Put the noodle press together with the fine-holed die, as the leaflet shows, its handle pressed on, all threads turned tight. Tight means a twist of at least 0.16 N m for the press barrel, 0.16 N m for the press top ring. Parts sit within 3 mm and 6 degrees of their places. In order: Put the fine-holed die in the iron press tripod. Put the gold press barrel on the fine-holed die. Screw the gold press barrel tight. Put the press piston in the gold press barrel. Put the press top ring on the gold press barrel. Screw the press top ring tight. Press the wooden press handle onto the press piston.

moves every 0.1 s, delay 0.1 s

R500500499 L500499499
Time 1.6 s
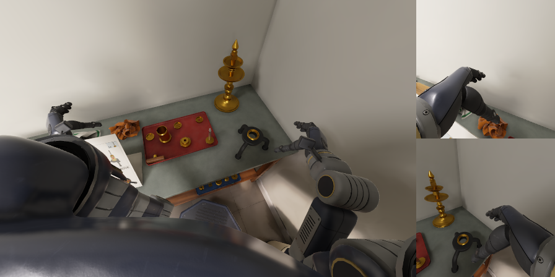C560 R568603311474581553567476570096t515488623i521606624m504606625r487607622l472604602e552627214 L385602334511558581580543458096t515512623i521394624m504394625r487393622l472396602e458629255

Lm500502500
Li498500500m500519499r500511501l500502501
Li496500500m500544485r500542494l502524507
Li495500500m502556462r502564467l506554496
Lm502542456r503552448l507562468
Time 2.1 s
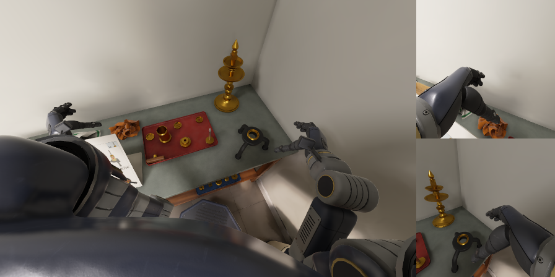C560 R568603311474581553567476570096t515488623i521606624m504606625r487607622l472604602e552627214 L385602334511558581580543458087t515512623i518395624m504426618r487421620l473410608e458629255

Li498500500m502519468r502524454l504539454
Lr501504475l502512462
Lm500502493
Lm500500495r500500498
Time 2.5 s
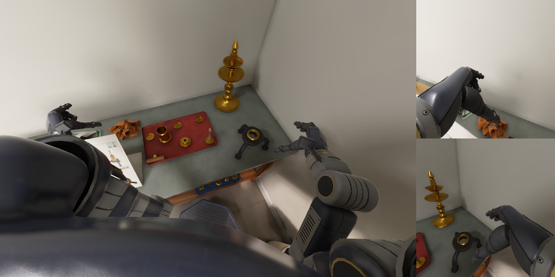C560 R568603311474581553567476570096t515488623i521606624m504606625r487607622l472604602e552627214 L385602334511558581580543458072t515512623i516395624m506456579r490460569l478461563e458629255

Lr500500498l500500498 B498498496
B494493484
B489487469
B484482455
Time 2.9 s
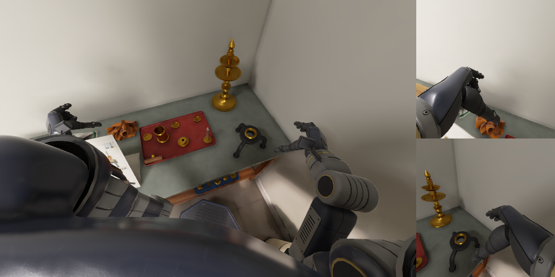C560 R568603311474581553567476570096t515488623i521606624m504606625r487607622l472604602e553627215 L386603334511558580580542458072t515512623i516395624m506456574r490460566l478461560e458629254

B479478443
B476474435
B474472432
B474473431
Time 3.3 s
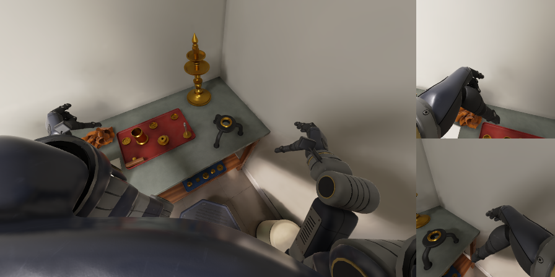C560 R568603311474581553567476570096t515488623i521606624m504606625r487607622l472604602e551627217 L385602334511558581580543458072t515512623i516395624m506456574r490460566l478461560e456629256

B475475434
B478477441
R498499500 B482480451
B487485463
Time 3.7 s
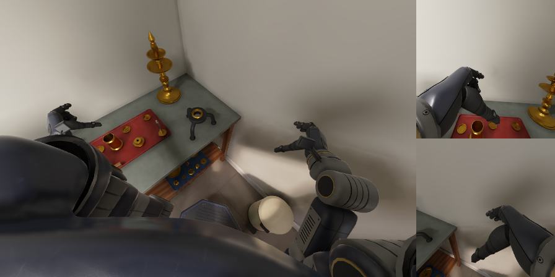C560 R568603311474581553567476570096t515488623i521606624m504606625r487607622l472604602e551628217 L385602334511558581580543458072t515512623i516395624m506456574r490460566l478461560e456629256

B493492478
hold
hold
hold
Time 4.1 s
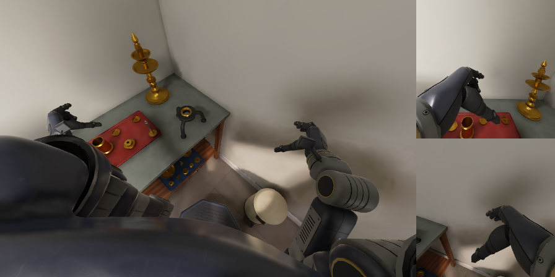C560 R568603311474580553567476570096t515488623i521606624m504606625r487607622l472604602e551628215 L385602335511558581580543458072t515512623i516395624m506456574r490460566l478461560e457629256

hold
hold
hold
L501498499
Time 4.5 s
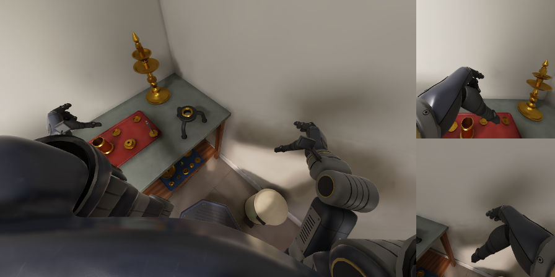C560 R568603311474581553567476570096t515488623i521606624m504606625r487607622l472604602e552627215 L385602334511558581580543458072t515512623i516395624m506456574r490460566l478461560e458629255

L500498503500501500500
L501495507500503501500
L503491511500505501500
L505488514500506501500
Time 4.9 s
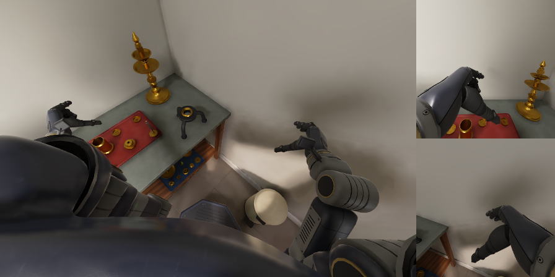C560 R568603311474581553567476570096t515488623i521606624m504606625r487607622l472604602e552627214 L386601337513558580579543456072t515512623i516395624m506456574r490460566l478461560e456629256

L506486517499507502500
L507484519498509503500e471498508
L508483521497510504500e466497507
L509483521495510504500e463494508
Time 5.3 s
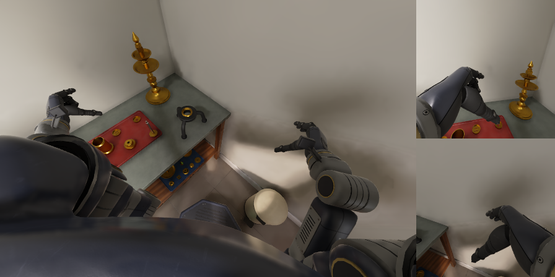C560 R568603311474581553567476570096t515488623i521606624m504606625r487607622l472604602e552627214 L389594345521561577571545445072t515512623i516395624m506456574r490460566l478461560e446629260

L511484520493510505500e460491509
L510486518491510506500e458488508
L509489516489509507500e456484506
L508492513487508508500e455480504
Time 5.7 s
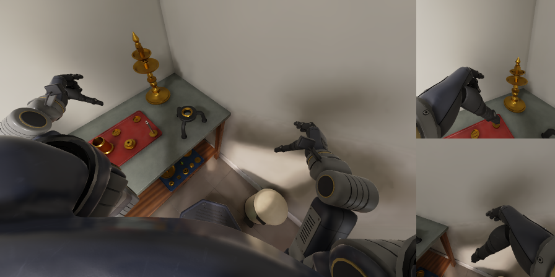C560 R568603311474581553567476570096t515488623i521606624m504606625r487607622l472604602e552628214 L394589354526571565557542430072t515512623i516395624m506456574r490460566l478461560e428625263

L505496509485506509500e455477503
L501500505484504510500e457473501
L497502501483502510500e459469499
L492504497481500511500e461466498
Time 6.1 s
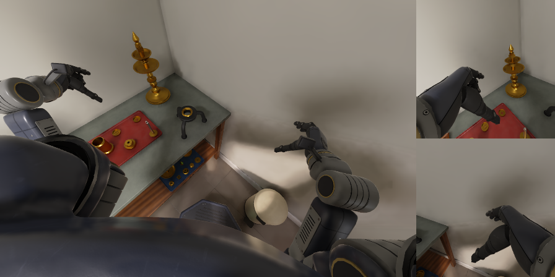C560 R568603311474581553567476570096t515488623i521606624m504606625r487607622l472604602e552628214 L395589357519588544546531417072t515512623i516395624m506456574r490460566l478461560e408615265

L488505492481498512500e465464497
L484505488482496511500e469464495
L481505486483494511500e473464494
L480503484484493511500e477465494
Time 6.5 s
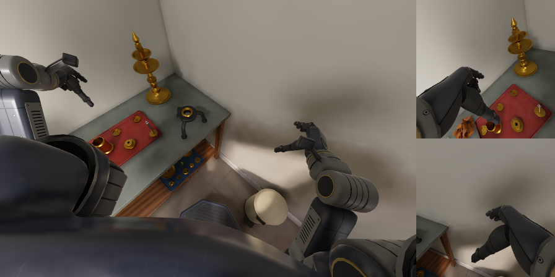C560 R568603311474581553567476570096t515488623i521606624m504606625r487607622l472604602e552627214 L388592353502599517546514412072t515512623i516395624m506456574r490460566l478461560e393599263

L479502483485492510500e481467494
L480500483487492509500e485472495
L482499483489493509500e488475494
L485498485492494507500e491478494
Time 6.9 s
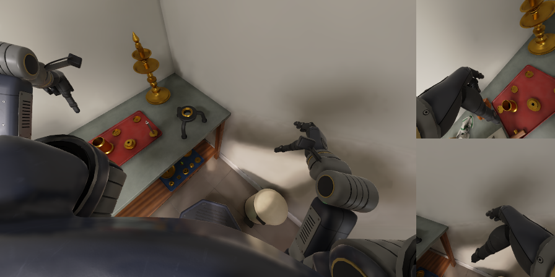C560 R568603311474581553567476570096t515488623i521606624m504606625r487607622l472604602e552627214 L377593345486599494555503416072t515512623i516395624m506456574r490460566l478461560e384585261

L489497488494495505500e494483496
L493497492496497504500e496489498
L497498495498499502500
hold
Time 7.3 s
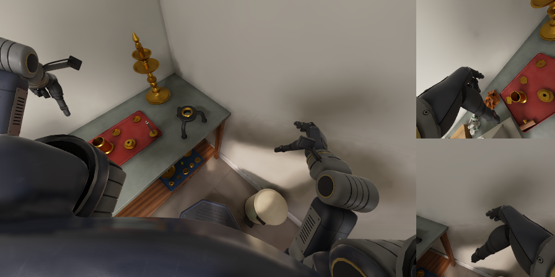C560 R568603311474581553567476570096t515488623i521606624m504606625r487607622l472604602e552627214 L372592341479597485560500420072t515512623i516395624m506456574r490460566l478461560e381577259

hold
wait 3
L502498497
hold
hold
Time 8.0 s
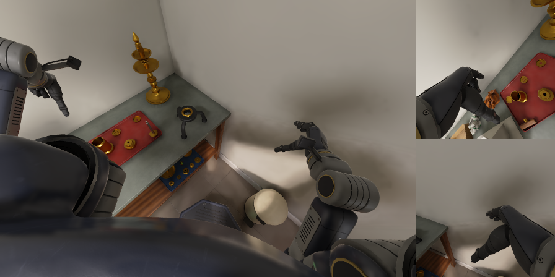C560 R568603311474581553567476570096t515488623i521606624m504606625r487607622l472604602e552628215 L373592340479597485560500420072t515512623i516395624m506456574r490460566l478461560e381577259

hold
L499504498500499500500t500494502i499506502
L496510498t500488501i499511501
L491519497500498500500i500512501
L487527495500497500500t500489500i500511500
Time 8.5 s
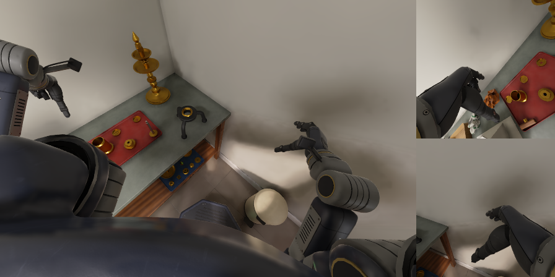C560 R568603311474581553567476570096t515488623i521606624m504606625r487607622l472604602e552628215 L371594340480597484560500420064t515507624i515400626m506456574r490460566l478461560e381578258

L482536494500497501500t500493500i500501500e508518485
L479544493500496501500t500487501i500513501m500500499r500499499l501500499e510520484
L478547493501495500500t500497500i500503500m501500500r500499500l501500500e516530488
L478547493501496500500t500498500m501500500e523540495
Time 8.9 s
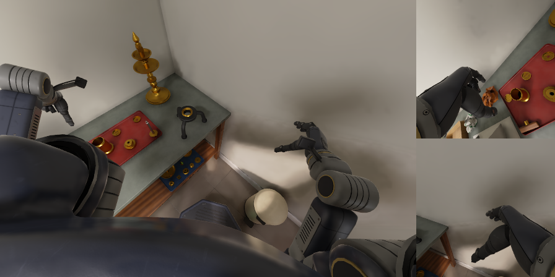C560 R568603311474581553567476570096t515488623i521606624m504606625r487607622l472604602e552627214 L364611338480596483565500424046t515494625i515410626m506456574r490460566l478461560e385586252

L477547493500496500500t500492499i500506499l500500499e528542499
L478547493500495501500t501474496i502524497m500500497r500500497l500500497e527535501
L478547493500495501500t500495500i500506500m499500500r500501500l500500499e525529503
L477547493500496501500t500510500i500491500l500500501e527529507
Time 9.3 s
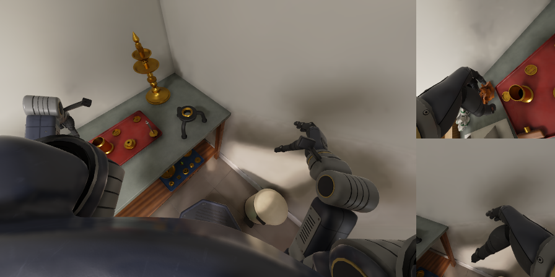C560 R568603311474581553567476570096t515488623i521606624m504606625r487607622l472604602e552627214 L353632335482597482570499428029t515483624i515422625m507456574r490459565l479461559e396603251

L477547493500496501500t499517501i499484501r500500502e528527512
L478545494501496501500m500500501e525522514
L482539495501496501500e520516514
L487532495500497501500e516511514
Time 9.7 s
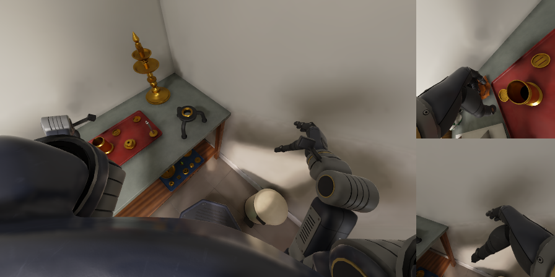C560 R568603311474581553567476570096t515488623i521606624m504606625r487607622l472604602e552628215 L343653333483597480574500433041t515492624i515415625m506456574r490460566l479461560e407614256

L492522497500498501500e511507510
L497512498e507504506
L500505499
hold
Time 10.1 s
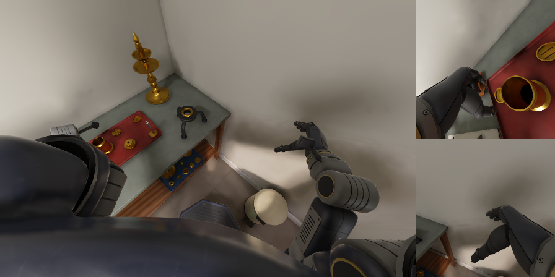C560 R568603311474581553567476570096t515488623i521606624m504606625r487607622l472604602e552627214 L339665331483596480577500436043t515493624i515414625m506456574r490460566l479461560e412617260

hold
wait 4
L500498499
hold
hold
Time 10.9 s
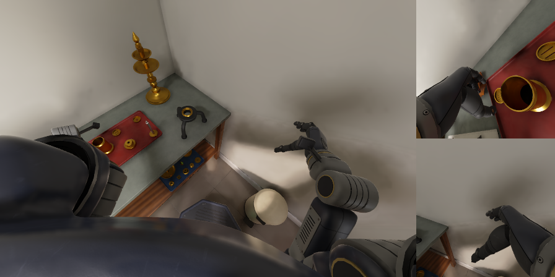C560 R568603311474581553567476570096t515488623i521606624m504606625r487607622l472604602e552627214 L339665332483596480576500436043t515493624i515414625m506456574r490460566l479461560e412617261

hold
L500504499
L500511499
L500519498
L500523498
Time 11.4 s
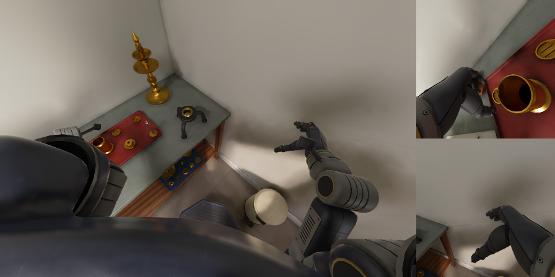C560 R568603311474581553567476570096t515488623i521606624m504606625r487607622l472604602e552627214 L338669332483596480576500436043t515493624i515414625m506456574r490460566l479461560e412617261

L500522498
L500518498
L500513498
L501508499
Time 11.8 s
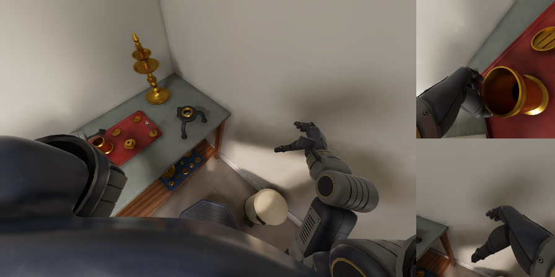C560 R568603311474581553567476570096t515488623i521606624m504606625r487607622l472604602e552627214 L338678331483596480577500436043t515493624i515414625m506456574r490460566l479461560e413618262

L501504499
L501500499
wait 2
L501500499
L501501499
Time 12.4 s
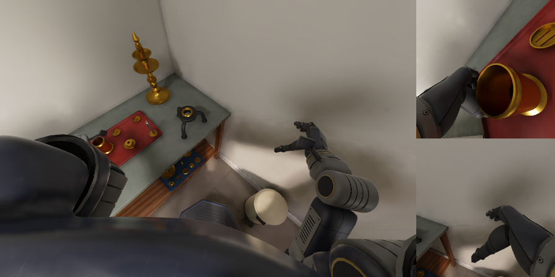C560 R568603311474581553567476570096t515488623i521606624m504606625r487607622l472604602e552627214 L338680331483596480577500436043t515493624i515414625m506456574r490460566l479461560e413618263

hold
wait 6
L500501498i500499500
hold
L501501498
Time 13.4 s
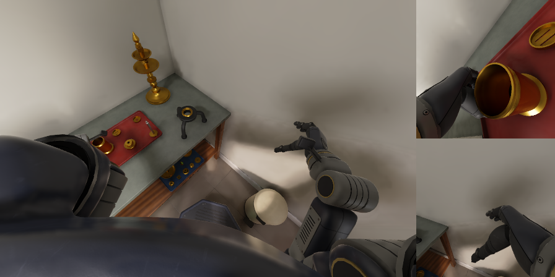C560 R568603311474581553567476570096t515488623i521606624m504606625r487607622l472604602e552627214 L338681331483596480576500435043t515493624i515414625m506456574r490460566l479461560e413618263

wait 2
Lt500491500i500508500
Lt500488500i500512500
Lt500488500
Lt501494500
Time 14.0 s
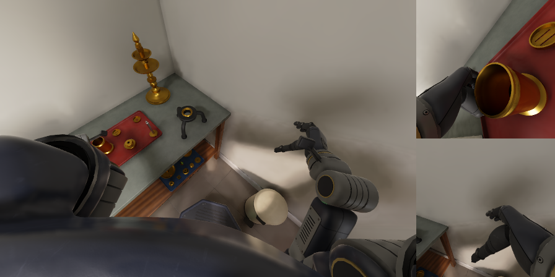C560 R568603311474581553567476570096t515488623i521606624m504606625r487607622l472604602e552627214 L338680331483596480576500436032t514485624i515421625m506456574r490460566l479461560e413618263

Lt501494499i501508499m500500499r500500499l500500499
Lt502486498i502515497m500500497r500500497l500500497
Lt502480496i502521495l501500497
Lm500500497r500500497
L501498499t502478496i502521496m500500497r500500497l501499498
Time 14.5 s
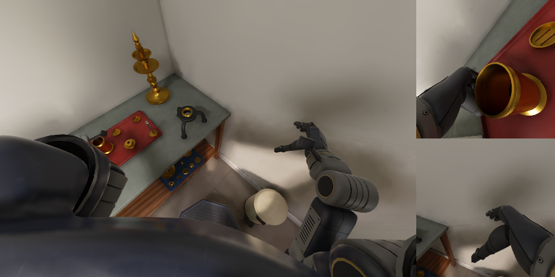C560 R568603311474581553567476570096t515488623i521606624m504606625r487607622l472604602e552627214 L338681331483596480576500436026t514482624i515425625m506456572r490460564l479461557e413618263

L500493499500502499500m500500497l501500498
L500482499501504499500m500500497r500500497l500500498
L502468500501507499500m500500497r500500497l500500498
L505461501500510498500t501486497i502515497m500500497l500500498e503503498
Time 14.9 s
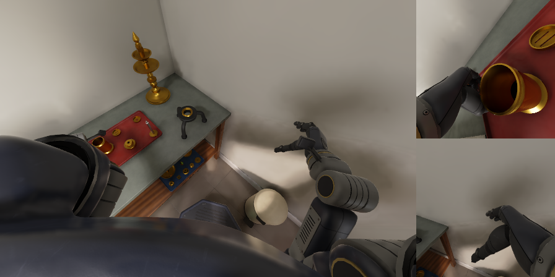C560 R568603311474581553567476570096t515488623i521606624m504606625r487607622l472604602e552627214 L338677331483597481574500433025t514481624i514425625m506456568r490460561l479460555e414618262

L508458503500512497500t501488498i502512498m500500497r500499497l500499498e507504506
L512459507501513497500t501486497i502515497m500500497l500499498e504502507
L516461511501515497500t501483497i502517497e499499504
L523465515501519497500t502481496i503519496m500499498r499499499l500499499e499499506
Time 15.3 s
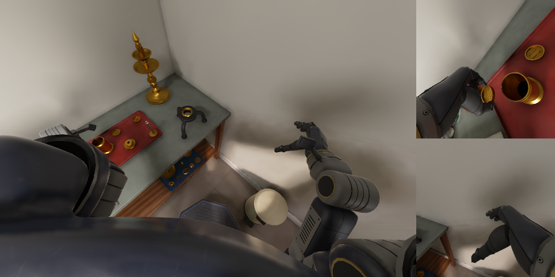C560 R568603311474581553567476570096t515488623i521606624m504606625r487607622l472604602e552628215 L341660334484597484562498421026t514481624i515425625m506456565r490459558l479459552e415619262

L531467520501522497500t502479495i503521495l500499499e498498507
L539473525501524497500
L544481528501525497500r500499499
L547488530501525496500
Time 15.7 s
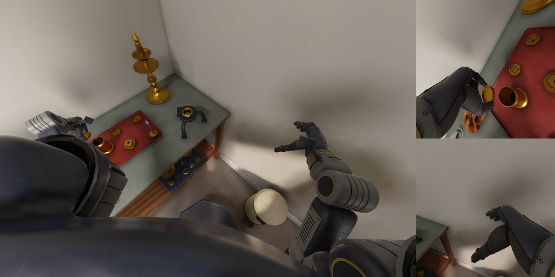C560 R568603311474581553567476570096t515488623i521606624m504606625r487607622l472604602e552628215 L354646343484598491533497406025t514481624i515426625m506455563r490459557l478458551e415618265

L547492531501525496500
L548495530502525497500
L550495528502524498500
L551495526502524498500t501483496i502518496r500499499
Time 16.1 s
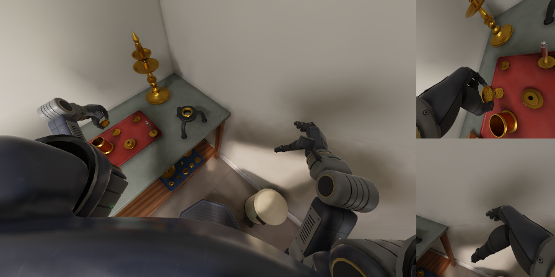C560 R568603311474581553567476570096t515488623i521606624m504606625r487607622l472604602e552627214 L375642357486599499494498400025t514481624i515426625m506455563r490458556l478458551e413617269

L552495524502524498500t501490498i501511498e497495512
L553495521502524499500t501492499i501509499e497495512
L554495519502524500500t501489498i501511498
L555495517502524500500t501486498i501513498
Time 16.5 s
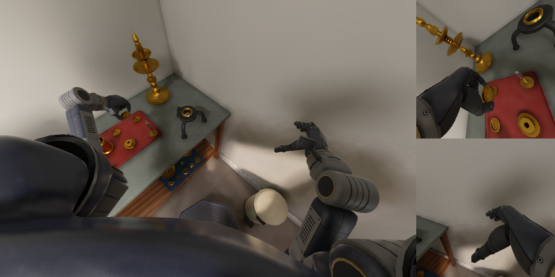C560 R568603311474581553567476570096t515488623i521606624m504606625r487607622l472604602e552627214 L399640368489599506458500409026t514482624i515425625m506455563r490457555l478458551e413615275

L555494514503524500500t501484497i501515497
L556495512503524501500t502482496i502518496
L557495509503524502500t502480496i503520495
L557495507503523502500t502479496i503521495
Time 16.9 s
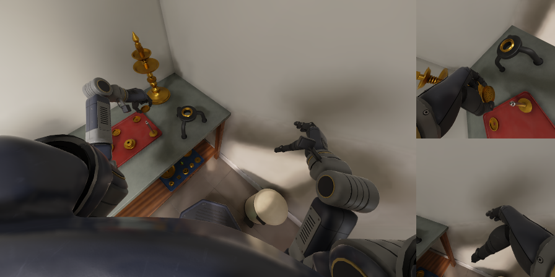C560 R568603311474581553567476570096t515488623i521606624m504606625r487607622l472604602e552627214 L423638376491599513428502431026t515481624i515425625m506455563r490457555l478458551e414614282

L557495507504523502500e504493519
L557495507504523502500e504491521
L557495506503523502500e507490525
L553495505503521502500
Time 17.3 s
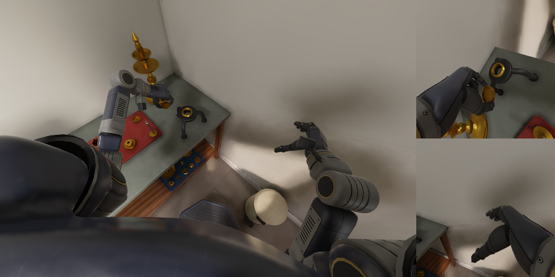C560 R568603311474581553567476570096t515488623i521606624m504606625r487607622l472604602e552627214 L449637380493598521408502461026t515481624i516426625m506455563r490457555l478458551e416611291

L545496504503518501500
L534497503502514501500
L522497501501509501500t502482496i501517496
L512498500501505500500t502485497i501515497
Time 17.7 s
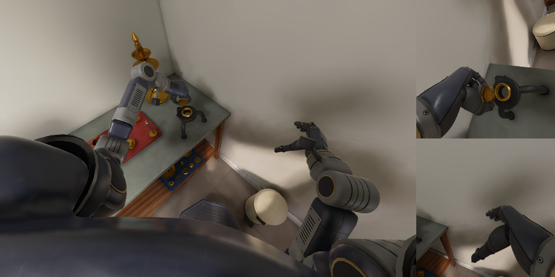C560 R568603311474581553567476570096t515488623i521606624m504606625r487607622l472604602e552627214 L469635382497597525401500489026t515481624i516426625m506455563r490457555l478458551e421607300

Lt501491499i500508499
hold
hold
hold
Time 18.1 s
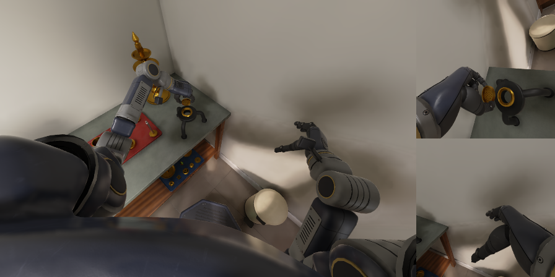C560 R568603311474581553567476570096t515488623i521606624m504606625r487607622l472604602e552627214 L472635383498597526400500493027t515482624i515425626m506455563r490457555l478458551e422606302

hold
hold
L500499499
hold
L500499499
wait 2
B500502500
B501503500
hold
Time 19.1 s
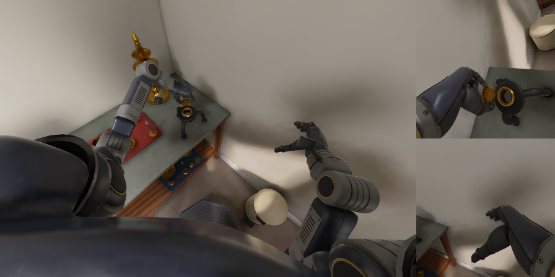C560 R568603311474581553567476570096t515488623i521606624m504606625r487607622l472604602e552627214 L472635383498597526400500493027t515482625i515425626m506455563r490457555l478458551e421606302

hold
hold
Lt499491498
hold
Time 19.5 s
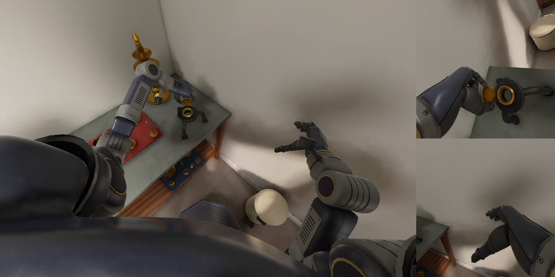C560 R568603311474581553567476570096t515488623i521606624m504606625r487607622l472604602e552627214 L472635383498597526400500493027t515482625i515425626m506455563r490457555l478458551e422606302

hold
Lt500489498i501511498
Lt501486498i501514498
Lt502484497i502516497
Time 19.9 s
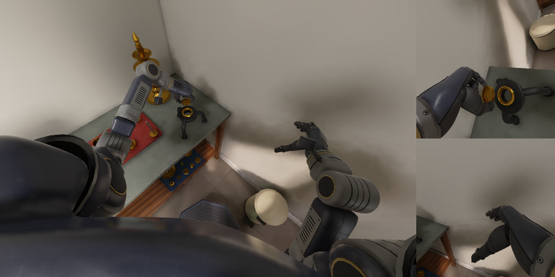C560 R568603311474581553567476570096t515488623i521606624m504606625r487607622l472604602e552627214 L472635383498597526400500493026t514481624i515425626m506455563r490457555l478458551e422606302

Lt502482496i502518496
Lt502484497i502516496
L500503498t501491499i501509498
L500509498
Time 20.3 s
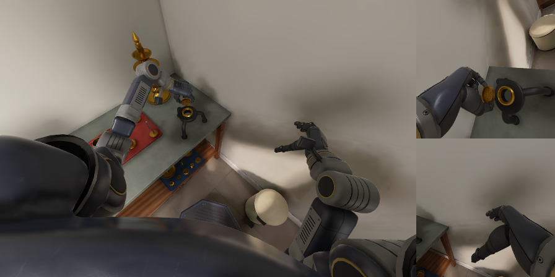C560 R568603311474581553567476570096t515488623i521606624m504606625r487607622l472604602e552627214 L472635383498597526400500493026t514481624i515426625m506455563r490457555l478458551e422606302

L500517498t501489498i501511498
L501522499t501486498i501513498
L501520498t501484497i501515497
L500513498t502482496i502517496
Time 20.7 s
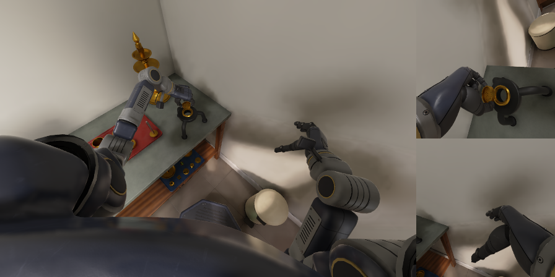C560 R568603311474581553567476570096t515488623i521606624m504606625r487607622l472604602e552627214 L472642383498597526400500493026t514482624i515426625m506455563r490457555l478458551e423608300

L500506499t502480496i502520496
Lt502479495i503521495
hold
hold
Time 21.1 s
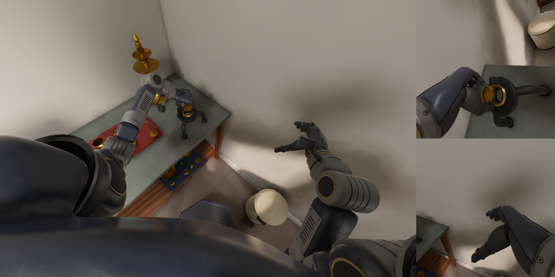C560 R568603311474581553567476570096t515488623i521606624m504606625r487607622l472604602e552627214 L472646382498597526400500493025t514481624i515426625m506455563r490457555l478458551e424610299

hold
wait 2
L501499498
hold
hold
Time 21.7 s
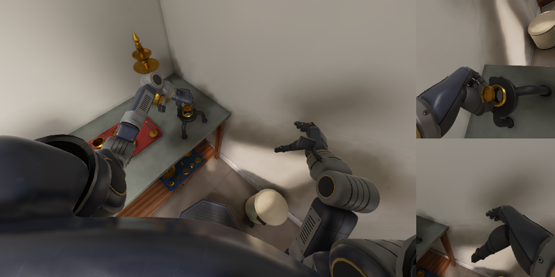C560 R568603311474581553567476570096t515488623i521606624m504606625r487607622l472604602e552627214 L472646382498597526400500493025t514481624i516426625m506455563r490457555l478458551e424610299

hold
L499504497503501499500
L499509495506501498500
L499509495506500498500
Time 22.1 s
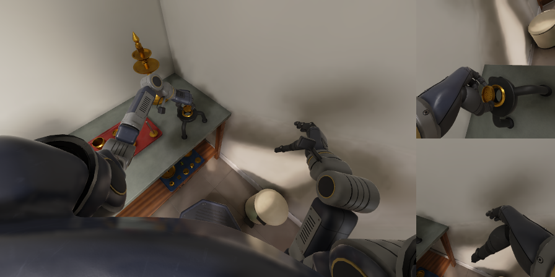C560 R568603311474581553567476570096t515488623i521606624m504606625r487607622l472604602e552627214 L472648382499596529400501494025t514481624i516426625m506455563r490457555l478458551e424611298

L499508496504499499500
L500507497502500500500
L501506499
L500503499
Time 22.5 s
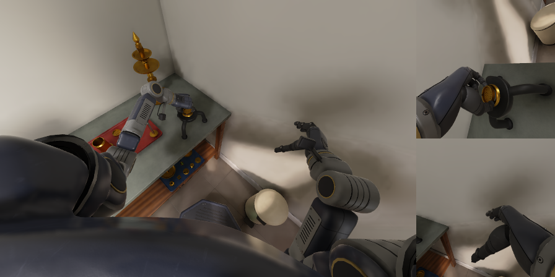C560 R568603311474581553567476570096t515488623i521606624m504606625r487607622l472604602e552627214 L472651381501594534400503494025t514481624i516426625m506455563r490457555l478458551e425614293

hold
hold
hold
Lt502490498i501510498
Lt501500500i500501500
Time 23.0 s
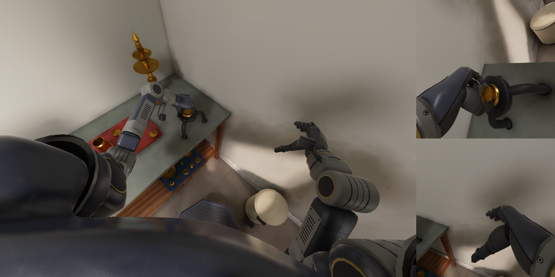C560 R568603311474581553567476570096t515488623i521606624m504606625r487607622l472604602e552627214 L472652381500594534400503494025t514481624i516426625m506455563r490457555l478458551e425614293

Lt500502500i500499500
Lt500503500i500498500
L500500499t500504500i500497500
Lt501507500i500493500m500501503r500501502l500501501
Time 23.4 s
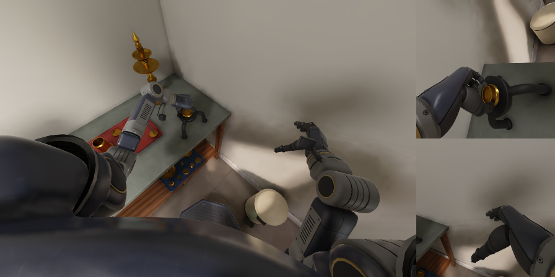C560 R568603311474581553567476570096t515488623i521606624m504606625r487607622l472604602e552627214 L472652381500594534400503494029t514483624i516424625m506455563r490457555l478458551e425614293

Lt501508500m500501506r500502506l501503503
Lt501507501i499496500r500501504l500501504
Lt501502501m500500506r500503504l500501503
Lm500500506r500501505l500499504
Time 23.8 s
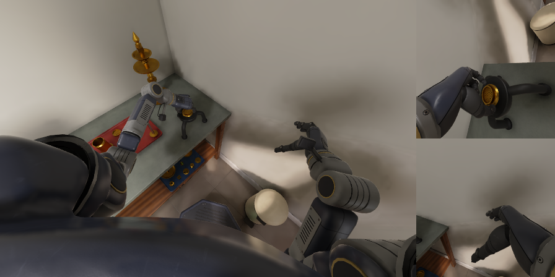C560 R568603311474581553567476570096t515488623i521606624m504606625r487607622l472604602e552627214 L472652381500594534400503494039t514491624i516417625m506456568r490459560l478460553e425614293

L500497499l501501505
L500493499t500499500m500500503
L500487498r500500502
L500481497
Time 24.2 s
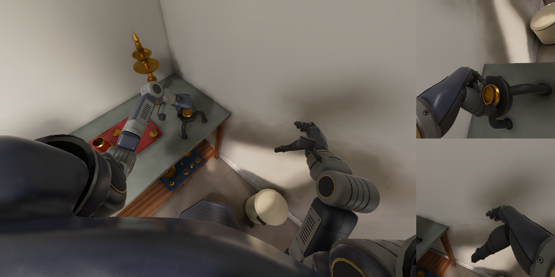C560 R568603311474581553567476570096t515488623i521606624m504606625r487607622l472604602e552627214 L472651381501594534400503494039t515491625i515417625m506456574r490460565l479461559e425614293

L500476497r500500501
L500474497e493493506
L500477497
L501483498
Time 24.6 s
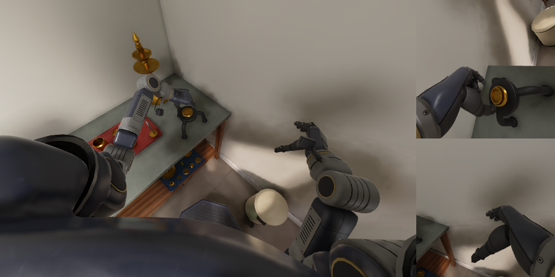C560 R568603311474581553567476570096t515488623i521606624m504606625r487607622l472604602e552627214 L471641380500594534400503494039t515490625i515417625m506456574r490460566l479461559e423612294

L501490498
hold
L500499499
hold
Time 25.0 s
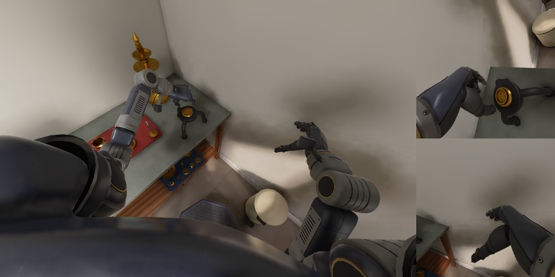C560 R568603311474581553567476570096t515488623i521606624m504606625r487607622l472604602e552627214 L472636380500594534400503494039t515490625i515417625m506456574r490460566l479461559e422611295

hold
Li500499500m500500501
Lt500505500i502493501m499499512
Lt500513500i505485501m499488533
Lt500519499i506484500m499459547
Lt500517498i507485498m501445539
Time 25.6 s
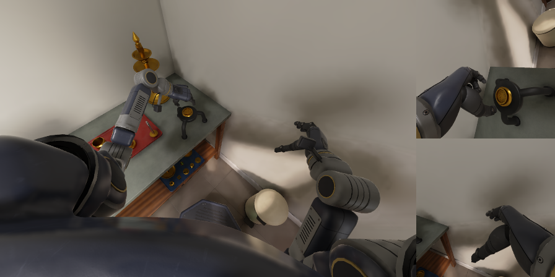C560 R568603311474581553567476570096t515488623i521606624m504606625r487607622l472604602e552627214 L472637380500594534400503494048t515495625i517409627m505456588r490460566l479461559e422611295

Lm501450518
Lm501471503
hold
Lt500501500m500496499
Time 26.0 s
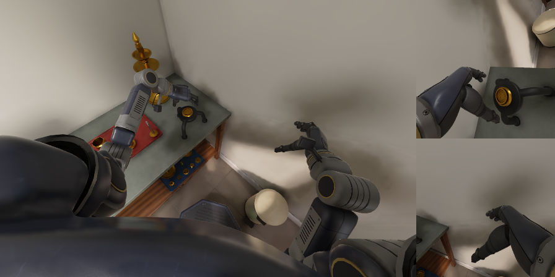C560 R568603311474581553567476570096t515488623i521606624m504606625r487607622l472604602e552627214 L472637380500594534400503494096t515511623i524395624m506398626r490460566l479461559e422611295

hold
hold
hold
Le494496501
Le484489502
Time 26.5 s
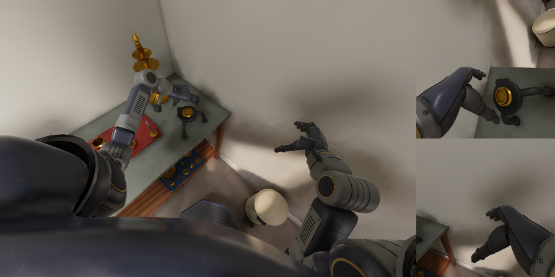C560 R568603311474581553567476570096t515488623i521606624m504606625r487607622l472604602e552627214 L472637380501594534400503494096t515512623i524395624m506394625r490460566l479461559e422611295

L500498499e478483503
Le476480504
L500499499e477478505
Le479477506
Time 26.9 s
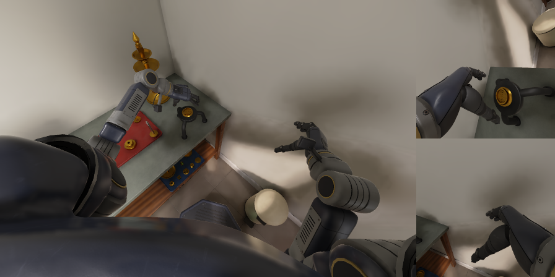C560 R568603311474581553567476570096t515488623i521606624m504606625r487607622l472604602e552627214 L472636380500594534400503494096t515512623i524394624m506394625r490460566l479461559e413605297

Le480475506
Le481472507
Le484471508
Le486471508
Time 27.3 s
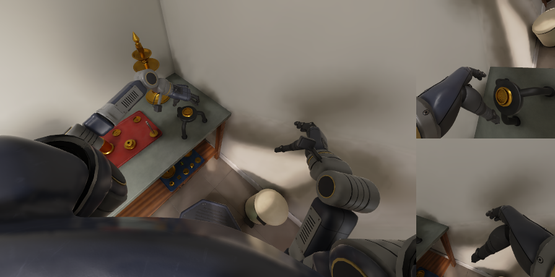C560 R568603311474581553567476570096t515488623i521606624m504606625r487607622l472604602e552628214 L472636380500594534400503493096t515512623i524394624m506394625r490460566l479461559e404593299

Le491478506
hold
hold
hold
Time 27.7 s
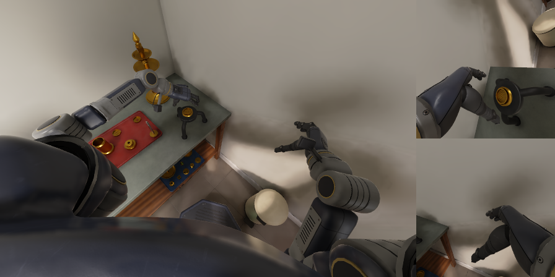C560 R568603311474581553567476570096t515488623i521606624m504606625r487607622l472604602e552627214 L472636380500594534400503493096t515512623i524394624m506394625r490460566l479461559e400584302

L496500497500496499500t500497501i500504501m500502500
L491501495499491498500t500489501i500512501m500511500
L483501492498484497500t500487501i500514501m500513500e487500483
L475501490497476496500t500488500i500510500m500512500e482499475
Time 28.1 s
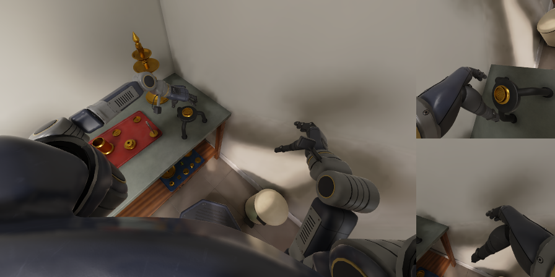C560 R568603311474581553567476570096t515488623i521606624m504606625r487607622l472604602e552627214 L469637379499595533401505484089t515505625i524403626m506400625r490460566l479461559e398585299

L468502488496469494500t500495500i500501500m500502500e481501468
L464503486496465493500t500497500i500501500m500503500e484505464
L462503485496463493500t500499500e489511462
L462504485495462493500e496519462
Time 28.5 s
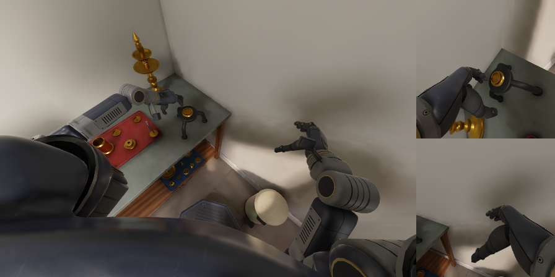C560 R568603311474581553567476570096t515488623i521606624m504606625r487607622l472604602e552627214 L454638373494597525421511439074t515497624i524408626m506407625r490460566l479461559e391586286

L462504486495462493500
L462503486495462493500
L461503486495462494500
L460503486495462494500
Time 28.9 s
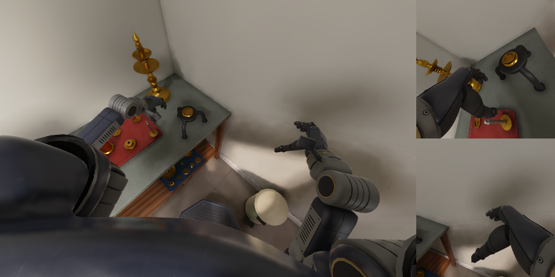C560 R568603311474581553567476570096t515488623i521606624m504606625r487607622l472604602e552628215 L436640367494599514469511406073t515497624i524409626m506409625r490460566l479461559e391596269

L460504486495462494500
L460504485495463494500e514517488
L460504485496462495500e512513492
L461504485497462496500e513513496
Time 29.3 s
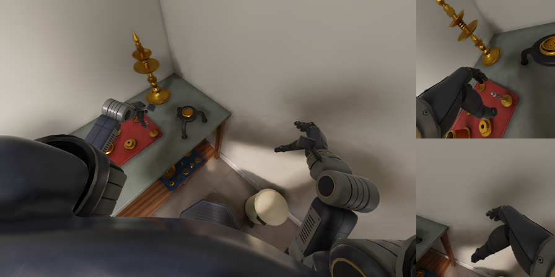C560 R568603311474581553567476570096t515488623i521606624m504606625r487607622l472604602e552628215 L418642361498600505527505404073t515497624i524409626m506409625r490460566l479461559e398606261

L461504484498462498500e513512500
L461504484499462500500e511510504
L461504484499461500500e508507508
L461505484499461500500e505504512
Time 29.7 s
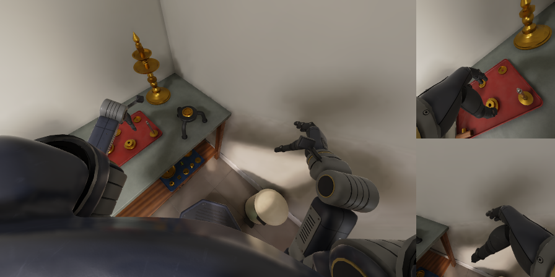C560 R568603311474581553567476570096t515488623i521606624m504606625r487607622l472604602e552627215 L401644354500600503576502435073t515497624i524409626m506409625r490460566l479461559e404611260

L461505484499462500500e503501515
L461504484499462499500e501498518
L461503485499462500500e498495520
L461503485499462500500e496493522
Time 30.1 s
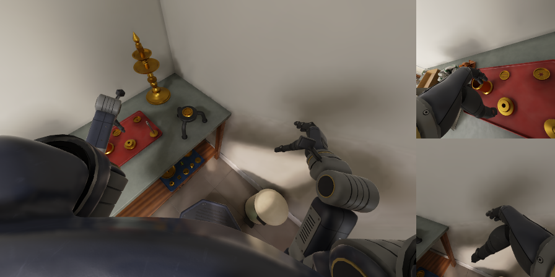C560 R568603311474581553567476570096t515488623i521606624m504606625r487607622l472604602e552628215 L383646347500600501599500489073t515497624i524409626m506409625r490460566l479461559e406612265

L461504484499462500500e495491523
L462504485499463500500e494489523
L467504487500467500500e494488522
L474504489500472500500e496488520
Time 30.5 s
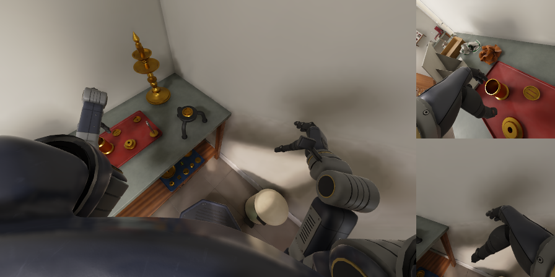C560 R568603311474581553567476570096t515488623i521606624m504606625r487607622l472604602e552627215 L366648341500600500589500545073t515497624i524409626m506409625r490460566l479461559e403608275

L484506492500480500500
L494508496500489500500
L499505498500495501500
hold
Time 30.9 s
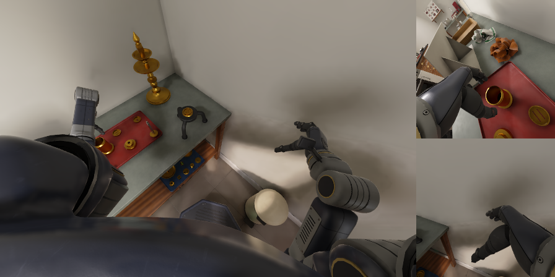C560 R568603311474581553567476570096t515488623i521606624m504606625r487607622l472604602e552627214 L360652339501600500575500567073t515497624i524409626m506409625r490460566l479461559e403605282

hold
L500505499
L499513499
L499519500
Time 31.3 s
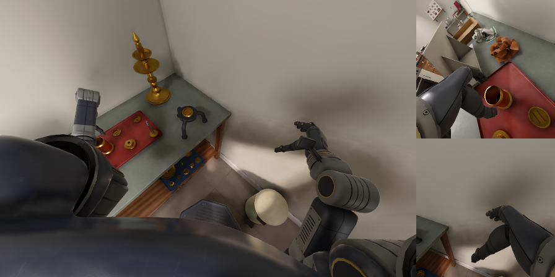C560 R568603311474581553567476570096t515488623i521606624m504606625r487607622l472604602e552627214 L359654339500600500574500567073t515497624i524409626m506409625r490460566l479461559e403605282

L500521499
L500516498
L501510499
L501504499
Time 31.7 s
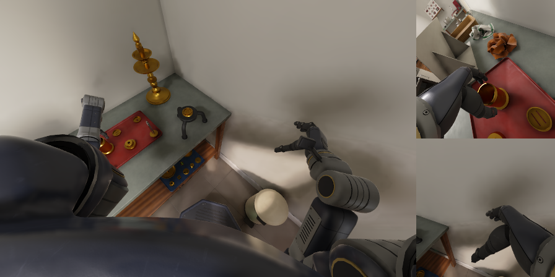C560 R568603311474581553567476570096t515488623i521606624m504606625r487607622l472604602e552627214 L359662339500600500574500567073t515497624i524409626m506409625r490460566l479461559e405606283

hold
hold
hold
Le494495499
L501499500e488490498
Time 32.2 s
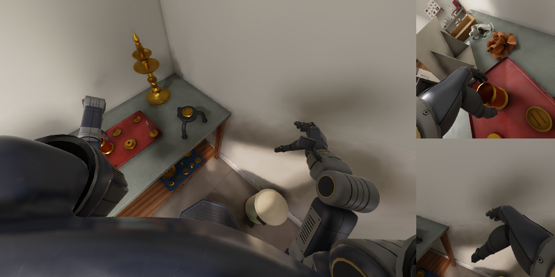C560 R568603311474581553567476570096t515488623i521606624m504606625r487607622l472604602e552628214 L359663339500600500574500567073t515497624i524409626m506409625r490460566l479461559e405607283

Le485486498
Le485485498
Le486484499
Le487484500
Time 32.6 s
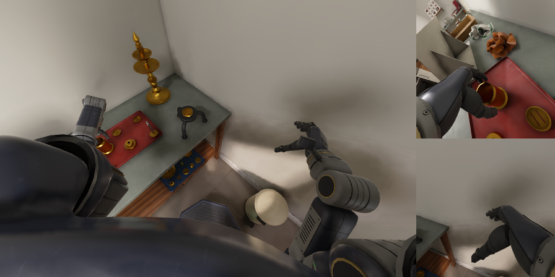C560 R568603311474581553567476570096t515488623i521606624m504606625r487607622l472604602e552628215 L359663339500600500574500567073t515497624i524409626m506409625r490460566l479461559e400601282

Le487483501
Le488482502
Le489481503
Le492485503
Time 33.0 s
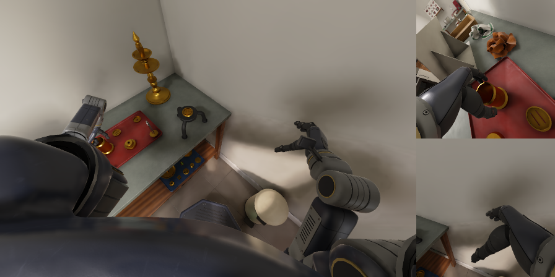C560 R568603311474581553567476570096t515488623i521606624m504606625r487607622l472604602e552628215 L359663339499600500574500567073t515497624i524409626m506409625r490460566l479461559e394594282

L500499498
hold
hold
Lt500498500i500501500m500502500
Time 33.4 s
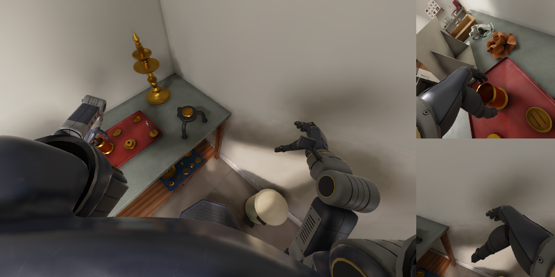C560 R568603311474581553567476570096t515488623i521606624m504606625r487607622l472604602e552628215 L359663339500600500574500567073t515497624i524409626m506409625r490460566l479461559e392590283

Lt500490500i500509500m500510500
Lt500488500i500511500m500512500
Lt500488500i500511500m500512500
Lt500499500i500500499m500501500
Lt500492499i500501499m500502499r500500499l500500499
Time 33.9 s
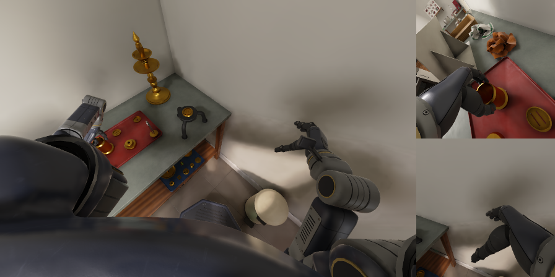C560 R568603311474581553567476570096t515488623i521606624m504606625r487607622l472604602e552628215 L359663339500600500574500567053t515487624i524420626m506420625r490460566l479461559e392590283

Lt501481497i499506499m500507498r500500497l500500497
Lt502472495i499512499m500513497l501500497
Lr500500497
L501494499t502472494i499515498m500517496r500500497l501499497
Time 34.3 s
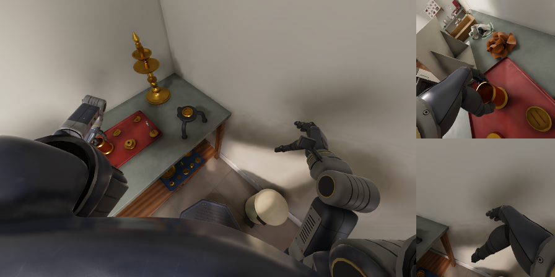C560 R568603311474581553567476570096t515488623i521606624m504606625r487607622l472604602e552628215 L359663339500600500574500567050t515485624i523420625m506419625r490460563l479461557e392590283

L501489499
L508481499500501500500r500500497
L518473499500502500500t501471493r500500497l500500498
L533474499500502500500
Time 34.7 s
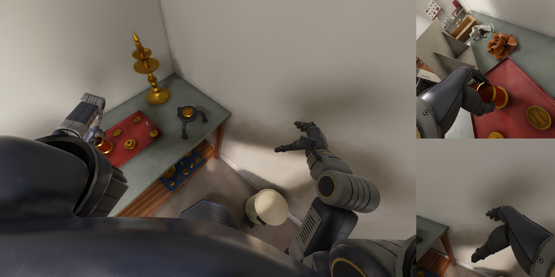C560 R568603311474581553567476570096t515488623i521606624m504606625r487607622l472604602e553628214 L361659339500600500575500566049t516485625i524421625m506420625r490460560l479460554e391589281

L548480499500503500500e500501498
L555485500500503500500r500499498l500499498e503504502
L556485500500503500500e506506506
L557486501500503499500e508505512
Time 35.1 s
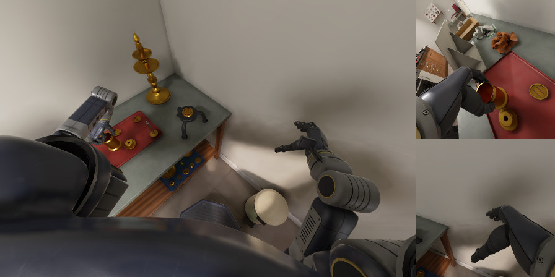C560 R568603311474581553567476570096t515488623i521606624m504606625r487607622l472604602e552628215 L379650339500600500578500563049t515485625i524421625m506420625r491460558l479460552e391590280

L557486502500503499500t502471493r499499499l500499499e502488521
L556485505500503500500e500473532
L555484508500503500500e505469539
L554485512500503499500r500498500e513471543
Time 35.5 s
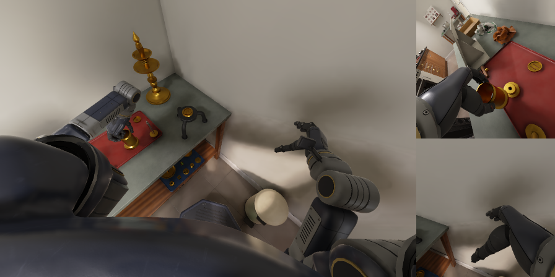C560 R568603311474581553567476570096t515488623i521606624m504606625r487607622l472604602e552627214 L404645340499600500580500559049t515485625i524421625m506420625r490459556l478458551e392586289

L554485516499503499500e520475544
L552485520e528478545
L551485524500502499500e533481542
L549485528500503499500e538475541
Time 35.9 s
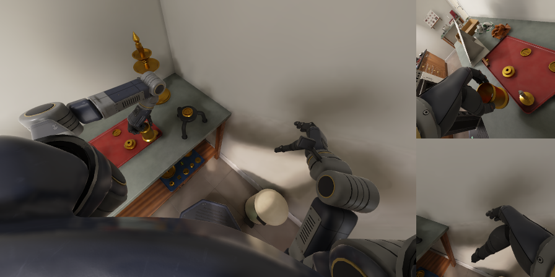C560 R568603311474581553567476570096t515488623i521606624m504606625r487607622l472604602e552627214 L427639347500600499583501556049t515485625i524421625m506420625r490457556l478458551e400575307

L546485530500504500500e544466540
L544484533501503500500e548461535
L543485535501503499500e554463530
L542485536500503499500e558476523
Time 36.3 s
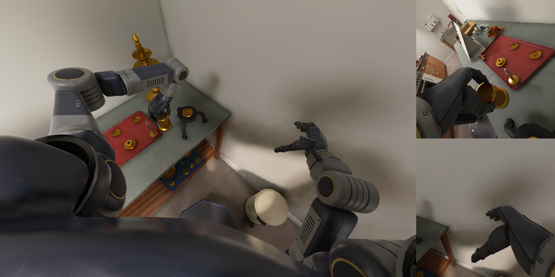C560 R568603311474581553567476570096t515488623i521606624m504606625r487607622l472604602e552627214 L447634361499600499585501552049t515485625i524421625m506420625r490457556l478458551e420562324

L542484536500503500500e560493516
L538486531501503500500e555502510
L531489525501502500500e551504505
L520495517501502500500e539507502
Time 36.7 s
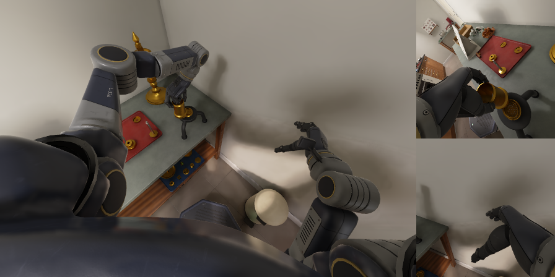C560 R568603310474581553567476570096t515488623i521606624m504606625r487607622l472604602e552627213 L465628377500600499588500548049t515485625i524421625m506420625r490457556l478458551e445556332

L509503508e523507500
L502505502
hold
hold
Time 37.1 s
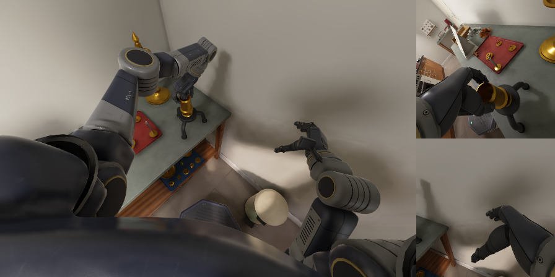C560 R568603310474581553567476570096t515488623i521606624m504606625r487607622l472604602e552627214 L472628382500600500588500547049t515485625i524421625m506420625r490457556l478458551e456558332

hold
hold
L499501499
L498506500t503471493r500500499
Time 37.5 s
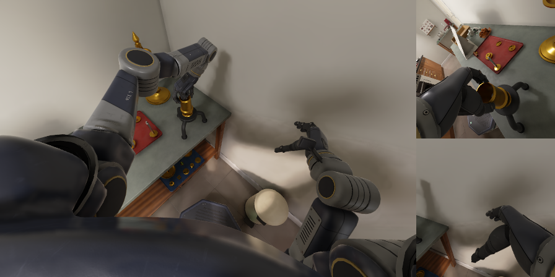C560 R568603310474581553567476570096t515488623i521606624m504606625r487607622l472604602e552627214 L471629382500600500588500547049t515485625i524421625m506420625r490457556l478458551e456558332

L498508500
L499508499
L500507498
L500505498
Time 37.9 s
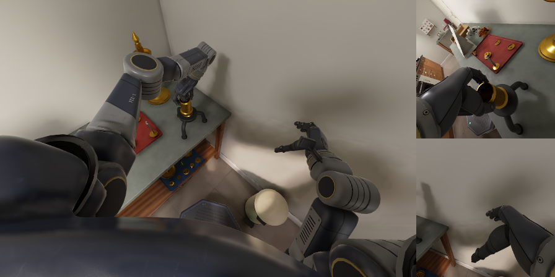C560 R568603310474581553567476570096t515488623i521606624m504606625r487607622l472604602e552627214 L471633383500600500588500547049t516485625i524421625m506420625r490457556l478458551e457561332

L500504498
L500503497500503500500
L500501497500517500500
L499501498500532500500e474486502
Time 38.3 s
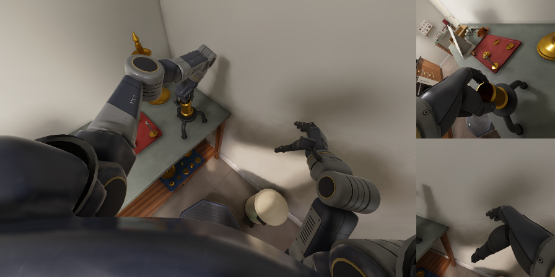C560 R568603310474581553567476570096t515488623i521606624m504606625r487607622l472604602e552627214 L471635383500600500591500542049t517485625i524421625m506420625r490457556l478458550e458562332

L499501498500541500500
L499501498500547500500e467480500
L499501498500550500500
L499501498499551500500e464480493
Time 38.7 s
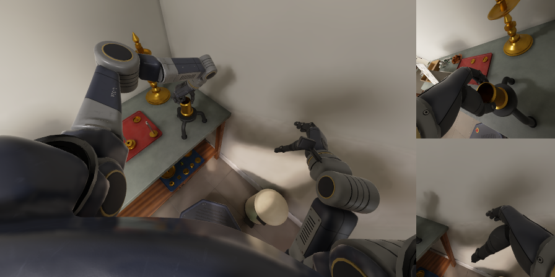C560 R568603311474581553567476570096t515488623i521606624m504606625r487607622l472604602e552627214 L471635383500600501598500478049t517485625i524421625m506421625r490457556l478458550e444555332

L499500499499552500500e466479491
L498500499500552500500t499471493m500515497
L498500499500552500500e461484484
L498500499500552500500e463486482
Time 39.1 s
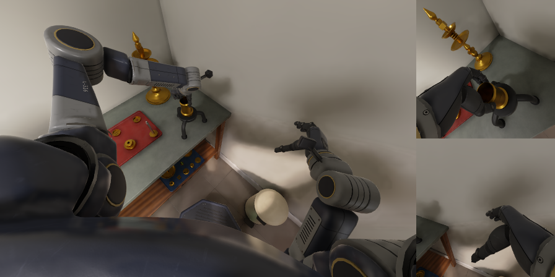C560 R568603311474581553567476570096t515488623i521606624m504606625r487607622l472604602e552628214 L471635383500600500553500415049t517485625i524421625m506421625r490457556l478458550e427545328

L498501499500550500500e468488482
L498501499500545500500
L498501498500541500500e487487489
L498501499500533499500e500481495
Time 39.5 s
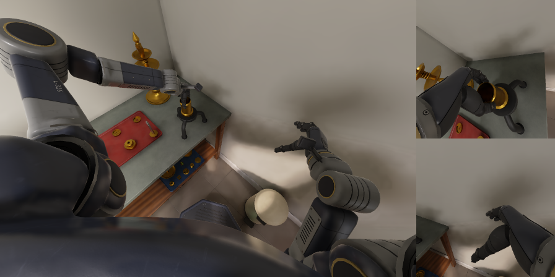C560 R568603311474581553567476570096t515488623i521606624m504606625r487607622l472604602e552627214 L472635383499600499483499401049t517485624i524421625m506420625r490457556l478458550e414540321

L498500500500524499500e501490498
L498500500500519500500e492507497
L498501500501518500500e480525493
L498500500500519500500
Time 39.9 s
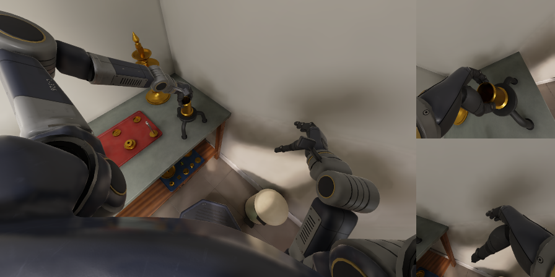C560 R568603311474581553567476570096t515488623i521606624m504606625r487607622l472604602e552627214 L471635383500600500449500414049t516485624i524421625m506420625r490457556l478458550e412536318

L498500500500521500500e475551488
L499500501500525500500e479563485
L499500501500528500500e492561490
L499500501500530499500e505554496
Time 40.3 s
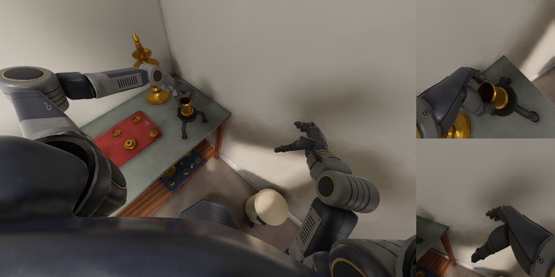C560 R568603311474581553567476570096t515488623i521606624m504606625r487607622l472604602e552628214 L472635383499600500422500437049t516485624i524421625m506421625r490457556l478458550e402557313

L499500501500537500500t499471493e518546504
L499500501500545500500
L499500500499549500500
L499501500500549500500
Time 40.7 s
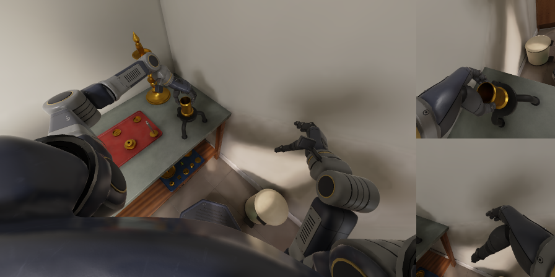C560 R568603311474581553567476570096t515488623i521606624m504606625r487607622l472604602e552628215 L471635383500600500400500493049t516485624i524421625m506420625r490457556l478458550e408575315

L500500500500534500500
L501500500500514500500
hold
hold
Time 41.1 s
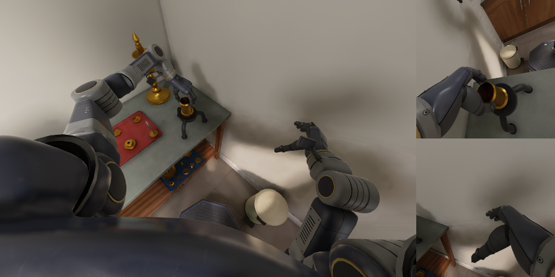C560 R568603311474581553567476570096t515488623i521606624m504606625r487607622l472604602e552627214 L471635383500600501406500533049t516485624i524421625m506420625r490457556l478458550e422574324

L500501500t498474494i499512498m500514496
Lt499488499i499506500m500507499
Lt500501500i500499500m500500501
Lt500502500i500498500m500498500
Lt500502500i500497500m500497500
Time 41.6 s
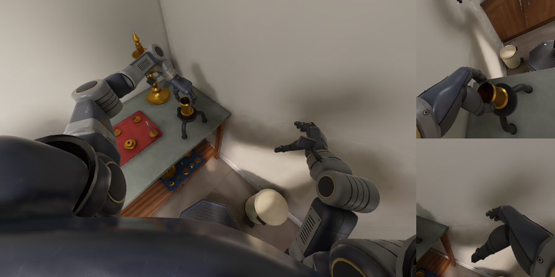C560 R568603311474581553567476570096t515488623i521606624m504606625r487607622l472604602e552627214 L471635383500600501406500533051t516486625i524421625m507420626r490457556l478458550e423574324

L500501499499500500500t500503500i500496500m500496500
Lt499508500i499493500m500493500r500501502l500501501
L501499498t499506500i499495500m500496500r500502506l500502505
Lt499503500i499498500r500501505l500502504
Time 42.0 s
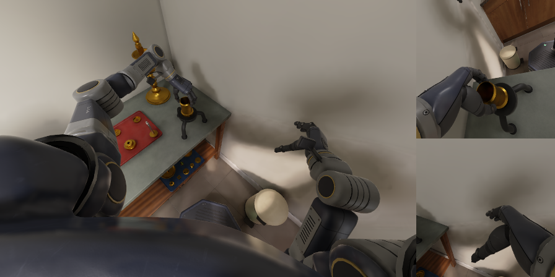C560 R568603311474581553567476570096t515488623i521606624m504606625r487607622l472604602e552627214 L471636383500600500406500533060t516490625i524416625m507415626r490457556l478459551e423574324

Lr500501503l501501506
L500499499500499500500i500501500r500500502
L500499499500485500500r500500502l501500504e482499491
L500499499500465501500r500500502l500500502
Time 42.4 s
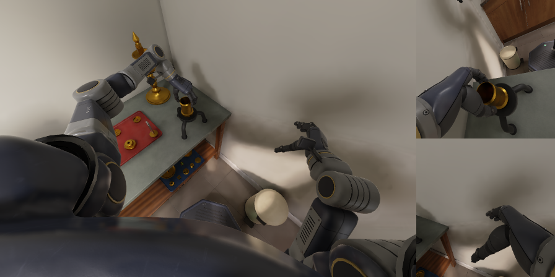C560 R568603310474581553567476570096t515488623i521606624m504606625r487607622l472604602e552627214 L471636383500600500405500532065t515493625i523413625m507413626r490459561l479461557e423574324

L499499498500454500500r500500502l500500502
L500498498501452499500r500500502e462500473
L501498498501456499500r500500502
L501498499500462500500
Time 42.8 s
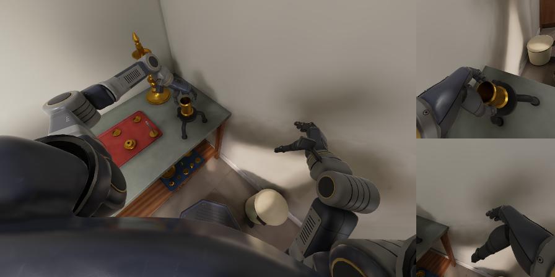C560 R568603310474581553567476570096t515488623i521606624m504606625r487607622l472604602e552627214 L471636383499600500404499471065t515493625i524414625m507413626r490459564l479461559e406574313

L501499500500467500500r500501501
L502500499500469500500
L501499498500469500500
L501498498500469500500
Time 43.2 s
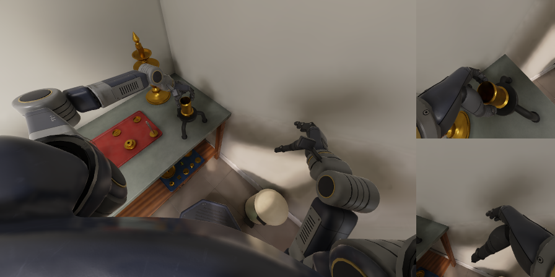C560 R568603311474581553567476570096t515488623i521606624m504606625r487607622l472604602e552627214 L471636383499600500432499427065t515493625i524414625m507413626r490460566l479461560e400567310

L501499499500469499500
L500499499500465500500
L500499500500460500500
L501499500501456500500
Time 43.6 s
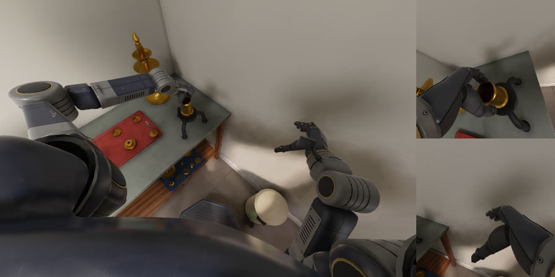C560 R568603311474581553567476570096t515488623i521606624m504606625r487607622l472604602e552627214 L471636382500600499474499403065t515493625i524414625m507413626r490460566l479461560e402565312

L501499500501452500500e531512521
L500498500500449500500
L500499499499447501500e546510524
L500500498499447501500
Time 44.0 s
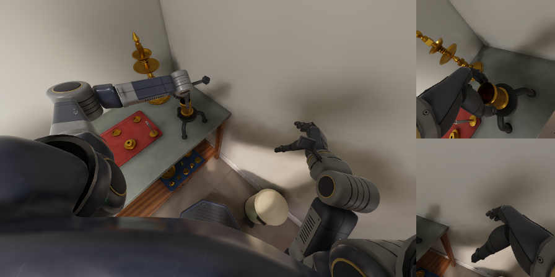C560 R568603311474581553567476570096t515488623i521606624m504606625r487607622l472604602e552627214 L471635383501600500544500410065t515493625i524414625m507413626r490460566l479461560e414571320

L501500498499448501500e550507518
L500500498499448500500
L500499498500448500500
L500500497500450501500
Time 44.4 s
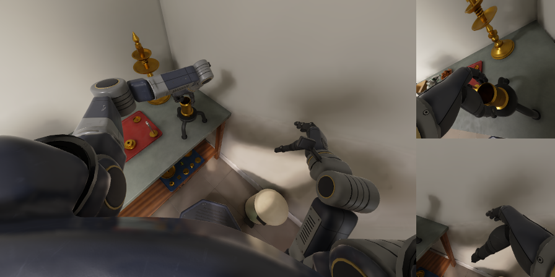C560 R568603311474581553567476570096t515488623i521606624m504606625r487607622l472604602e552627214 L471635383501600500595499469065t515493625i524414625m507413626r490460566l479461560e435575327

L500499498500455501500e545495506
L500499499500459500500
L500499499500473500500
L499499498500490500500
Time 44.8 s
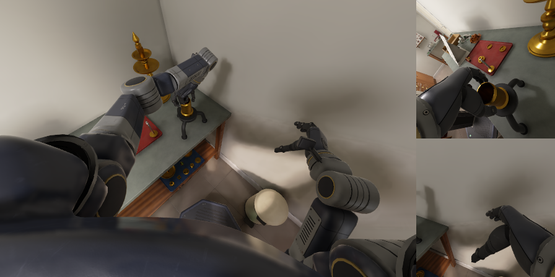C560 R568603310474581553567476570096t515488623i521606624m504606625r487607622l472604602e552627214 L471635383500600500592500539065t515493625i524414625m507413626r490460566l479461560e454574330

hold
hold
hold
hold
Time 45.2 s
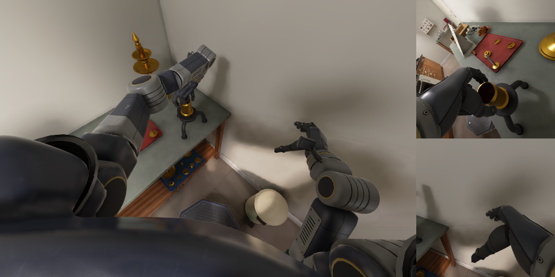C560 R568603310474581553567476570096t515488623i521606624m504606625r487607622l472604602e552627214 L471635383500600500588500547065t515493625i524414625m507413626r490460566l479461560e457574330

hold
L499500498
L499500498
hold
hold
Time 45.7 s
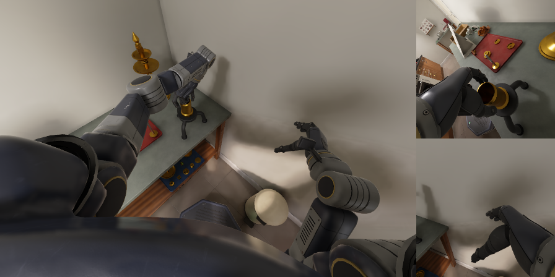C560 R568603310474581553567476570096t515488623i521606624m504606625r487607622l472604602e552627214 L471635383500600500588500547065t515493625i524414625m507413626r490460566l479461560e456574330

Lt500494499i500505500m500507499
Lt500490499m500510499
Lt500496500i500505500m500505500
Lt500501500i500505500m500505500
Lt500499500i500501500m500501500
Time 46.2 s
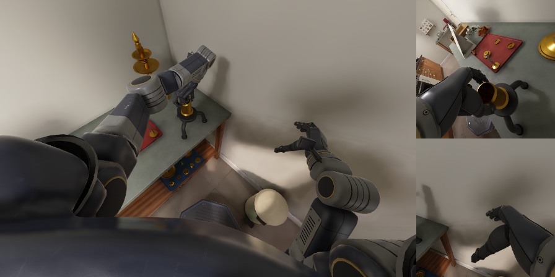C560 R568603310474581553567476570096t515488623i521606624m504606625r487607622l472604602e552627214 L471635383500600500589500547054t515488624i524418625m507420625r490460566l479461560e456574330

Lt500492500i500502500m499503499r500500499l500500499
Lt500486499i500504500m499505499r500500497l500500497
Lt501484499i500506500m500507499l501500497
L499499499500506500500r500500497
L499499498500523500500t500485498i499507499m500509498r500500497l501499498
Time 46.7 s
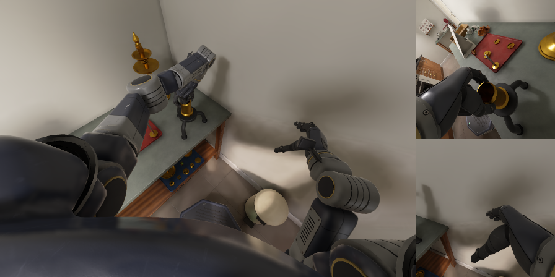C560 R568603310474581553567476570096t515488623i521606624m504606625r487607622l472604602e552627214 L471635383500600500589500547051t515487624i524421625m506421625r490460563l479461557e456574330

L499500498500536500500l501500498
L499500499500544500500r500500497l500500498e460501496
L499499499500549500500r500500497l500500498
L499499499500551500500
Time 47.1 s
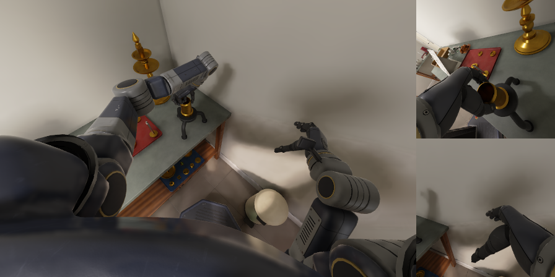C560 R568603310474581553567476570096t515488623i521606624m504606625r487607622l472604602e552627214 L471635383500600500600500499051t515487624i523421625m506421625r491460560l479460555e443576329

L500500499500551500500t500484498r500499498l500499498e455493489
L500499498500551500500
L500499498500552499500e454489482
L500499499500552499500t498485498r499499499l500499498
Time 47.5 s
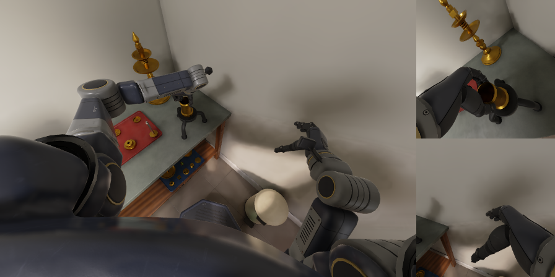C560 R568603310474581553567476570096t515488623i521606624m504606625r487607622l472604602e552627214 L471635383500600500570500429051t516487624i523421625m506422625r491459558l479459553e423573324

L500499498500551500500e460489477
L500499498500548500500
L500500498500545499500r500499499e475484483
L500500498500541499500e483480489
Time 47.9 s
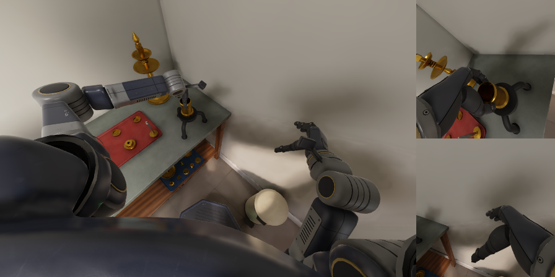C560 R568603310474581553567476570096t515488623i521606624m504606625r487607622l472604602e552627214 L471635382499600499500499400051t516486624i524420625m506421625r490459557l478458551e406568314

L499499499500535499500
L499499499500531499500
L499499499500529500500
L499499500500529500500
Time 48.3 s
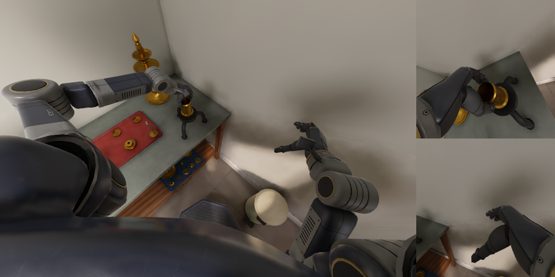C560 R568603310474581553567476570096t515488623i521606624m504606625r487607622l472604602e552627213 L471636382499600500447500415051t515485624i523420625m506420625r490458556l478458551e400563310

L499499500500530499500
L499499500500530499500
L500499500500534500500e519534507
L500499500499542500500e531532515
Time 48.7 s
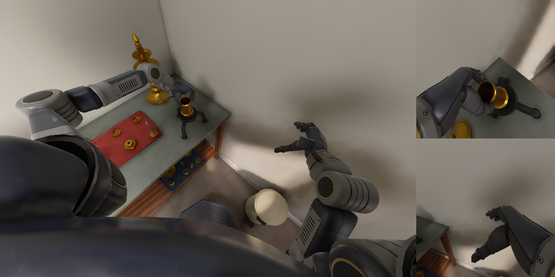C560 R568603311474581553567476570096t515488623i521606624m504606625r487607622l472604602e552627213 L471636382500600501415500447051t515485624i523420625m506420625r490458556l478458551e401571310

L499499499499548500500
L500500499499549500500
L500499499500541500500
L500499499500522500500
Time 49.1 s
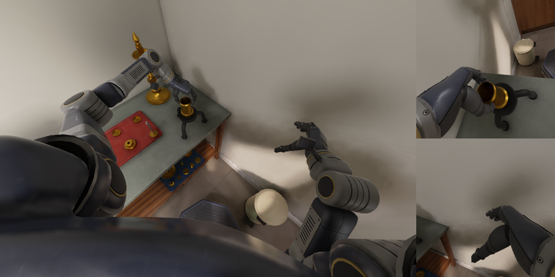C560 R568603311474581553567476570096t515488623i521606624m504606625r487607622l472604602e552627214 L471636383500600500401500514051t514485624i523420625m506420625r490458556l478458551e417577319

L500499499500507500500
hold
hold
Lt501492499i500505499m500506499r500499500
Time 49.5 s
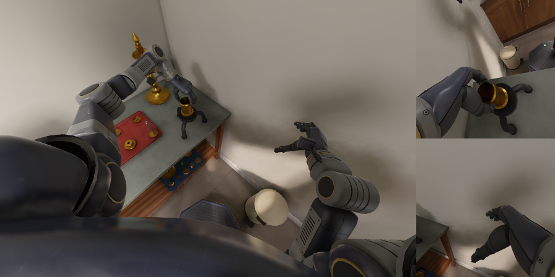C560 R568603310474581553567476570096t515488623i521606624m504606625r487607622l472604602e552627214 L471636383500600500406500533051t514486624i523420625m506420625r490458556l478458551e424576323

Lt500499500i500501500m500501500r500499500
Lt500501500i500499500m500499500r500501500
Lt500502500i500497500m500497500r500501500
Lt500503500i500496500m500496500
Lt500506500i500494500m500495500r500500501l500501501
Li500496500r500502503l501503503
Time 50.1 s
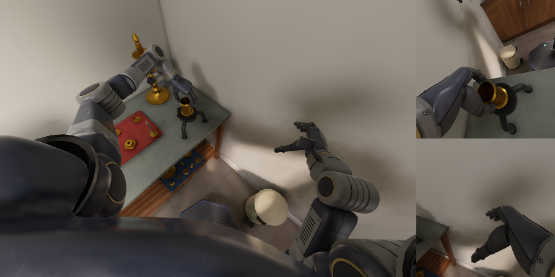C560 R568603311474581553567476570096t515488623i521606624m504606625r487607622l472604602e552627214 L471636383500600500406500533057t514489624i524417625m506416625r490458556l478458551e424576323

Lt501503500m500498500r500501506l500502505
hold
Lr500500503l500500502
L500499498500492500500r500500502l500499503
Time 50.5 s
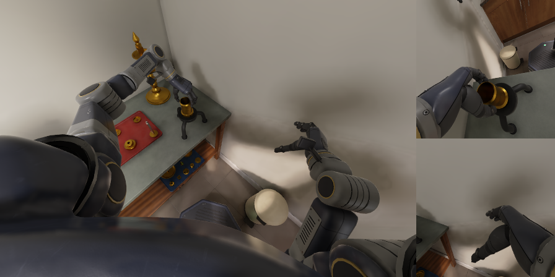C560 R568603311474581553567476570096t515488623i521606624m504606625r487607622l472604602e552627214 L471636383500600500406500533064t515493624i524414625m506414625r490459562l478461556e424576323

L500499498500473500500r500500502e469507482
L500499499501457500500
L499499498501452500500r500500502l501500502e460508470
L500499498500454500500r500500502
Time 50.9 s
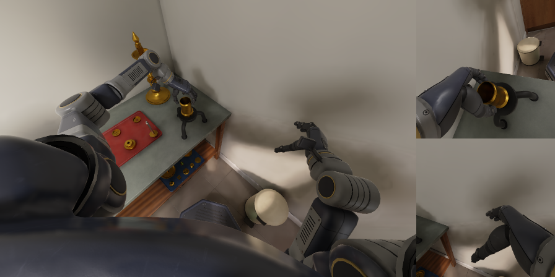C560 R568603310474581553567476570096t515488623i521606624m504606625r487607622l472604602e552627214 L471635383499600500401499487064t515493624i524414625m506414625r490460564l478460558e412578316

L501499498500459499500
L502499499500463499500l500501501
L502499499500465500500
L501499499500465500500
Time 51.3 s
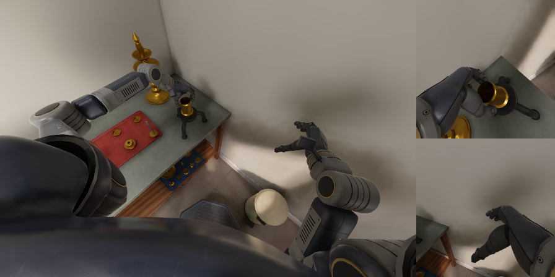C560 R568603311474581553567476570096t515488623i521606624m504606625r487607622l472604602e552627214 L471636383499600500426499433064t515493624i524414625m506414625r490460566l479461560e402578307

L500499498500465500500
L500499499500464500500
L501499500500461500500
L501499500500457500500
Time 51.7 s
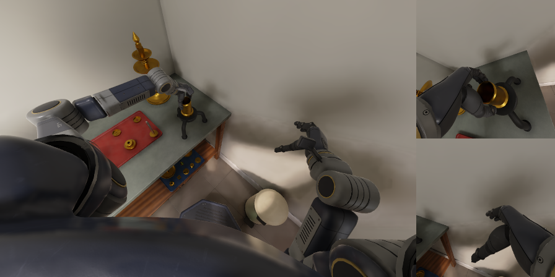C560 R568603311474581553567476570096t515488623i521606624m504606625r487607622l472604602e552627214 L471636383500600499471499404064t515493624i524414625m506414625r490460566l479461560e401576308

L500499500500453500500e528512518
L500500499500449500500
L500499499500448501500e543508525
L500500499500448501500
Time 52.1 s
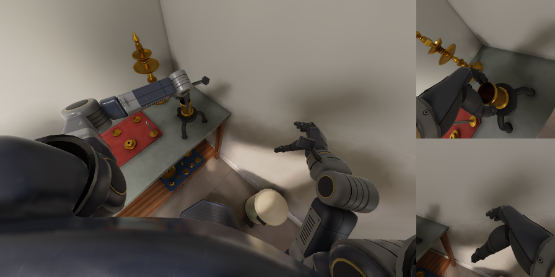C560 R568603311474581553567476570096t515488623i521606624m504606625r487607622l472604602e552627214 L471636383501600500542499409064t515493624i524414625m506414625r490460566l479461560e413582315

L500499499500447501500e550503522
L500500498499447501500
L500500498499448500500
L501500497499449500500e549494512
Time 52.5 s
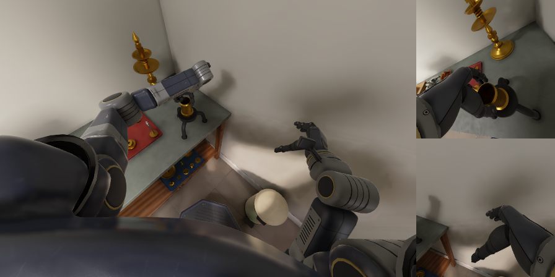C560 R568603311474581553567476570096t515488623i521606624m504606625r487607622l472604602e552627214 L471635383500600500595500467064t515493624i524414625m506414625r490460566l479461560e433584324

L500500498499452500500
L500499499500456500500
L500499498500464501500
L500499497500480501500
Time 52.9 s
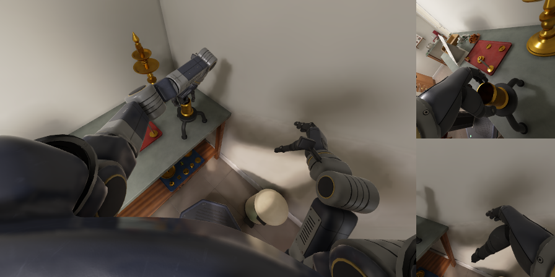C560 R568603310474581553567476570096t515488623i521606624m504606625r487607622l472604602e552627213 L471636383500600500593500537064t515493624i524414625m506414625r490460566l479461560e453581327

L499500498500494500500
hold
hold
L499499499t500494500i500506500m500505500
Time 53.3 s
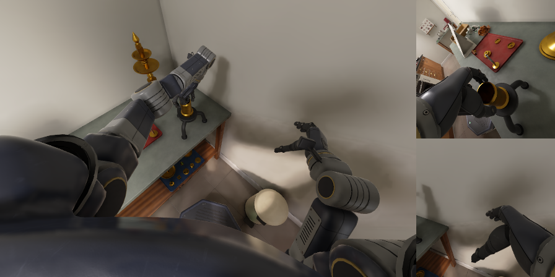C560 R568603310474581553567476570096t515488623i521606624m504606625r487607622l472604602e552627214 L471636383500600500588500547064t515493624i524414625m506414625r490460566l479461560e458578328

hold
Lm500505500
Lt500496500i500505500m500505500
Lt500499500i500501500m500501500
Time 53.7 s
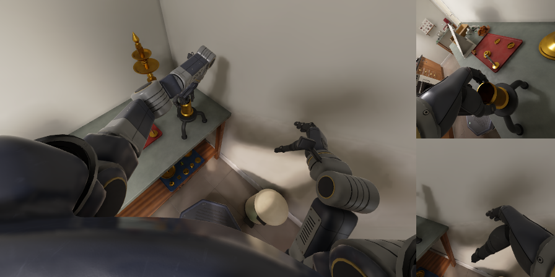C560 R568603310474581553567476570096t515488623i521606624m504606625r487607622l472604602e552627213 L471636383500600500588500547054t515488624i524419625m506419625r490460566l479461560e458578328

Lt500494500i500503500m500502499r500500499l500500499
Lt500488499i499505500m500504499r500500497l501500497
Lt501485499i499506500m500506499
L499499499500505500500r500500497l501499497
L499499498500521500500t501485498i500508499m500508499r500500497l501500497
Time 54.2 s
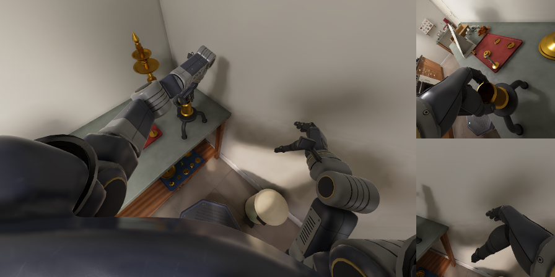C560 R568603310474581553567476570096t515488623i521606624m504606625r487607622l472604602e552627213 L471636383500600500589500546051t515486624i523421626m506420625r490460563l479461557e458578328

L499499498501535500500e465512496
L499499499500543500500r500500497l500500498
L499499499500549500500t500485498i499508499r500500497l500500498
L499499499500551500500e453505489
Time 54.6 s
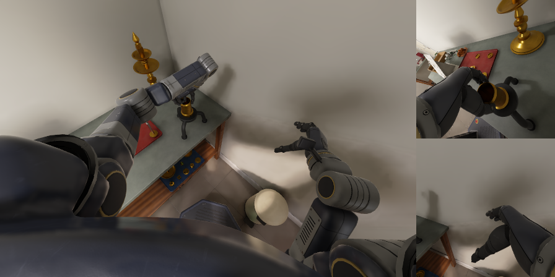C560 R568603310474581553567476570096t515488623i521606624m504606625r487607622l472604602e552627214 L471636383500600500600500492051t516487624i524422625m506421625r491460560l479461554e445583326

L500499499500551500500i499507499m500506499r499499498l500499498
L500499499500551500500e452497484
L500499499500552499500
L500499498500552499500t499484498r500499499l500499499e454494477
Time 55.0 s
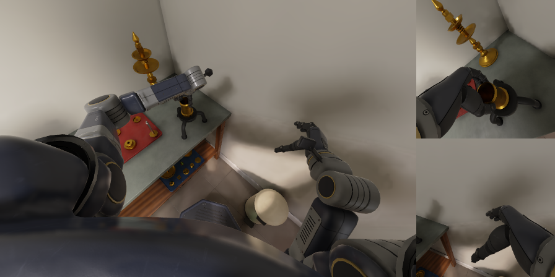C560 R568603310474581553567476570096t515488623i521606624m504606625r487607622l472604602e552627214 L471636383500600500564500423051t516487625i524421625m506421625r490459558l479460552e424584321

L500499498500551499500
L500499499500550500500e464489478
L500499499500550500500t499486498m500508498r500499499l500499499e470482483
L500499498500545499500e478478489
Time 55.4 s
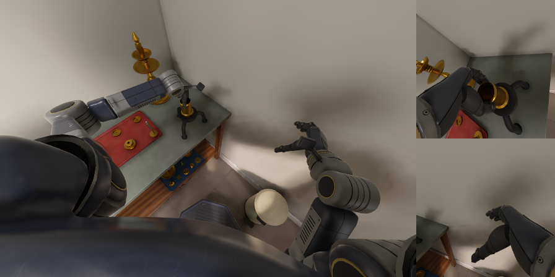C560 R568603311474581553567476570096t515488623i521606624m504606625r487607622l472604602e552627214 L471636382499600500491500400050t516485624i524420625m506420626r490458557l478459552e406580311

L499499499500538499500
L499499499499534499500
L499499499499533499500
L500499500500534499500
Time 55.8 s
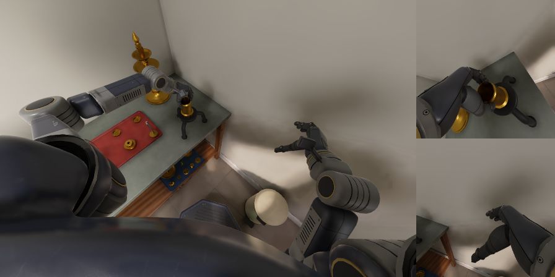C560 R568603311474581553567476570096t515488623i521606624m504606625r487607622l472604602e552627214 L471636382499600500438499422050t515485624i524420625m506419625r490458556l478458551e400573307

L500499499500534499500
L500499499500537499500
L500499499499543500500e526504521
L500499499499546500500
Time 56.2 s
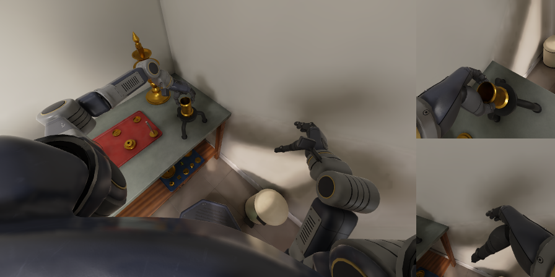C560 R568603311474581553567476570096t515488623i521606624m504606625r487607622l472604602e552627214 L471636382500600501406500467050t515485624i524420625m506419625r490458556l478458551e404578310

L500499499500548500500
L500499499500543500500
L500499499500525500500e530489519
hold
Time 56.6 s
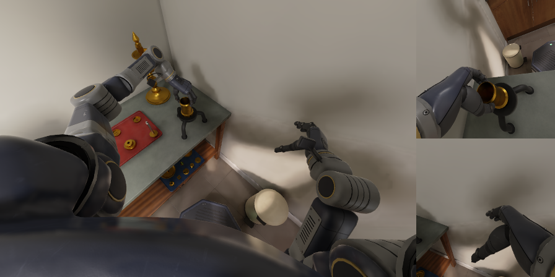C560 R568603310474581553567476570096t515488623i521606624m504606625r487607622l472604602e552627214 L471636382500600500405500531050t515485624i524420625m506420625r490458556l478458551e421576322

hold
hold
Lt501491499i500506500m500506499
Lt500498500i500501500m500501500
Lt500501500i500499500m500499500
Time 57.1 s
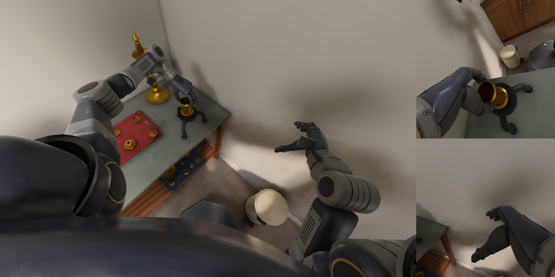C560 R568603310474581553567476570096t515488623i521606624m504606625r487607622l472604602e552627214 L471636383500600500406500533051t514486624i524420625m506419625r490458556l478458551e423574323

Lt500502500i500497500m500498500
Lt500503500i500497500m500497500
Lt500506500i500495500m500495500r500500501l500500501
Lm500495500r500500503l500502504
Lt501504500m500498500r500501504l500501503
Lr500502507l501502505
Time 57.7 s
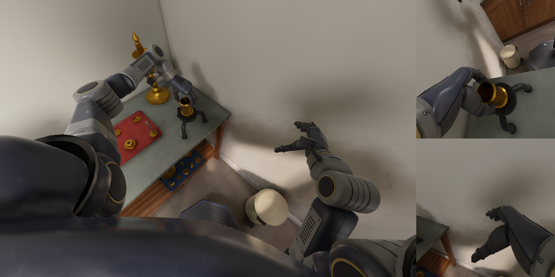C560 R568603310474581553567476570096t515488623i521606624m504606625r487607622l472604602e552627214 L471636383500600500406500533063t514491624i524414625m506414625r490458557l478459552e423574323

Lt501500500l500500503
L501499498500494500500r500500504l500500503
L501499499500475500500r500500502l500500502
L499499499500458500500r500500502l501501503e459510473
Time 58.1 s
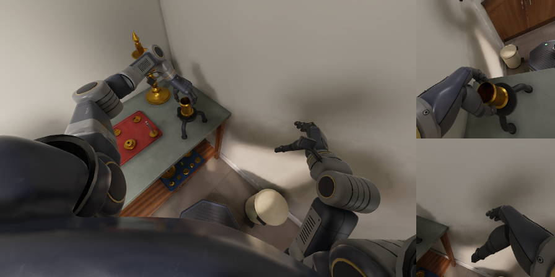C560 R568603310474581553567476570096t515488623i521606624m504606625r487607622l472604602e552627214 L471636383500600500404500529064t515493624i524414625m506414625r490460564l478460557e422575323

L499498498500453500500
L500498497500453500500e467500474
L501499498501457499500
L502499499501463499500
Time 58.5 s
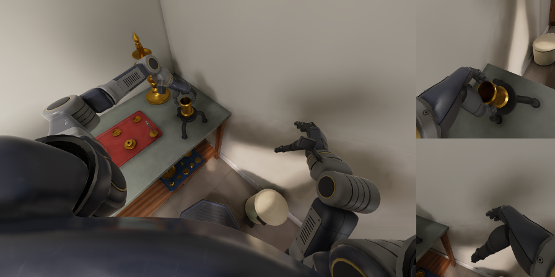C560 R568603310474581553567476570096t515488623i521606624m504606625r487607622l472604602e552627214 L471636383499600500407499463064t515493624i524414625m506414625r490460566l479461560e405577311

L502499499500465500500
L501500499499466500500
L501500498500467499500
L500499499500467500500
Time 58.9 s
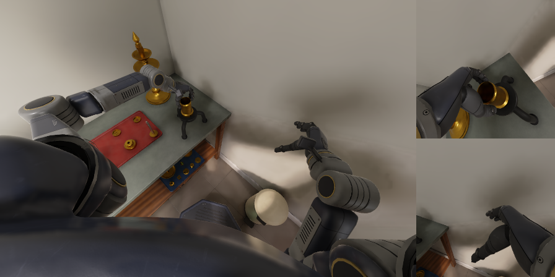C560 R568603311474581553567476570096t515488623i521606624m504606625r487607622l472604602e552628214 L471636383499600500439499420064t515493624i524414625m506414625r490460566l479461560e400572308

L500499499500464500500
L501499500500459500500
L501498500500454500500
L501499500500450500500e534512522
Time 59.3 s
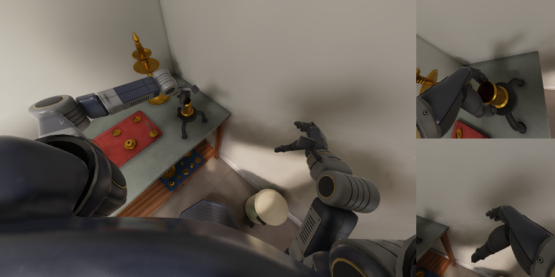C560 R568603311474581553567476570096t515488623i521606624m504606625r487607622l472604602e552628214 L471636383500600499490499400064t515493624i524414625m506414625r490460566l479461560e404575311

L500500499500448501500
L500500499500448501500e546508524
L500500498500448501500
L500499498499448501500e551504519
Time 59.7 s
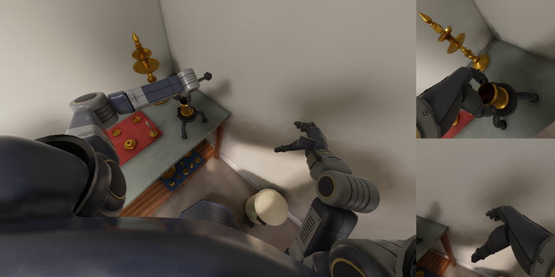C560 R568603311474581553567476570096t515488623i521606624m504606625r487607622l472604602e552627214 L471636383501600500562500422064t515493624i524414625m506414625r490460566l479461560e420580320

L500500498499448500500
L500500498500448500500
L500500498499450501500e548492509
L500499498499455500500
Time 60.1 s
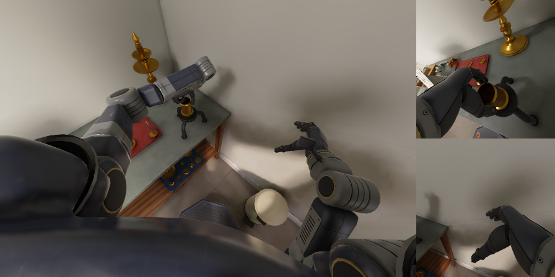C560 R568603311474581553567476570096t515488623i521606624m504606625r487607622l472604602e552627214 L471636383501600500600500490064t515493624i524414625m506414625r490460566l479461560e441582326

L500499499500460500500
L500500498500475500500
L499499498500491500500
hold
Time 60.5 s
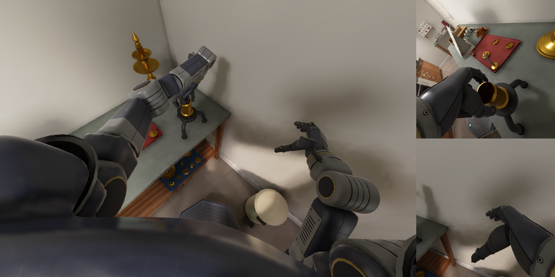C560 R568603310474581553567476570096t515488623i521606624m504606625r487607622l472604602e552627214 L471636382500600499589500546064t515493624i524414625m506414625r490460566l479461560e457577328

hold
hold
hold
Lt500495500i500505500m500505500
hold
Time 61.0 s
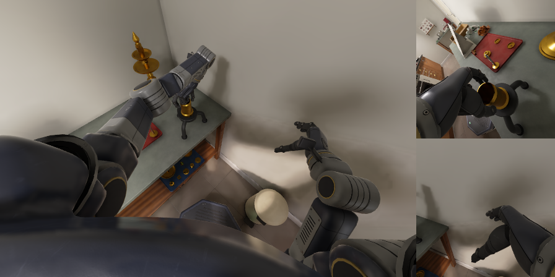C560 R568603310474581553567476570096t515488623i521606624m504606625r487607622l472604602e552627214 L471636383500600500588500547064t515493624i524414625m506414625r490460566l479461560e458577329

Lt500495500i500505500m500505500
Lt500496500i500505500m500505500
Lt500499500i500501500m500501500
Lt500495500i500502500m500502500r500500499l500500499
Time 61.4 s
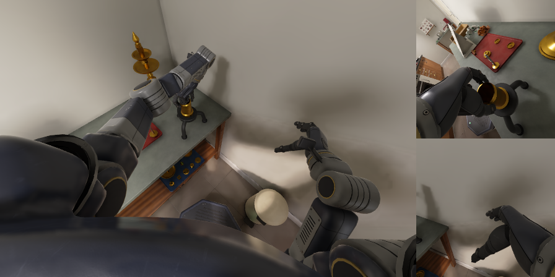C560 R568603310474581553567476570096t515488623i521606624m504606625r487607622l472604602e552627214 L471636383500600500588500547053t515488624i524420625m506420625r490460566l479461560e458577329

Lt500489499i499504500m500504499r500500497l500500497
Lt501485498i499506499m500506498l501500497
L500499499501508500500r500500497
L499499498501524500500t501485498i500508499m500508498r500500497l501499498
L499499498500537500500l501500498e466510496
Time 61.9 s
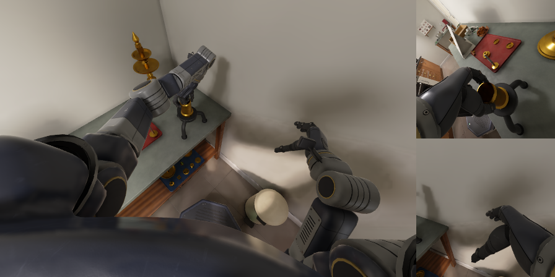C560 R568603310474581553567476570096t515488623i521606624m504606625r487607622l472604602e552627214 L471636383500600500591500542051t516486624i523421625m506420625r490460563l479461557e456578328

L499499499500545500500t500486498r500500497l500500498
L499499499500549500500m500508499r500500497l500500498e456504492
L499499499500551500500
L500499499500551500500t499484498m500507499r500499497l500499498e453498487
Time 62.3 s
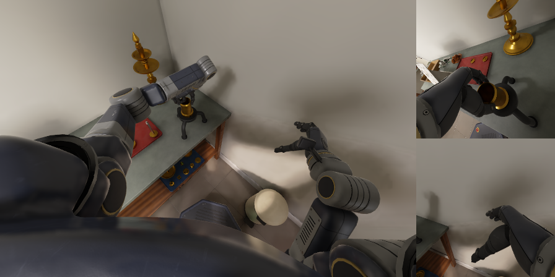C560 R568603310474581553567476570096t515488623i521606624m504606625r487607622l472604602e552627214 L471636383500600500598500478050t516487624i524422625m506421625r491460560l479460554e438582326

L500499499500551500500
L500499498500552500500e454493481
L500499498500552499500r499499499l500499499
L500499498500551499500e459490476
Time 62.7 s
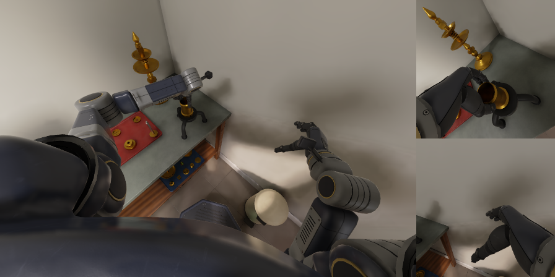C560 R568603310474581553567476570096t515488623i521606624m504606625r487607622l472604602e552627214 L471636383499600500553500415050t516487624i524422625m506421625r491459557l479460552e418580319

L500499498500550499500
L500500498500550499500t499486498r500498499l500499499e473481484
L500500498500544499500
L499499499500536499500e490484496
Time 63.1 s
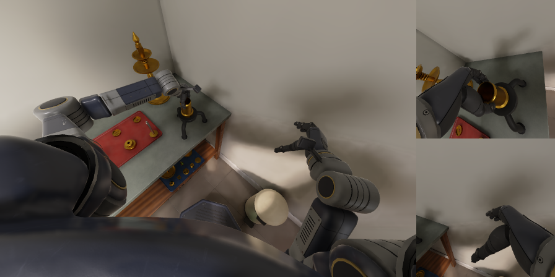C560 R568603310474581553567476570096t515488623i521606624m504606625r487607622l472604602e552627214 L471636382499600500478499402050t515485624i524420625m506420625r490458556l478458551e402574310

L499499499500532500500
L499499499500532500500
L499499500499533499500
L500499499499533499500
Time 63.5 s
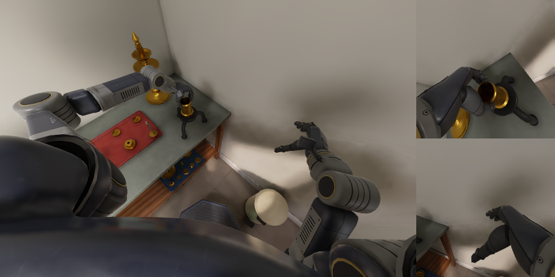C560 R568603310474581553567476570096t515488623i521606624m504606625r487607622l472604602e552627214 L471636382499600501432500427050t515485624i524420625m506419625r490457556l478458551e399571308

L500499499500536500500
L500499500499542500500
L500499499499546500500
L500499499499548500500
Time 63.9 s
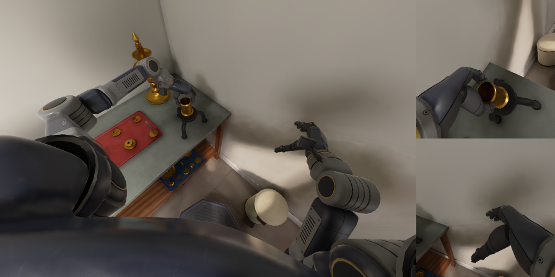C560 R568603311474581553567476570096t515488623i521606624m504606625r487607622l472604602e552628214 L471636383499600500403499475050t515485624i524420625m506419625r490457556l478458551e407577313

L500499499500543500500
L500499499500524500500
L500499498500507500500
L500499498500501500500
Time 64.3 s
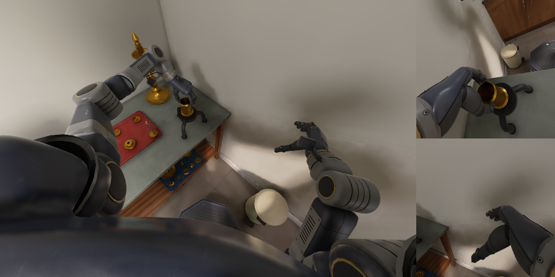C560 R568603310474581553567476570096t515488623i521606624m504606625r487607622l472604602e552627214 L471636382500600500405500532050t515485624i524421625m506420625r490457556l478458551e422575323

Lt502487498i498509499m500509498
hold
Lt502491499i499506499m500506499
Lt500498500i500501500m500501500
Lt500501500i501499500m500499500
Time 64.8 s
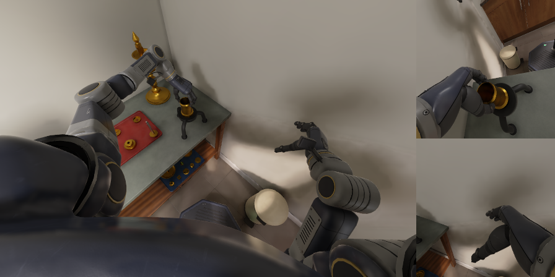C560 R568603310474581553567476570096t515488623i521606624m504606625r487607622l472604602e552627214 L471636382500600500406500533052t514487624i524420625m506419625r490457556l478458551e423575323

Lt500502500i501497500m500497500
Lt500503500i500496500m500496500
Lt500505500i500495500m500495500r500501501l500500501
Lr500502504l501502503
Lt501503500i500497500r500501503l501503504
Li499499500r500502506l500501503
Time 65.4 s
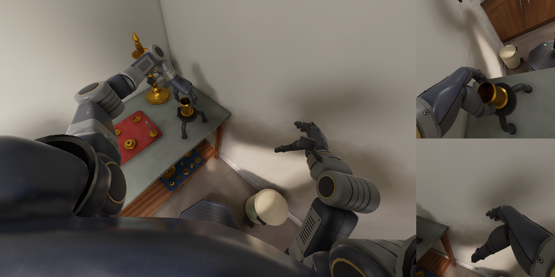C560 R568603310474581553567476570096t515488623i521606624m504606625r487607622l472604602e552627214 L471636383500600500405500533062t514491624i524415625m506414625r490458557l478458552e423575323

Lr500500504l500501502
L500499499500494500500r500500504l500500502
L500499499500475500500r500500503e472504484
L500499499501458500500l500500502
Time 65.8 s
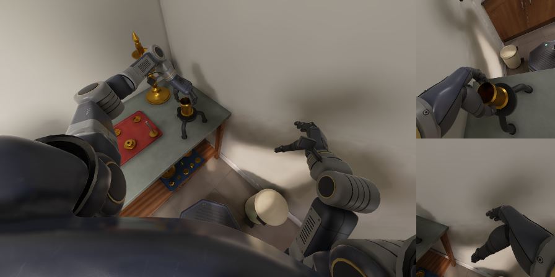C560 R568603310474581553567476570096t515488623i521606624m504606625r487607622l472604602e552627214 L471636383500600500404500529064t515492624i524414625m506413625r490459563l478460555e422575323

L499499497500453500500r500500502
L500498498500453500500r500500502l500500502e467499474
L501499499501458499500
L502499499501464499500r500501501
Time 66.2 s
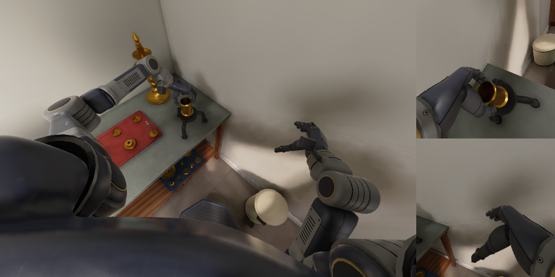C560 R568603311474581553567476570096t515488623i521606624m504606625r487607622l472604602e552627214 L471636383499600500407499463064t515492624i523414625m506413625r490459565l478460558e406577311

L501499499500466500500l501500501
L501499499499467500500
L501500498500467499500
L500499498500467500500l500501501
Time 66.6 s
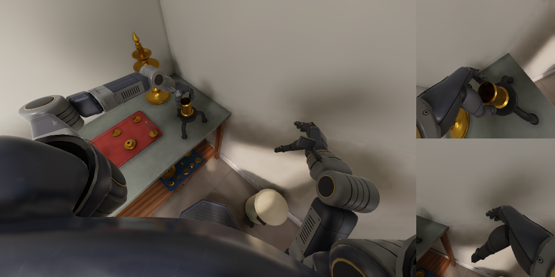C560 R568603311474581553567476570096t515488623i521606624m504606625r487607622l472604602e552627214 L471636383499600500438499421064t515492624i523414625m506413625r490460566l479460559e400572308

L500499499500464500500
L501499500500459500500
L501499500500454500500
L501499500500451500500e534513522
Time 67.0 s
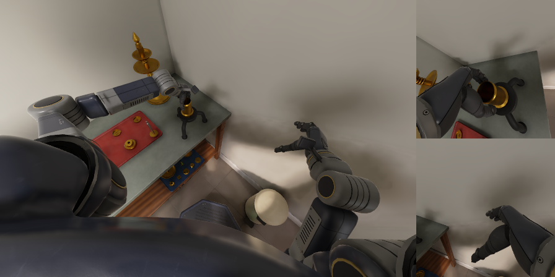C560 R568603311474581553567476570096t515488623i521606624m504606625r487607622l472604602e552627214 L471636383500600499489499401064t515492624i523414625m506413625r490460566l479461560e404575311

L500499500500449501500
L500499499500447501500e547508525
L500500498500447501500
L500500498499448501500e551504519
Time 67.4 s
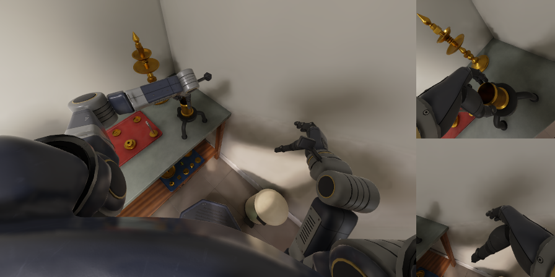C560 R568603311474581553567476570096t515488623i521606624m504606625r487607622l472604602e552627214 L471636383501600500561500421064t515492624i523414625m506413625r490460566l479461560e420580320

L500500498499448500500
L500499498500448500500
L500500498499450500500e548494510
L500500498499454500500
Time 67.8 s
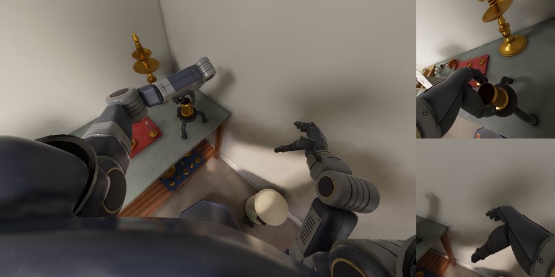C560 R568603311474581553567476570096t515488623i521606624m504606625r487607622l472604602e552627214 L471636383500600501599500489064t515492624i523414625m506413625r490460566l479461560e441582326

L500499498500459500500
L500499498500474501500
L499500498500490501500
hold
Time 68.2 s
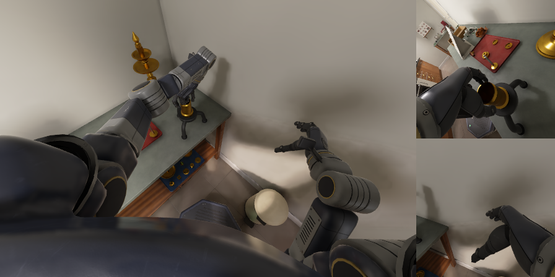C560 R568603310474581553567476570096t515488623i521606624m504606625r487607622l472604602e552627214 L471636382500600500589500545064t515492624i523414625m506413625r490460566l479461560e457577328

hold
L499499499
hold
Lt500494500i500505500m501505500
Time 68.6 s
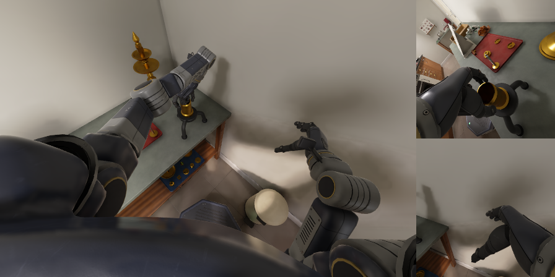C560 R568603310474581553567476570096t515488623i521606624m504606625r487607622l472604602e552627214 L471636383500600500588500547064t515492624i523414625m506413625r490460566l479461560e458577329

hold
Lt500494500i500505500m500505500
Lt500495500i500505500m500505500
Lt500501500i500501500m500502500
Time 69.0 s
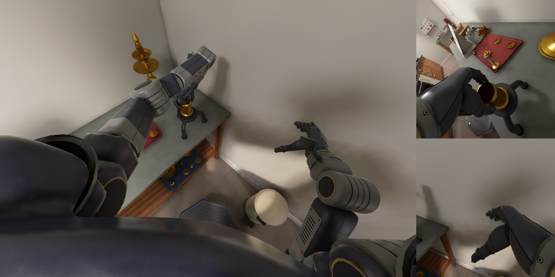C560 R568603310474581553567476570096t515488623i521606624m504606625r487607622l472604602e552627214 L471636383500600500588500547054t515488624i523419625m506419625r490460566l479461560e458577329

Lt500495500i500502500m500502500r500500499l500500499
Lt501489499i500504500m500504499r500500497l501500497
Lt501484498i500506499m500506498
L499499499500507500500r500500497l501499497
L499499499500523500500t501484498i499508499m500507499r500500497l501499497
L499499498500537499500t501485498r500500497e463510496
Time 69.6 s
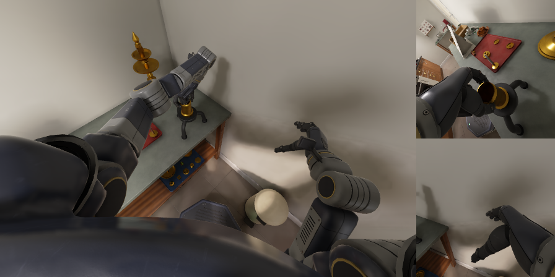C560 R568603310474581553567476570096t515488623i521606624m504606625r487607622l472604602e552627214 L471636383500600500590500543051t515486624i524420625m506420625r490460563l479461557e457578328

L498499498500545499500m500508499r500500497l500500498
L499499499500548500500r500500497l500500498e456504492
L499499499501550500500
L499499499500551500500t500484498r500499497l500499498e453498487
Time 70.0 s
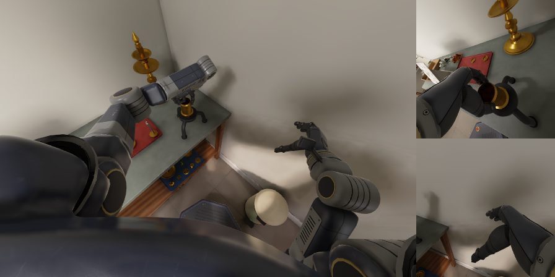C560 R568603310474581553567476570096t515488623i521606624m504606625r487607622l472604602e552627214 L471636383500600500598500480050t516486624i524421625m506421625r491460560l479460554e439581326

L500499499500550500500
L500499499500550500500e456494482
L500499499500551499500
L500499499500551499500t498485498m500506499r499499499l500499499e459490477
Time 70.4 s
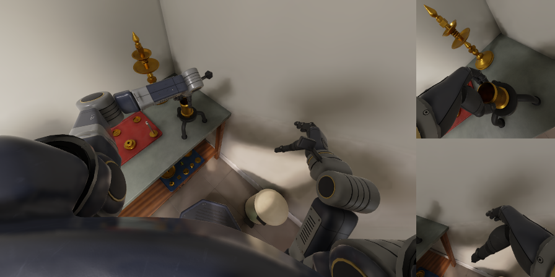C560 R568603311474581553567476570096t515488623i521606624m504606625r487607622l472604602e552627214 L471636383499600500556500417050t516486624i524421625m506421625r491459557l479459552e419580319

L500499499500549499500
L500500498500548499500e472485482
L500500498500543499500m500508498r500498499e480478490
L500499499500537500500
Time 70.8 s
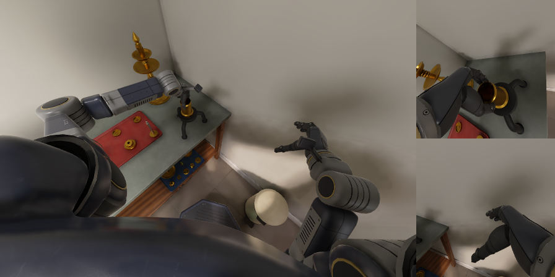C560 R568603311474581553567476570096t515488623i521606624m504606625r487607622l472604602e552627214 L471636382499600499483499401050t515485624i524420625m506420625r490459556l478458551e403575310

L499499499500533500500
L499499500500532499500
L500499500500531499500
L500499499500532499500
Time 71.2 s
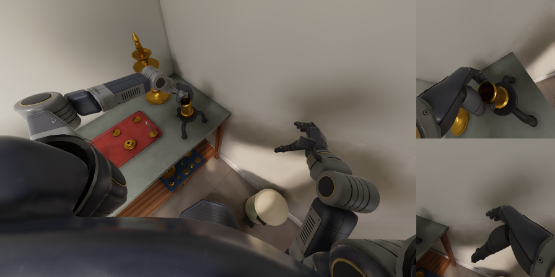C560 R568603310474581553567476570096t515488623i521606624m504606625r487607622l472604602e552627214 L471636382499600500435500424050t516485624i523420625m506420625r490457556l478458551e400571308

L501499498500525499500
L501499498499512499500t495487498i500510499
L501498498499504500500
L501499499500501500500
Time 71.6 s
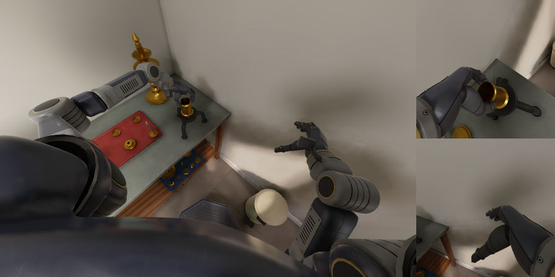C560 R568603310474581553567476570096t515488623i521606624m504606625r487607622l472604602e552627214 L471636382500600500414500450050t518485624i523420625m505420625r490457556l478458551e402576309

Lt494487498
hold
L500499499500504500500t494478496i499513499m501512498e503498504
L500499499500511500500t495470492i499517497m501516496
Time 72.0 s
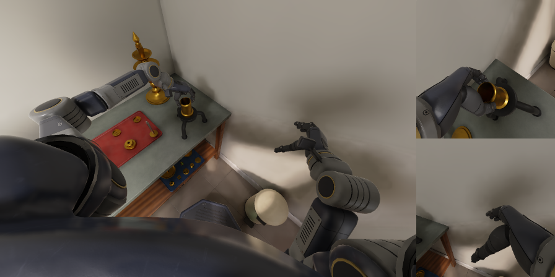C560 R568603311474581553567476570096t515488623i521606624m504606625r487607622l472604602e552627214 L471636383500600500413500450050t518485624i524420625m505420625r490457556l478458551e402576309

L500499499500515500500t495469492
L500499499500517500500t494469492i499518497m501516496
L500499498500514500500t491469492
L500499498500508500500t487469491
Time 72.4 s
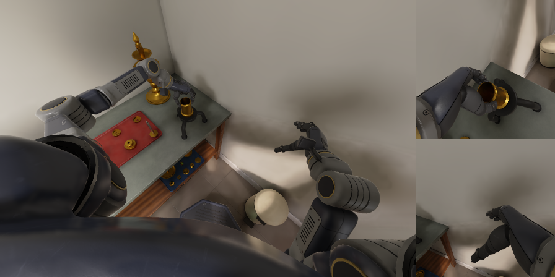C560 R568603311474581553567476570096t515488623i521606624m504606625r487607622l472604602e552627214 L471636383500600500406500466048t523484624i523420625m505421625r490457556l478458551e405577311

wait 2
Lt485469491m502516496
Lt494485497i500509499m501508498
Lt501500500i500501500m500501500
Lt500502500i500498500m500499500
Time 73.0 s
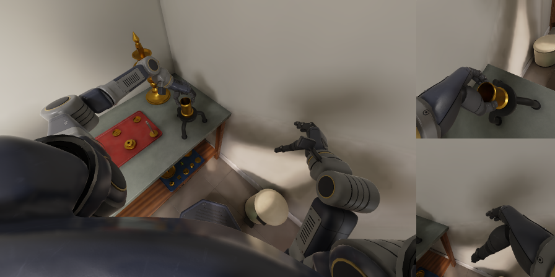C560 R568603311474581553567476570096t515488623i521606624m504606625r487607622l472604602e552627214 L471636383500600500404500471048t523484624i524421625m505421625r490457556l478458551e406577312

Lt499503500i499497500m500497500
Lt498503500i499496500m500496500
Lt497509500i500493500m501492500r500501502l500501501
Lt495508500i500492500m501493500r500503503l501503503
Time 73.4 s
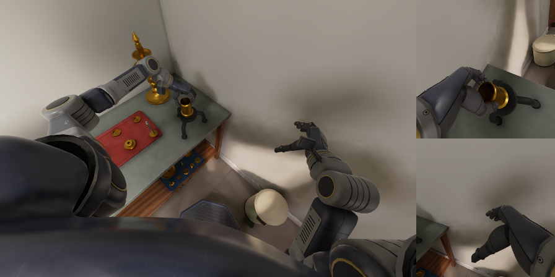C560 R568603311474581553567476570096t515488623i521606624m504606625r487607622l472604602e552627214 L471636383500600500404500473055t523487624i524418625m504418625r490457556l478458551e406577312

Lt494505500i500497500m501497500r500502506l500502505
Lt495501500m501500500r500501504l500501503
Lt497500500r500500503l500500502
L501496499t498500500r500500502l501500502
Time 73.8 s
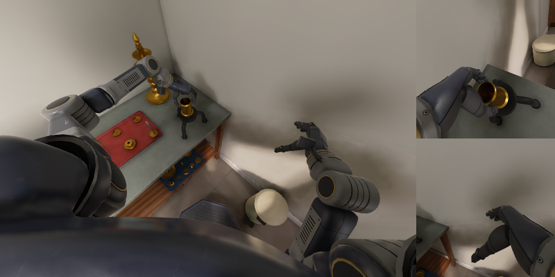C560 R568603311474581553567476570096t515488623i521606624m504606625r487607622l472604602e552627214 L471636383500600500404500473067t517494624i524412625m506412625r490459561l478461555e407577312

L500492499r500500502
L500486498r500500502
L500479498r500500502l500500502e497487503
L500478499r500500502
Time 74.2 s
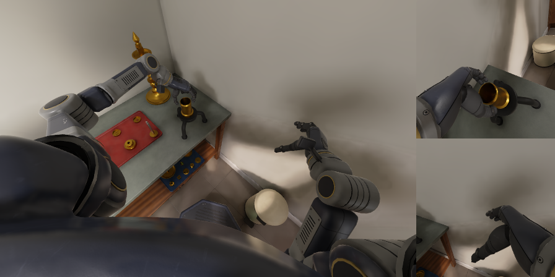C560 R568603311474581553567476570096t515488623i521606624m504606625r487607622l472604602e552627214 L471633383500600500404500473067t515494624i523412625m506412625r490459563l479461557e406576312

L501483499r500500502l500500502
L501490499
hold
hold
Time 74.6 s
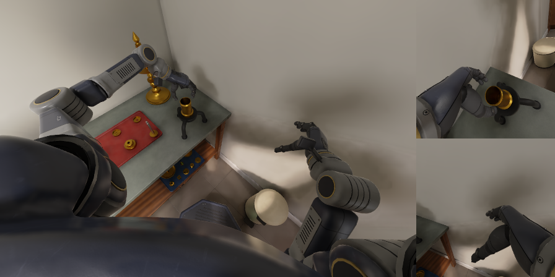C560 R568603311474581553567476570096t515488623i521606624m504606625r487607622l472604602e552627214 L471626383500600500404500473067t515494624i523412625m506412625r490460566l479461559e405571313

hold
L500499498i500499500m500501500
Lt500504501i498495501m499513496
Lt500511500i495488500m499534480
Lt500515499i494485498m500540462
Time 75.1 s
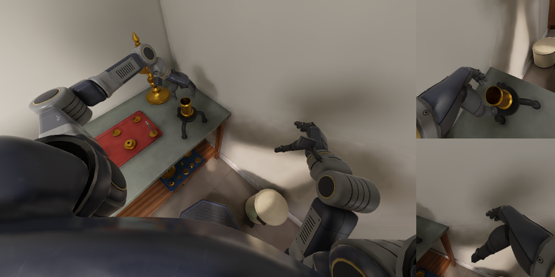C560 R568603311474581553567476570096t515488623i521606624m504606625r487607622l472604602e552627214 L471626382500600500404500473067t515496625i523409626m505420623r490460566l479461559e405571313

Lt500514498i494488497m501529459
Li496493498m501512472
hold
Lm500501494
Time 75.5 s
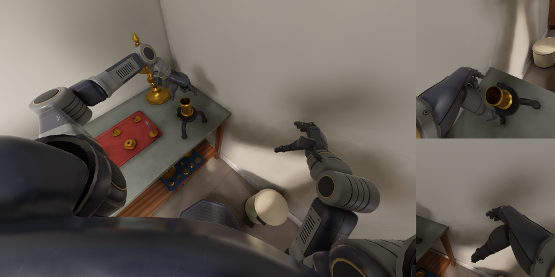C560 R568603311474581553567476570096t515488623i521606624m504606625r487607622l472604602e552627214 L471626382500600500404500473072t515512623i516394623m506456580r490460566l479461559e405571313

Lm500500495
hold
hold
hold
hold
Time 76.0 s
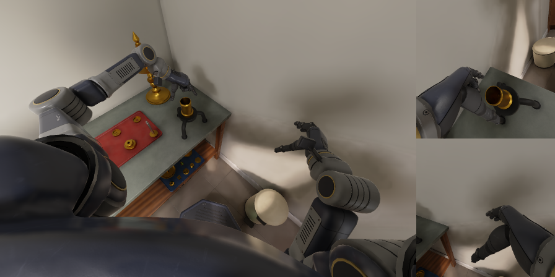C560 R568603311474581553567476570096t515488623i521606624m504606625r487607622l472604602e552627214 L471626383500600500404500473072t515513623i515394624m506457574r490460566l479461559e405571313

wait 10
L501494499501500500500t500492502i500514502
L499489498502501500500t500488502i500518502
L489488493505504500500t500489501i500516501
L478492487508507499500t500489500i500511500
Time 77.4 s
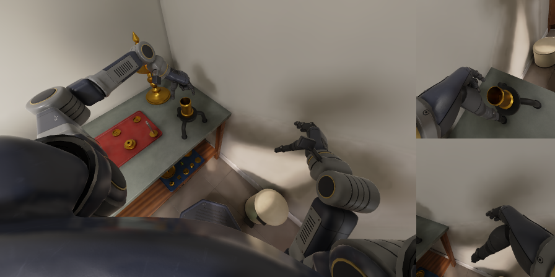C560 R568603311474581553567476570096t515488623i521606624m504606625r487607622l472604602e552627214 L470623382500600502403501474056t515504625i515409626m506457574r490460566l479461559e404570312

L467503480510510499500t500491500i500511500e475510469
L458514476512511499500t500490500i500512500e474517461
L454520474513511499500t500489500i500512500e477523455
L454521474513511499500t500490500i500507500e482525453
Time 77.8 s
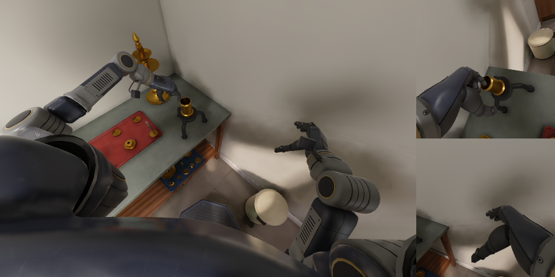C560 R568603311474581553567476570096t515488623i521606624m504606625r487607622l472604602e552627214 L454626374503598519401505489038t515492625i515423626m506457574r490460566l479461559e394575299

L454520474515511500500t500491500i500505500e487525451
L455521474518510501500t500491500i500504500e492525448
L455521474519510502500t500498500i500502500
L456520475519510502500t500494499i500510498m500500499r500500499l500500499
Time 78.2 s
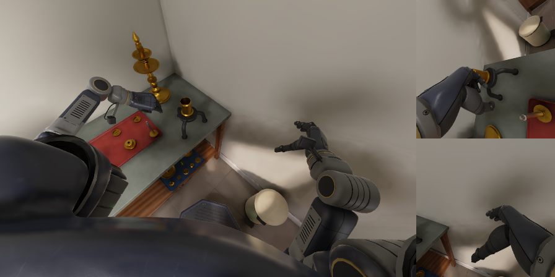C560 R568603311474581553567476570096t515488623i521606624m504606625r487607622l472604602e552628214 L434635364508590542400506507023t515481625i515429626m506457574r490460566l479461559e387586276

L462519478517509501500t500497500i500501500m500500501r500500501l501500500
L470517483513507501500t500491498i500507498m500499500r499500500
L483514490509505501500t501482496i502514496m500500498r500500498l500499498e505508487
L494511496505503501500t500499500i500498500m500500501r500501500l500500501
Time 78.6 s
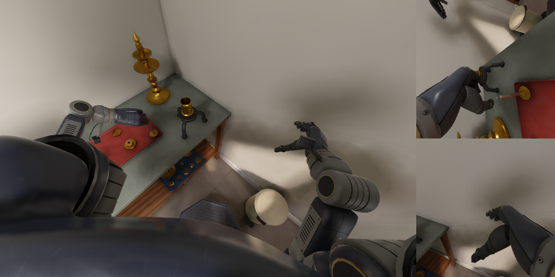C560 R568603311474581553567476570096t515488623i521606624m504606625r487607622l472604602e552628215 L418643357513578561402502519014t515475624i516435624m506456574r490460566l479461559e391597260

L499506498i499493502m500500501r500500501l500500501
hold
hold
L501499499
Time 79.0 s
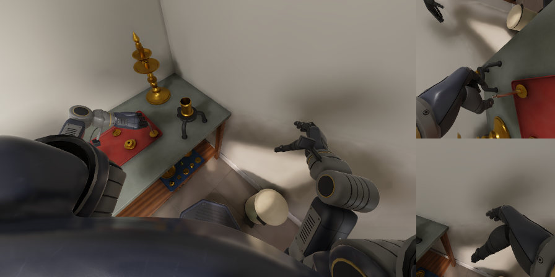C560 R568603311474581553567476570096t515488623i521606624m504606625r487607622l472604602e552628215 L417645356514577563402501521016t515475624i515432626m506456574r490460566l479461560e391598258

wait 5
L501498499
hold
hold
hold
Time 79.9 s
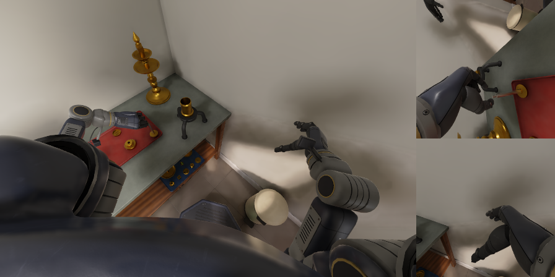C560 R568603311474581553567476570096t515488623i521606624m504606625r487607622l472604602e552628215 L418645357514577563402500521017t515476624i515431626m506456574r490460566l479461560e391598258

L501503501
L502507504
L503513508
L503517511
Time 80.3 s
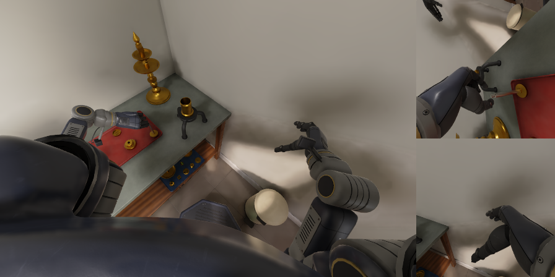C560 R568603311474581553567476570096t515488623i521606624m504606625r487607622l472604602e552628215 L418648358514577563402500521017t515476624i515431626m506456574r490460566l479461560e392598260

L503516510
L502513507
L502509504
L502505502
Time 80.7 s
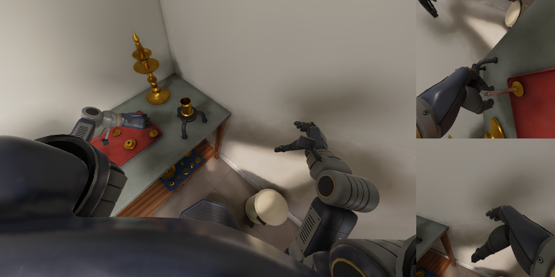C560 R568603311474581553567476570096t515488623i521606624m504606625r487607622l472604602e552628214 L419655362514577562402501521017t515476624i515431626m506456574r490460566l479461560e394601265

L501502501
hold
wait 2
Lt500495500i500505500
hold
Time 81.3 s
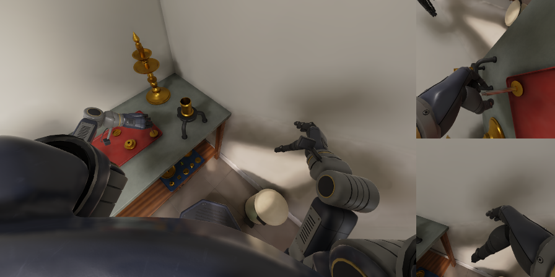C560 R568603311474581553567476570096t515488623i521606624m504606625r487607622l472604602e552628214 L419656363514577563402500521017t515476624i515431626m506456574r490460566l479461560e395601266

Lt500495500i500506500
Lt500496500i500506500
Lt500496500i501506500
Lt500496500i501506500
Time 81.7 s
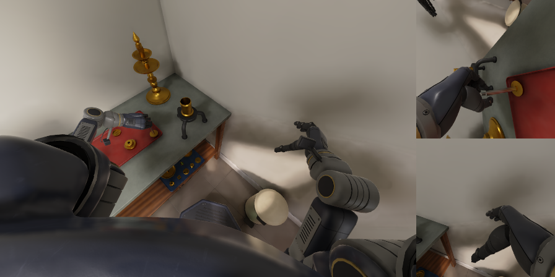C560 R568603311474581553567476570096t515488623i521606624m504606625r487607622l472604602e552628214 L419656363514577563402500521008t515470624i515438626m506456574r490460566l479461560e395601266

Lt500496500i501506500
Lt500496500i500501500
Lt500498499i500504498
Lt500493498i501509497m500500498r500500498l500500498
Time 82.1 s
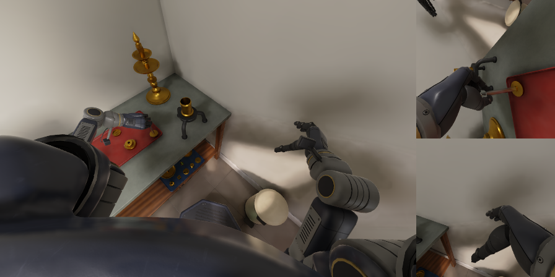C560 R568603311474581553567476570096t515488623i521606624m504606625r487607622l472604602e552628215 L419656363514577563402500521003t515467625i516442626m506456574r490460566l479461560e395601266

Lt501489496i502514495m500500497r500500497
Lt501487496i502514495m500500497l501500497
L501498499t501487496m500500497r500500497
L501497499m500500497r500500497l501499497
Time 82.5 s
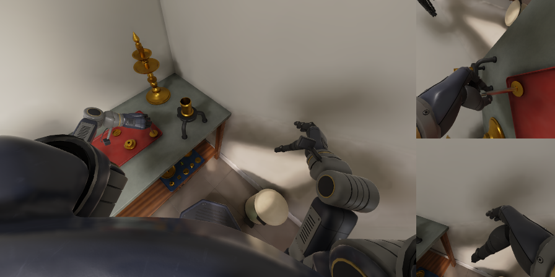C560 R568603311474581553567476570096t515488623i521606624m504606625r487607622l472604602e552628214 L419656363514577563402500521002t515466624i516444625m506456572r490460564l479461558e395601266

L501493499m500500497e496495499
L501487499m500500497r500500497l500500498
L502480499500499500500m500500497l500500498
L504472499501498500500m500500497r500499497l500500498
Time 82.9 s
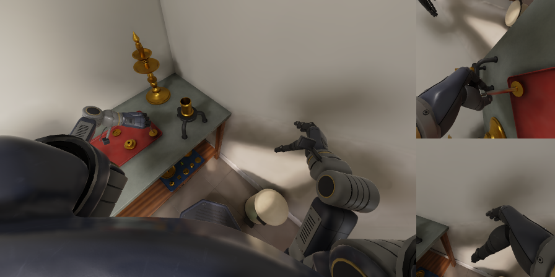C560 R568603311474581553567476570096t515488623i521606624m504606625r487607622l472604602e552628214 L419654363514577562402500521002t515466624i516444625m506456568r490460561l479460555e393600265

L506466500501498500500
L511462502500497500500m500500497r500499498l500499498e490486499
L518460505500497500500e489483503
L524460507500496500500m500499497r500499498
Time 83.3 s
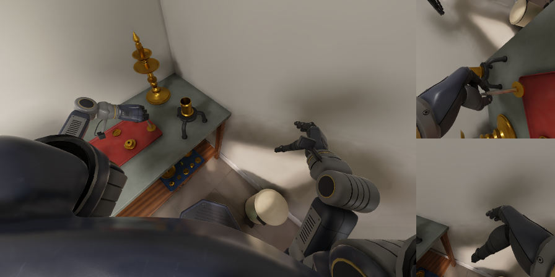C560 R568603311474581553567476570096t515488623i521606624m504606625r487607622l472604602e552628215 L422640364511577563402500517002t515466624i516444625m506456565r490459558l479460553e390596264

L530461509500496500500
L536462510500496500500
L540463512500495500500t501487496r499499499l500499499e494481521
L542464513500494500500e495478526
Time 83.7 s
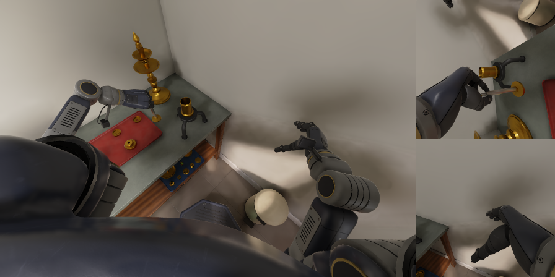C560 R568603311474581553567476570096t515488623i521606624m504606625r487607622l472604602e552628214 L434623369507577563401500512002t516466624i516444625m506455563r490458556l478459552e387589269

L543465513501494500500e498477531
L544466513501495500500e500476533
L542469512501495499500e504475535
L540473512501495499500
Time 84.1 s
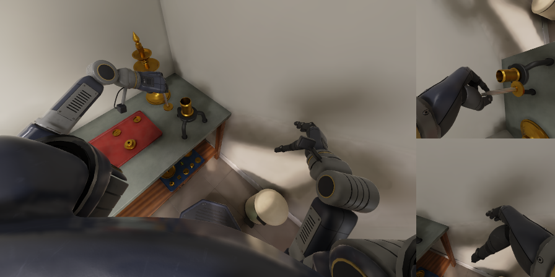C560 R568603311474581553567476570096t515488623i521606624m504606625r487607622l472604602e552628214 L453608375502577564400499503002t516466624i516444625m506455563r490458556l478458551e386579282

L535480510500495500500
L529490508500496500500
L521499505501497500500
L512505502501497500500
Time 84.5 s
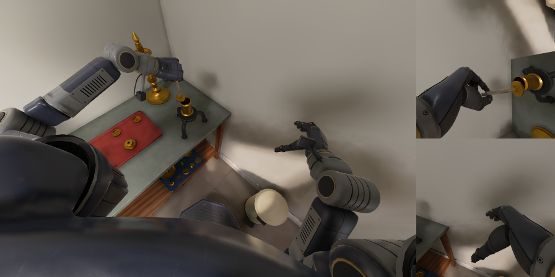C560 R568603311474581553567476570096t515488623i521606624m504606625r487607622l472604602e552628214 L468600380497577564400500496002t516466624i516444625m506455563r490458556l478458551e390570295

L506506500
L502504499
L500502498
L500500498
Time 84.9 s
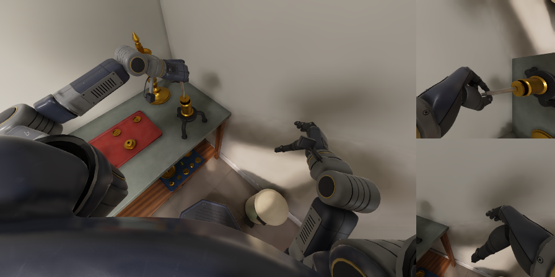C560 R568603311474581553567476570096t515488623i521606624m504606625r487607622l472604602e552628214 L472602381496577564400500493002t516466624i516444625m506455563r490458556l478458551e391571298

hold
hold
L501499499
L501500499
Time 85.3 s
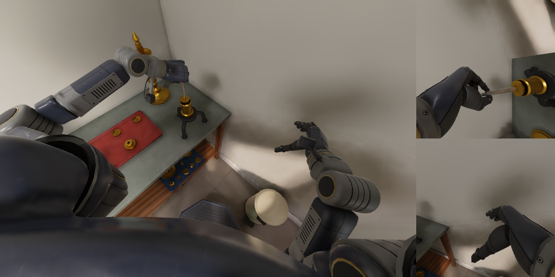C560 R568603311474581553567476570096t515488623i521606624m504606625r487607622l472604602e552628214 L472603381496577564400500493002t516466624i516444625m506455563r490458556l478458551e391571297

L501503499
L501505499
L501505499e500500500
L501506499
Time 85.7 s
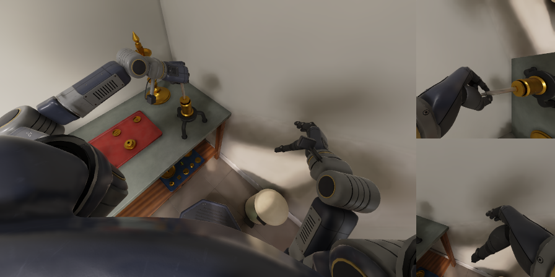C560 R568603311474581553567476570096t515488623i521606624m504606625r487607622l472604602e552628214 L472605382496577564400500493002t516466624i516444625m506455563r490458556l478458551e392572297

L500506499
L500504498
L501502498
hold
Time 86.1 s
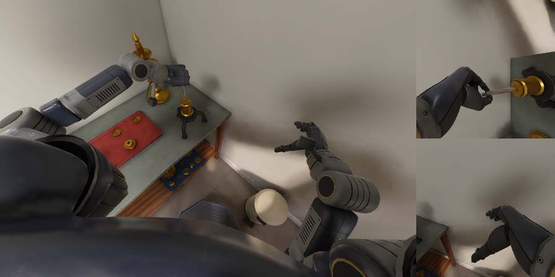C560 R568603311474581553567476570096t515488623i521606624m504606625r487607622l472604602e552627214 L472608382496577564400500493002t516466624i516444625m506455563r490458556l478458551e392573297

L501499498t499486496r500499500
hold
hold
hold
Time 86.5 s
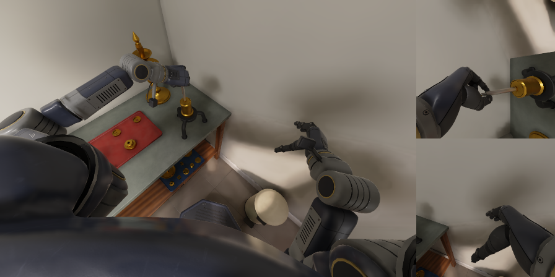C560 R568603311474581553567476570096t515488623i521606624m504606625r487607622l472604602e552627214 L472608382496577564400500493002t515466624i516444625m506455563r490457556l478458551e392574297

L500503499
L500508499
L501515498
L501521498
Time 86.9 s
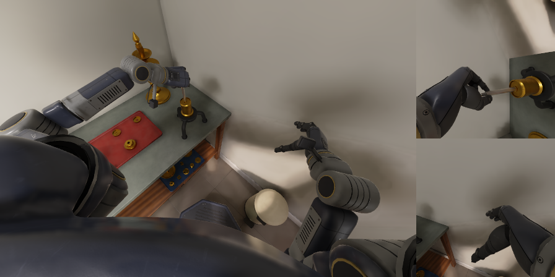C560 R568603311474581553567476570096t515488623i521606624m504606625r487607622l472604602e552627214 L472610382496577564400500494002t515466624i516444625m506455563r490457556l478458551e392575297

L500523499e503512497
L500523498e502510497
L500518498e502509497
L500513498e502507498
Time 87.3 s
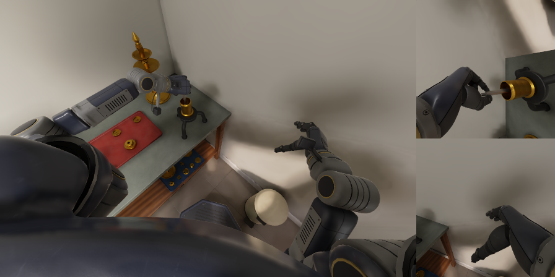C560 R568603311474581553567476570096t515488623i521606624m504606625r487607622l472604602e552627214 L472621382496577564400500493002t515466624i516444625m506455563r490457556l478458551e393580295

L501509499
L501505499t501486495
L501501498
hold
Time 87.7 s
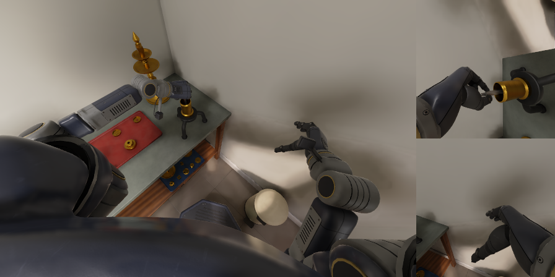C560 R568603311474581553567476570096t515488623i521606624m504606625r487607622l472604602e552627214 L472626382496577564400500493002t515466624i516444625m506455563r490457556l478458551e394583295

hold
hold
L500500499t501493498i501506498
Lt500500501i500501500
Lt500502500i500499500
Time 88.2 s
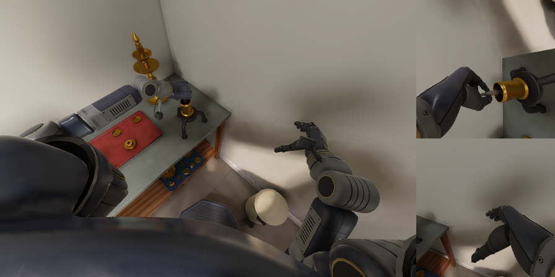C560 R568603311474581553567476570096t515488623i521606624m504606625r487607622l472604602e552627214 L472626382496577564400500494002t515466624i516443625m506455563r490457556l478458551e394583295

Lt500503500i500497500
Lt500503499i499496499
Lt500507500i499490500m500500502r500501502l500501501
Li499490500m500503504r501503504l501503503
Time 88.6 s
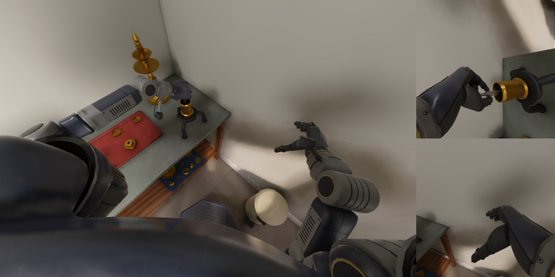C560 R568603311474581553567476570096t515488623i521606624m504606625r487607622l472604602e552627214 L472626382496577564400500494007t514469624i516441625m506455562r490457556l478458551e394583295

Lm500501505r500501505l500501504
Lm500502505r500501503l501501503
L501499499t501501500m500500507r500499504l501501506
Lm500500505
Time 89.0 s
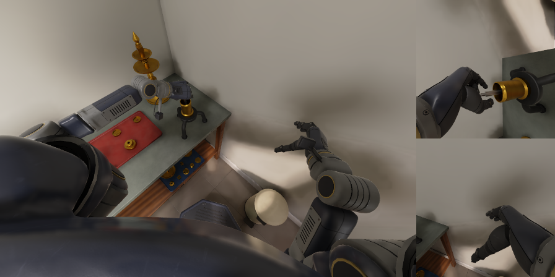C560 R568603311474581553567476570096t515488623i521606624m504606625r487607622l472604602e552627214 L472626382496577564400500493017t514475625i515431625m506457567r490459560l478460554e394583295

Lm500499504r500499503
L500497498r500500502
L500492496m500500502
L501486493r500501501
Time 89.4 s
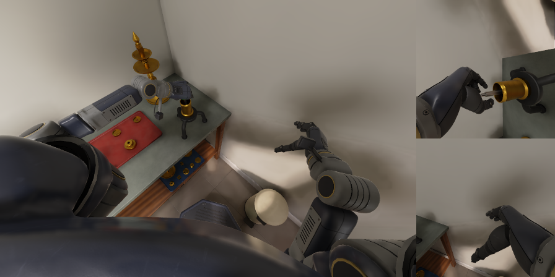C560 R568603311474581553567476570096t515488623i521606624m504606625r487607622l472604602e552627214 L472626382496577564400500494017t515475625i515430625m507457573r490458564l479461559e394583295

L501481490
L501476488r500501501
L501473487e493486498
L501475488r500501501e494486499
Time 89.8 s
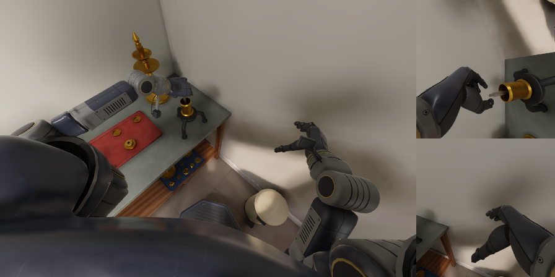C560 R568603311474581553567476570096t515488623i521606624m504606625r487607622l472604602e552627214 L472618378496577564400500494017t515475625i515430625m507457574r490459565l479461559e392580293

L502483491e496489500
L501490495e498495500
hold
hold
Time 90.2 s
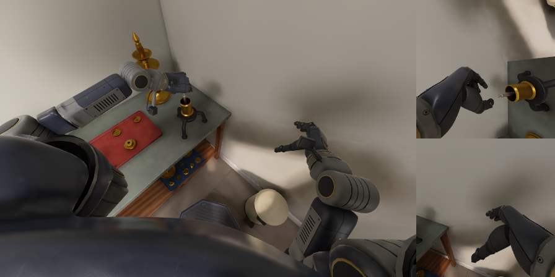C560 R568603311474581553567476570096t515488623i521606624m504606625r487607622l472604602e552628214 L472610375496577564400500493017t515475625i515430625m507457574r490460566l479461559e390575293

hold
hold
L501499498
Lt500504501i500495501m499500504
Lt499515502i502484502m499496521
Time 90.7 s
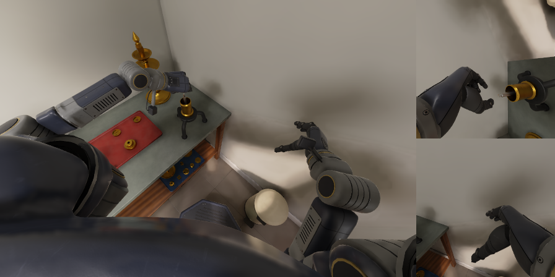C560 R568603311474581553567476570096t515488623i521606624m504606625r487607622l472604602e552628215 L472610375496577564400500493017t515476625i515430626m507457574r490460566l479461559e390575293

Lt500527501i504473501m498474543
Lt500531498i507474499m498450546
Lt501523496i506480496m500442529
Lt500512497i505490497m502463508
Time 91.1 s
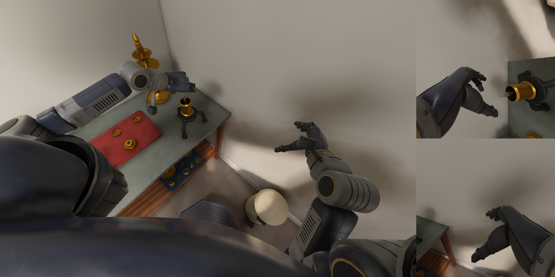C560 R568603311474581553567476570096t515488623i521606624m504606625r487607622l472604602e552628214 L472610375496577564400500494077t515504625i520402626m504424623r490460566l479461559e390575293

Lm502480500
hold
hold
hold
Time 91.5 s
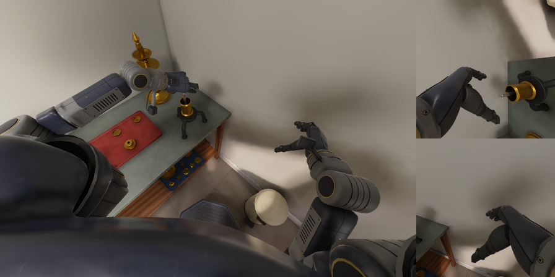C560 R568603311474581553567476570096t515488623i521606624m504606625r487607622l472604602e552628214 L472610375496577564400500494096t515512623i523399626m506394626r490460566l479461559e390575293

L497501498499497498500t500493502i500504500m500508500
L492504496497492497500t500489502i500509500m500512500
L485509494494486494500t500488501m500511500
L478513492491480492500t500489500m500511500
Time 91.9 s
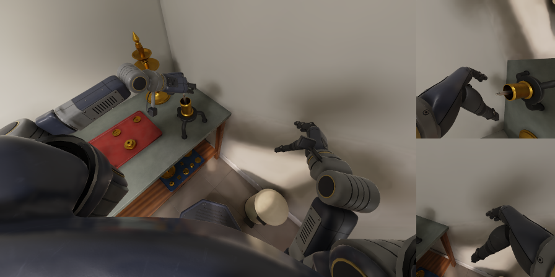C560 R568603311474581553567476570096t515488623i521606624m504606625r487607622l472604602e552628214 L469611374493579561401503485085t515504625i523406627m506403626r490460566l479461559e389576291

L471517489489474490500t500491500i501506499m500512500
L467520488488470488500t500490500i501509500m500512500
L465521488487468487500t500491500i500510500m500505500
L464521488486468487500t500498500i500503500m500504500e503521473
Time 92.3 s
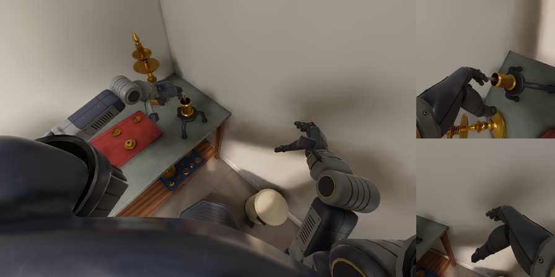C560 R568603311474581553567476570096t515488623i521606624m504606625r487607622l472604602e552628215 L456620369486590542417513445062t515492625i524415626m506416626r490460566l479461559e388585280

L464522488486468487500t500498500i500502500e505518476
L464522488486468487500t500500499e507518478
L463522488486468487500t500495499i500503499m500502499r500500499l500499499e508517481
L462522488487467488500t500501500i500500499m500501500r499500500l500499500e508516483
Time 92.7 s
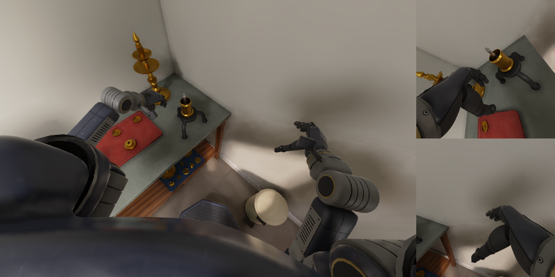C560 R568603311474581553567476570096t515488623i521606624m504606625r487607622l472604602e552628214 L439631363492599515456510411056t515489624i524418626m506419626r490460566l479461559e390595269

L461523487491466492500t500499500i500500499m501500500
L461524485496465496500i500499500r500500501l500500501
L461525484499463498500t500499500m500499500
L461525484499463500500
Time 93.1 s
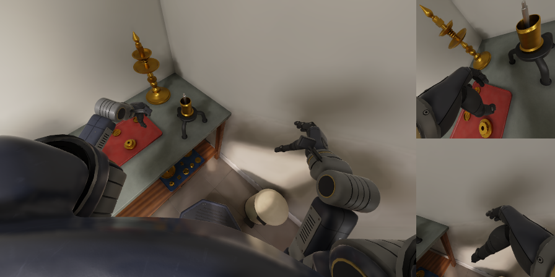C560 R568603311474581553567476570096t515488623i521606624m504606625r487607622l472604602e552628215 L422642357500600502509502400054t515488624i524418625m507419625r490460566l479460559e396604259

L461524484499463501500e524520488
L460525485499463501500e523518493
L460525485499463500500e523517498
L461525485500464500500e520514503
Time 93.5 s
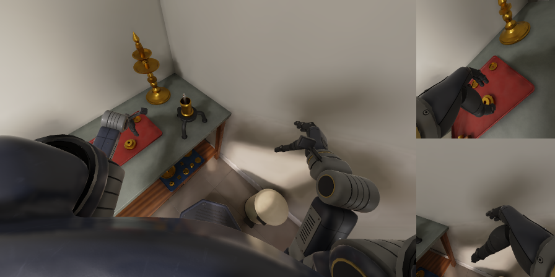C560 R568603311474581553567476570096t515488623i521606624m504606625r487607622l472604602e552628215 L404653351500600500562500421054t515488624i524418625m506418625r490460566l479461560e407614252

L466522486500468501500e514510507
L473519489499473501500e509506509
L485516494500482501500
L494512497500490501500
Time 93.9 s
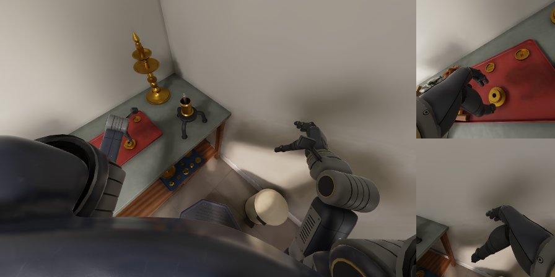C560 R568603311474581553567476570096t515488623i521606624m504606625r487607622l472604602e552628215 L390663345500600500590500457054t515488624i524418625m506418625r490460566l479461560e414619254

L499506498500496500500
hold
hold
L500505500
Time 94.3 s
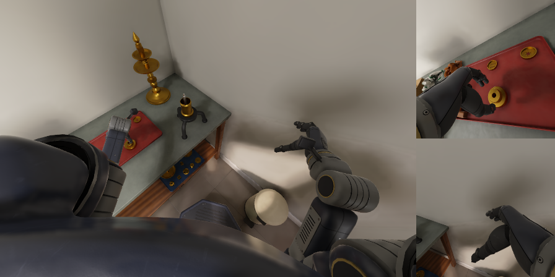C560 R568603311474581553567476570096t515488623i521606624m504606625r487607622l472604602e552628214 L389666345500600500593500462054t515488624i524418625m506418625r490460566l479461560e415619256

L499512500
L499518500
L500521499
L501517499
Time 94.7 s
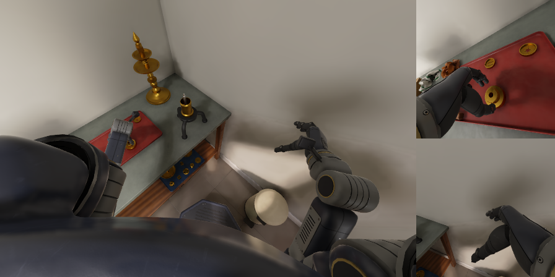C560 R568603311474581553567476570096t515488623i521606624m504606625r487607622l472604602e552628214 L389672345500600500593500462054t515488624i524418625m506418625r490460566l479461560e416620256

L500510499
L500504499
Le497499500
hold
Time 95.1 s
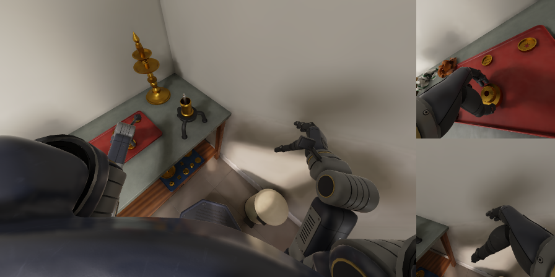C560 R568603311474581553567476570096t515488623i521606624m504606625r487607622l472604602e552627215 L389677345500600500592500462054t515488624i524418625m506418625r490460566l479461560e418621256

hold
hold
Le486492501
Le473483502
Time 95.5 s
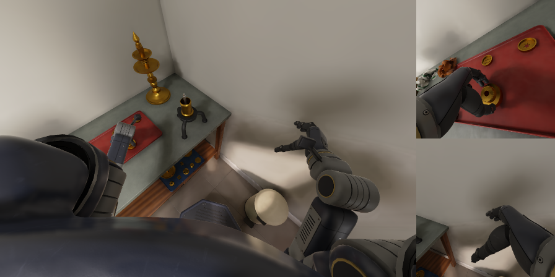C560 R568603311474581553567476570096t515488623i521606624m504606625r487607622l472604602e552628215 L389676345500600500593500462054t515488624i524418625m506418625r490460566l479461560e417620256

L500499499e469479504
Le470478506
Le471476509
Le473474511
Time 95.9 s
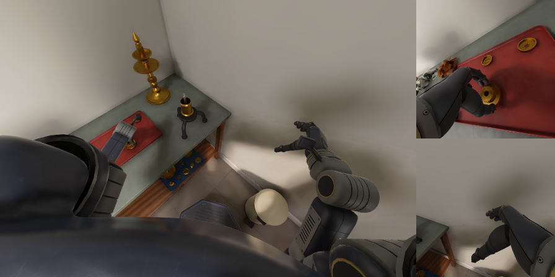C560 R568603311474581553567476570096t515488623i521606624m504606625r487607622l472604602e552628215 L389676346500600500593500462054t515488624i524418625m506418625r490460566l479461560e405612257

Le475473513
Le480476512
hold
hold
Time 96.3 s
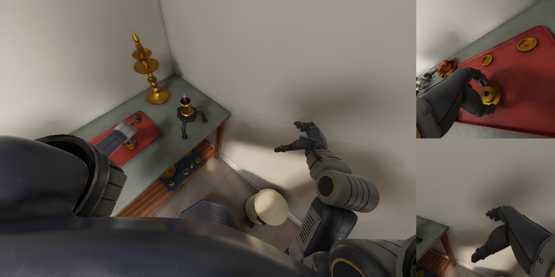C560 R568603311474581553567476570096t515488623i521606624m504606625r487607622l472604602e552628214 L389676345500600500593500462054t515488624i524418625m506418625r490460566l479461560e394601262

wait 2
Lt500492500i500508500m500508500
Lt500488500i500512500m500512500
Lt500488500i500512500m500512500
Lt500498500i500499500m500502499r500500499
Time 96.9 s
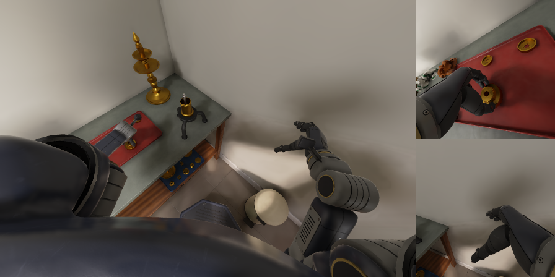C560 R568603311474581553567476570096t515488623i521606624m504606625r487607622l472604602e552628214 L389676346500600500593500462045t515483625i524425625m506422626r490460566l479461560e394600263

Lt500493499i499498500m500504498r500500498l500500498
Lt501491498r500500497
L500497499t501487498i499505499m500510498r500500497l501500497
L500492499500499500500t501486498i500506499r500500497
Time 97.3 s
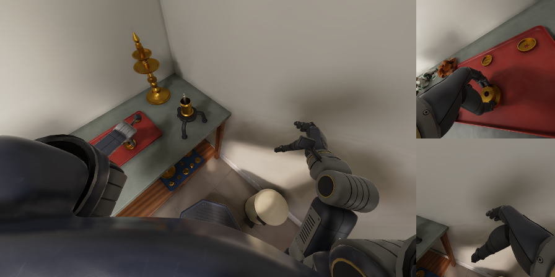C560 R568603311474581553567476570096t515488623i521606624m504606625r487607622l472604602e552628214 L389676346500600500592500462043t515482625i523426625m506422626r490460565l478461558e393600263

L503483500500497500500m500512497r500500497l501499498e496495503
L509473502500495500500t500487497i500509498m500507498r500500497l500500498e496494507
L519465507500494500500t500486497m500508498l500500498e499496515
L532464513500491500500t500485496i499510498r500499498l500500498e504499528
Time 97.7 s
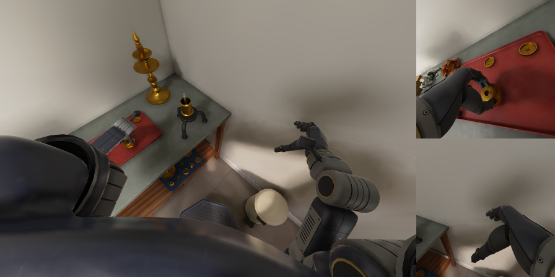C560 R568603311474581553567476570096t515488623i521606624m504606625r487607622l472604602e553628214 L391670346500600500594500466035t516478624i524428625m506427625r490460561l479460556e393599264

L540465517500489500500t501483496m500509497r500499498l500499498e509501538
L542465519500489501500t502482495i499510498m500510497e513501543
L542465518500489501500t502480495i499511498r500499498l500499498e516498545
L542465517500489500500e519495546
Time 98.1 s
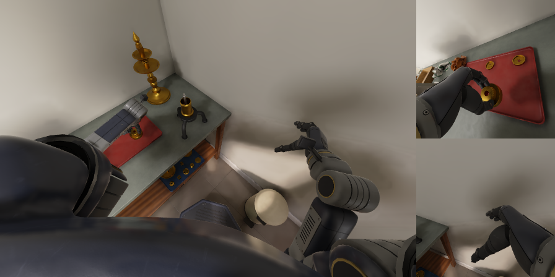C560 R568603311474581553567476570096t515488623i521606624m504606625r487607622l472604602e552628215 L407655353500600500598500481034t515478624i524429625m507428625r490459559l479459553e396599279

L540466516500490500500t502479495m499511497r499499498e521493544
L537469515500490500500e523491542
L536470515500491500500e516472545
L538469516500491500500i498511497r500499499l500499499e511446551
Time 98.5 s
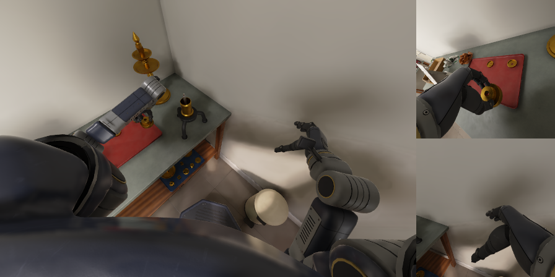C560 R568603311474581553567476570096t515488623i521606624m504606625r487607622l472604602e552627214 L424640361500600500600500497034t515478624i524430625m506428625r490458557l478459552e405596298

L539466517500489500500e517434552
L541465517500488499500e527437545
L542464517500489499500e536445537
L541464518500489500500e544451531
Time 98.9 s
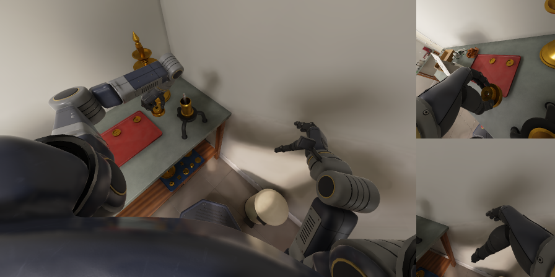C560 R568603311474581553567476570096t515488623i521606624m504606625r487607622l472604602e552627214 L442627369500600500599500513034t515478624i524430625m506428625r490458556l478458551e413571319

L541465517500489500500e547455524
Re500501502 L541465517500489500500e552458518
L540469516500490500500e557463512
L534484514500490499500e552482507
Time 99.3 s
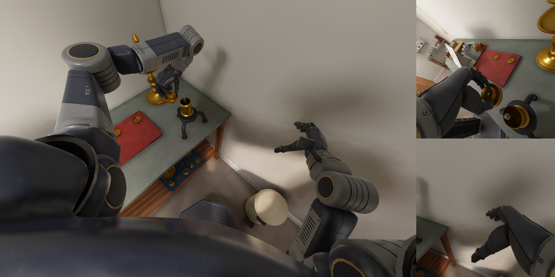C560 R568603310474581553567476570096t515488623i521606624m504606625r487607622l472604602e552627213 L460612377499600500595501530034t515478624i524430625m506428625r490458556l478458551e434551330

L525500511501491499500e541501504
L513509505500494499500e525509502
L503510500500497500500e511508501
L498507498
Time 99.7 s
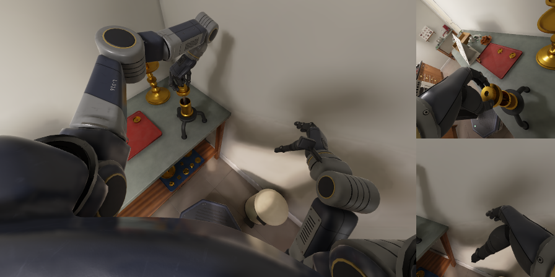C560 R568603310474581553567476570096t515488623i521606624m504606625r487607622l472604602e551627214 L471610382500600500591500542034t515478624i524430625m506428625r490458556l478458551e451547332

hold
hold
hold
hold
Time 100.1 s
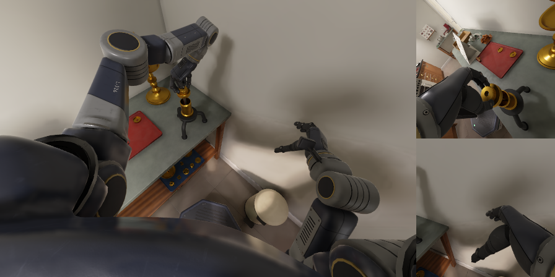C560 R568603310474581553567476570096t515488623i521606624m504606625r487607622l472604602e552627213 L471612382500600500590500543034t515478624i524430625m506428625r490458556l478458551e452549332

L499503500
L499508500
L499509500
L499508500
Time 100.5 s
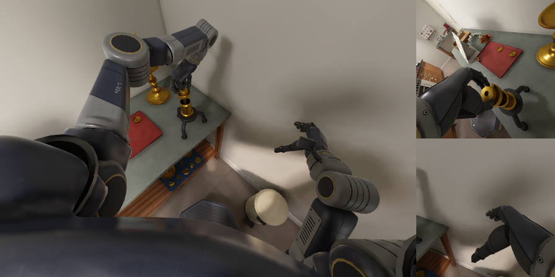C560 R568603310474581553567476570096t515488623i521606624m504606625r487607622l472604602e552627213 L471615383500600500590500543034t515478624i524430625m506428625r490458556l478458551e453550332

L500507499
L500506498
L500503498
hold
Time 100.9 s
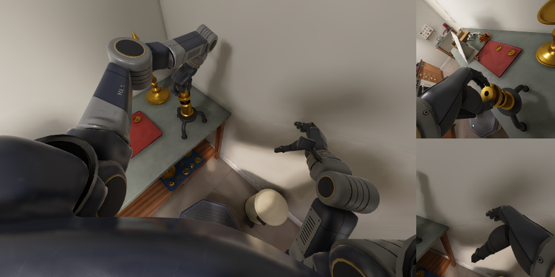C560 R568603310474581553567476570096t515488623i521606624m504606625r487607622l472604602e552627213 L471618383500600500590500543034t515478624i524430625m506428625r490458556l478458551e453553332

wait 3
L499498498
hold
L499498498
hold
hold
L500504498
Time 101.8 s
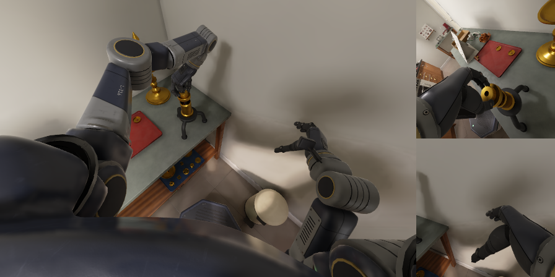C560 R568603310474581553567476570096t515488623i521606624m504606625r487607622l472604602e552627213 L471618383500600500590500543034t515478624i524430625m506428625r490458556l478458551e453553332

L500509498
L500513498
L500514499
L500512498
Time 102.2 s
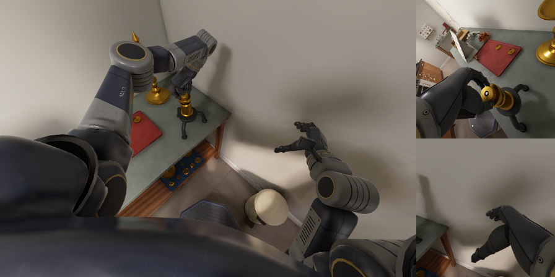C560 R568603310474581553567476570096t515488623i521606624m504606625r487607622l472604602e552627213 L471622383500600500590500543034t515478624i524430625m506428625r490458556l478458551e453555332

L500508498
L500505498
L500504497500503500500
L500502497500520500500e486490500
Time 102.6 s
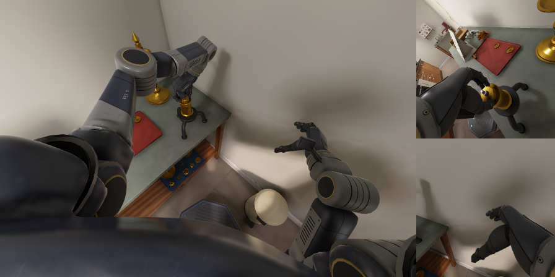C560 R568603310474581553567476570096t515488623i521606624m504606625r487607622l472604602e552627213 L471627383500600500590500543034t516478624i524430625m506429625r490458556l478458551e454558332

L500502497500538500500
L499502497500547500500i498512497m501509497
L499502498500551500500e465479495
L499502498499552500500
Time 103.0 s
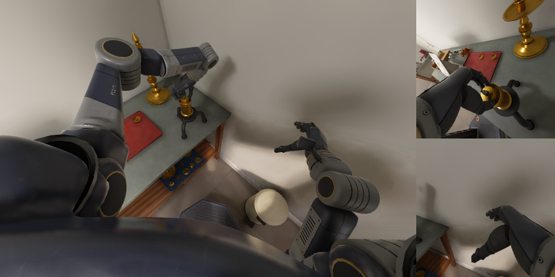C560 R568603310474581553567476570096t515488623i521606624m504606625r487607622l472604602e552627214 L471627383500600501600500496034t517478625i523430625m506429625r490458556l478458551e444552332

L499502498499552500500e463480489
L499502498500552500500
L499502497500553500500e460486483
L499502497500553500500
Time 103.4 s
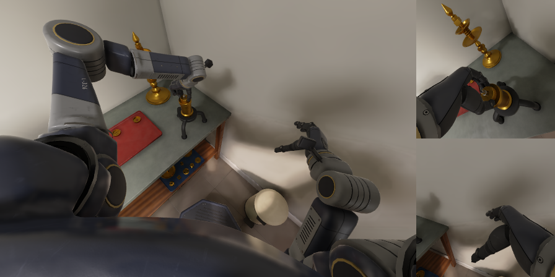C560 R568603311474581553567476570096t515488623i521606624m504606625r487607622l472604602e552627214 L471627383500600500568500427034t517478625i523430625m507429625r490458556l478458551e427543328

L499502497500552500500e463491479
L498501497500545500500t499478494m500508498
L498501497500537500500
L499502498500533500500
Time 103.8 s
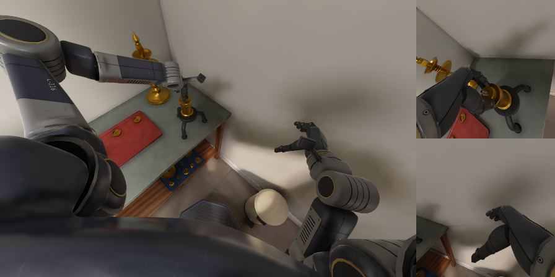C560 R568603311474581553567476570096t515488623i521606624m504606625r487607622l472604602e552627214 L471627383500600500499500400034t517478624i523430625m507429625r490458556l478458551e412538319

L498502498500531500500e484509490
L498501498500528500500
L498501499500526500500
L498501499500525500500e484535492
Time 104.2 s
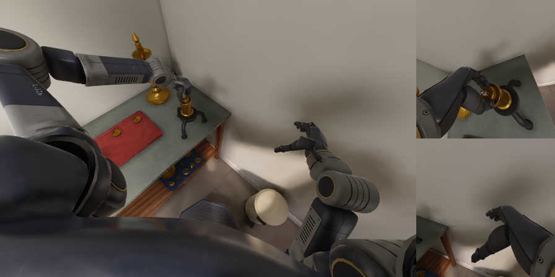C560 R568603311474581553567476570096t515488623i521606624m504606625r487607622l472604602e552627214 L471627383500600500454499411034t516477624i523430625m507428625r490458556l478458551e405540315

L498501499500527500500e485552491
L498501499500530500500e491559491
L499501499500533499500e503556497
L499501500500537499500e516551504
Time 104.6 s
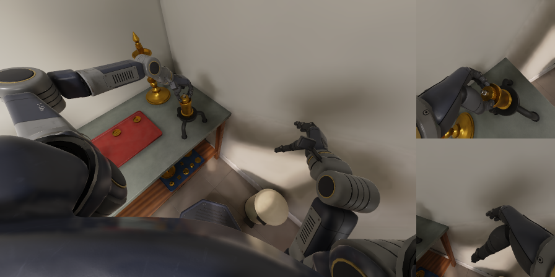C560 R568603311474581553567476570096t515488623i521606624m504606625r487607622l472604602e552627214 L471627383499600500422499437034t516478624i523430625m507428625r490458556l478458551e400559311

L499501499500544500500
L499501499500550500500
L499501499500552500500
L500501499500544500500
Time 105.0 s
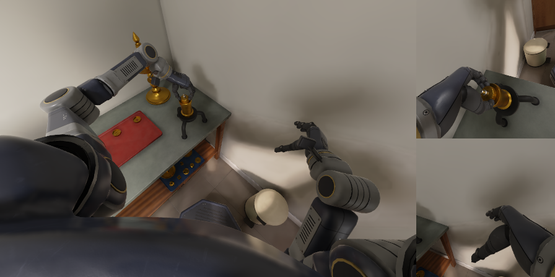C560 R568603311474581553567476570096t515488623i521606624m504606625r487607622l472604602e552628215 L471627383500600500400500497034t516477624i523430625m507428625r490458556l478458551e411573317

L500501499500524500500t499479495
hold
hold
hold
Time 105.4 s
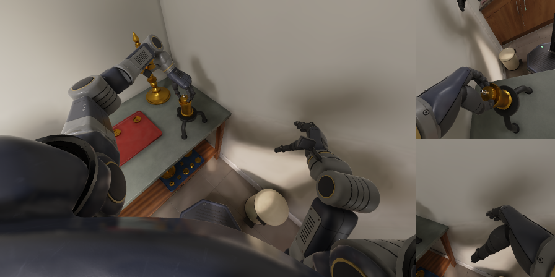C560 R568603311474581553567476570096t515488623i521606624m504606625r487607622l472604602e552627214 L471627382500600500407500536034t515478624i523430625m507428625r490458556l478458551e422571324

Lt500487497i499507498m500506498
Lt500498500i500501500m500501500
Lt500501500i500499500m500499500
Lt500502500i500497500m500498500
Lt500503500i500496500m500496500
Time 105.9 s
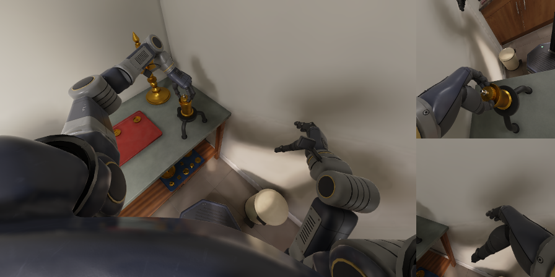C560 R568603311474581553567476570096t515488623i521606624m504606625r487607622l472604602e552627214 L471627383500600500407500536037t515479625i523428625m507427625r490458556l478458551e423571324

Lt500506500i500494500m500494500r500501501l500501501
Lt500508500i500493500m500493500r500503503l500500503
Lt500506500m499496500r500502506l500501504
Lt500503500l501502506
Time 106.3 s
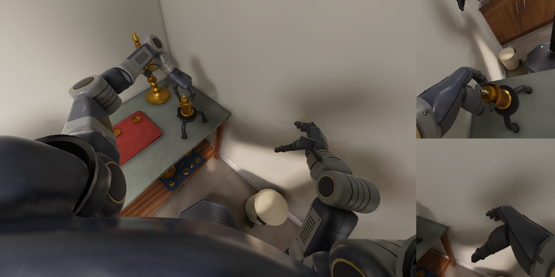C560 R568603310474581553567476570096t515488623i521606624m504606625r487607622l472604602e552627214 L471628382500600500407500537050t515486625i523421625m507420625r490460558l478458553e423571324

hold
L500500499500492500500r500500502l500501502
L500500499500472500500r500500502l500500502e470507482
L499499498500455500500r500500502
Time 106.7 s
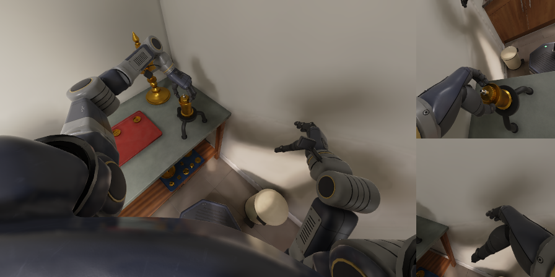C560 R568603310474581553567476570096t515488623i521606624m504606625r487607622l472604602e552627214 L471628383500600500403500526053t515488625i523420625m506419625r490460563l478460557e421572323

L499498498500450500500r500500502e458506469
L500498498501452500500r500500502
L501499499501458500500l501501501
L501499499501462499500e484486489
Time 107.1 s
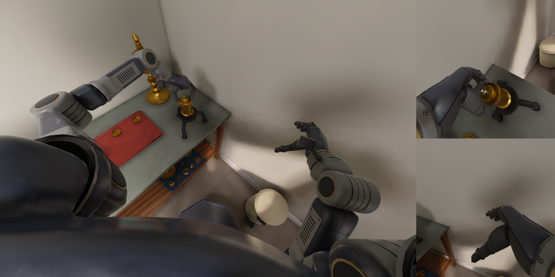C560 R568603311474581553567476570096t515488623i521606624m504606625r487607622l472604602e552628214 L471628383499600500410499456054t515488625i523420625m506419626r490460565l478460559e404574311

L501499499500464499500e490484495
L501499499500465500500e496490499
L501500498500465500500
L501499498500464500500
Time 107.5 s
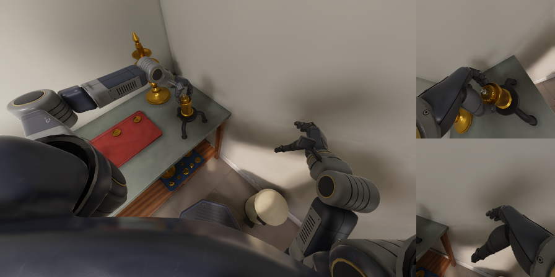C560 R568603311474581553567476570096t515488623i521606624m504606625r487607622l472604602e552627214 L471628382500600500446500416053t515488625i523420625m506419625r490460566l479461560e399568308

L500499499500461500500
L500499500500459500500e518503516
L500499500500455500500
L501499500500450500500e536507526
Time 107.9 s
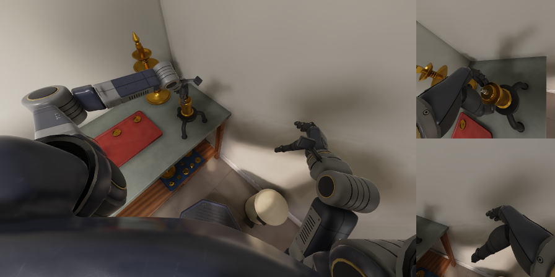C560 R568603311474581553567476570096t515488623i521606624m504606625r487607622l472604602e552628214 L471628382500600500503500400053t515488625i523420625m506419625r490460566l479461560e403569312

L501499499500448500500
L500499499500448501500e547507525
L500500499499448501500
L500500498499448500500e549505518
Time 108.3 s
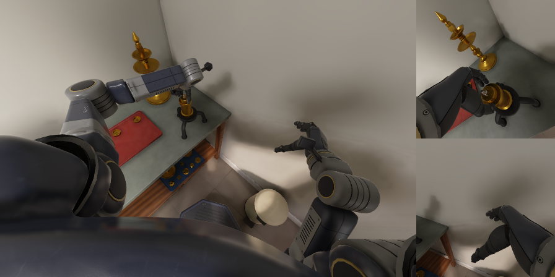C560 R568603311474581553567476570096t515488623i521606624m504606625r487607622l472604602e552628214 L471628383500600501573500431053t515488625i523420625m506419625r490460566l479461560e420572323

L500500497499448500500
L500499498499448500500
L501500498499449500500e547494509
L500500498500451501500e544482509
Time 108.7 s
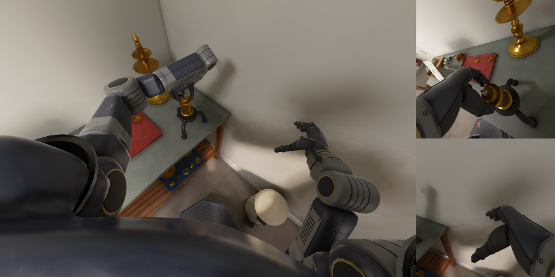C560 R568603311474581553567476570096t515488623i521606624m504606625r487607622l472604602e552627214 L471628382501600499600499504053t515488625i523420625m506419625r490460566l479461560e440575329

L500498499501466501500e530483505
L499498499501486500500
hold
hold
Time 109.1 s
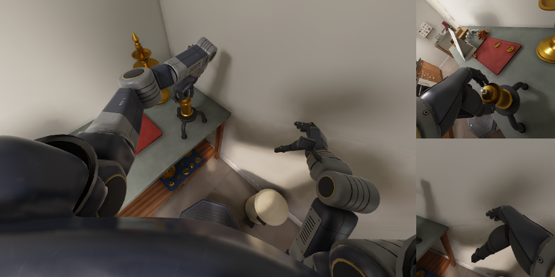C560 R568603310474581553567476570096t515488623i521606624m504606625r487607622l472604602e552627214 L471628382500600500590500544053t515488625i523420625m506419625r490460566l479461560e452569331

hold
hold
L500500499
L500501499
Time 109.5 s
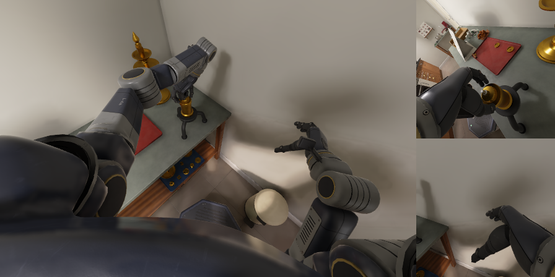C560 R568603310474581553567476570096t515488623i521606624m504606625r487607622l472604602e552627214 L471628382500600500590500543053t515488625i523420625m506419625r490460566l479461560e452569331

hold
hold
Lt500498500i500502500m500502500
Lt500490500i500510500m500510500
Lt500497500i500502500m500502500
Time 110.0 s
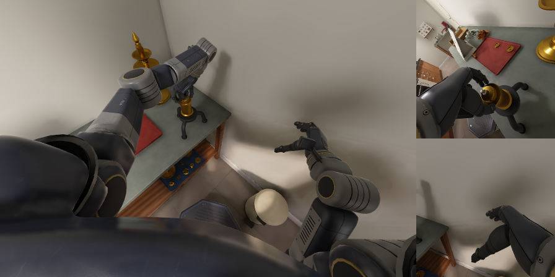C560 R568603310474581553567476570096t515488623i521606624m504606625r487607622l472604602e552627214 L471628382500600500590500543052t515487625i523421625m506420625r490460566l479461560e453570331

Lt501491499i500504500m500504499r500499498l500499498
Lt501485497i500507499m500507498r500500497l501500497
Lt501482497i499510499m500509498r500500497l501500497
Lt501484497m500508499r500500497l501500497
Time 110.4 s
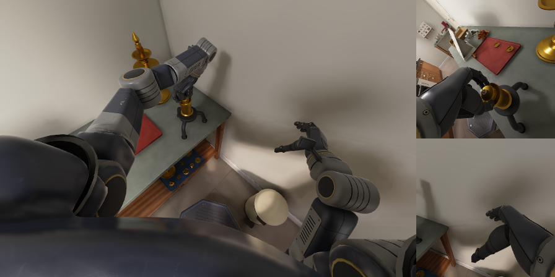C560 R568603310474581553567476570096t515488623i521606624m504606625r487607622l472604602e552627214 L471628382500600500590500543036t515478624i524427625m506428624r490460564l479461558e453570331

Lt501484497i499508499m500507499r500500497
L498499499500501500500t501484496i499509498r500500497l500500498
L499499499500514500500r500500497l500500498
L499499499500533500500t502483496l500500498e472499499
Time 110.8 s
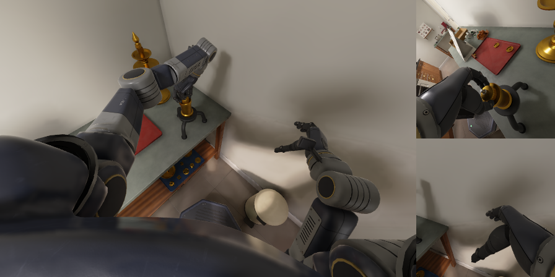C560 R568603310474581553567476570096t515488623i521606624m504606625r487607622l472604602e552627214 L471628383500600500592500540035t515478624i523428625m506429625r490460560l479461555e453570331

L499499499500545500500m500506498r500499497l500499498
L499499499500550500500
L499499499500551500500e457493492
L499499499500551500500t501483496r500499499l500499499
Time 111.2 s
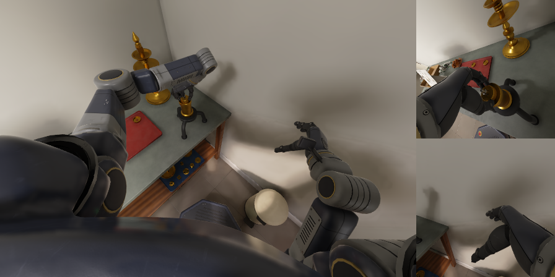C560 R568603310474581553567476570096t515488623i521606624m504606625r487607622l472604602e552627214 L471628383500600500596500472035t516478624i523428625m506429625r490459557l479460553e437569329

L499499499500552500500e454488485
L500499499500552499500
L500499499500551499500t500483496r499499499l500499499e457491478
L500499499500551500500
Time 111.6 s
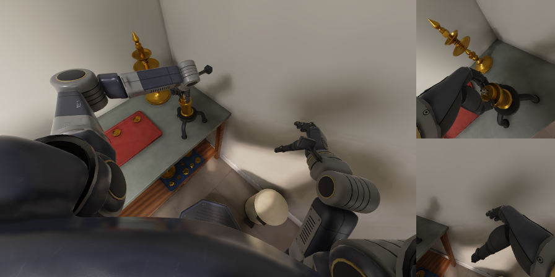C560 R568603311474581553567476570096t515488623i521606624m504606625r487607622l472604602e552627214 L471628382500600500548500412035t516478624i523428625m506429625r490459557l478459552e417565323

L500499499500549500500e467492477
L500499499500544499500e476487482
L501500498500541499500e481486485
Re500500501 L501499499500537499500
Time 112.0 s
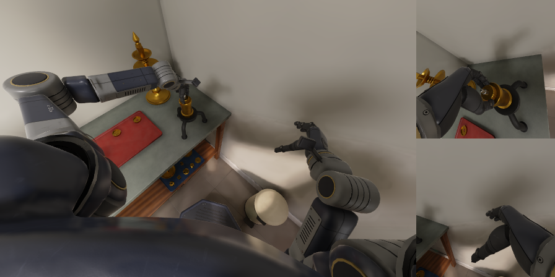C560 R568603311474581553567476570096t515488623i521606624m504606625r487607622l472604602e552627214 L471628382499600500478499402034t516477624i523427625m506428625r490458556l478458551e403560313

L500499499499533499500
L500499499500531499500t500485497m500508498r500499500
L500499499500531499500
L501499499499532499500
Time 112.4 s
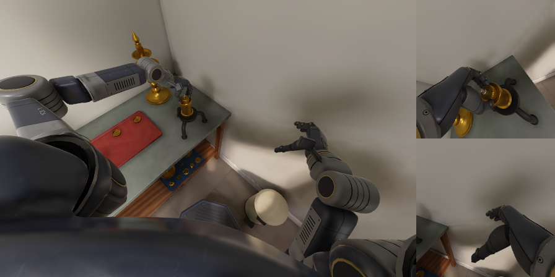C560 R568603311474581553567476570096t515488623i521606624m504606625r487607622l472604602e552627214 L471628382499600500433500426034t515477624i523427625m506428625r490458556l478458551e399560310

L501499499499533499500e512534504
L501499499500537500500
L500499498500544500500
L500499498500549500500
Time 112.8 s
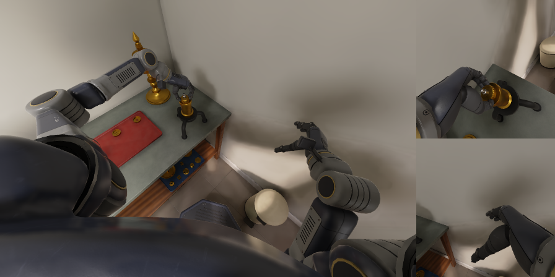C560 R568603310474581553567476570096t515488623i521606624m504606625r487607622l472604602e552627214 L471628383499600500404500471035t515477624i523427625m506428625r490457556l478458551e403572311

L501500498500551500500
L501499498500542500500
L501499498500521500500
L500499497
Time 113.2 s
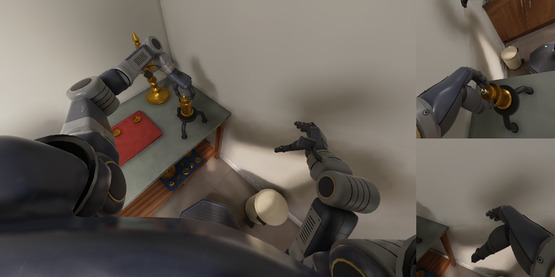C560 R568603310474581553567476570096t515488623i521606624m504606625r487607622l472604602e552627214 L471628383500600500406500535035t514478624i523428625m506429625r490457556l478458551e421571323

hold
hold
L500499498t502491498i500505499m500504498
Lt501499500i500501500m500501500
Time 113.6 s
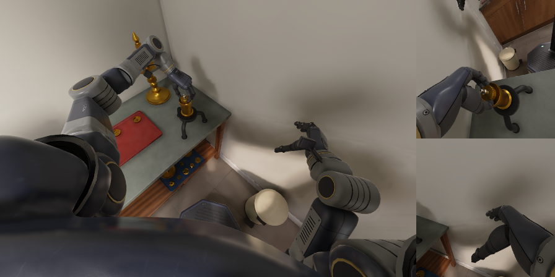C560 R568603310474581553567476570096t515488623i521606624m504606625r487607622l472604602e552627214 L471628382500600500407500536035t514477624i523428625m506428625r490457556l478458551e423571324

Lt500501500i500499500m500499500
Lt500502500i500497500m500497500
Lt500503500i500496500m500496500
Lt501508500i500493500m500493500r500501502l500501501
Lm500494500l501502503
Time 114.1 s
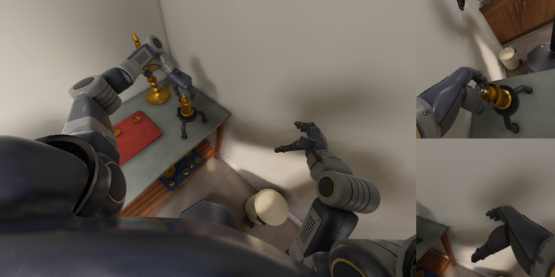C560 R568603310474581553567476570096t515488623i521606624m504606625r487607622l472604602e552627214 L471628382500600500407500536040t514480624i523425625m506425625r490457556l478458551e423571324

Lr500502506l501502506
Lr500501504l500501504
hold
L500499498500491500500r500500502l500500502
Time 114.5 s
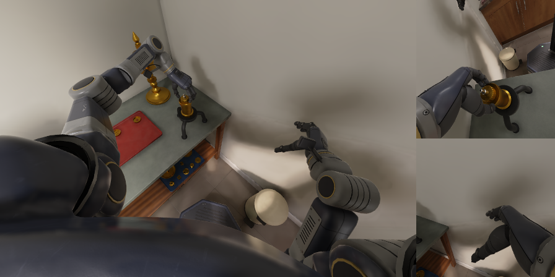C560 R568603311474581553567476570096t515488623i521606624m504606625r487607622l472604602e552627214 L471628383500600500407500536053t514487624i523420625m506420625r490459561l478460556e423571324

L500499499500470500500e467505481
L499499499500454500500r500500502
L499499498500450500500r500500502l501500502
L500499498501453500500r500500502e468497475
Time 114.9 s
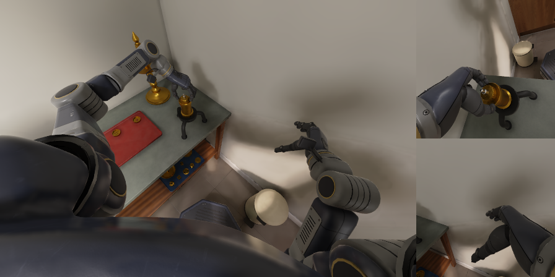C560 R568603310474581553567476570096t515488623i521606624m504606625r487607622l472604602e552627214 L471628383499600500400499497053t514488624i523419625m506419625r490459563l478460558e411573317

L502499498501458499500r500500502
L502499499500462499500l500501501
L502499499500465500500r500501501
L501499499500466500500
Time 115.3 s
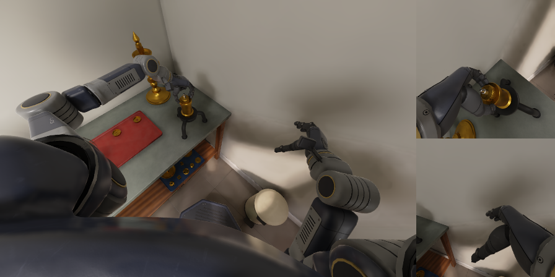C560 R568603311474581553567476570096t515488623i521606624m504606625r487607622l472604602e552628214 L471628383500600500422500437053t514488624i523419625m506419625r490459565l479461559e400570309

L500499499500466500500
L500499498500465500500
L500499499500462500500
L501499500500459499500
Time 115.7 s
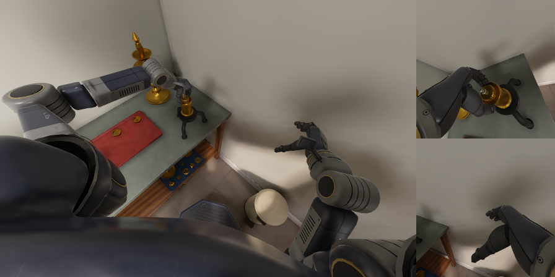C560 R568603311474581553567476570096t515488623i521606624m504606625r487607622l472604602e552627214 L471628382499600500464499407053t514488624i523419625m506419625r490460566l478461560e400565310

L501499500500454500500
L501499500500450500500e536507526
L500499500500448500500
L500499499500448501500e546505525
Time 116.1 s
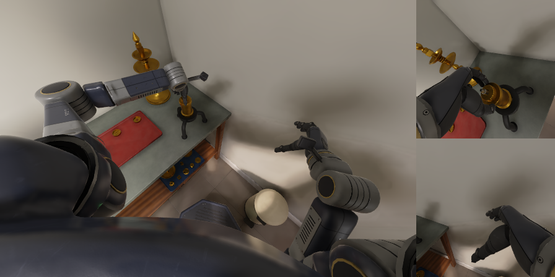C560 R568603311474581553567476570096t515488623i521606624m504606625r487607622l472604602e552628214 L471628383501600500531499405053t514488624i523419625m506419625r490460566l478461560e411569318

L501500498499448501500
L500499498499448501500
L500500498499448500500e548506513
L500500498500448500500
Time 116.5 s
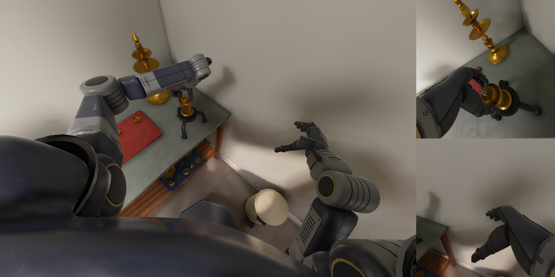C560 R568603311474581553567476570096t515488623i521606624m504606625r487607622l472604602e552627214 L471628383500600500590500456054t514488624i523419625m506419625r490460566l478461560e430572327

L500500498500449501500
L500500498499451500500e545490506
L500499498500466500500
L499498499501486500500
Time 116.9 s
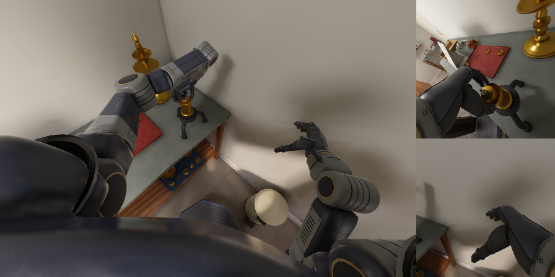C560 R568603310474581553567476570096t515488623i521606624m504606625r487607622l472604602e552627214 L471629382500600499595500532054t514488624i523419625m506419625r490460566l478461560e450572330

hold
hold
hold
hold
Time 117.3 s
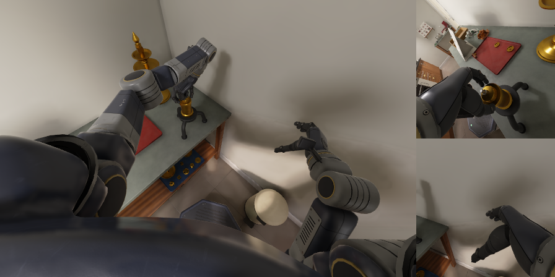C560 R568603310474581553567476570096t515488623i521606624m504606625r487607622l472604602e552627214 L471628382500600500590500543054t514488624i523419625m506419625r490460566l478461560e453571331

Lt501494500i500506500m500505500
Lt501496500i500504500
Lt501494500m500502500r500500499l501499499
Li500504500m500503500r500499500l501500500
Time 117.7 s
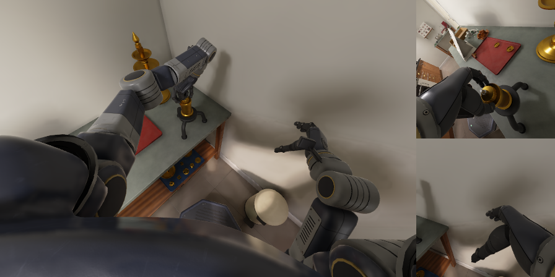C560 R568603310474581553567476570096t515488623i521606624m504606625r487607622l472604602e552627214 L471628383500600500590500543046t515484625i523423625m506423625r490460566l478461560e453571330

Lt500496500i500505500m500504500
Lt500496500r500500501
Lt499496500i500504500m500504500
Lt500495499i500501500m500501500l500500499
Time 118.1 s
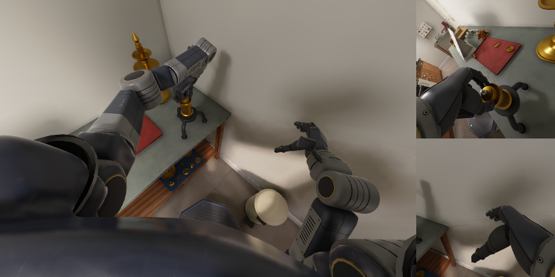C560 R568603310474581553567476570096t515488623i521606624m504606625r487607622l472604602e552627214 L471628383500600500590500543039t515481625i523428625m506427625r490460566l479461560e453571330

Lt500490498i500504499m500503499r500500497l500500498
Lt501485496i499506498m500505498l501500497
L500499498500506500500t501486497r500500497e496497501
L499499499500525500500t501484497i499508499m500507498r500500497l501500497
L499499499500542500500i499509499r500500497
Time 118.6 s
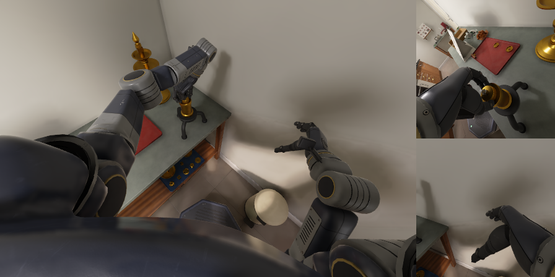C560 R568603310474581553567476570096t515488623i521606624m504606625r487607622l472604602e552627214 L471628382500600500592500540035t516478624i523428625m506428625r490460564l479461557e452570330

L499499498500549500500m500508498r500500497l500500497e459498495
L499499499500551500500t500484496r500500497
L499499499500552500500t500483496l500500498e456493490
L500499499500552500500r500499497l500499498
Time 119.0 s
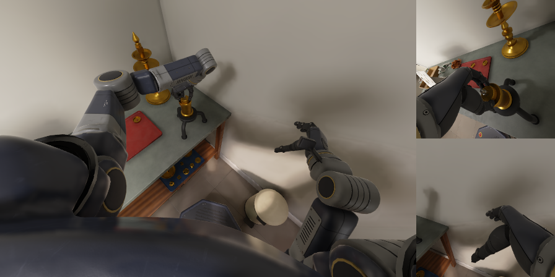C560 R568603310474581553567476570096t515488623i521606624m504606625r487607622l472604602e552627214 L471628383500600500595500470035t516479624i523429625m506429625r490460560l479461554e434570329

L500499499500551500500e455490483
L500499499500551499500
L500499498500551499500e457490476
L500499498500551499500t499483496r499499499l500499499
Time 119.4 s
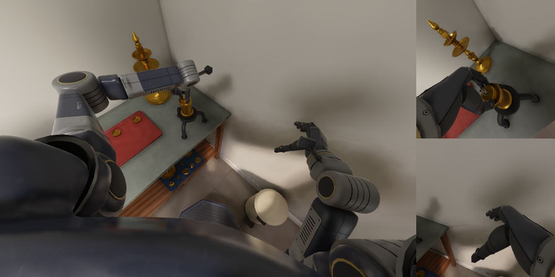C560 R568603310474581553567476570096t515488623i521606624m504606625r487607622l472604602e552627214 L471628383500600499546500411035t516478624i523429625m506429625r491459557l479460552e415566321

L500499498500546499500e470490478
L500500498500542499500e479485484
L500500498500538499500t499485497i499510498r500498499l500499499
L500499499500534499500
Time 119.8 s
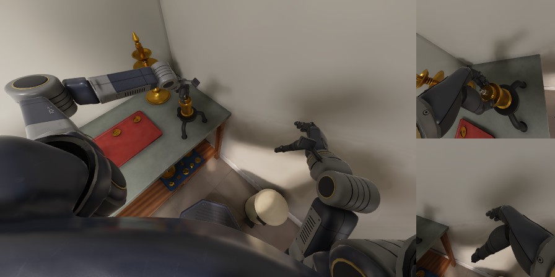C560 R568603310474581553567476570096t515488623i521606624m504606625r487607622l472604602e552627214 L471628382499600499476499403034t516477624i523428626m506428625r490459557l478459551e401560312

L500499499500531500500
L500499499500531500500
L500499499499532499500
L500499499499533499500
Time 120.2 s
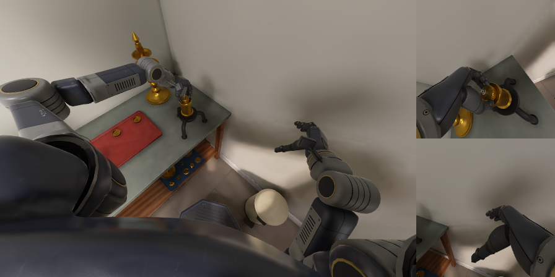C560 R568603310474581553567476570096t515488623i521606624m504606625r487607622l472604602e552628214 L471628382499600500432499426035t515477624i524428626m506428625r490457556l478458551e399563309

L500499499500535499500e517531508
L500499499500541500500
L500500499499546500500
L500500499500549500500
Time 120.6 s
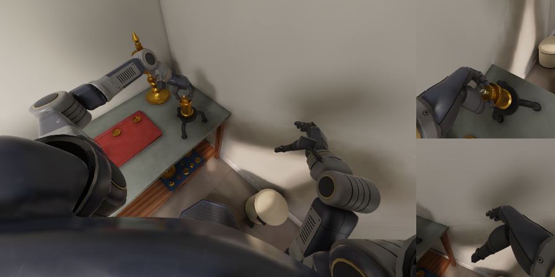C560 R568603311474581553567476570096t515488623i521606624m504606625r487607622l472604602e552627214 L471628383500600500404500473035t515477624i524428626m506428625r490457556l478458551e405574313

L500499499500548500500
L500499498500531500500e535487522
hold
hold
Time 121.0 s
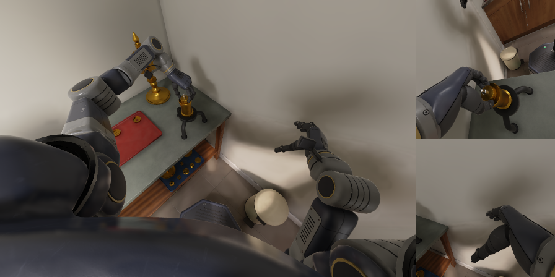C560 R568603310474581553567476570096t515488623i521606624m504606625r487607622l472604602e552627214 L471628382500600500406500535034t515478624i524429626m506428625r490457556l478458551e422571324

hold
Lt502490498i499506499m501505499
Lt501496499i500502499m500502499
Lt500501500i500499500m500499500
Lt500502500i500498500m500498500
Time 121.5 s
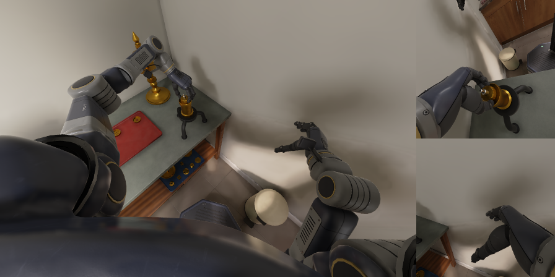C560 R568603310474581553567476570096t515488623i521606624m504606625r487607622l472604602e552627214 L471628382500600500407500536036t514479624i524428625m506427625r490457556l478458551e422570324

Lt500503500i500497500m500497500
Lt500504500i500496500m500496500
Lt501508500i500493500m500492500r500501502l500501501
Lt501506500m500494500r500502506l501502505
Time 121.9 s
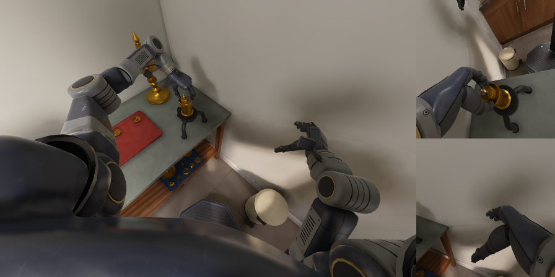C560 R568603310474581553567476570096t515488623i521606624m504606625r487607622l472604602e552627214 L471628382500600500407500536044t514482624i524424625m506423625r490457556l478458551e423570324

Lm501497500r500501504l500501504
Lr500501503l501501506
L501499499500498500500r500502504
L501499499500481500500l501501504
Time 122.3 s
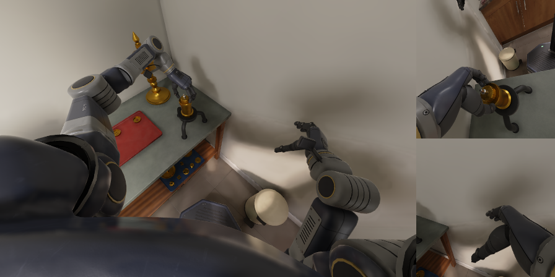C560 R568603310474581553567476570096t515488623i521606624m504606625r487607622l472604602e552627214 L471628383500600500407500536053t515487624i524419626m506419625r490459561l478460556e423570324

L500500498500460501500l500500502
L498499498500451500500r500500502e455509468
L499498498501451499500l500500501
L501499498501455500500r500499501
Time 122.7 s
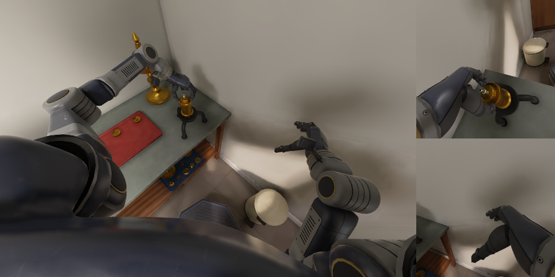C560 R568603310474581553567476570096t515488623i521606624m504606625r487607622l472604602e552627214 L471628383499600499402499478053t515487624i524419626m507419625r490461565l478461559e409574315

L502499499500461500500r500499501e481487486
L502499499500464499500
L501499499500465499500e493489496
L501499498500465500500
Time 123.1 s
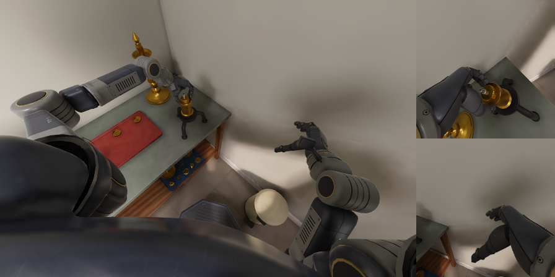C560 R568603311474581553567476570096t515488623i521606624m504606625r487607622l472604602e552627214 L471629382500600500431500427053t515487624i524419626m507419625r490460566l479461560e399569308

L500499498500464500500
L500499499500462500500
L500499500500460500500
L501499500500457500500e524505520
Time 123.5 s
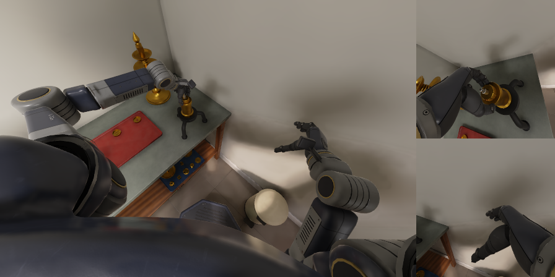C560 R568603311474581553567476570096t515488623i521606624m504606625r487607622l472604602e552627214 L471629382500600499480499402053t515487624i524419626m507419625r490460566l479461560e401568310

L501499500500452500500
L500499500500449501500e540506527
L500500499500448501500
L501499499500447501500e548507523
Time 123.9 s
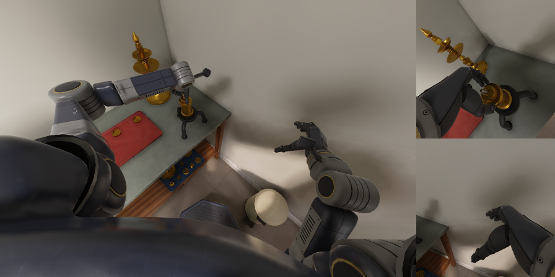C560 R568603311474581553567476570096t515488623i521606624m504606625r487607622l472604602e552627214 L471628383500600500551500414053t515487624i524419626m507419625r490460566l479461560e413570319

L501500498499447500500
L500500498499448500500
L500500497499448500500e549503512
L500499498499449501500
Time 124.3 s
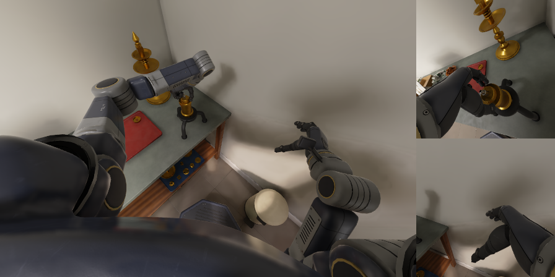C560 R568603311474581553567476570096t515488623i521606624m504606625r487607622l472604602e552628214 L471628383501600500597499476053t515487624i524419626m507419625r490460566l479461560e433574327

L500499498500451501500e545492507
L500500498500459500500e537486506
L500499499500478500500
L499499499500494500500
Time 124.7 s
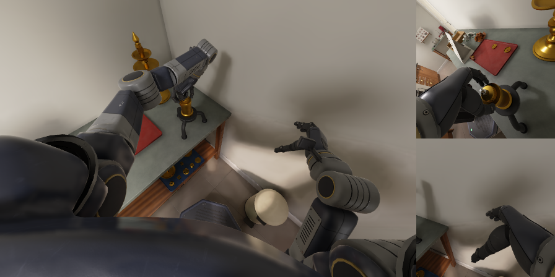C560 R568603310474581553567476570096t515488623i521606624m504606625r487607622l472604602e552627214 L471628383500600500591500541053t515487624i524419626m507419625r490460566l479461560e452571330

hold
hold
hold
Lt500498500i500502500m500502500
Lt500490500i500510500m500510500
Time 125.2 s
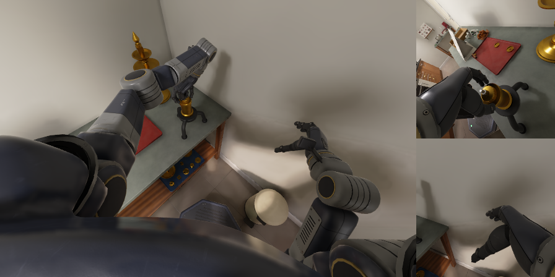C560 R568603310474581553567476570096t515488623i521606624m504606625r487607622l472604602e552627214 L471628383500600500590500543053t515487624i524419626m507419625r490460566l479461560e454570331

Lt500497500i500502500m500501500
Li500501500m500501500
Lt500496500i500505500m500505500
Lt500496500i500506500m500505500
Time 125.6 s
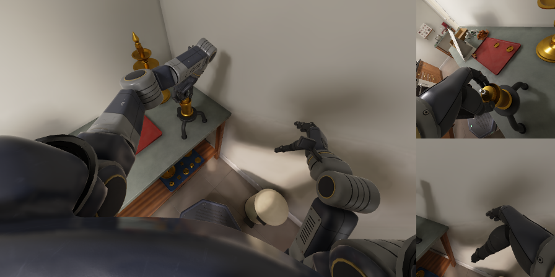C560 R568603310474581553567476570096t515488623i521606624m504606625r487607622l472604602e552627214 L471628383500600500590500543045t515483624i524423626m507423625r490460566l479461560e453570331

Li500506500m500505500
Lt500497499i500501499m500501499
Lt501490499i499504499m499503499r500500498l500500498
Lt501484497i499507498m499506498r500500497l501500497
Lt501483496i499508498m500507498
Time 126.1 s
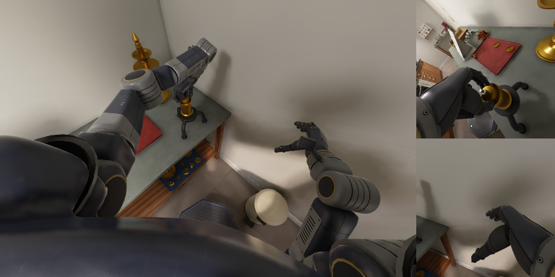C560 R568603310474581553567476570096t515488623i521606624m504606625r487607622l472604602e552627214 L471628383500600500590500543037t515480624i524428625m506428625r490460565l478461559e453570330

L499499498500514500500t501482496i499510498m500508498r500500497l501499497
L499499498501535500500t502483496r500500497e467501498
L499499499501547500500l500500498
L499499499500551500500t501485497i499509498m500507498r500500497l500500498
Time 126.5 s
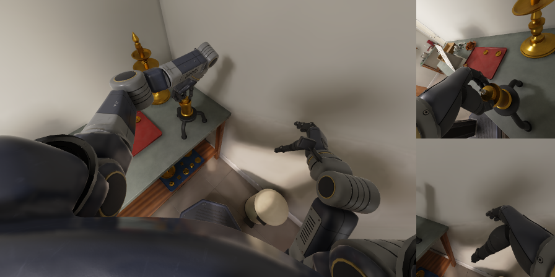C560 R568603310474581553567476570096t515488623i521606624m504606625r487607622l472604602e552627214 L471629382500600500600500509035t515479624i524429625m506429625r490460561l479460555e446571330

L499499499500551500500t501483496i499509498m500507498l500500498e457493492
L500499499500551500500r500499497l500499498
L500499499500551500500l500499498e455490485
L500499499500551500500l500499498
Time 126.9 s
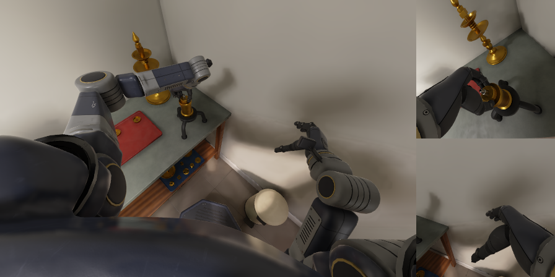C560 R568603311474581553567476570096t515488623i521606624m504606625r487607622l472604602e552627214 L471629383500600500577500436035t516479624i524429625m506430625r490459558l479460553e427569326

L500499499500552500500t500483496r499499498e456491477
L500499499500552499500
L500499498500549499500e466492476
L500499498500544500500i499510498r500498499l500499499e475484482
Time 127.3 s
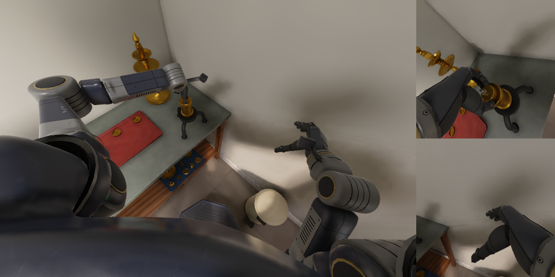C560 R568603311474581553567476570096t515488623i521606624m504606625r487607622l472604602e552627214 L471629383500600500508500400035t516478624i524429625m506429625r490458556l478459551e408565317

L500499498499541500500
L500499498499536499500e490493491
L500499498500532499500
L500499499500531499500
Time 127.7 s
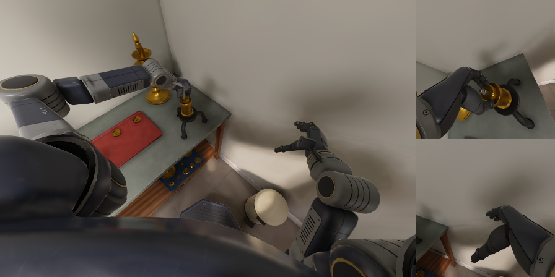C560 R568603310474581553567476570096t515488623i521606624m504606625r487607622l472604602e552628214 L471629382499600500451499413035t515478624i524428625m506428625r490457556l478458551e400560310

L500499499499532499500
L500499499499533499500
L501498499500533500500t499485497e514532506
L500499498499538500500
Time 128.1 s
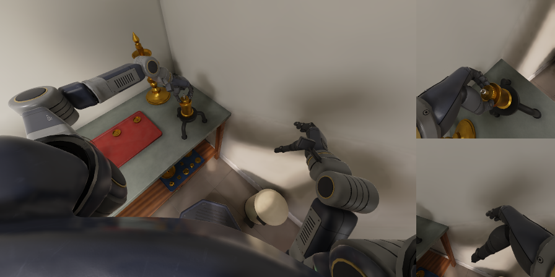C560 R568603310474581553567476570096t515488623i521606624m504606625r487607622l472604602e552627213 L471629383499600501415500447035t515478624i524428625m506428625r490457556l478458551e400567309

L500499498499545500500t499488498i499509498m500507498
L500499498499549500500t500489498m500507498
L500499498499549500500t500487497i499510498m500508498
L500499498500538500500t501484497i499511498m500509498
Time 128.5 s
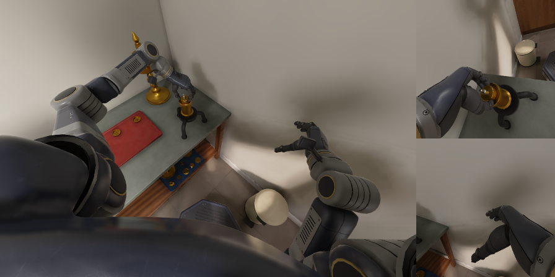C560 R568603310474581553567476570096t515488623i521606624m504606625r487607622l472604602e552627214 L471629383500600500401500512035t513478624i524428625m506428625r490457556l478458551e412574318

L500499498500518500500t502486497i499510498m500508498
L500499498500505500500t502489498i499507499m500506499
hold
L499499498t502487497i499508498m500506498
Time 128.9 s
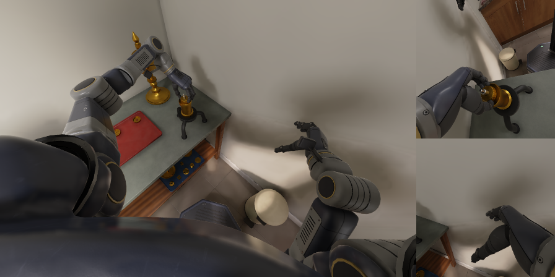C560 R568603310474581553567476570096t515488623i521606624m504606625r487607622l472604602e552627214 L471629382500600500407500537035t514479624i524429626m506429625r490457556l478458551e423572324

Lt501494499i500504499m500503499
Lt500501500i500501500m500501500
Lt500502500i500499500m500499500
Lt500503500i500497500m500497500
Lt500503500i500496500m500496500
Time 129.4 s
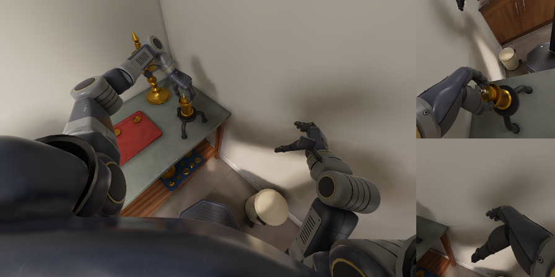C560 R568603310474581553567476570096t515488623i521606624m504606625r487607622l472604602e552627214 L471629382500600500407500537039t513481624i524427626m506427626r490457556l478458551e423572324

Lt500507500i500492500m500492500r500501502l500501501
Lt501506500r500504504l501503503
Lr500501505l500502504
Lt501501500r500501503l501502506
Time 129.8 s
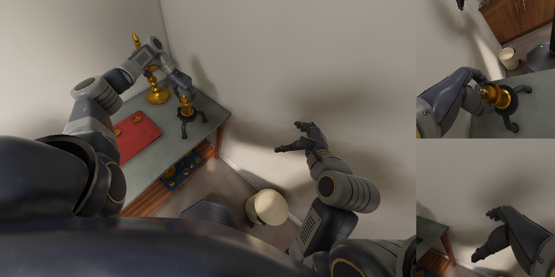C560 R568603310474581553567476570096t515488623i521606624m504606625r487607622l472604602e552627214 L471629383500600500407500537052t514487624i524420626m506420626r490459558l478460552e423572324

Lt501500500r500500506
L501499499500488500500l501500504e488500495
L500499499500467500500r500501504l500500502
L499499498500453500500r500500502l500500502e454509469
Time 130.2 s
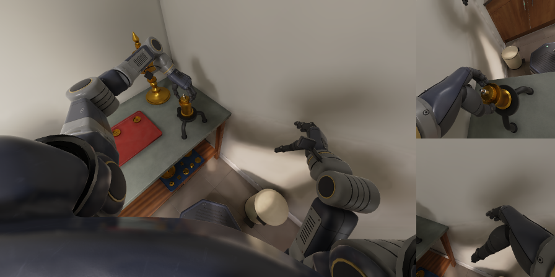C560 R568603310474581553567476570096t515488623i521606624m504606625r487607622l472604602e552627214 L471629383499600500403499523053t515487624i524419626m506419626r490460564l479461558e421572323

L499498498501450500500
L500498498501453500500e469497476
L501499499501459499500m500502499
L502499499500463499500
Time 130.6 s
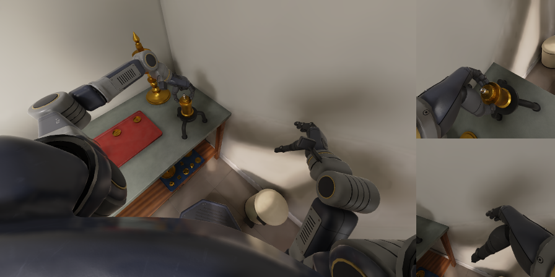C560 R568603311474581553567476570096t515488623i521606624m504606625r487607622l472604602e552627214 L471629383499600500412499453054t515487624i524419626m506418626r490460566l478461560e404573311

L502499499500464500500
L501499499500465500500
L501499498500465500500
L501499498500464500500
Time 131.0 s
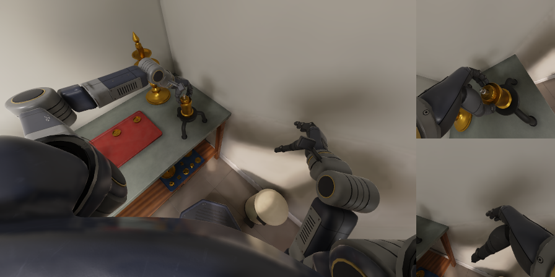C560 R568603311474581553567476570096t515488623i521606624m504606625r487607622l472604602e552627214 L471629383499600500448499414053t515487624i524419626m506420625r490460566l478461560e399567308

L500499499500461500500
L500499500500458500500
L501499500500454500500
L501499500500450500500e536508525
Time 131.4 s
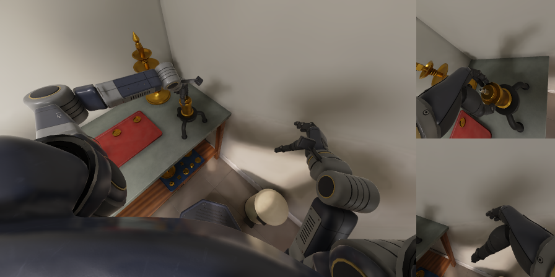C560 R568603311474581553567476570096t515488623i521606624m504606625r487607622l472604602e552627214 L471629382500600499507499400053t515487624i524419626m506420625r490460566l478461560e404569313

L500500499500448500500
L500499499500447501500e547507524
L501500498499447501500
L501500498499448501500e550505517
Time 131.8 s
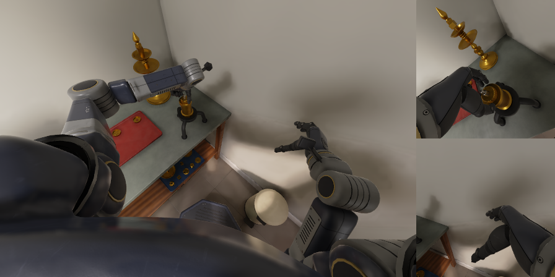C560 R568603311474581553567476570096t515488623i521606624m504606625r487607622l472604602e552628214 L471628383501600500575500434053t515487624i524419626m506420625r490460566l478461560e421573323

L500500498499448500500
L500499498500449500500
L500500498500451501500e546495508
L500500498500454501500e542485507
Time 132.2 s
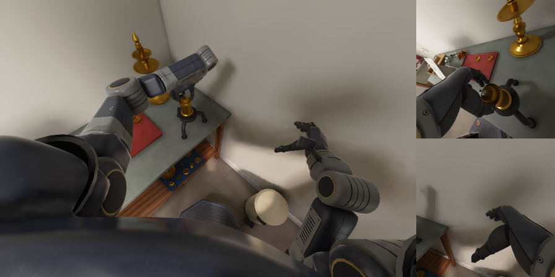C560 R568603311474581553567476570096t515488623i521606624m504606625r487607622l472604602e552627214 L471629382500600500600500507053t515487624i524419626m506420625r490460566l478461560e442575329

L500499498500469500500
L499499499500488500500
hold
hold
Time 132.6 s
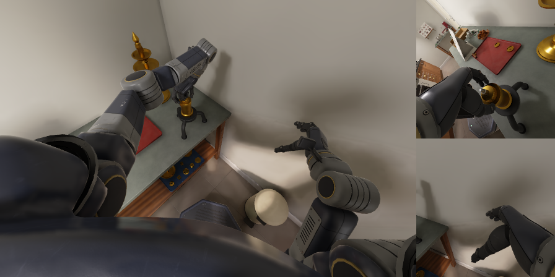C560 R568603310474581553567476570096t515488623i521606624m504606625r487607622l472604602e552627214 L471629382500600500590500543053t515487624i524419626m506420625r490460566l478461560e453571330

hold
hold
Lt500493500i500507500m500506501
Lt500499500i500501500m500501500
Lt500493500i500503500m500503500r500500499l500500499
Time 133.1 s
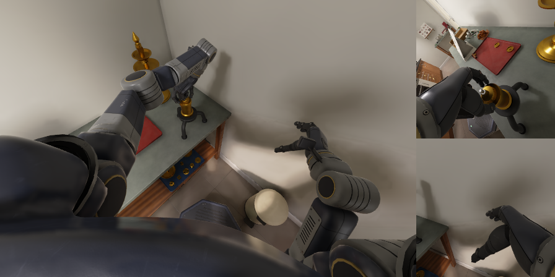C560 R568603310474581553567476570096t515488623i521606624m504606625r487607622l472604602e552627214 L471629383500600500590500543048t515485624i524422626m506422625r490460566l478461560e454571330

Lt500496500i500505500m500505500r500500501l501500500
Lm500505500
Lt500496500i500506500m500505500r500500501
Lt500498500i500501500m500501500
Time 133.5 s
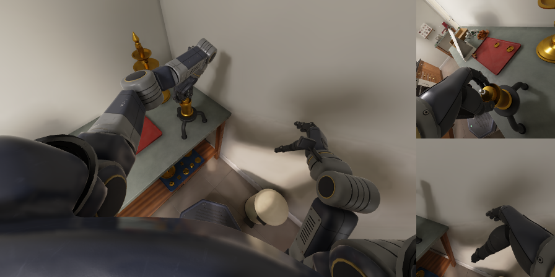C560 R568603310474581553567476570096t515488623i521606624m504606625r487607622l472604602e552627214 L471629383500600500590500543039t515481624i524427626m506427625r490460566l479461559e454571330

Lt501492499i499504499m500503499r500500498l500500499
Lt501486497i499507498m500505498r500500497l500500497
Lt501483496i499508498m500507498
L500499498500507500500t501482496i499509498m500508498r500500497l501500497
L499499498500526500500r500500497l501499497e476500499
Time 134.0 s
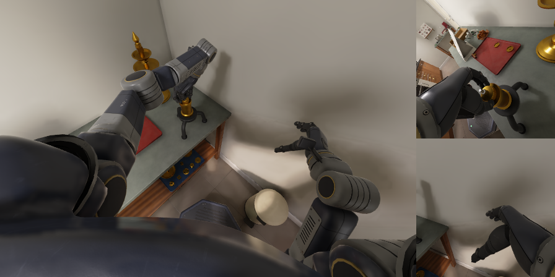C560 R568603310474581553567476570096t515488623i521606624m504606625r487607622l472604602e552627214 L471629383500600500591500542035t515478624i524429625m506429625r490460564l479461557e454571330

L499499499500541499500
L499499498500546499500r500500497l500500498
L499499499500547500500r500500497l500500498e459495493
L500499499500547500500
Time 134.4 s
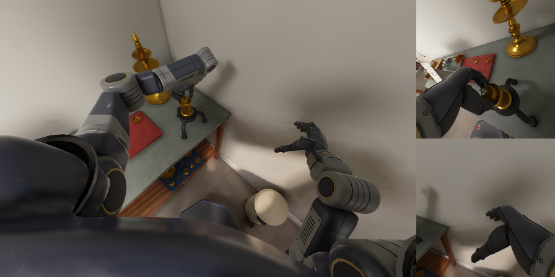C560 R568603310474581553567476570096t515488623i521606624m504606625r487607622l472604602e552627214 L471629383500600500598500482035t516479624i524429625m506429625r490460560l479460554e440572329

L500499499500547500500t500483496r500499497l500499498
L500499499500547500500e458492485
L500499498500547499500
L500499498500547499500t499483496r499499499l500499499e459491479
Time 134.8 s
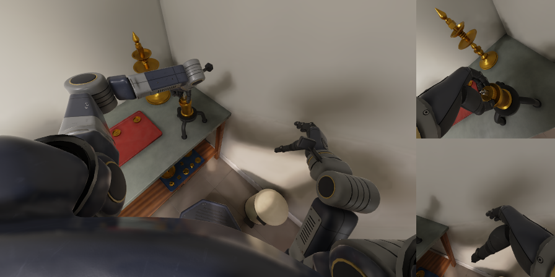C560 R568603310474581553567476570096t515488623i521606624m504606625r487607622l472604602e552627214 L471629383499600499561500421035t516478624i524429625m506429625r491459557l479460552e422569324

L500499498500547499500
L500499498500547500500e467493477
L500499498500545499500i499510498r500498499e474491480
L500499498500540499500e482486486
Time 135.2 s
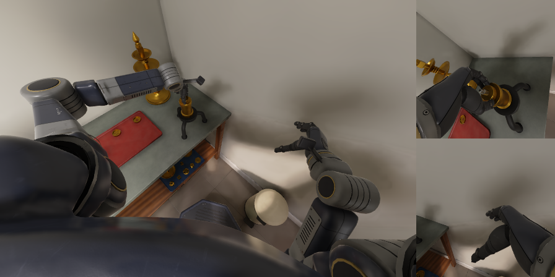C560 R568603310474581553567476570096t515488623i521606624m504606625r487607622l472604602e552627214 L471629382499600499494499400034t516478624i524428625m506429625r490458556l478459551e405565315

Re500501503 L500499498500535499500
L500499499500533499500
L500499499500532499500
L500499499500531500500
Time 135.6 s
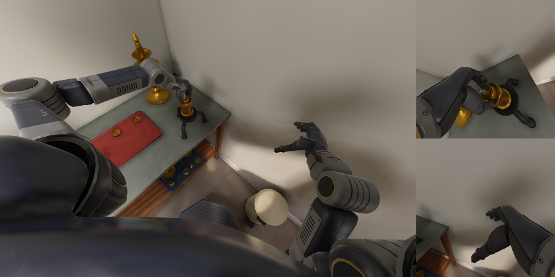C560 R568603310474581553567476570096t515488623i521606624m504606625r487607622l472604602e552627214 L471629382499600500443500418034t515477624i524428625m506428625r490457556l478459551e399561310

L500499499500524499500e503512501
L501499498499512499500
L501498498t496485497
hold
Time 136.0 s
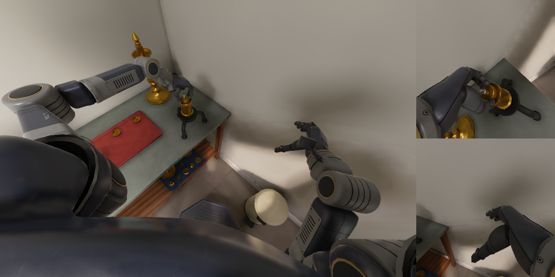C560 R568603310474581553567476570096t515488623i521606624m504606625r487607622l472604602e552627214 L471629382500600501423500437034t518477624i524428625m505429625r490457556l478459551e399565309

hold
L501499498500508500500t496475492i498516496m500513495r500500501
L501499498500517500500t499463485i498522494m500520493
L501499498499520500500t498462484i498523493m500520492
L501499498499520500500t498462484i497525493m501521492r500500499
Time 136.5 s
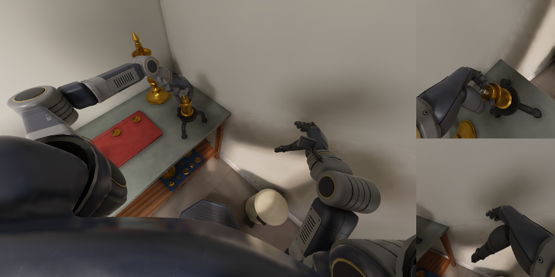C560 R568603310474581553567476570096t515488623i521606624m504606625r487607622l472604602e552628214 L471629383500600501416500446033t518476624i524428625m505429625r490457557l478459551e400568309

L501499498499521500500
L502499497499520500500t496462484
L502499496499513500500
Lt492461483
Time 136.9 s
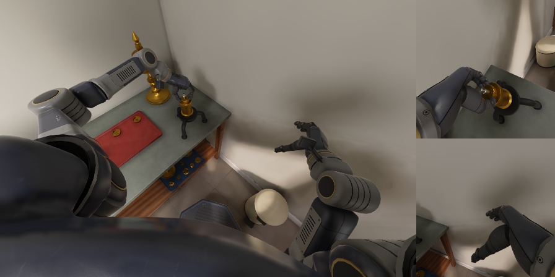C560 R568603310474581553567476570096t515488623i521606624m504606625r487607622l472604602e552627214 L471629383500600500404500472032t522476624i523428626m505430625r490457556l478459551e405572312

L501499497500502500500
Lt490461483i499524492
Lt496470490i499518495m500515495
Lt496489498i500506499m500505499
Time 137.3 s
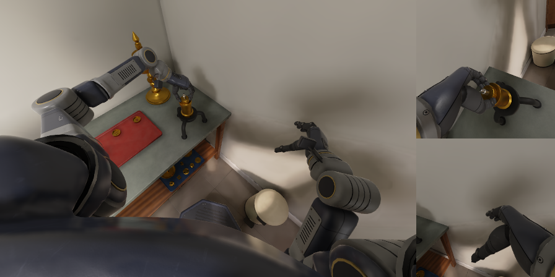C560 R568603310474581553567476570096t515488623i521606624m504606625r487607622l472604602e552627214 L471629383500600501403500475032t522476624i523428626m505430625r490457556l478459551e405572313

Lt500501500i499499500m500499500
Lt500502500i499498500m501498500
L500499498t500503500i500497500m501497500
Lt500504500i500496500m500497500e502496503
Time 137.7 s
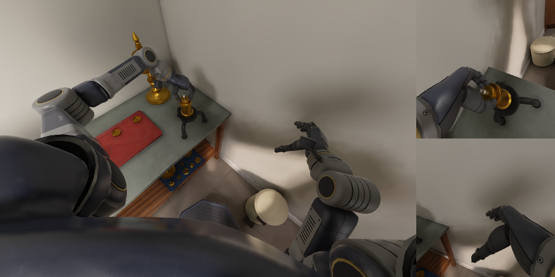C560 R568603310474581553567476570096t515488623i521606624m504606625r487607622l472604602e552627214 L471629382500600500403500477037t523478624i522426626m505427625r490457556l478459551e405572313

Lt496511500i501490500m500489500r500502504l500500503
Lt495509500i501493500m501489500r500501504l500501503
Lt494506500i501497500m501494500r500502507l501502506
Lm501500500l500501504
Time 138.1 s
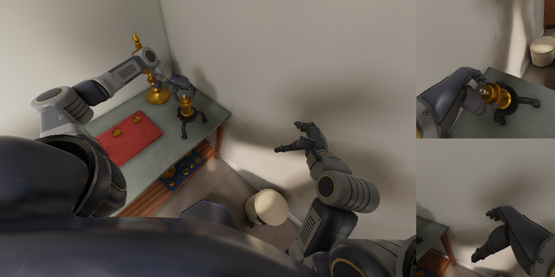C560 R568603311474581553567476570096t515488623i521606624m504606625r487607622l472604602e552627214 L471629383500600500403500477055t519487625i523418626m506417625r490458559l478459553e406571314

L501498499t497500500r500500504l500500503
L500495499r500500502l500500502
L500491499m500501500r500500502
L500485498
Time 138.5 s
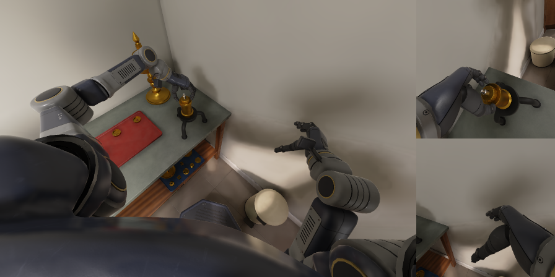C560 R568603311474581553567476570096t515488623i521606624m504606625r487607622l472604602e552627214 L471628383500600500403500477055t515488625i523419626m506418625r490459564l478460558e406571314

L501480498l500500501
L501476499r500500501
L501475499
L500481498l501500501e499488502
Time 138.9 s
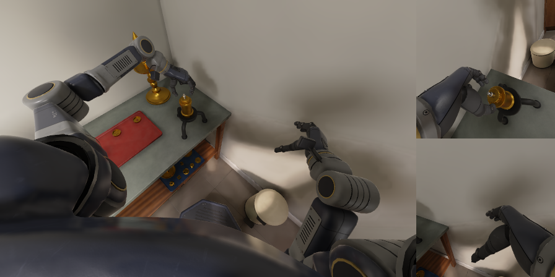C560 R568603311474581553567476570096t515488623i521606624m504606625r487607622l472604602e552627214 L471619383500600500403500477055t515488625i523419626m506419625r490459566l478460559e405567314

L500487499
hold
hold
hold
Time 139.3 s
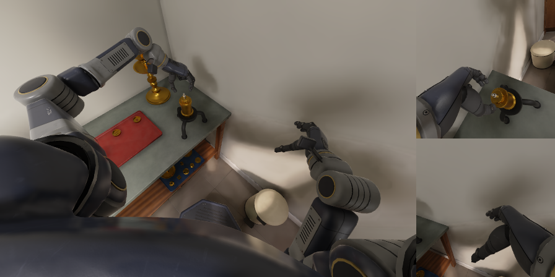C560 R568603311474581553567476570096t515488623i521606624m504606625r487607622l472604602e552628214 L471614383500600500403500477055t515488625i523419626m506419625r490459566l479461560e404563314

L501499498
hold
Lt500502500i499496500m499505498
Lt500510501i497488501m499518489
Lt500518500i494481499m499532471
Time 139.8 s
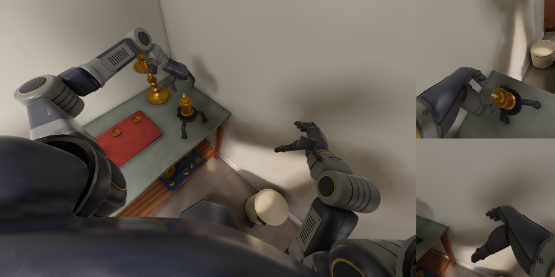C560 R568603311474581553567476570096t515488623i521606624m504606625r487607622l472604602e552628214 L471614383500600500403500477055t515489625i523417626m506421624r490459566l479461560e404564314

Lt500521498i494481497m500532458
Lt500515498i495487497m501517464
Lm501506478
hold
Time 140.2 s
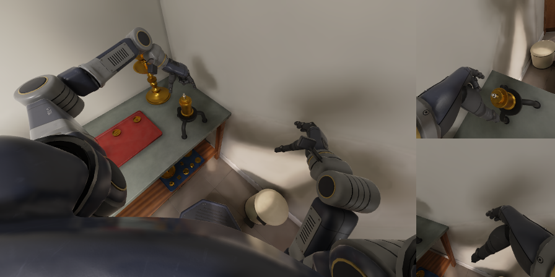C560 R568603311474581553567476570096t515488623i521606624m504606625r487607622l472604602e552628214 L471614383500600500403500477071t515511623i516395624m506455581r490459566l479461560e404564314

Lm500501496
hold
B500500506
B500500517
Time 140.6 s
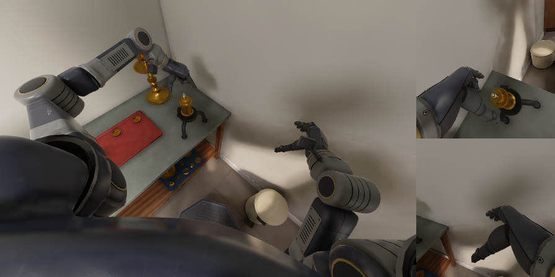C560 R568603311474581553567476570096t515488623i521606624m504606625r487607622l472604602e552628214 L471614383500600500403500477072t515512623i516394624m506456575r490459566l479461560e404564314

B500499530
B500499541
B501499551
B501498560
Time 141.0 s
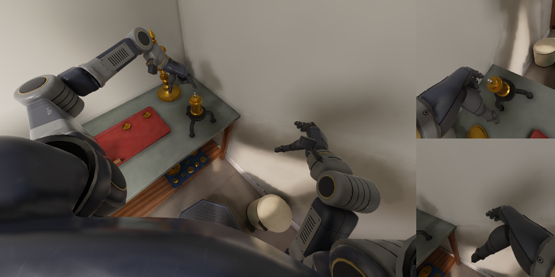C560 R568603311474581553567476570096t515488623i521606624m504606625r487607622l472604602e552628213 L471614383500600500403500477072t515512623i516394624m506456575r490459566l479461560e406563316

B500498567
B500498571
B501499574
B501498575
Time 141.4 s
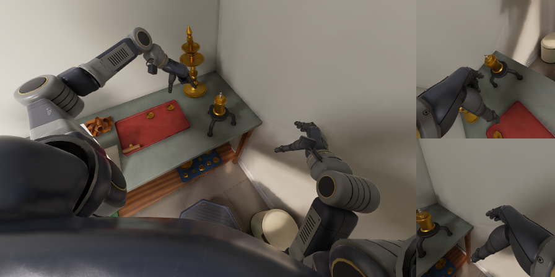C560 R568603311474581553567476570096t515488623i521606624m504606625r487607622l472604602e552628213 L471614382500600500403500477072t515512623i516394624m506456575r490459566l479461560e407563317

B500498574
B500498570
B501499565
B501499558
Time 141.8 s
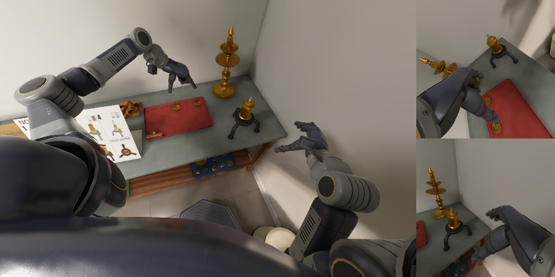C560 R568603311474581553567476570096t515488623i521606624m504606625r487607622l472604602e552628213 L471614383500600500403500477072t515512623i516394624m506456575r490459566l479461560e406564316

B500499549
B500499539
B500499528
B500500516
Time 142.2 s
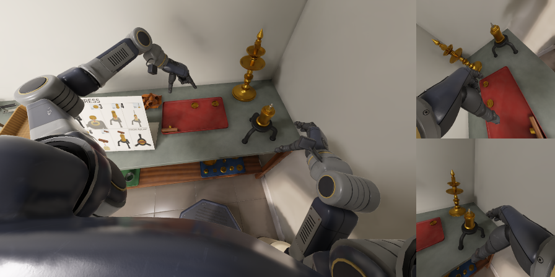C560 R568603311474581553567476570096t515488623i521606624m504606625r487607622l472604602e552628214 L471614383500600500403500477072t515512623i516394624m506456575r490459566l479461560e405564315

hold
hold
hold
hold
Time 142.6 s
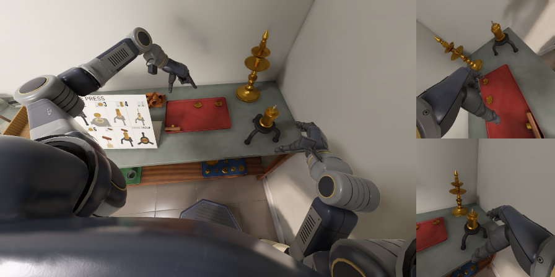C560 R568603311474581553567476570096t515488623i521606624m504606625r487607622l472604602e552628214 L471614383500600500403500477072t515512623i516394624m506456575r490459566l479461560e404564314

hold
L498504497502501500500
L495510495505501500500
L490520491508502501500
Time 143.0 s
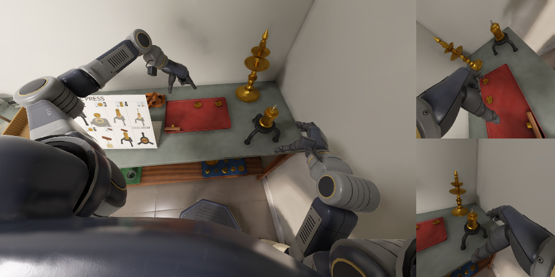C560 R568603311474581553567476570096t515488623i521606624m504606625r487607622l472604602e552628214 L470616382500600502403501478072t515512623i516394624m506456575r490459566l479461560e404564314

L485529487512504501500
L481539484516505501500e479526468
L478545483519505501500
L477547481521506502500
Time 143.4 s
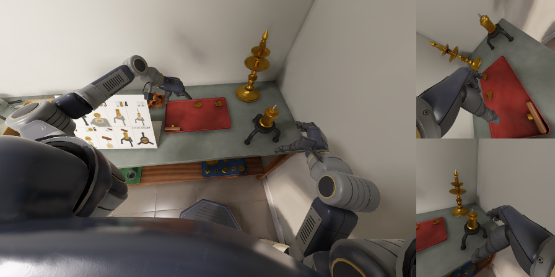C560 R568603311474581553567476570096t515488623i521606624m504606625r487607622l472604602e552628214 L463630378499597523401503484072t515512623i516394624m506456575r490459566l479461560e396573303

L477548481523506503500e490541449
L477549481523505503500e498542446
L478548482523505504500e509546444
L482542485520505504500e517543450
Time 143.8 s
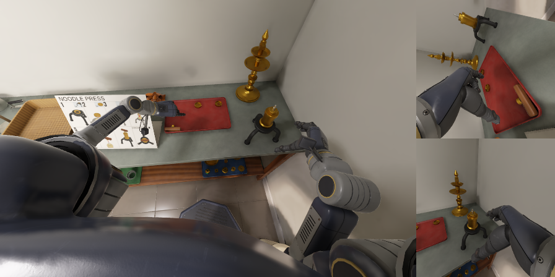C560 R568603311474581553567476570096t515488623i521606624m504606625r487607622l472604602e552628215 L452652371499584554400504493072t515512623i516394624m506456575r490459566l479461560e392592280

L486535488516504503500e522535461
L492525492511502503500e518524476
L497515496506501502500e512513489
L499507499
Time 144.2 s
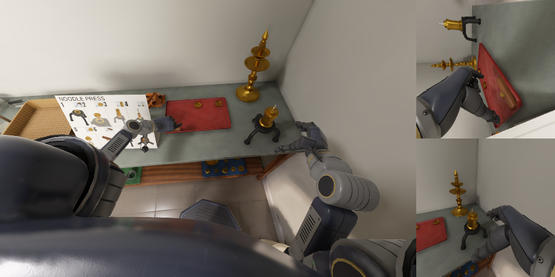C560 R568603311474581553567476570096t515488623i521606624m504606625r487607622l472604602e552628215 L447665368499570571400500498072t515512623i516394624m506456575r490459566l479461560e400607263

L500501499
hold
hold
hold
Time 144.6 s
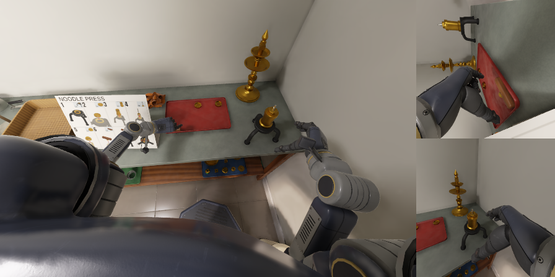C560 R568603311474581553567476570096t515488623i521606624m504606625r487607622l472604602e552628215 L447666368499570572400500498072t515512623i516394624m506456575r490459566l479461560e401609262

hold
hold
hold
L500499500501500500500
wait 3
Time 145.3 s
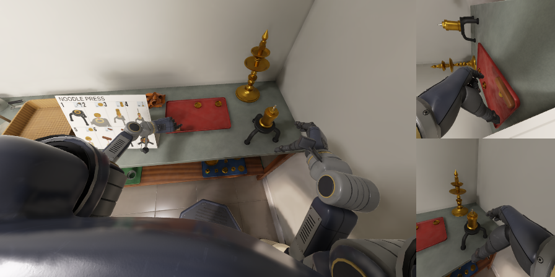C560 R568603311474581553567476570096t515488623i521606624m504606625r487607622l472604602e552628215 L447666368499569572400500498072t515512623i516394624m506456575r490459566l479461560e401609262

L501503499
L501509500
L501515501
L501520502
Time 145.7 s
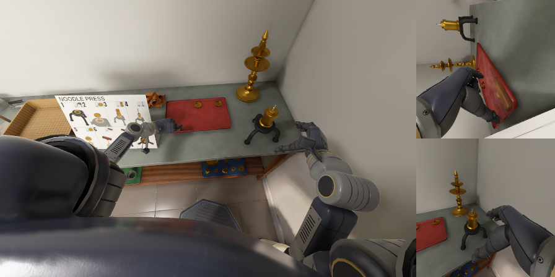C560 R568603311474581553567476570096t515488623i521606624m504606625r487607622l472604602e552628215 L447669368499569572400500498072t515512623i516394624m506456575r490459566l479461560e403610262

L501519501
L500515501
L500511500
L500507500
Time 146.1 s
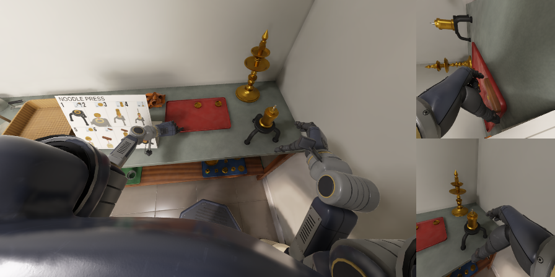C560 R568603311474581553567476570096t515488623i521606624m504606625r487607622l472604602e552628215 L447677369499569572400500498072t515512623i516394624m506456575r490459566l479461560e408614263

L501503499
L500500499
hold
hold
hold
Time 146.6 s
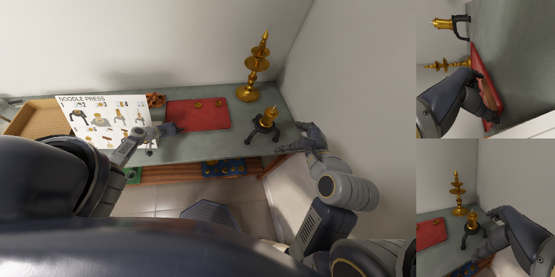C560 R568603311474581553567476570096t515488623i521606624m504606625r487607622l472604602e552628215 L447679369499569572400500498072t515512623i516394624m506456575r490459566l479461560e409615264

L500493499e493495501
L500486498
L501479496
L501475496
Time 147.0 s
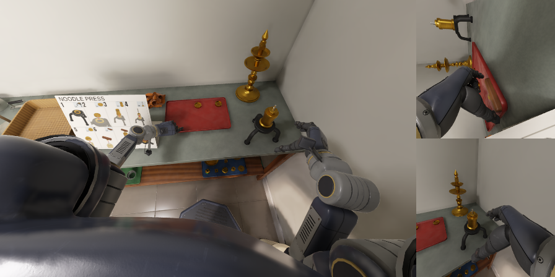C560 R568603311474581553567476570096t515488623i521606624m504606625r487607622l472604602e552628215 L447675369499569572400500498072t515512623i516394624m506456575r490459566l479461560e407613263

L501477496
L500483497
L500491499
hold
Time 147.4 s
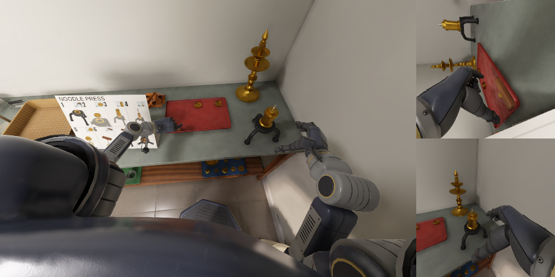C560 R568603311474581553567476570096t515488623i521606624m504606625r487607622l472604602e552628215 L447666368499569572400500498072t515512623i516394624m506456575r490459566l479461560e402610262

L501499499
hold
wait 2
L500506500
L500513501e505504504
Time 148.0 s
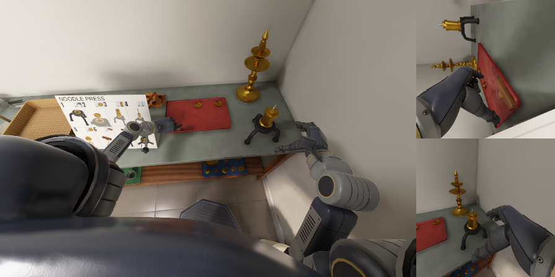C560 R568603311474581553567476570096t515488623i521606624m504606625r487607622l472604602e552628215 L447666368499569572400500498072t515512623i516394624m506456575r490459566l479461560e402609262

L501518501e507506505
L500521502
L500520502
L501515501
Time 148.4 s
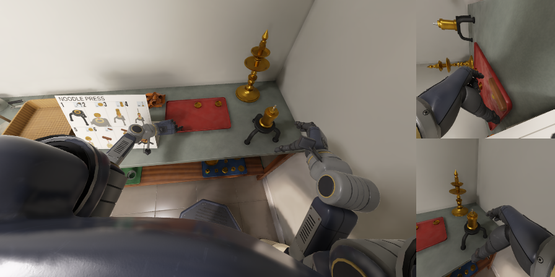C560 R568603311474581553567476570096t515488623i521606624m504606625r487607622l472604602e552628215 L447674369499569572400500498072t515512623i516394624m506456575r490459566l479461560e405612263

L504508499
L506503499
L506501499
L505502499
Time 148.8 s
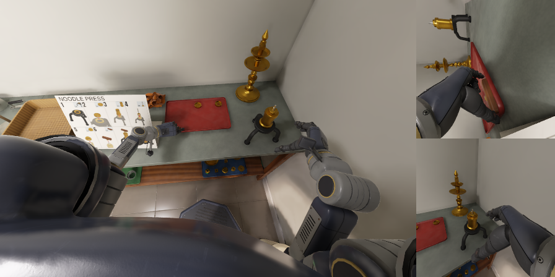C560 R568603311474581553567476570096t515488623i521606624m504606625r487607622l472604602e552628215 L448679370499569572400500498073t515513623i516394624m506456575r490459566l479461560e409615264

hold
Lt502496501
Lt503495502
Lt504495502
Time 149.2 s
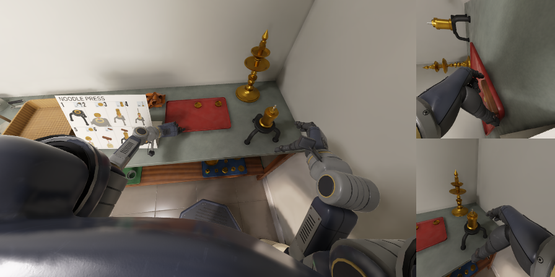C560 R568603311474581553567476570096t515488623i521606624m504606625r487607622l472604602e552628215 L449679370498569572400500498075t513515622i516394624m506456575r490459566l479461560e409615265

Lt504494502
hold
Lt505493502
L501498499
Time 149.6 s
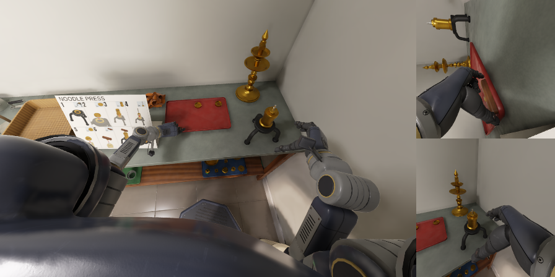C560 R568603311474581553567476570096t515488623i521606624m504606625r487607622l472604602e552628215 L449679370498569572400500498074t513514622i516394624m506456575r490459566l479461560e409615265

L502497499t505493502
L503498499
L503500499t504496501
L503501499
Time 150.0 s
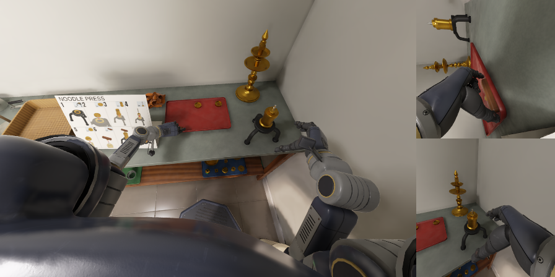C560 R568603311474581553567476570096t515488623i521606624m504606625r487607622l472604602e552628215 L450678370498569572400500498070t516510623i516394624m506456575r490459566l479461560e409615265

L502502499
Lt504497500
hold
hold
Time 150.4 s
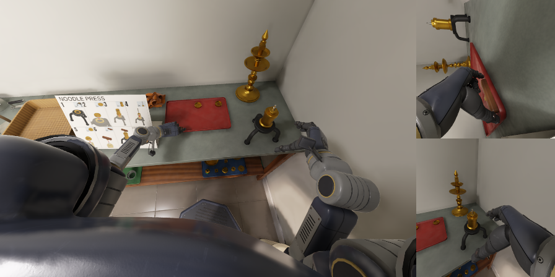C560 R568603311474581553567476570096t515488623i521606624m504606625r487607622l472604602e552628215 L450679370498569572400499498071t514511623i516394624m506456575r490459566l479461560e409615265

Lt505497501
hold
hold
Lt506496501
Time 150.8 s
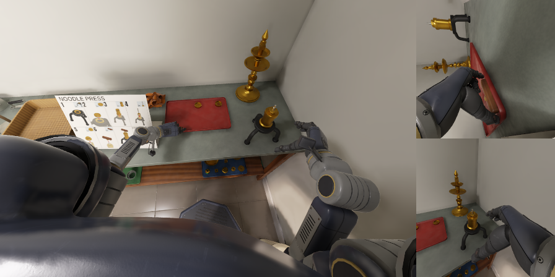C560 R568603311474581553567476570096t515488623i521606624m504606625r487607622l472604602e552628215 L450679370498569572400499498072t515512622i516394624m506456575r490459566l479461560e409615265

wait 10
Lt506497501
hold
hold
Lt505495502i499501500
L501501499t501491503i499509502
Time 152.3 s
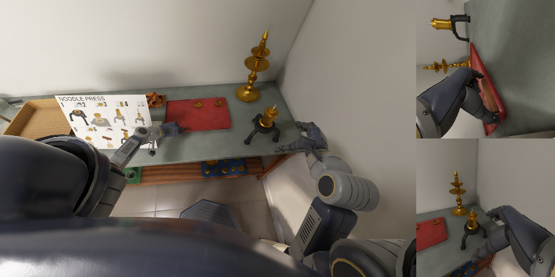C560 R568603311474581553567476570096t515488623i521606624m504606625r487607622l472604602e552628215 L450679370498569572400499498072t515512622i516394624m506456575r490459566l479461560e409615265

Lt500492503i499511502
Lt500493502i500509501
Lt501490502i500504501
Lt502483503i500510502m500500497r500500498l500500498
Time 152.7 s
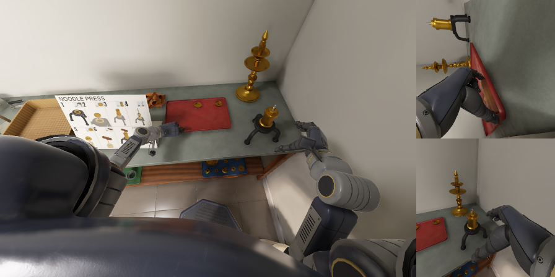C560 R568603311474581553567476570096t515488623i521606624m504606625r487607622l472604602e552628215 L451679370498569572400499498068t513512623i515402625m506456575r490459566l479461560e409615265

Lt503476504i501517503r500500497
L501496500499500499500t503475504i501518503m500500497l500500497
L501491500497500498500m500500497r500500497
L506482500494499496500i500518502m500500497r500500497l501500498e485487509
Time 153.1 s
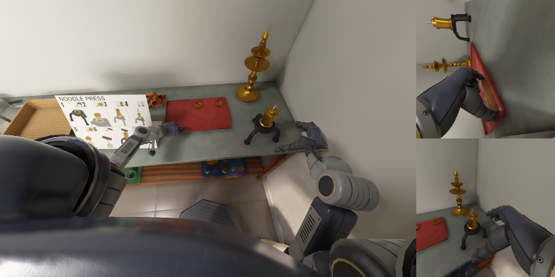C560 R568603311474581553567476570096t515488623i521606624m504606625r487607622l472604602e552628215 L451678370498570571400500497065t515508624i515402626m506456571r490459563l479460557e409615265

L515472500491496495500t500480502m500500497l501499498e478479515
L525470499489493495500t500481502m500500497r500500497l501499498e477474523
L536473498488492495500e485477528
L543475498487491494500m501500497r499500497l500500498e501493525
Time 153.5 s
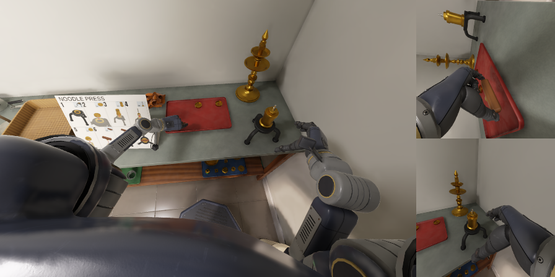C560 R568603311474581553567476570096t515488623i521606624m504606625r487607622l472604602e552628215 L459668370499580560401506490064t515508624i515402625m506456568r491459560l479460555e400606272

L548475499485489494500e516508522
L550474499484488494500t499479503m500500497r500499497l500500498e521510526
L550473499484488494500
L550473499484488494500
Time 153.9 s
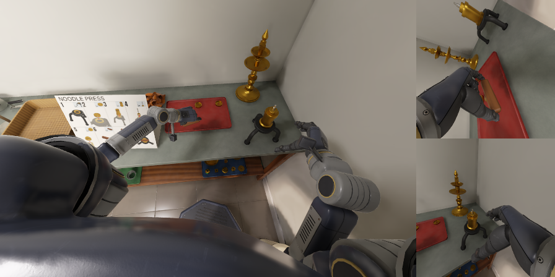C560 R568603311474581553567476570096t515488623i521606624m504606625r487607622l472604602e552628215 L480657369498592540404510473064t515508624i515402625m506456564r490459557l479460552e404606283

L550473499484488494500m500499499r499499499l500499499
L550473499484488494500
L550473499484488494500e529488539
L550474499485488493500e530486536
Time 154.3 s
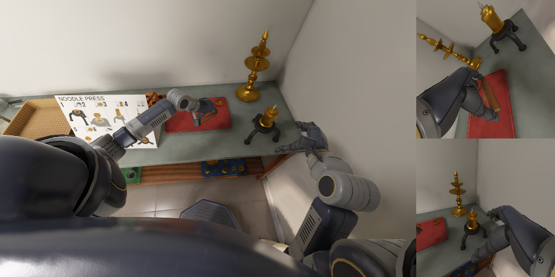C560 R568603311474581553567476570096t515488623i521606624m504606625r487607622l472604602e552628215 L502645368501599516412508454065t514508624i515402625m506455563r490458556l478459551e416605299

L550474499486489490500e531489529
L549474498487489488500
L548474498488489488500
L548475498488489488500
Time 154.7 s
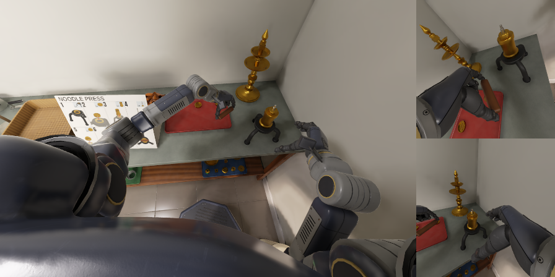C560 R568603311474581553567476570096t515488623i521606624m504606625r487607622l472604602e552628214 L525634367515599495423508437065t514508624i515401625m506455563r490458556l478459551e429600312

L548475498488488487500
L548475498488488487500e530492512
L548475498489489487500e530490511
L548475497489489487500e532491508
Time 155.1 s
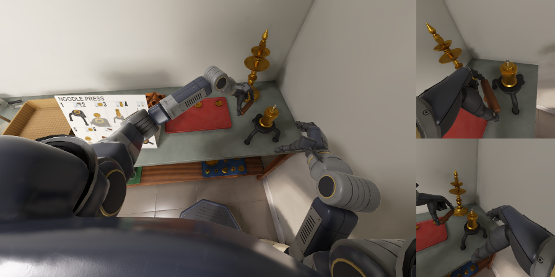C560 R568603311474581553567476570096t515488623i521606624m504606625r487607622l472604602e552628214 L547623366535592481436509423065t514508624i515401625m506455563r490458556l478459551e443598318

L547475497488488487500e533492506
L545477497489489488500
L539480498491490489500
L530486498492492491500
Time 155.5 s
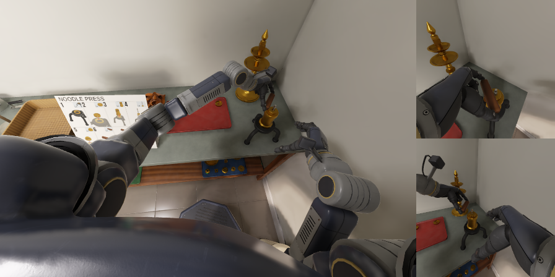C560 R568603311474581553567476570096t515488623i521606624m504606625r487607622l472604602e552627214 L569613364554580473451504413065t514508624i515401625m506455563r490458556l478459551e458594321

L518496498494495494500
L508503499496497496500
hold
hold
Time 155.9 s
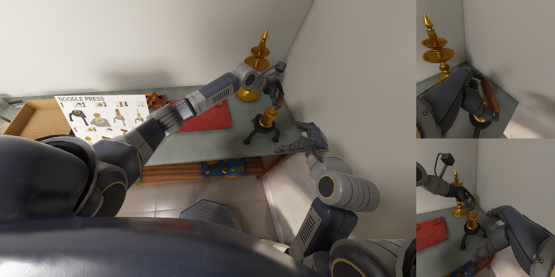C560 R568603311474581553567476570096t515488623i521606624m504606625r487607622l472604602e552627214 L577611364563572471458500409065t514508624i515401625m506455563r490458556l478459551e464593320

hold
L499500499500500500500
hold
L499499499
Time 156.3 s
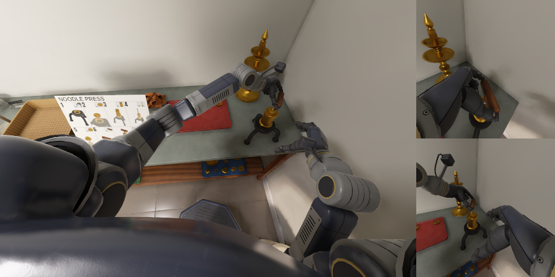C560 R568603311474581553567476570096t515488623i521606624m504606625r487607622l472604602e552627214 L576611364563572471458500409065t514508624i515401625m506455563r490458556l478459551e465594320

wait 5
L499498498t499480503i501520503r500499500
hold
L498499499
hold
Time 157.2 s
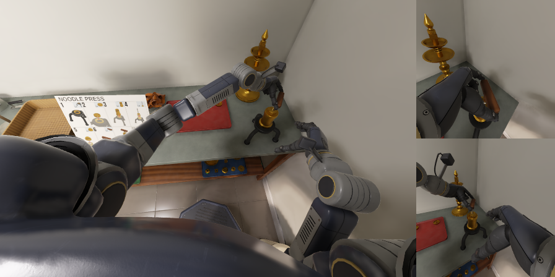C560 R568603311474581553567476570096t515488623i521606624m504606625r487607622l472604602e552627214 L576611364563572471458500409065t513508624i515401625m506455563r490457556l478458551e464594320

Lt501480502
L499501499500500499500
L499504499501500498500
L498506499502500497500
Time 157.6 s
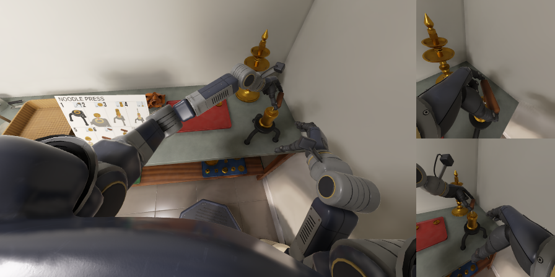C560 R568603311474581553567476570096t515488623i521606624m504606625r487607622l472604602e552627214 L576612364563572471458501409065t513508624i515401626m506455563r490457556l478458551e464594320

L498507499502500496500
L498507500502500497500t502480503i501520502
L497506500502500497500
L498504499502500498500
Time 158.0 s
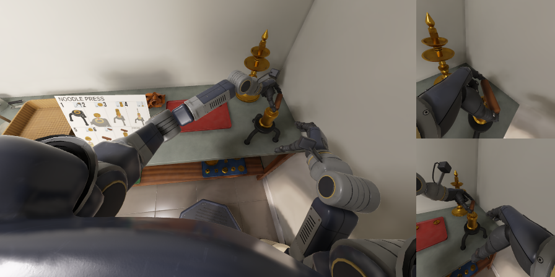C560 R568603311474581553567476570096t515488623i521606624m504606625r487607622l472604602e552628214 L576615365567569473458506409065t514508623i516402626m506455563r490457556l478458551e463598318

L499503499
hold
hold
hold
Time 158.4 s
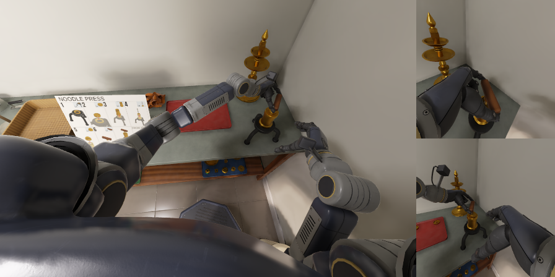C560 R568603311474581553567476570096t515488623i521606624m504606625r487607622l472604602e552627214 L576616365568569474458507409065t515509624i516402626m506455563r490457556l478458551e462599317

hold
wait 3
L499499498t500475503i500524502
Lt501461501i501537500
L499501499t502457501i502541499
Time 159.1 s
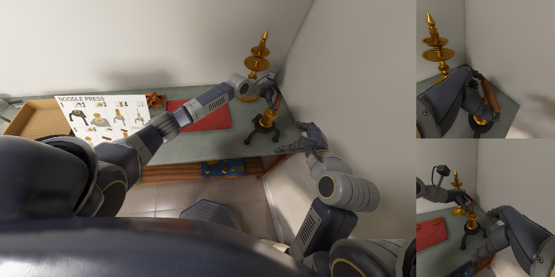C560 R568603310474581553567476570096t515488623i521606624m504606625r487607622l472604602e552627214 L576616365568569474458507409065t515508624i516402626m506455563r490457556l478458551e462599317

L499504499t502457500
L499506499i502542499
L499507499i502541499
L499508499
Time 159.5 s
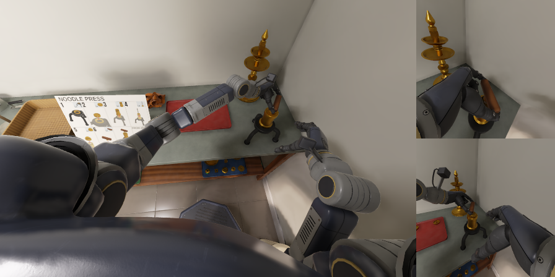C560 R568603311474581553567476570096t515488623i521606624m504606625r487607622l472604602e552627214 L576617365568569474458507409064t515507624i516402626m506455563r490457556l478458551e462600316

L499511499e499500500
L499513499
L500514499
Lt497458500
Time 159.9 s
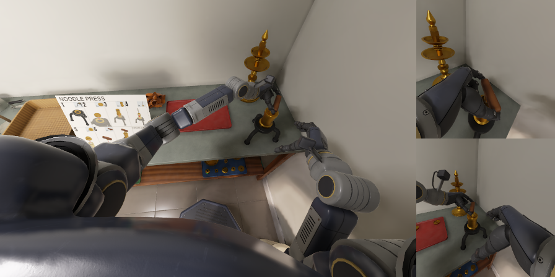C560 R568603311474581553567476570096t515488623i521606624m504606625r487607622l472604602e552628215 L576618365569568475458509410064t518507624i517402626m506455563r490457556l478458551e462600317

L500513498t499456500i500541499
hold
hold
L501507498
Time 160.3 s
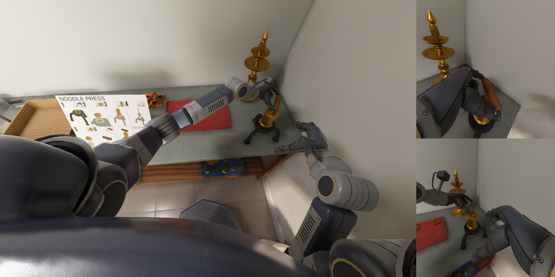C560 R568603311474581553567476570096t515488623i521606624m504606625r487607622l472604602e552628215 L576619366569568475458509409063t520507624i517403626m506455563r490457556l478458551e462600317

L501502498
L501494498
L500486498
L500478498
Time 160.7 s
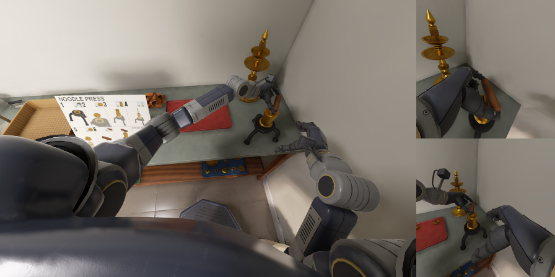C560 R568603311474581553567476570096t515488623i521606624m504606625r487607622l472604602e552628214 L575618365567569474458507409063t517507624i516402626m506455563r490457556l478458551e461599316

L499475498
L498476498
L498478499
L498482499
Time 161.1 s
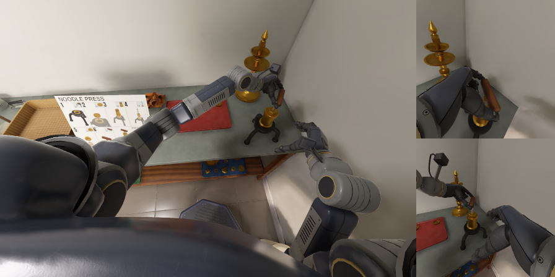C560 R568603310474581553567476570096t515488623i521606624m504606625r487607622l472604602e552627214 L576608364568569474458507409063t516507624i515403626m506455563r490457556l478458551e462597318

L499486499
hold
hold
Lt503457500
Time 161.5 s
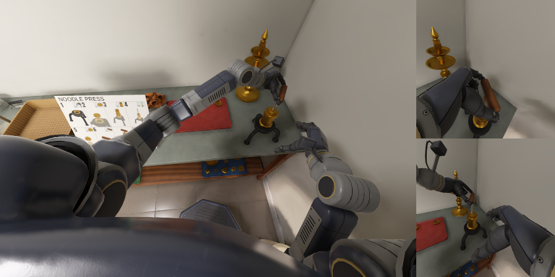C560 R568603310474581553567476570096t515488623i521606624m504606625r487607622l472604602e552627214 L575604364568569474458507409063t516507624i515403626m506455563r490457556l478458551e462595320

L499498499
Le499497502
hold
hold
hold
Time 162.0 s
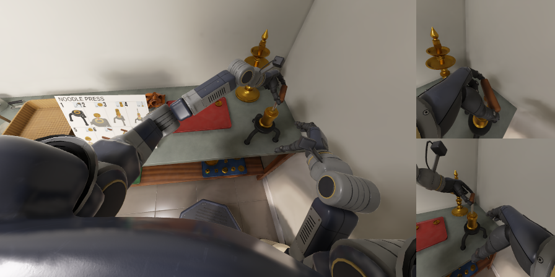C560 R568603310474581553567476570096t515488623i521606624m504606625r487607622l472604602e552627214 L575604364568569474458507409063t516507624i515403626m506455563r490457556l478458551e462594320

hold
hold
Lt504457500
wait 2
L498500499
L498504498
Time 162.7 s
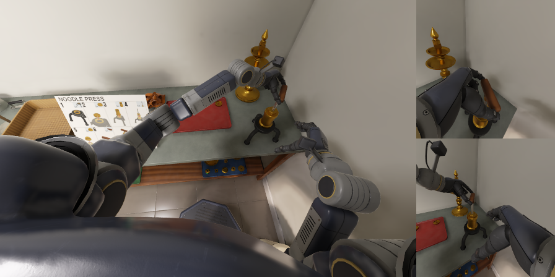C560 R568603310474581553567476570096t515488623i521606624m504606625r487607622l472604602e552627214 L575604364568569474458507409063t517506624i515403626m506455563r490457556l478458551e462594320

L499510498
L499517499
L499522499
L499521499
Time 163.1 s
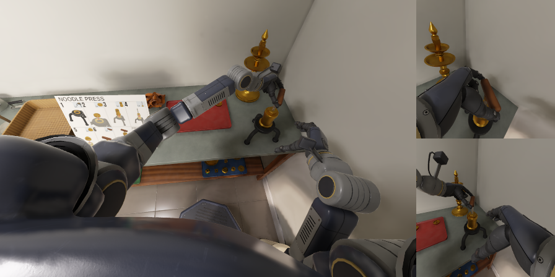C560 R568603310474581553567476570096t515488623i521606624m504606625r487607622l472604602e552627214 L575610365568569474458507409063t518506624i515403626m506455563r490457556l478458551e462596319

L499518498
L498513499
L498508499
hold
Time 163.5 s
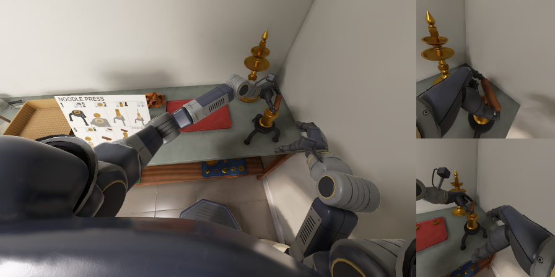C560 R568603310474581553567476570096t515488623i521606624m504606625r487607622l472604602e552627214 L575618365568569474458507409062t518506624i515403626m506455563r490457556l478458551e462600316

hold
L499499499
hold
hold
Lt501458500i502541499
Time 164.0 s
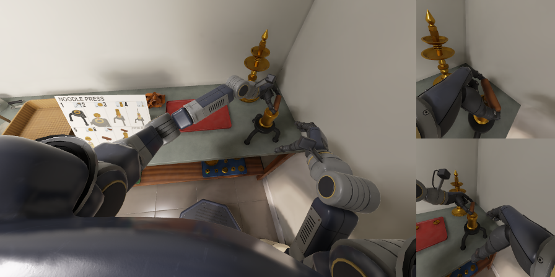C560 R568603310474581553567476570096t515488623i521606624m504606625r487607622l472604602e552627214 L575618365568569474458507409062t518506624i516402626m506455563r490457556l478458551e462600316

L499500499t500477502i500523502
Lt500498501i500502501
Lt500501500i500499500
Lt500502500i500498500
Lt501502500i500499500
Lt500503499i500497499m500501502r500501502l500501501
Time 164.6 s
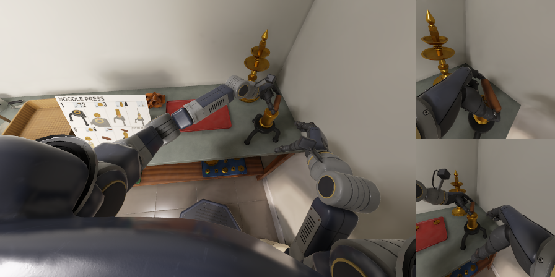C560 R568603311474581553567476570096t515488623i521606624m504606625r487607622l472604602e552628214 L575618365568569474458508409069t518510624i516398625m506455563r490457556l478458551e462600316

Lt499502499i500497499m500501506
Lt498501500i499497499m500502507r500502506l500502505
Lt497500500m500501507r500501504l500501504
Lt498499500m500500505
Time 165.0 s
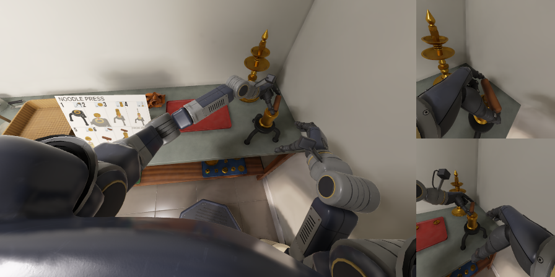C560 R568603311474581553567476570096t515488623i521606624m504606625r487607622l472604602e552627214 L575618365568569474458507409073t517513623i516395624m506457568r490459559l478460553e462600316

Li500501500m500499504r500500502l501500502
Lr500500502
L498496499r500500502l501500502
L496491500r500500502l500500502e496496504
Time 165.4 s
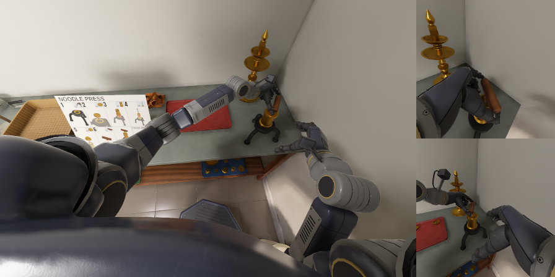C560 R568603311474581553567476570096t515488623i521606624m504606625r487607622l472604602e552628214 L575618365568569474458507409072t515512623i515395624m506456574r490459563l478461557e462600316

L493485502r500500502e494494506
L490480502r500500502e494493506
L486474502l501500501
L482466500
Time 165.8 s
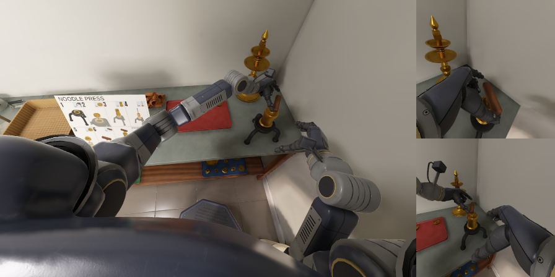C560 R568603311474581553567476570096t515488623i521606624m504606625r487607622l472604602e552628214 L573612366568569474458507409072t515512623i515395623m506456574r490459565l478461559e459598318

L476467491
L469478477
L464489466e469517487
L463493461e469519482
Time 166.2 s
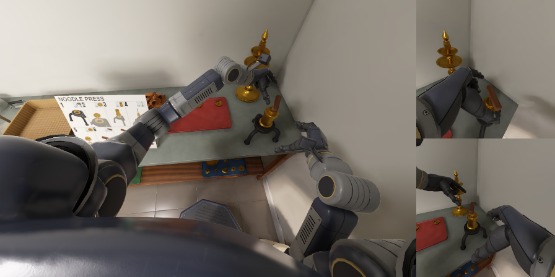C560 R568603310474581553567476570096t515488623i521606624m504606625r487607622l472604602e552627214 L562600361568569475458507409072t515512623i515395623m506456574r490459566l479461559e451598318

L465495460e473519479
L468496463e477518479
L474498470e482514482
L483499479
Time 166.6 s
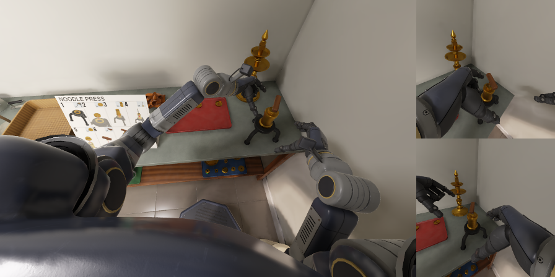C560 R568603311474581553567476570096t515488623i521606624m504606625r487607622l472604602e552628214 L547597346568569475459508409072t515512623i515395623m506456574r490459566l479461559e439607309

L491499487
hold
hold
hold
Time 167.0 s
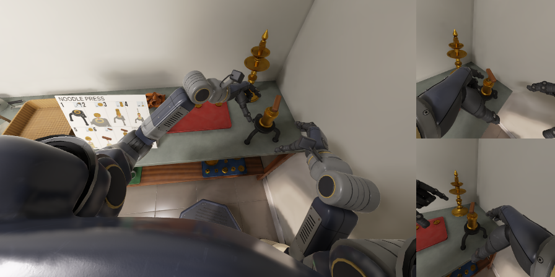C560 R568603311474581553567476570096t515488623i521606624m504606625r487607622l472604602e552628215 L542597340568569474458507409072t515512623i515395623m506456574r490459566l479461559e436610305

hold
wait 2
L499500499
L500501499
hold
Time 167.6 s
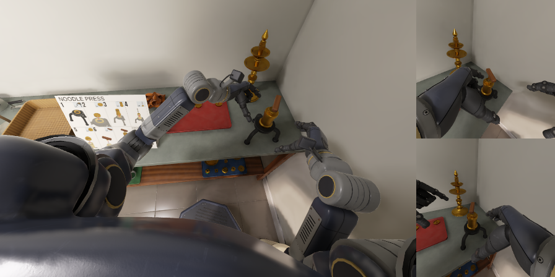C560 R568603311474581553567476570096t515488623i521606624m504606625r487607622l472604602e552628215 L542597340568569474458507409072t515512623i515395623m506456574r490459566l479461559e436610305

hold
hold
hold
hold
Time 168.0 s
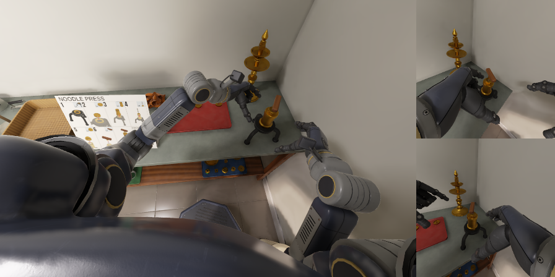C560 R568603311474581553567476570096t515488623i521606624m504606625r487607622l472604602e552628215 L542597340568569474458507409072t515512623i515395623m506456574r490459566l479461559e436610305

hold
hold
hold
hold
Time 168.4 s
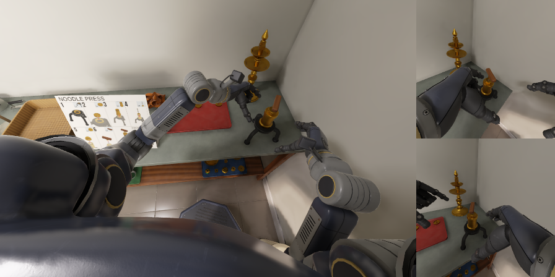C560 R568603311474581553567476570096t515488623i521606624m504606625r487607622l472604602e552628215 L542597340568569474458507409072t515512623i515395623m506456574r490459566l479461559e436610305

hold
hold
hold
hold
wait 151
done
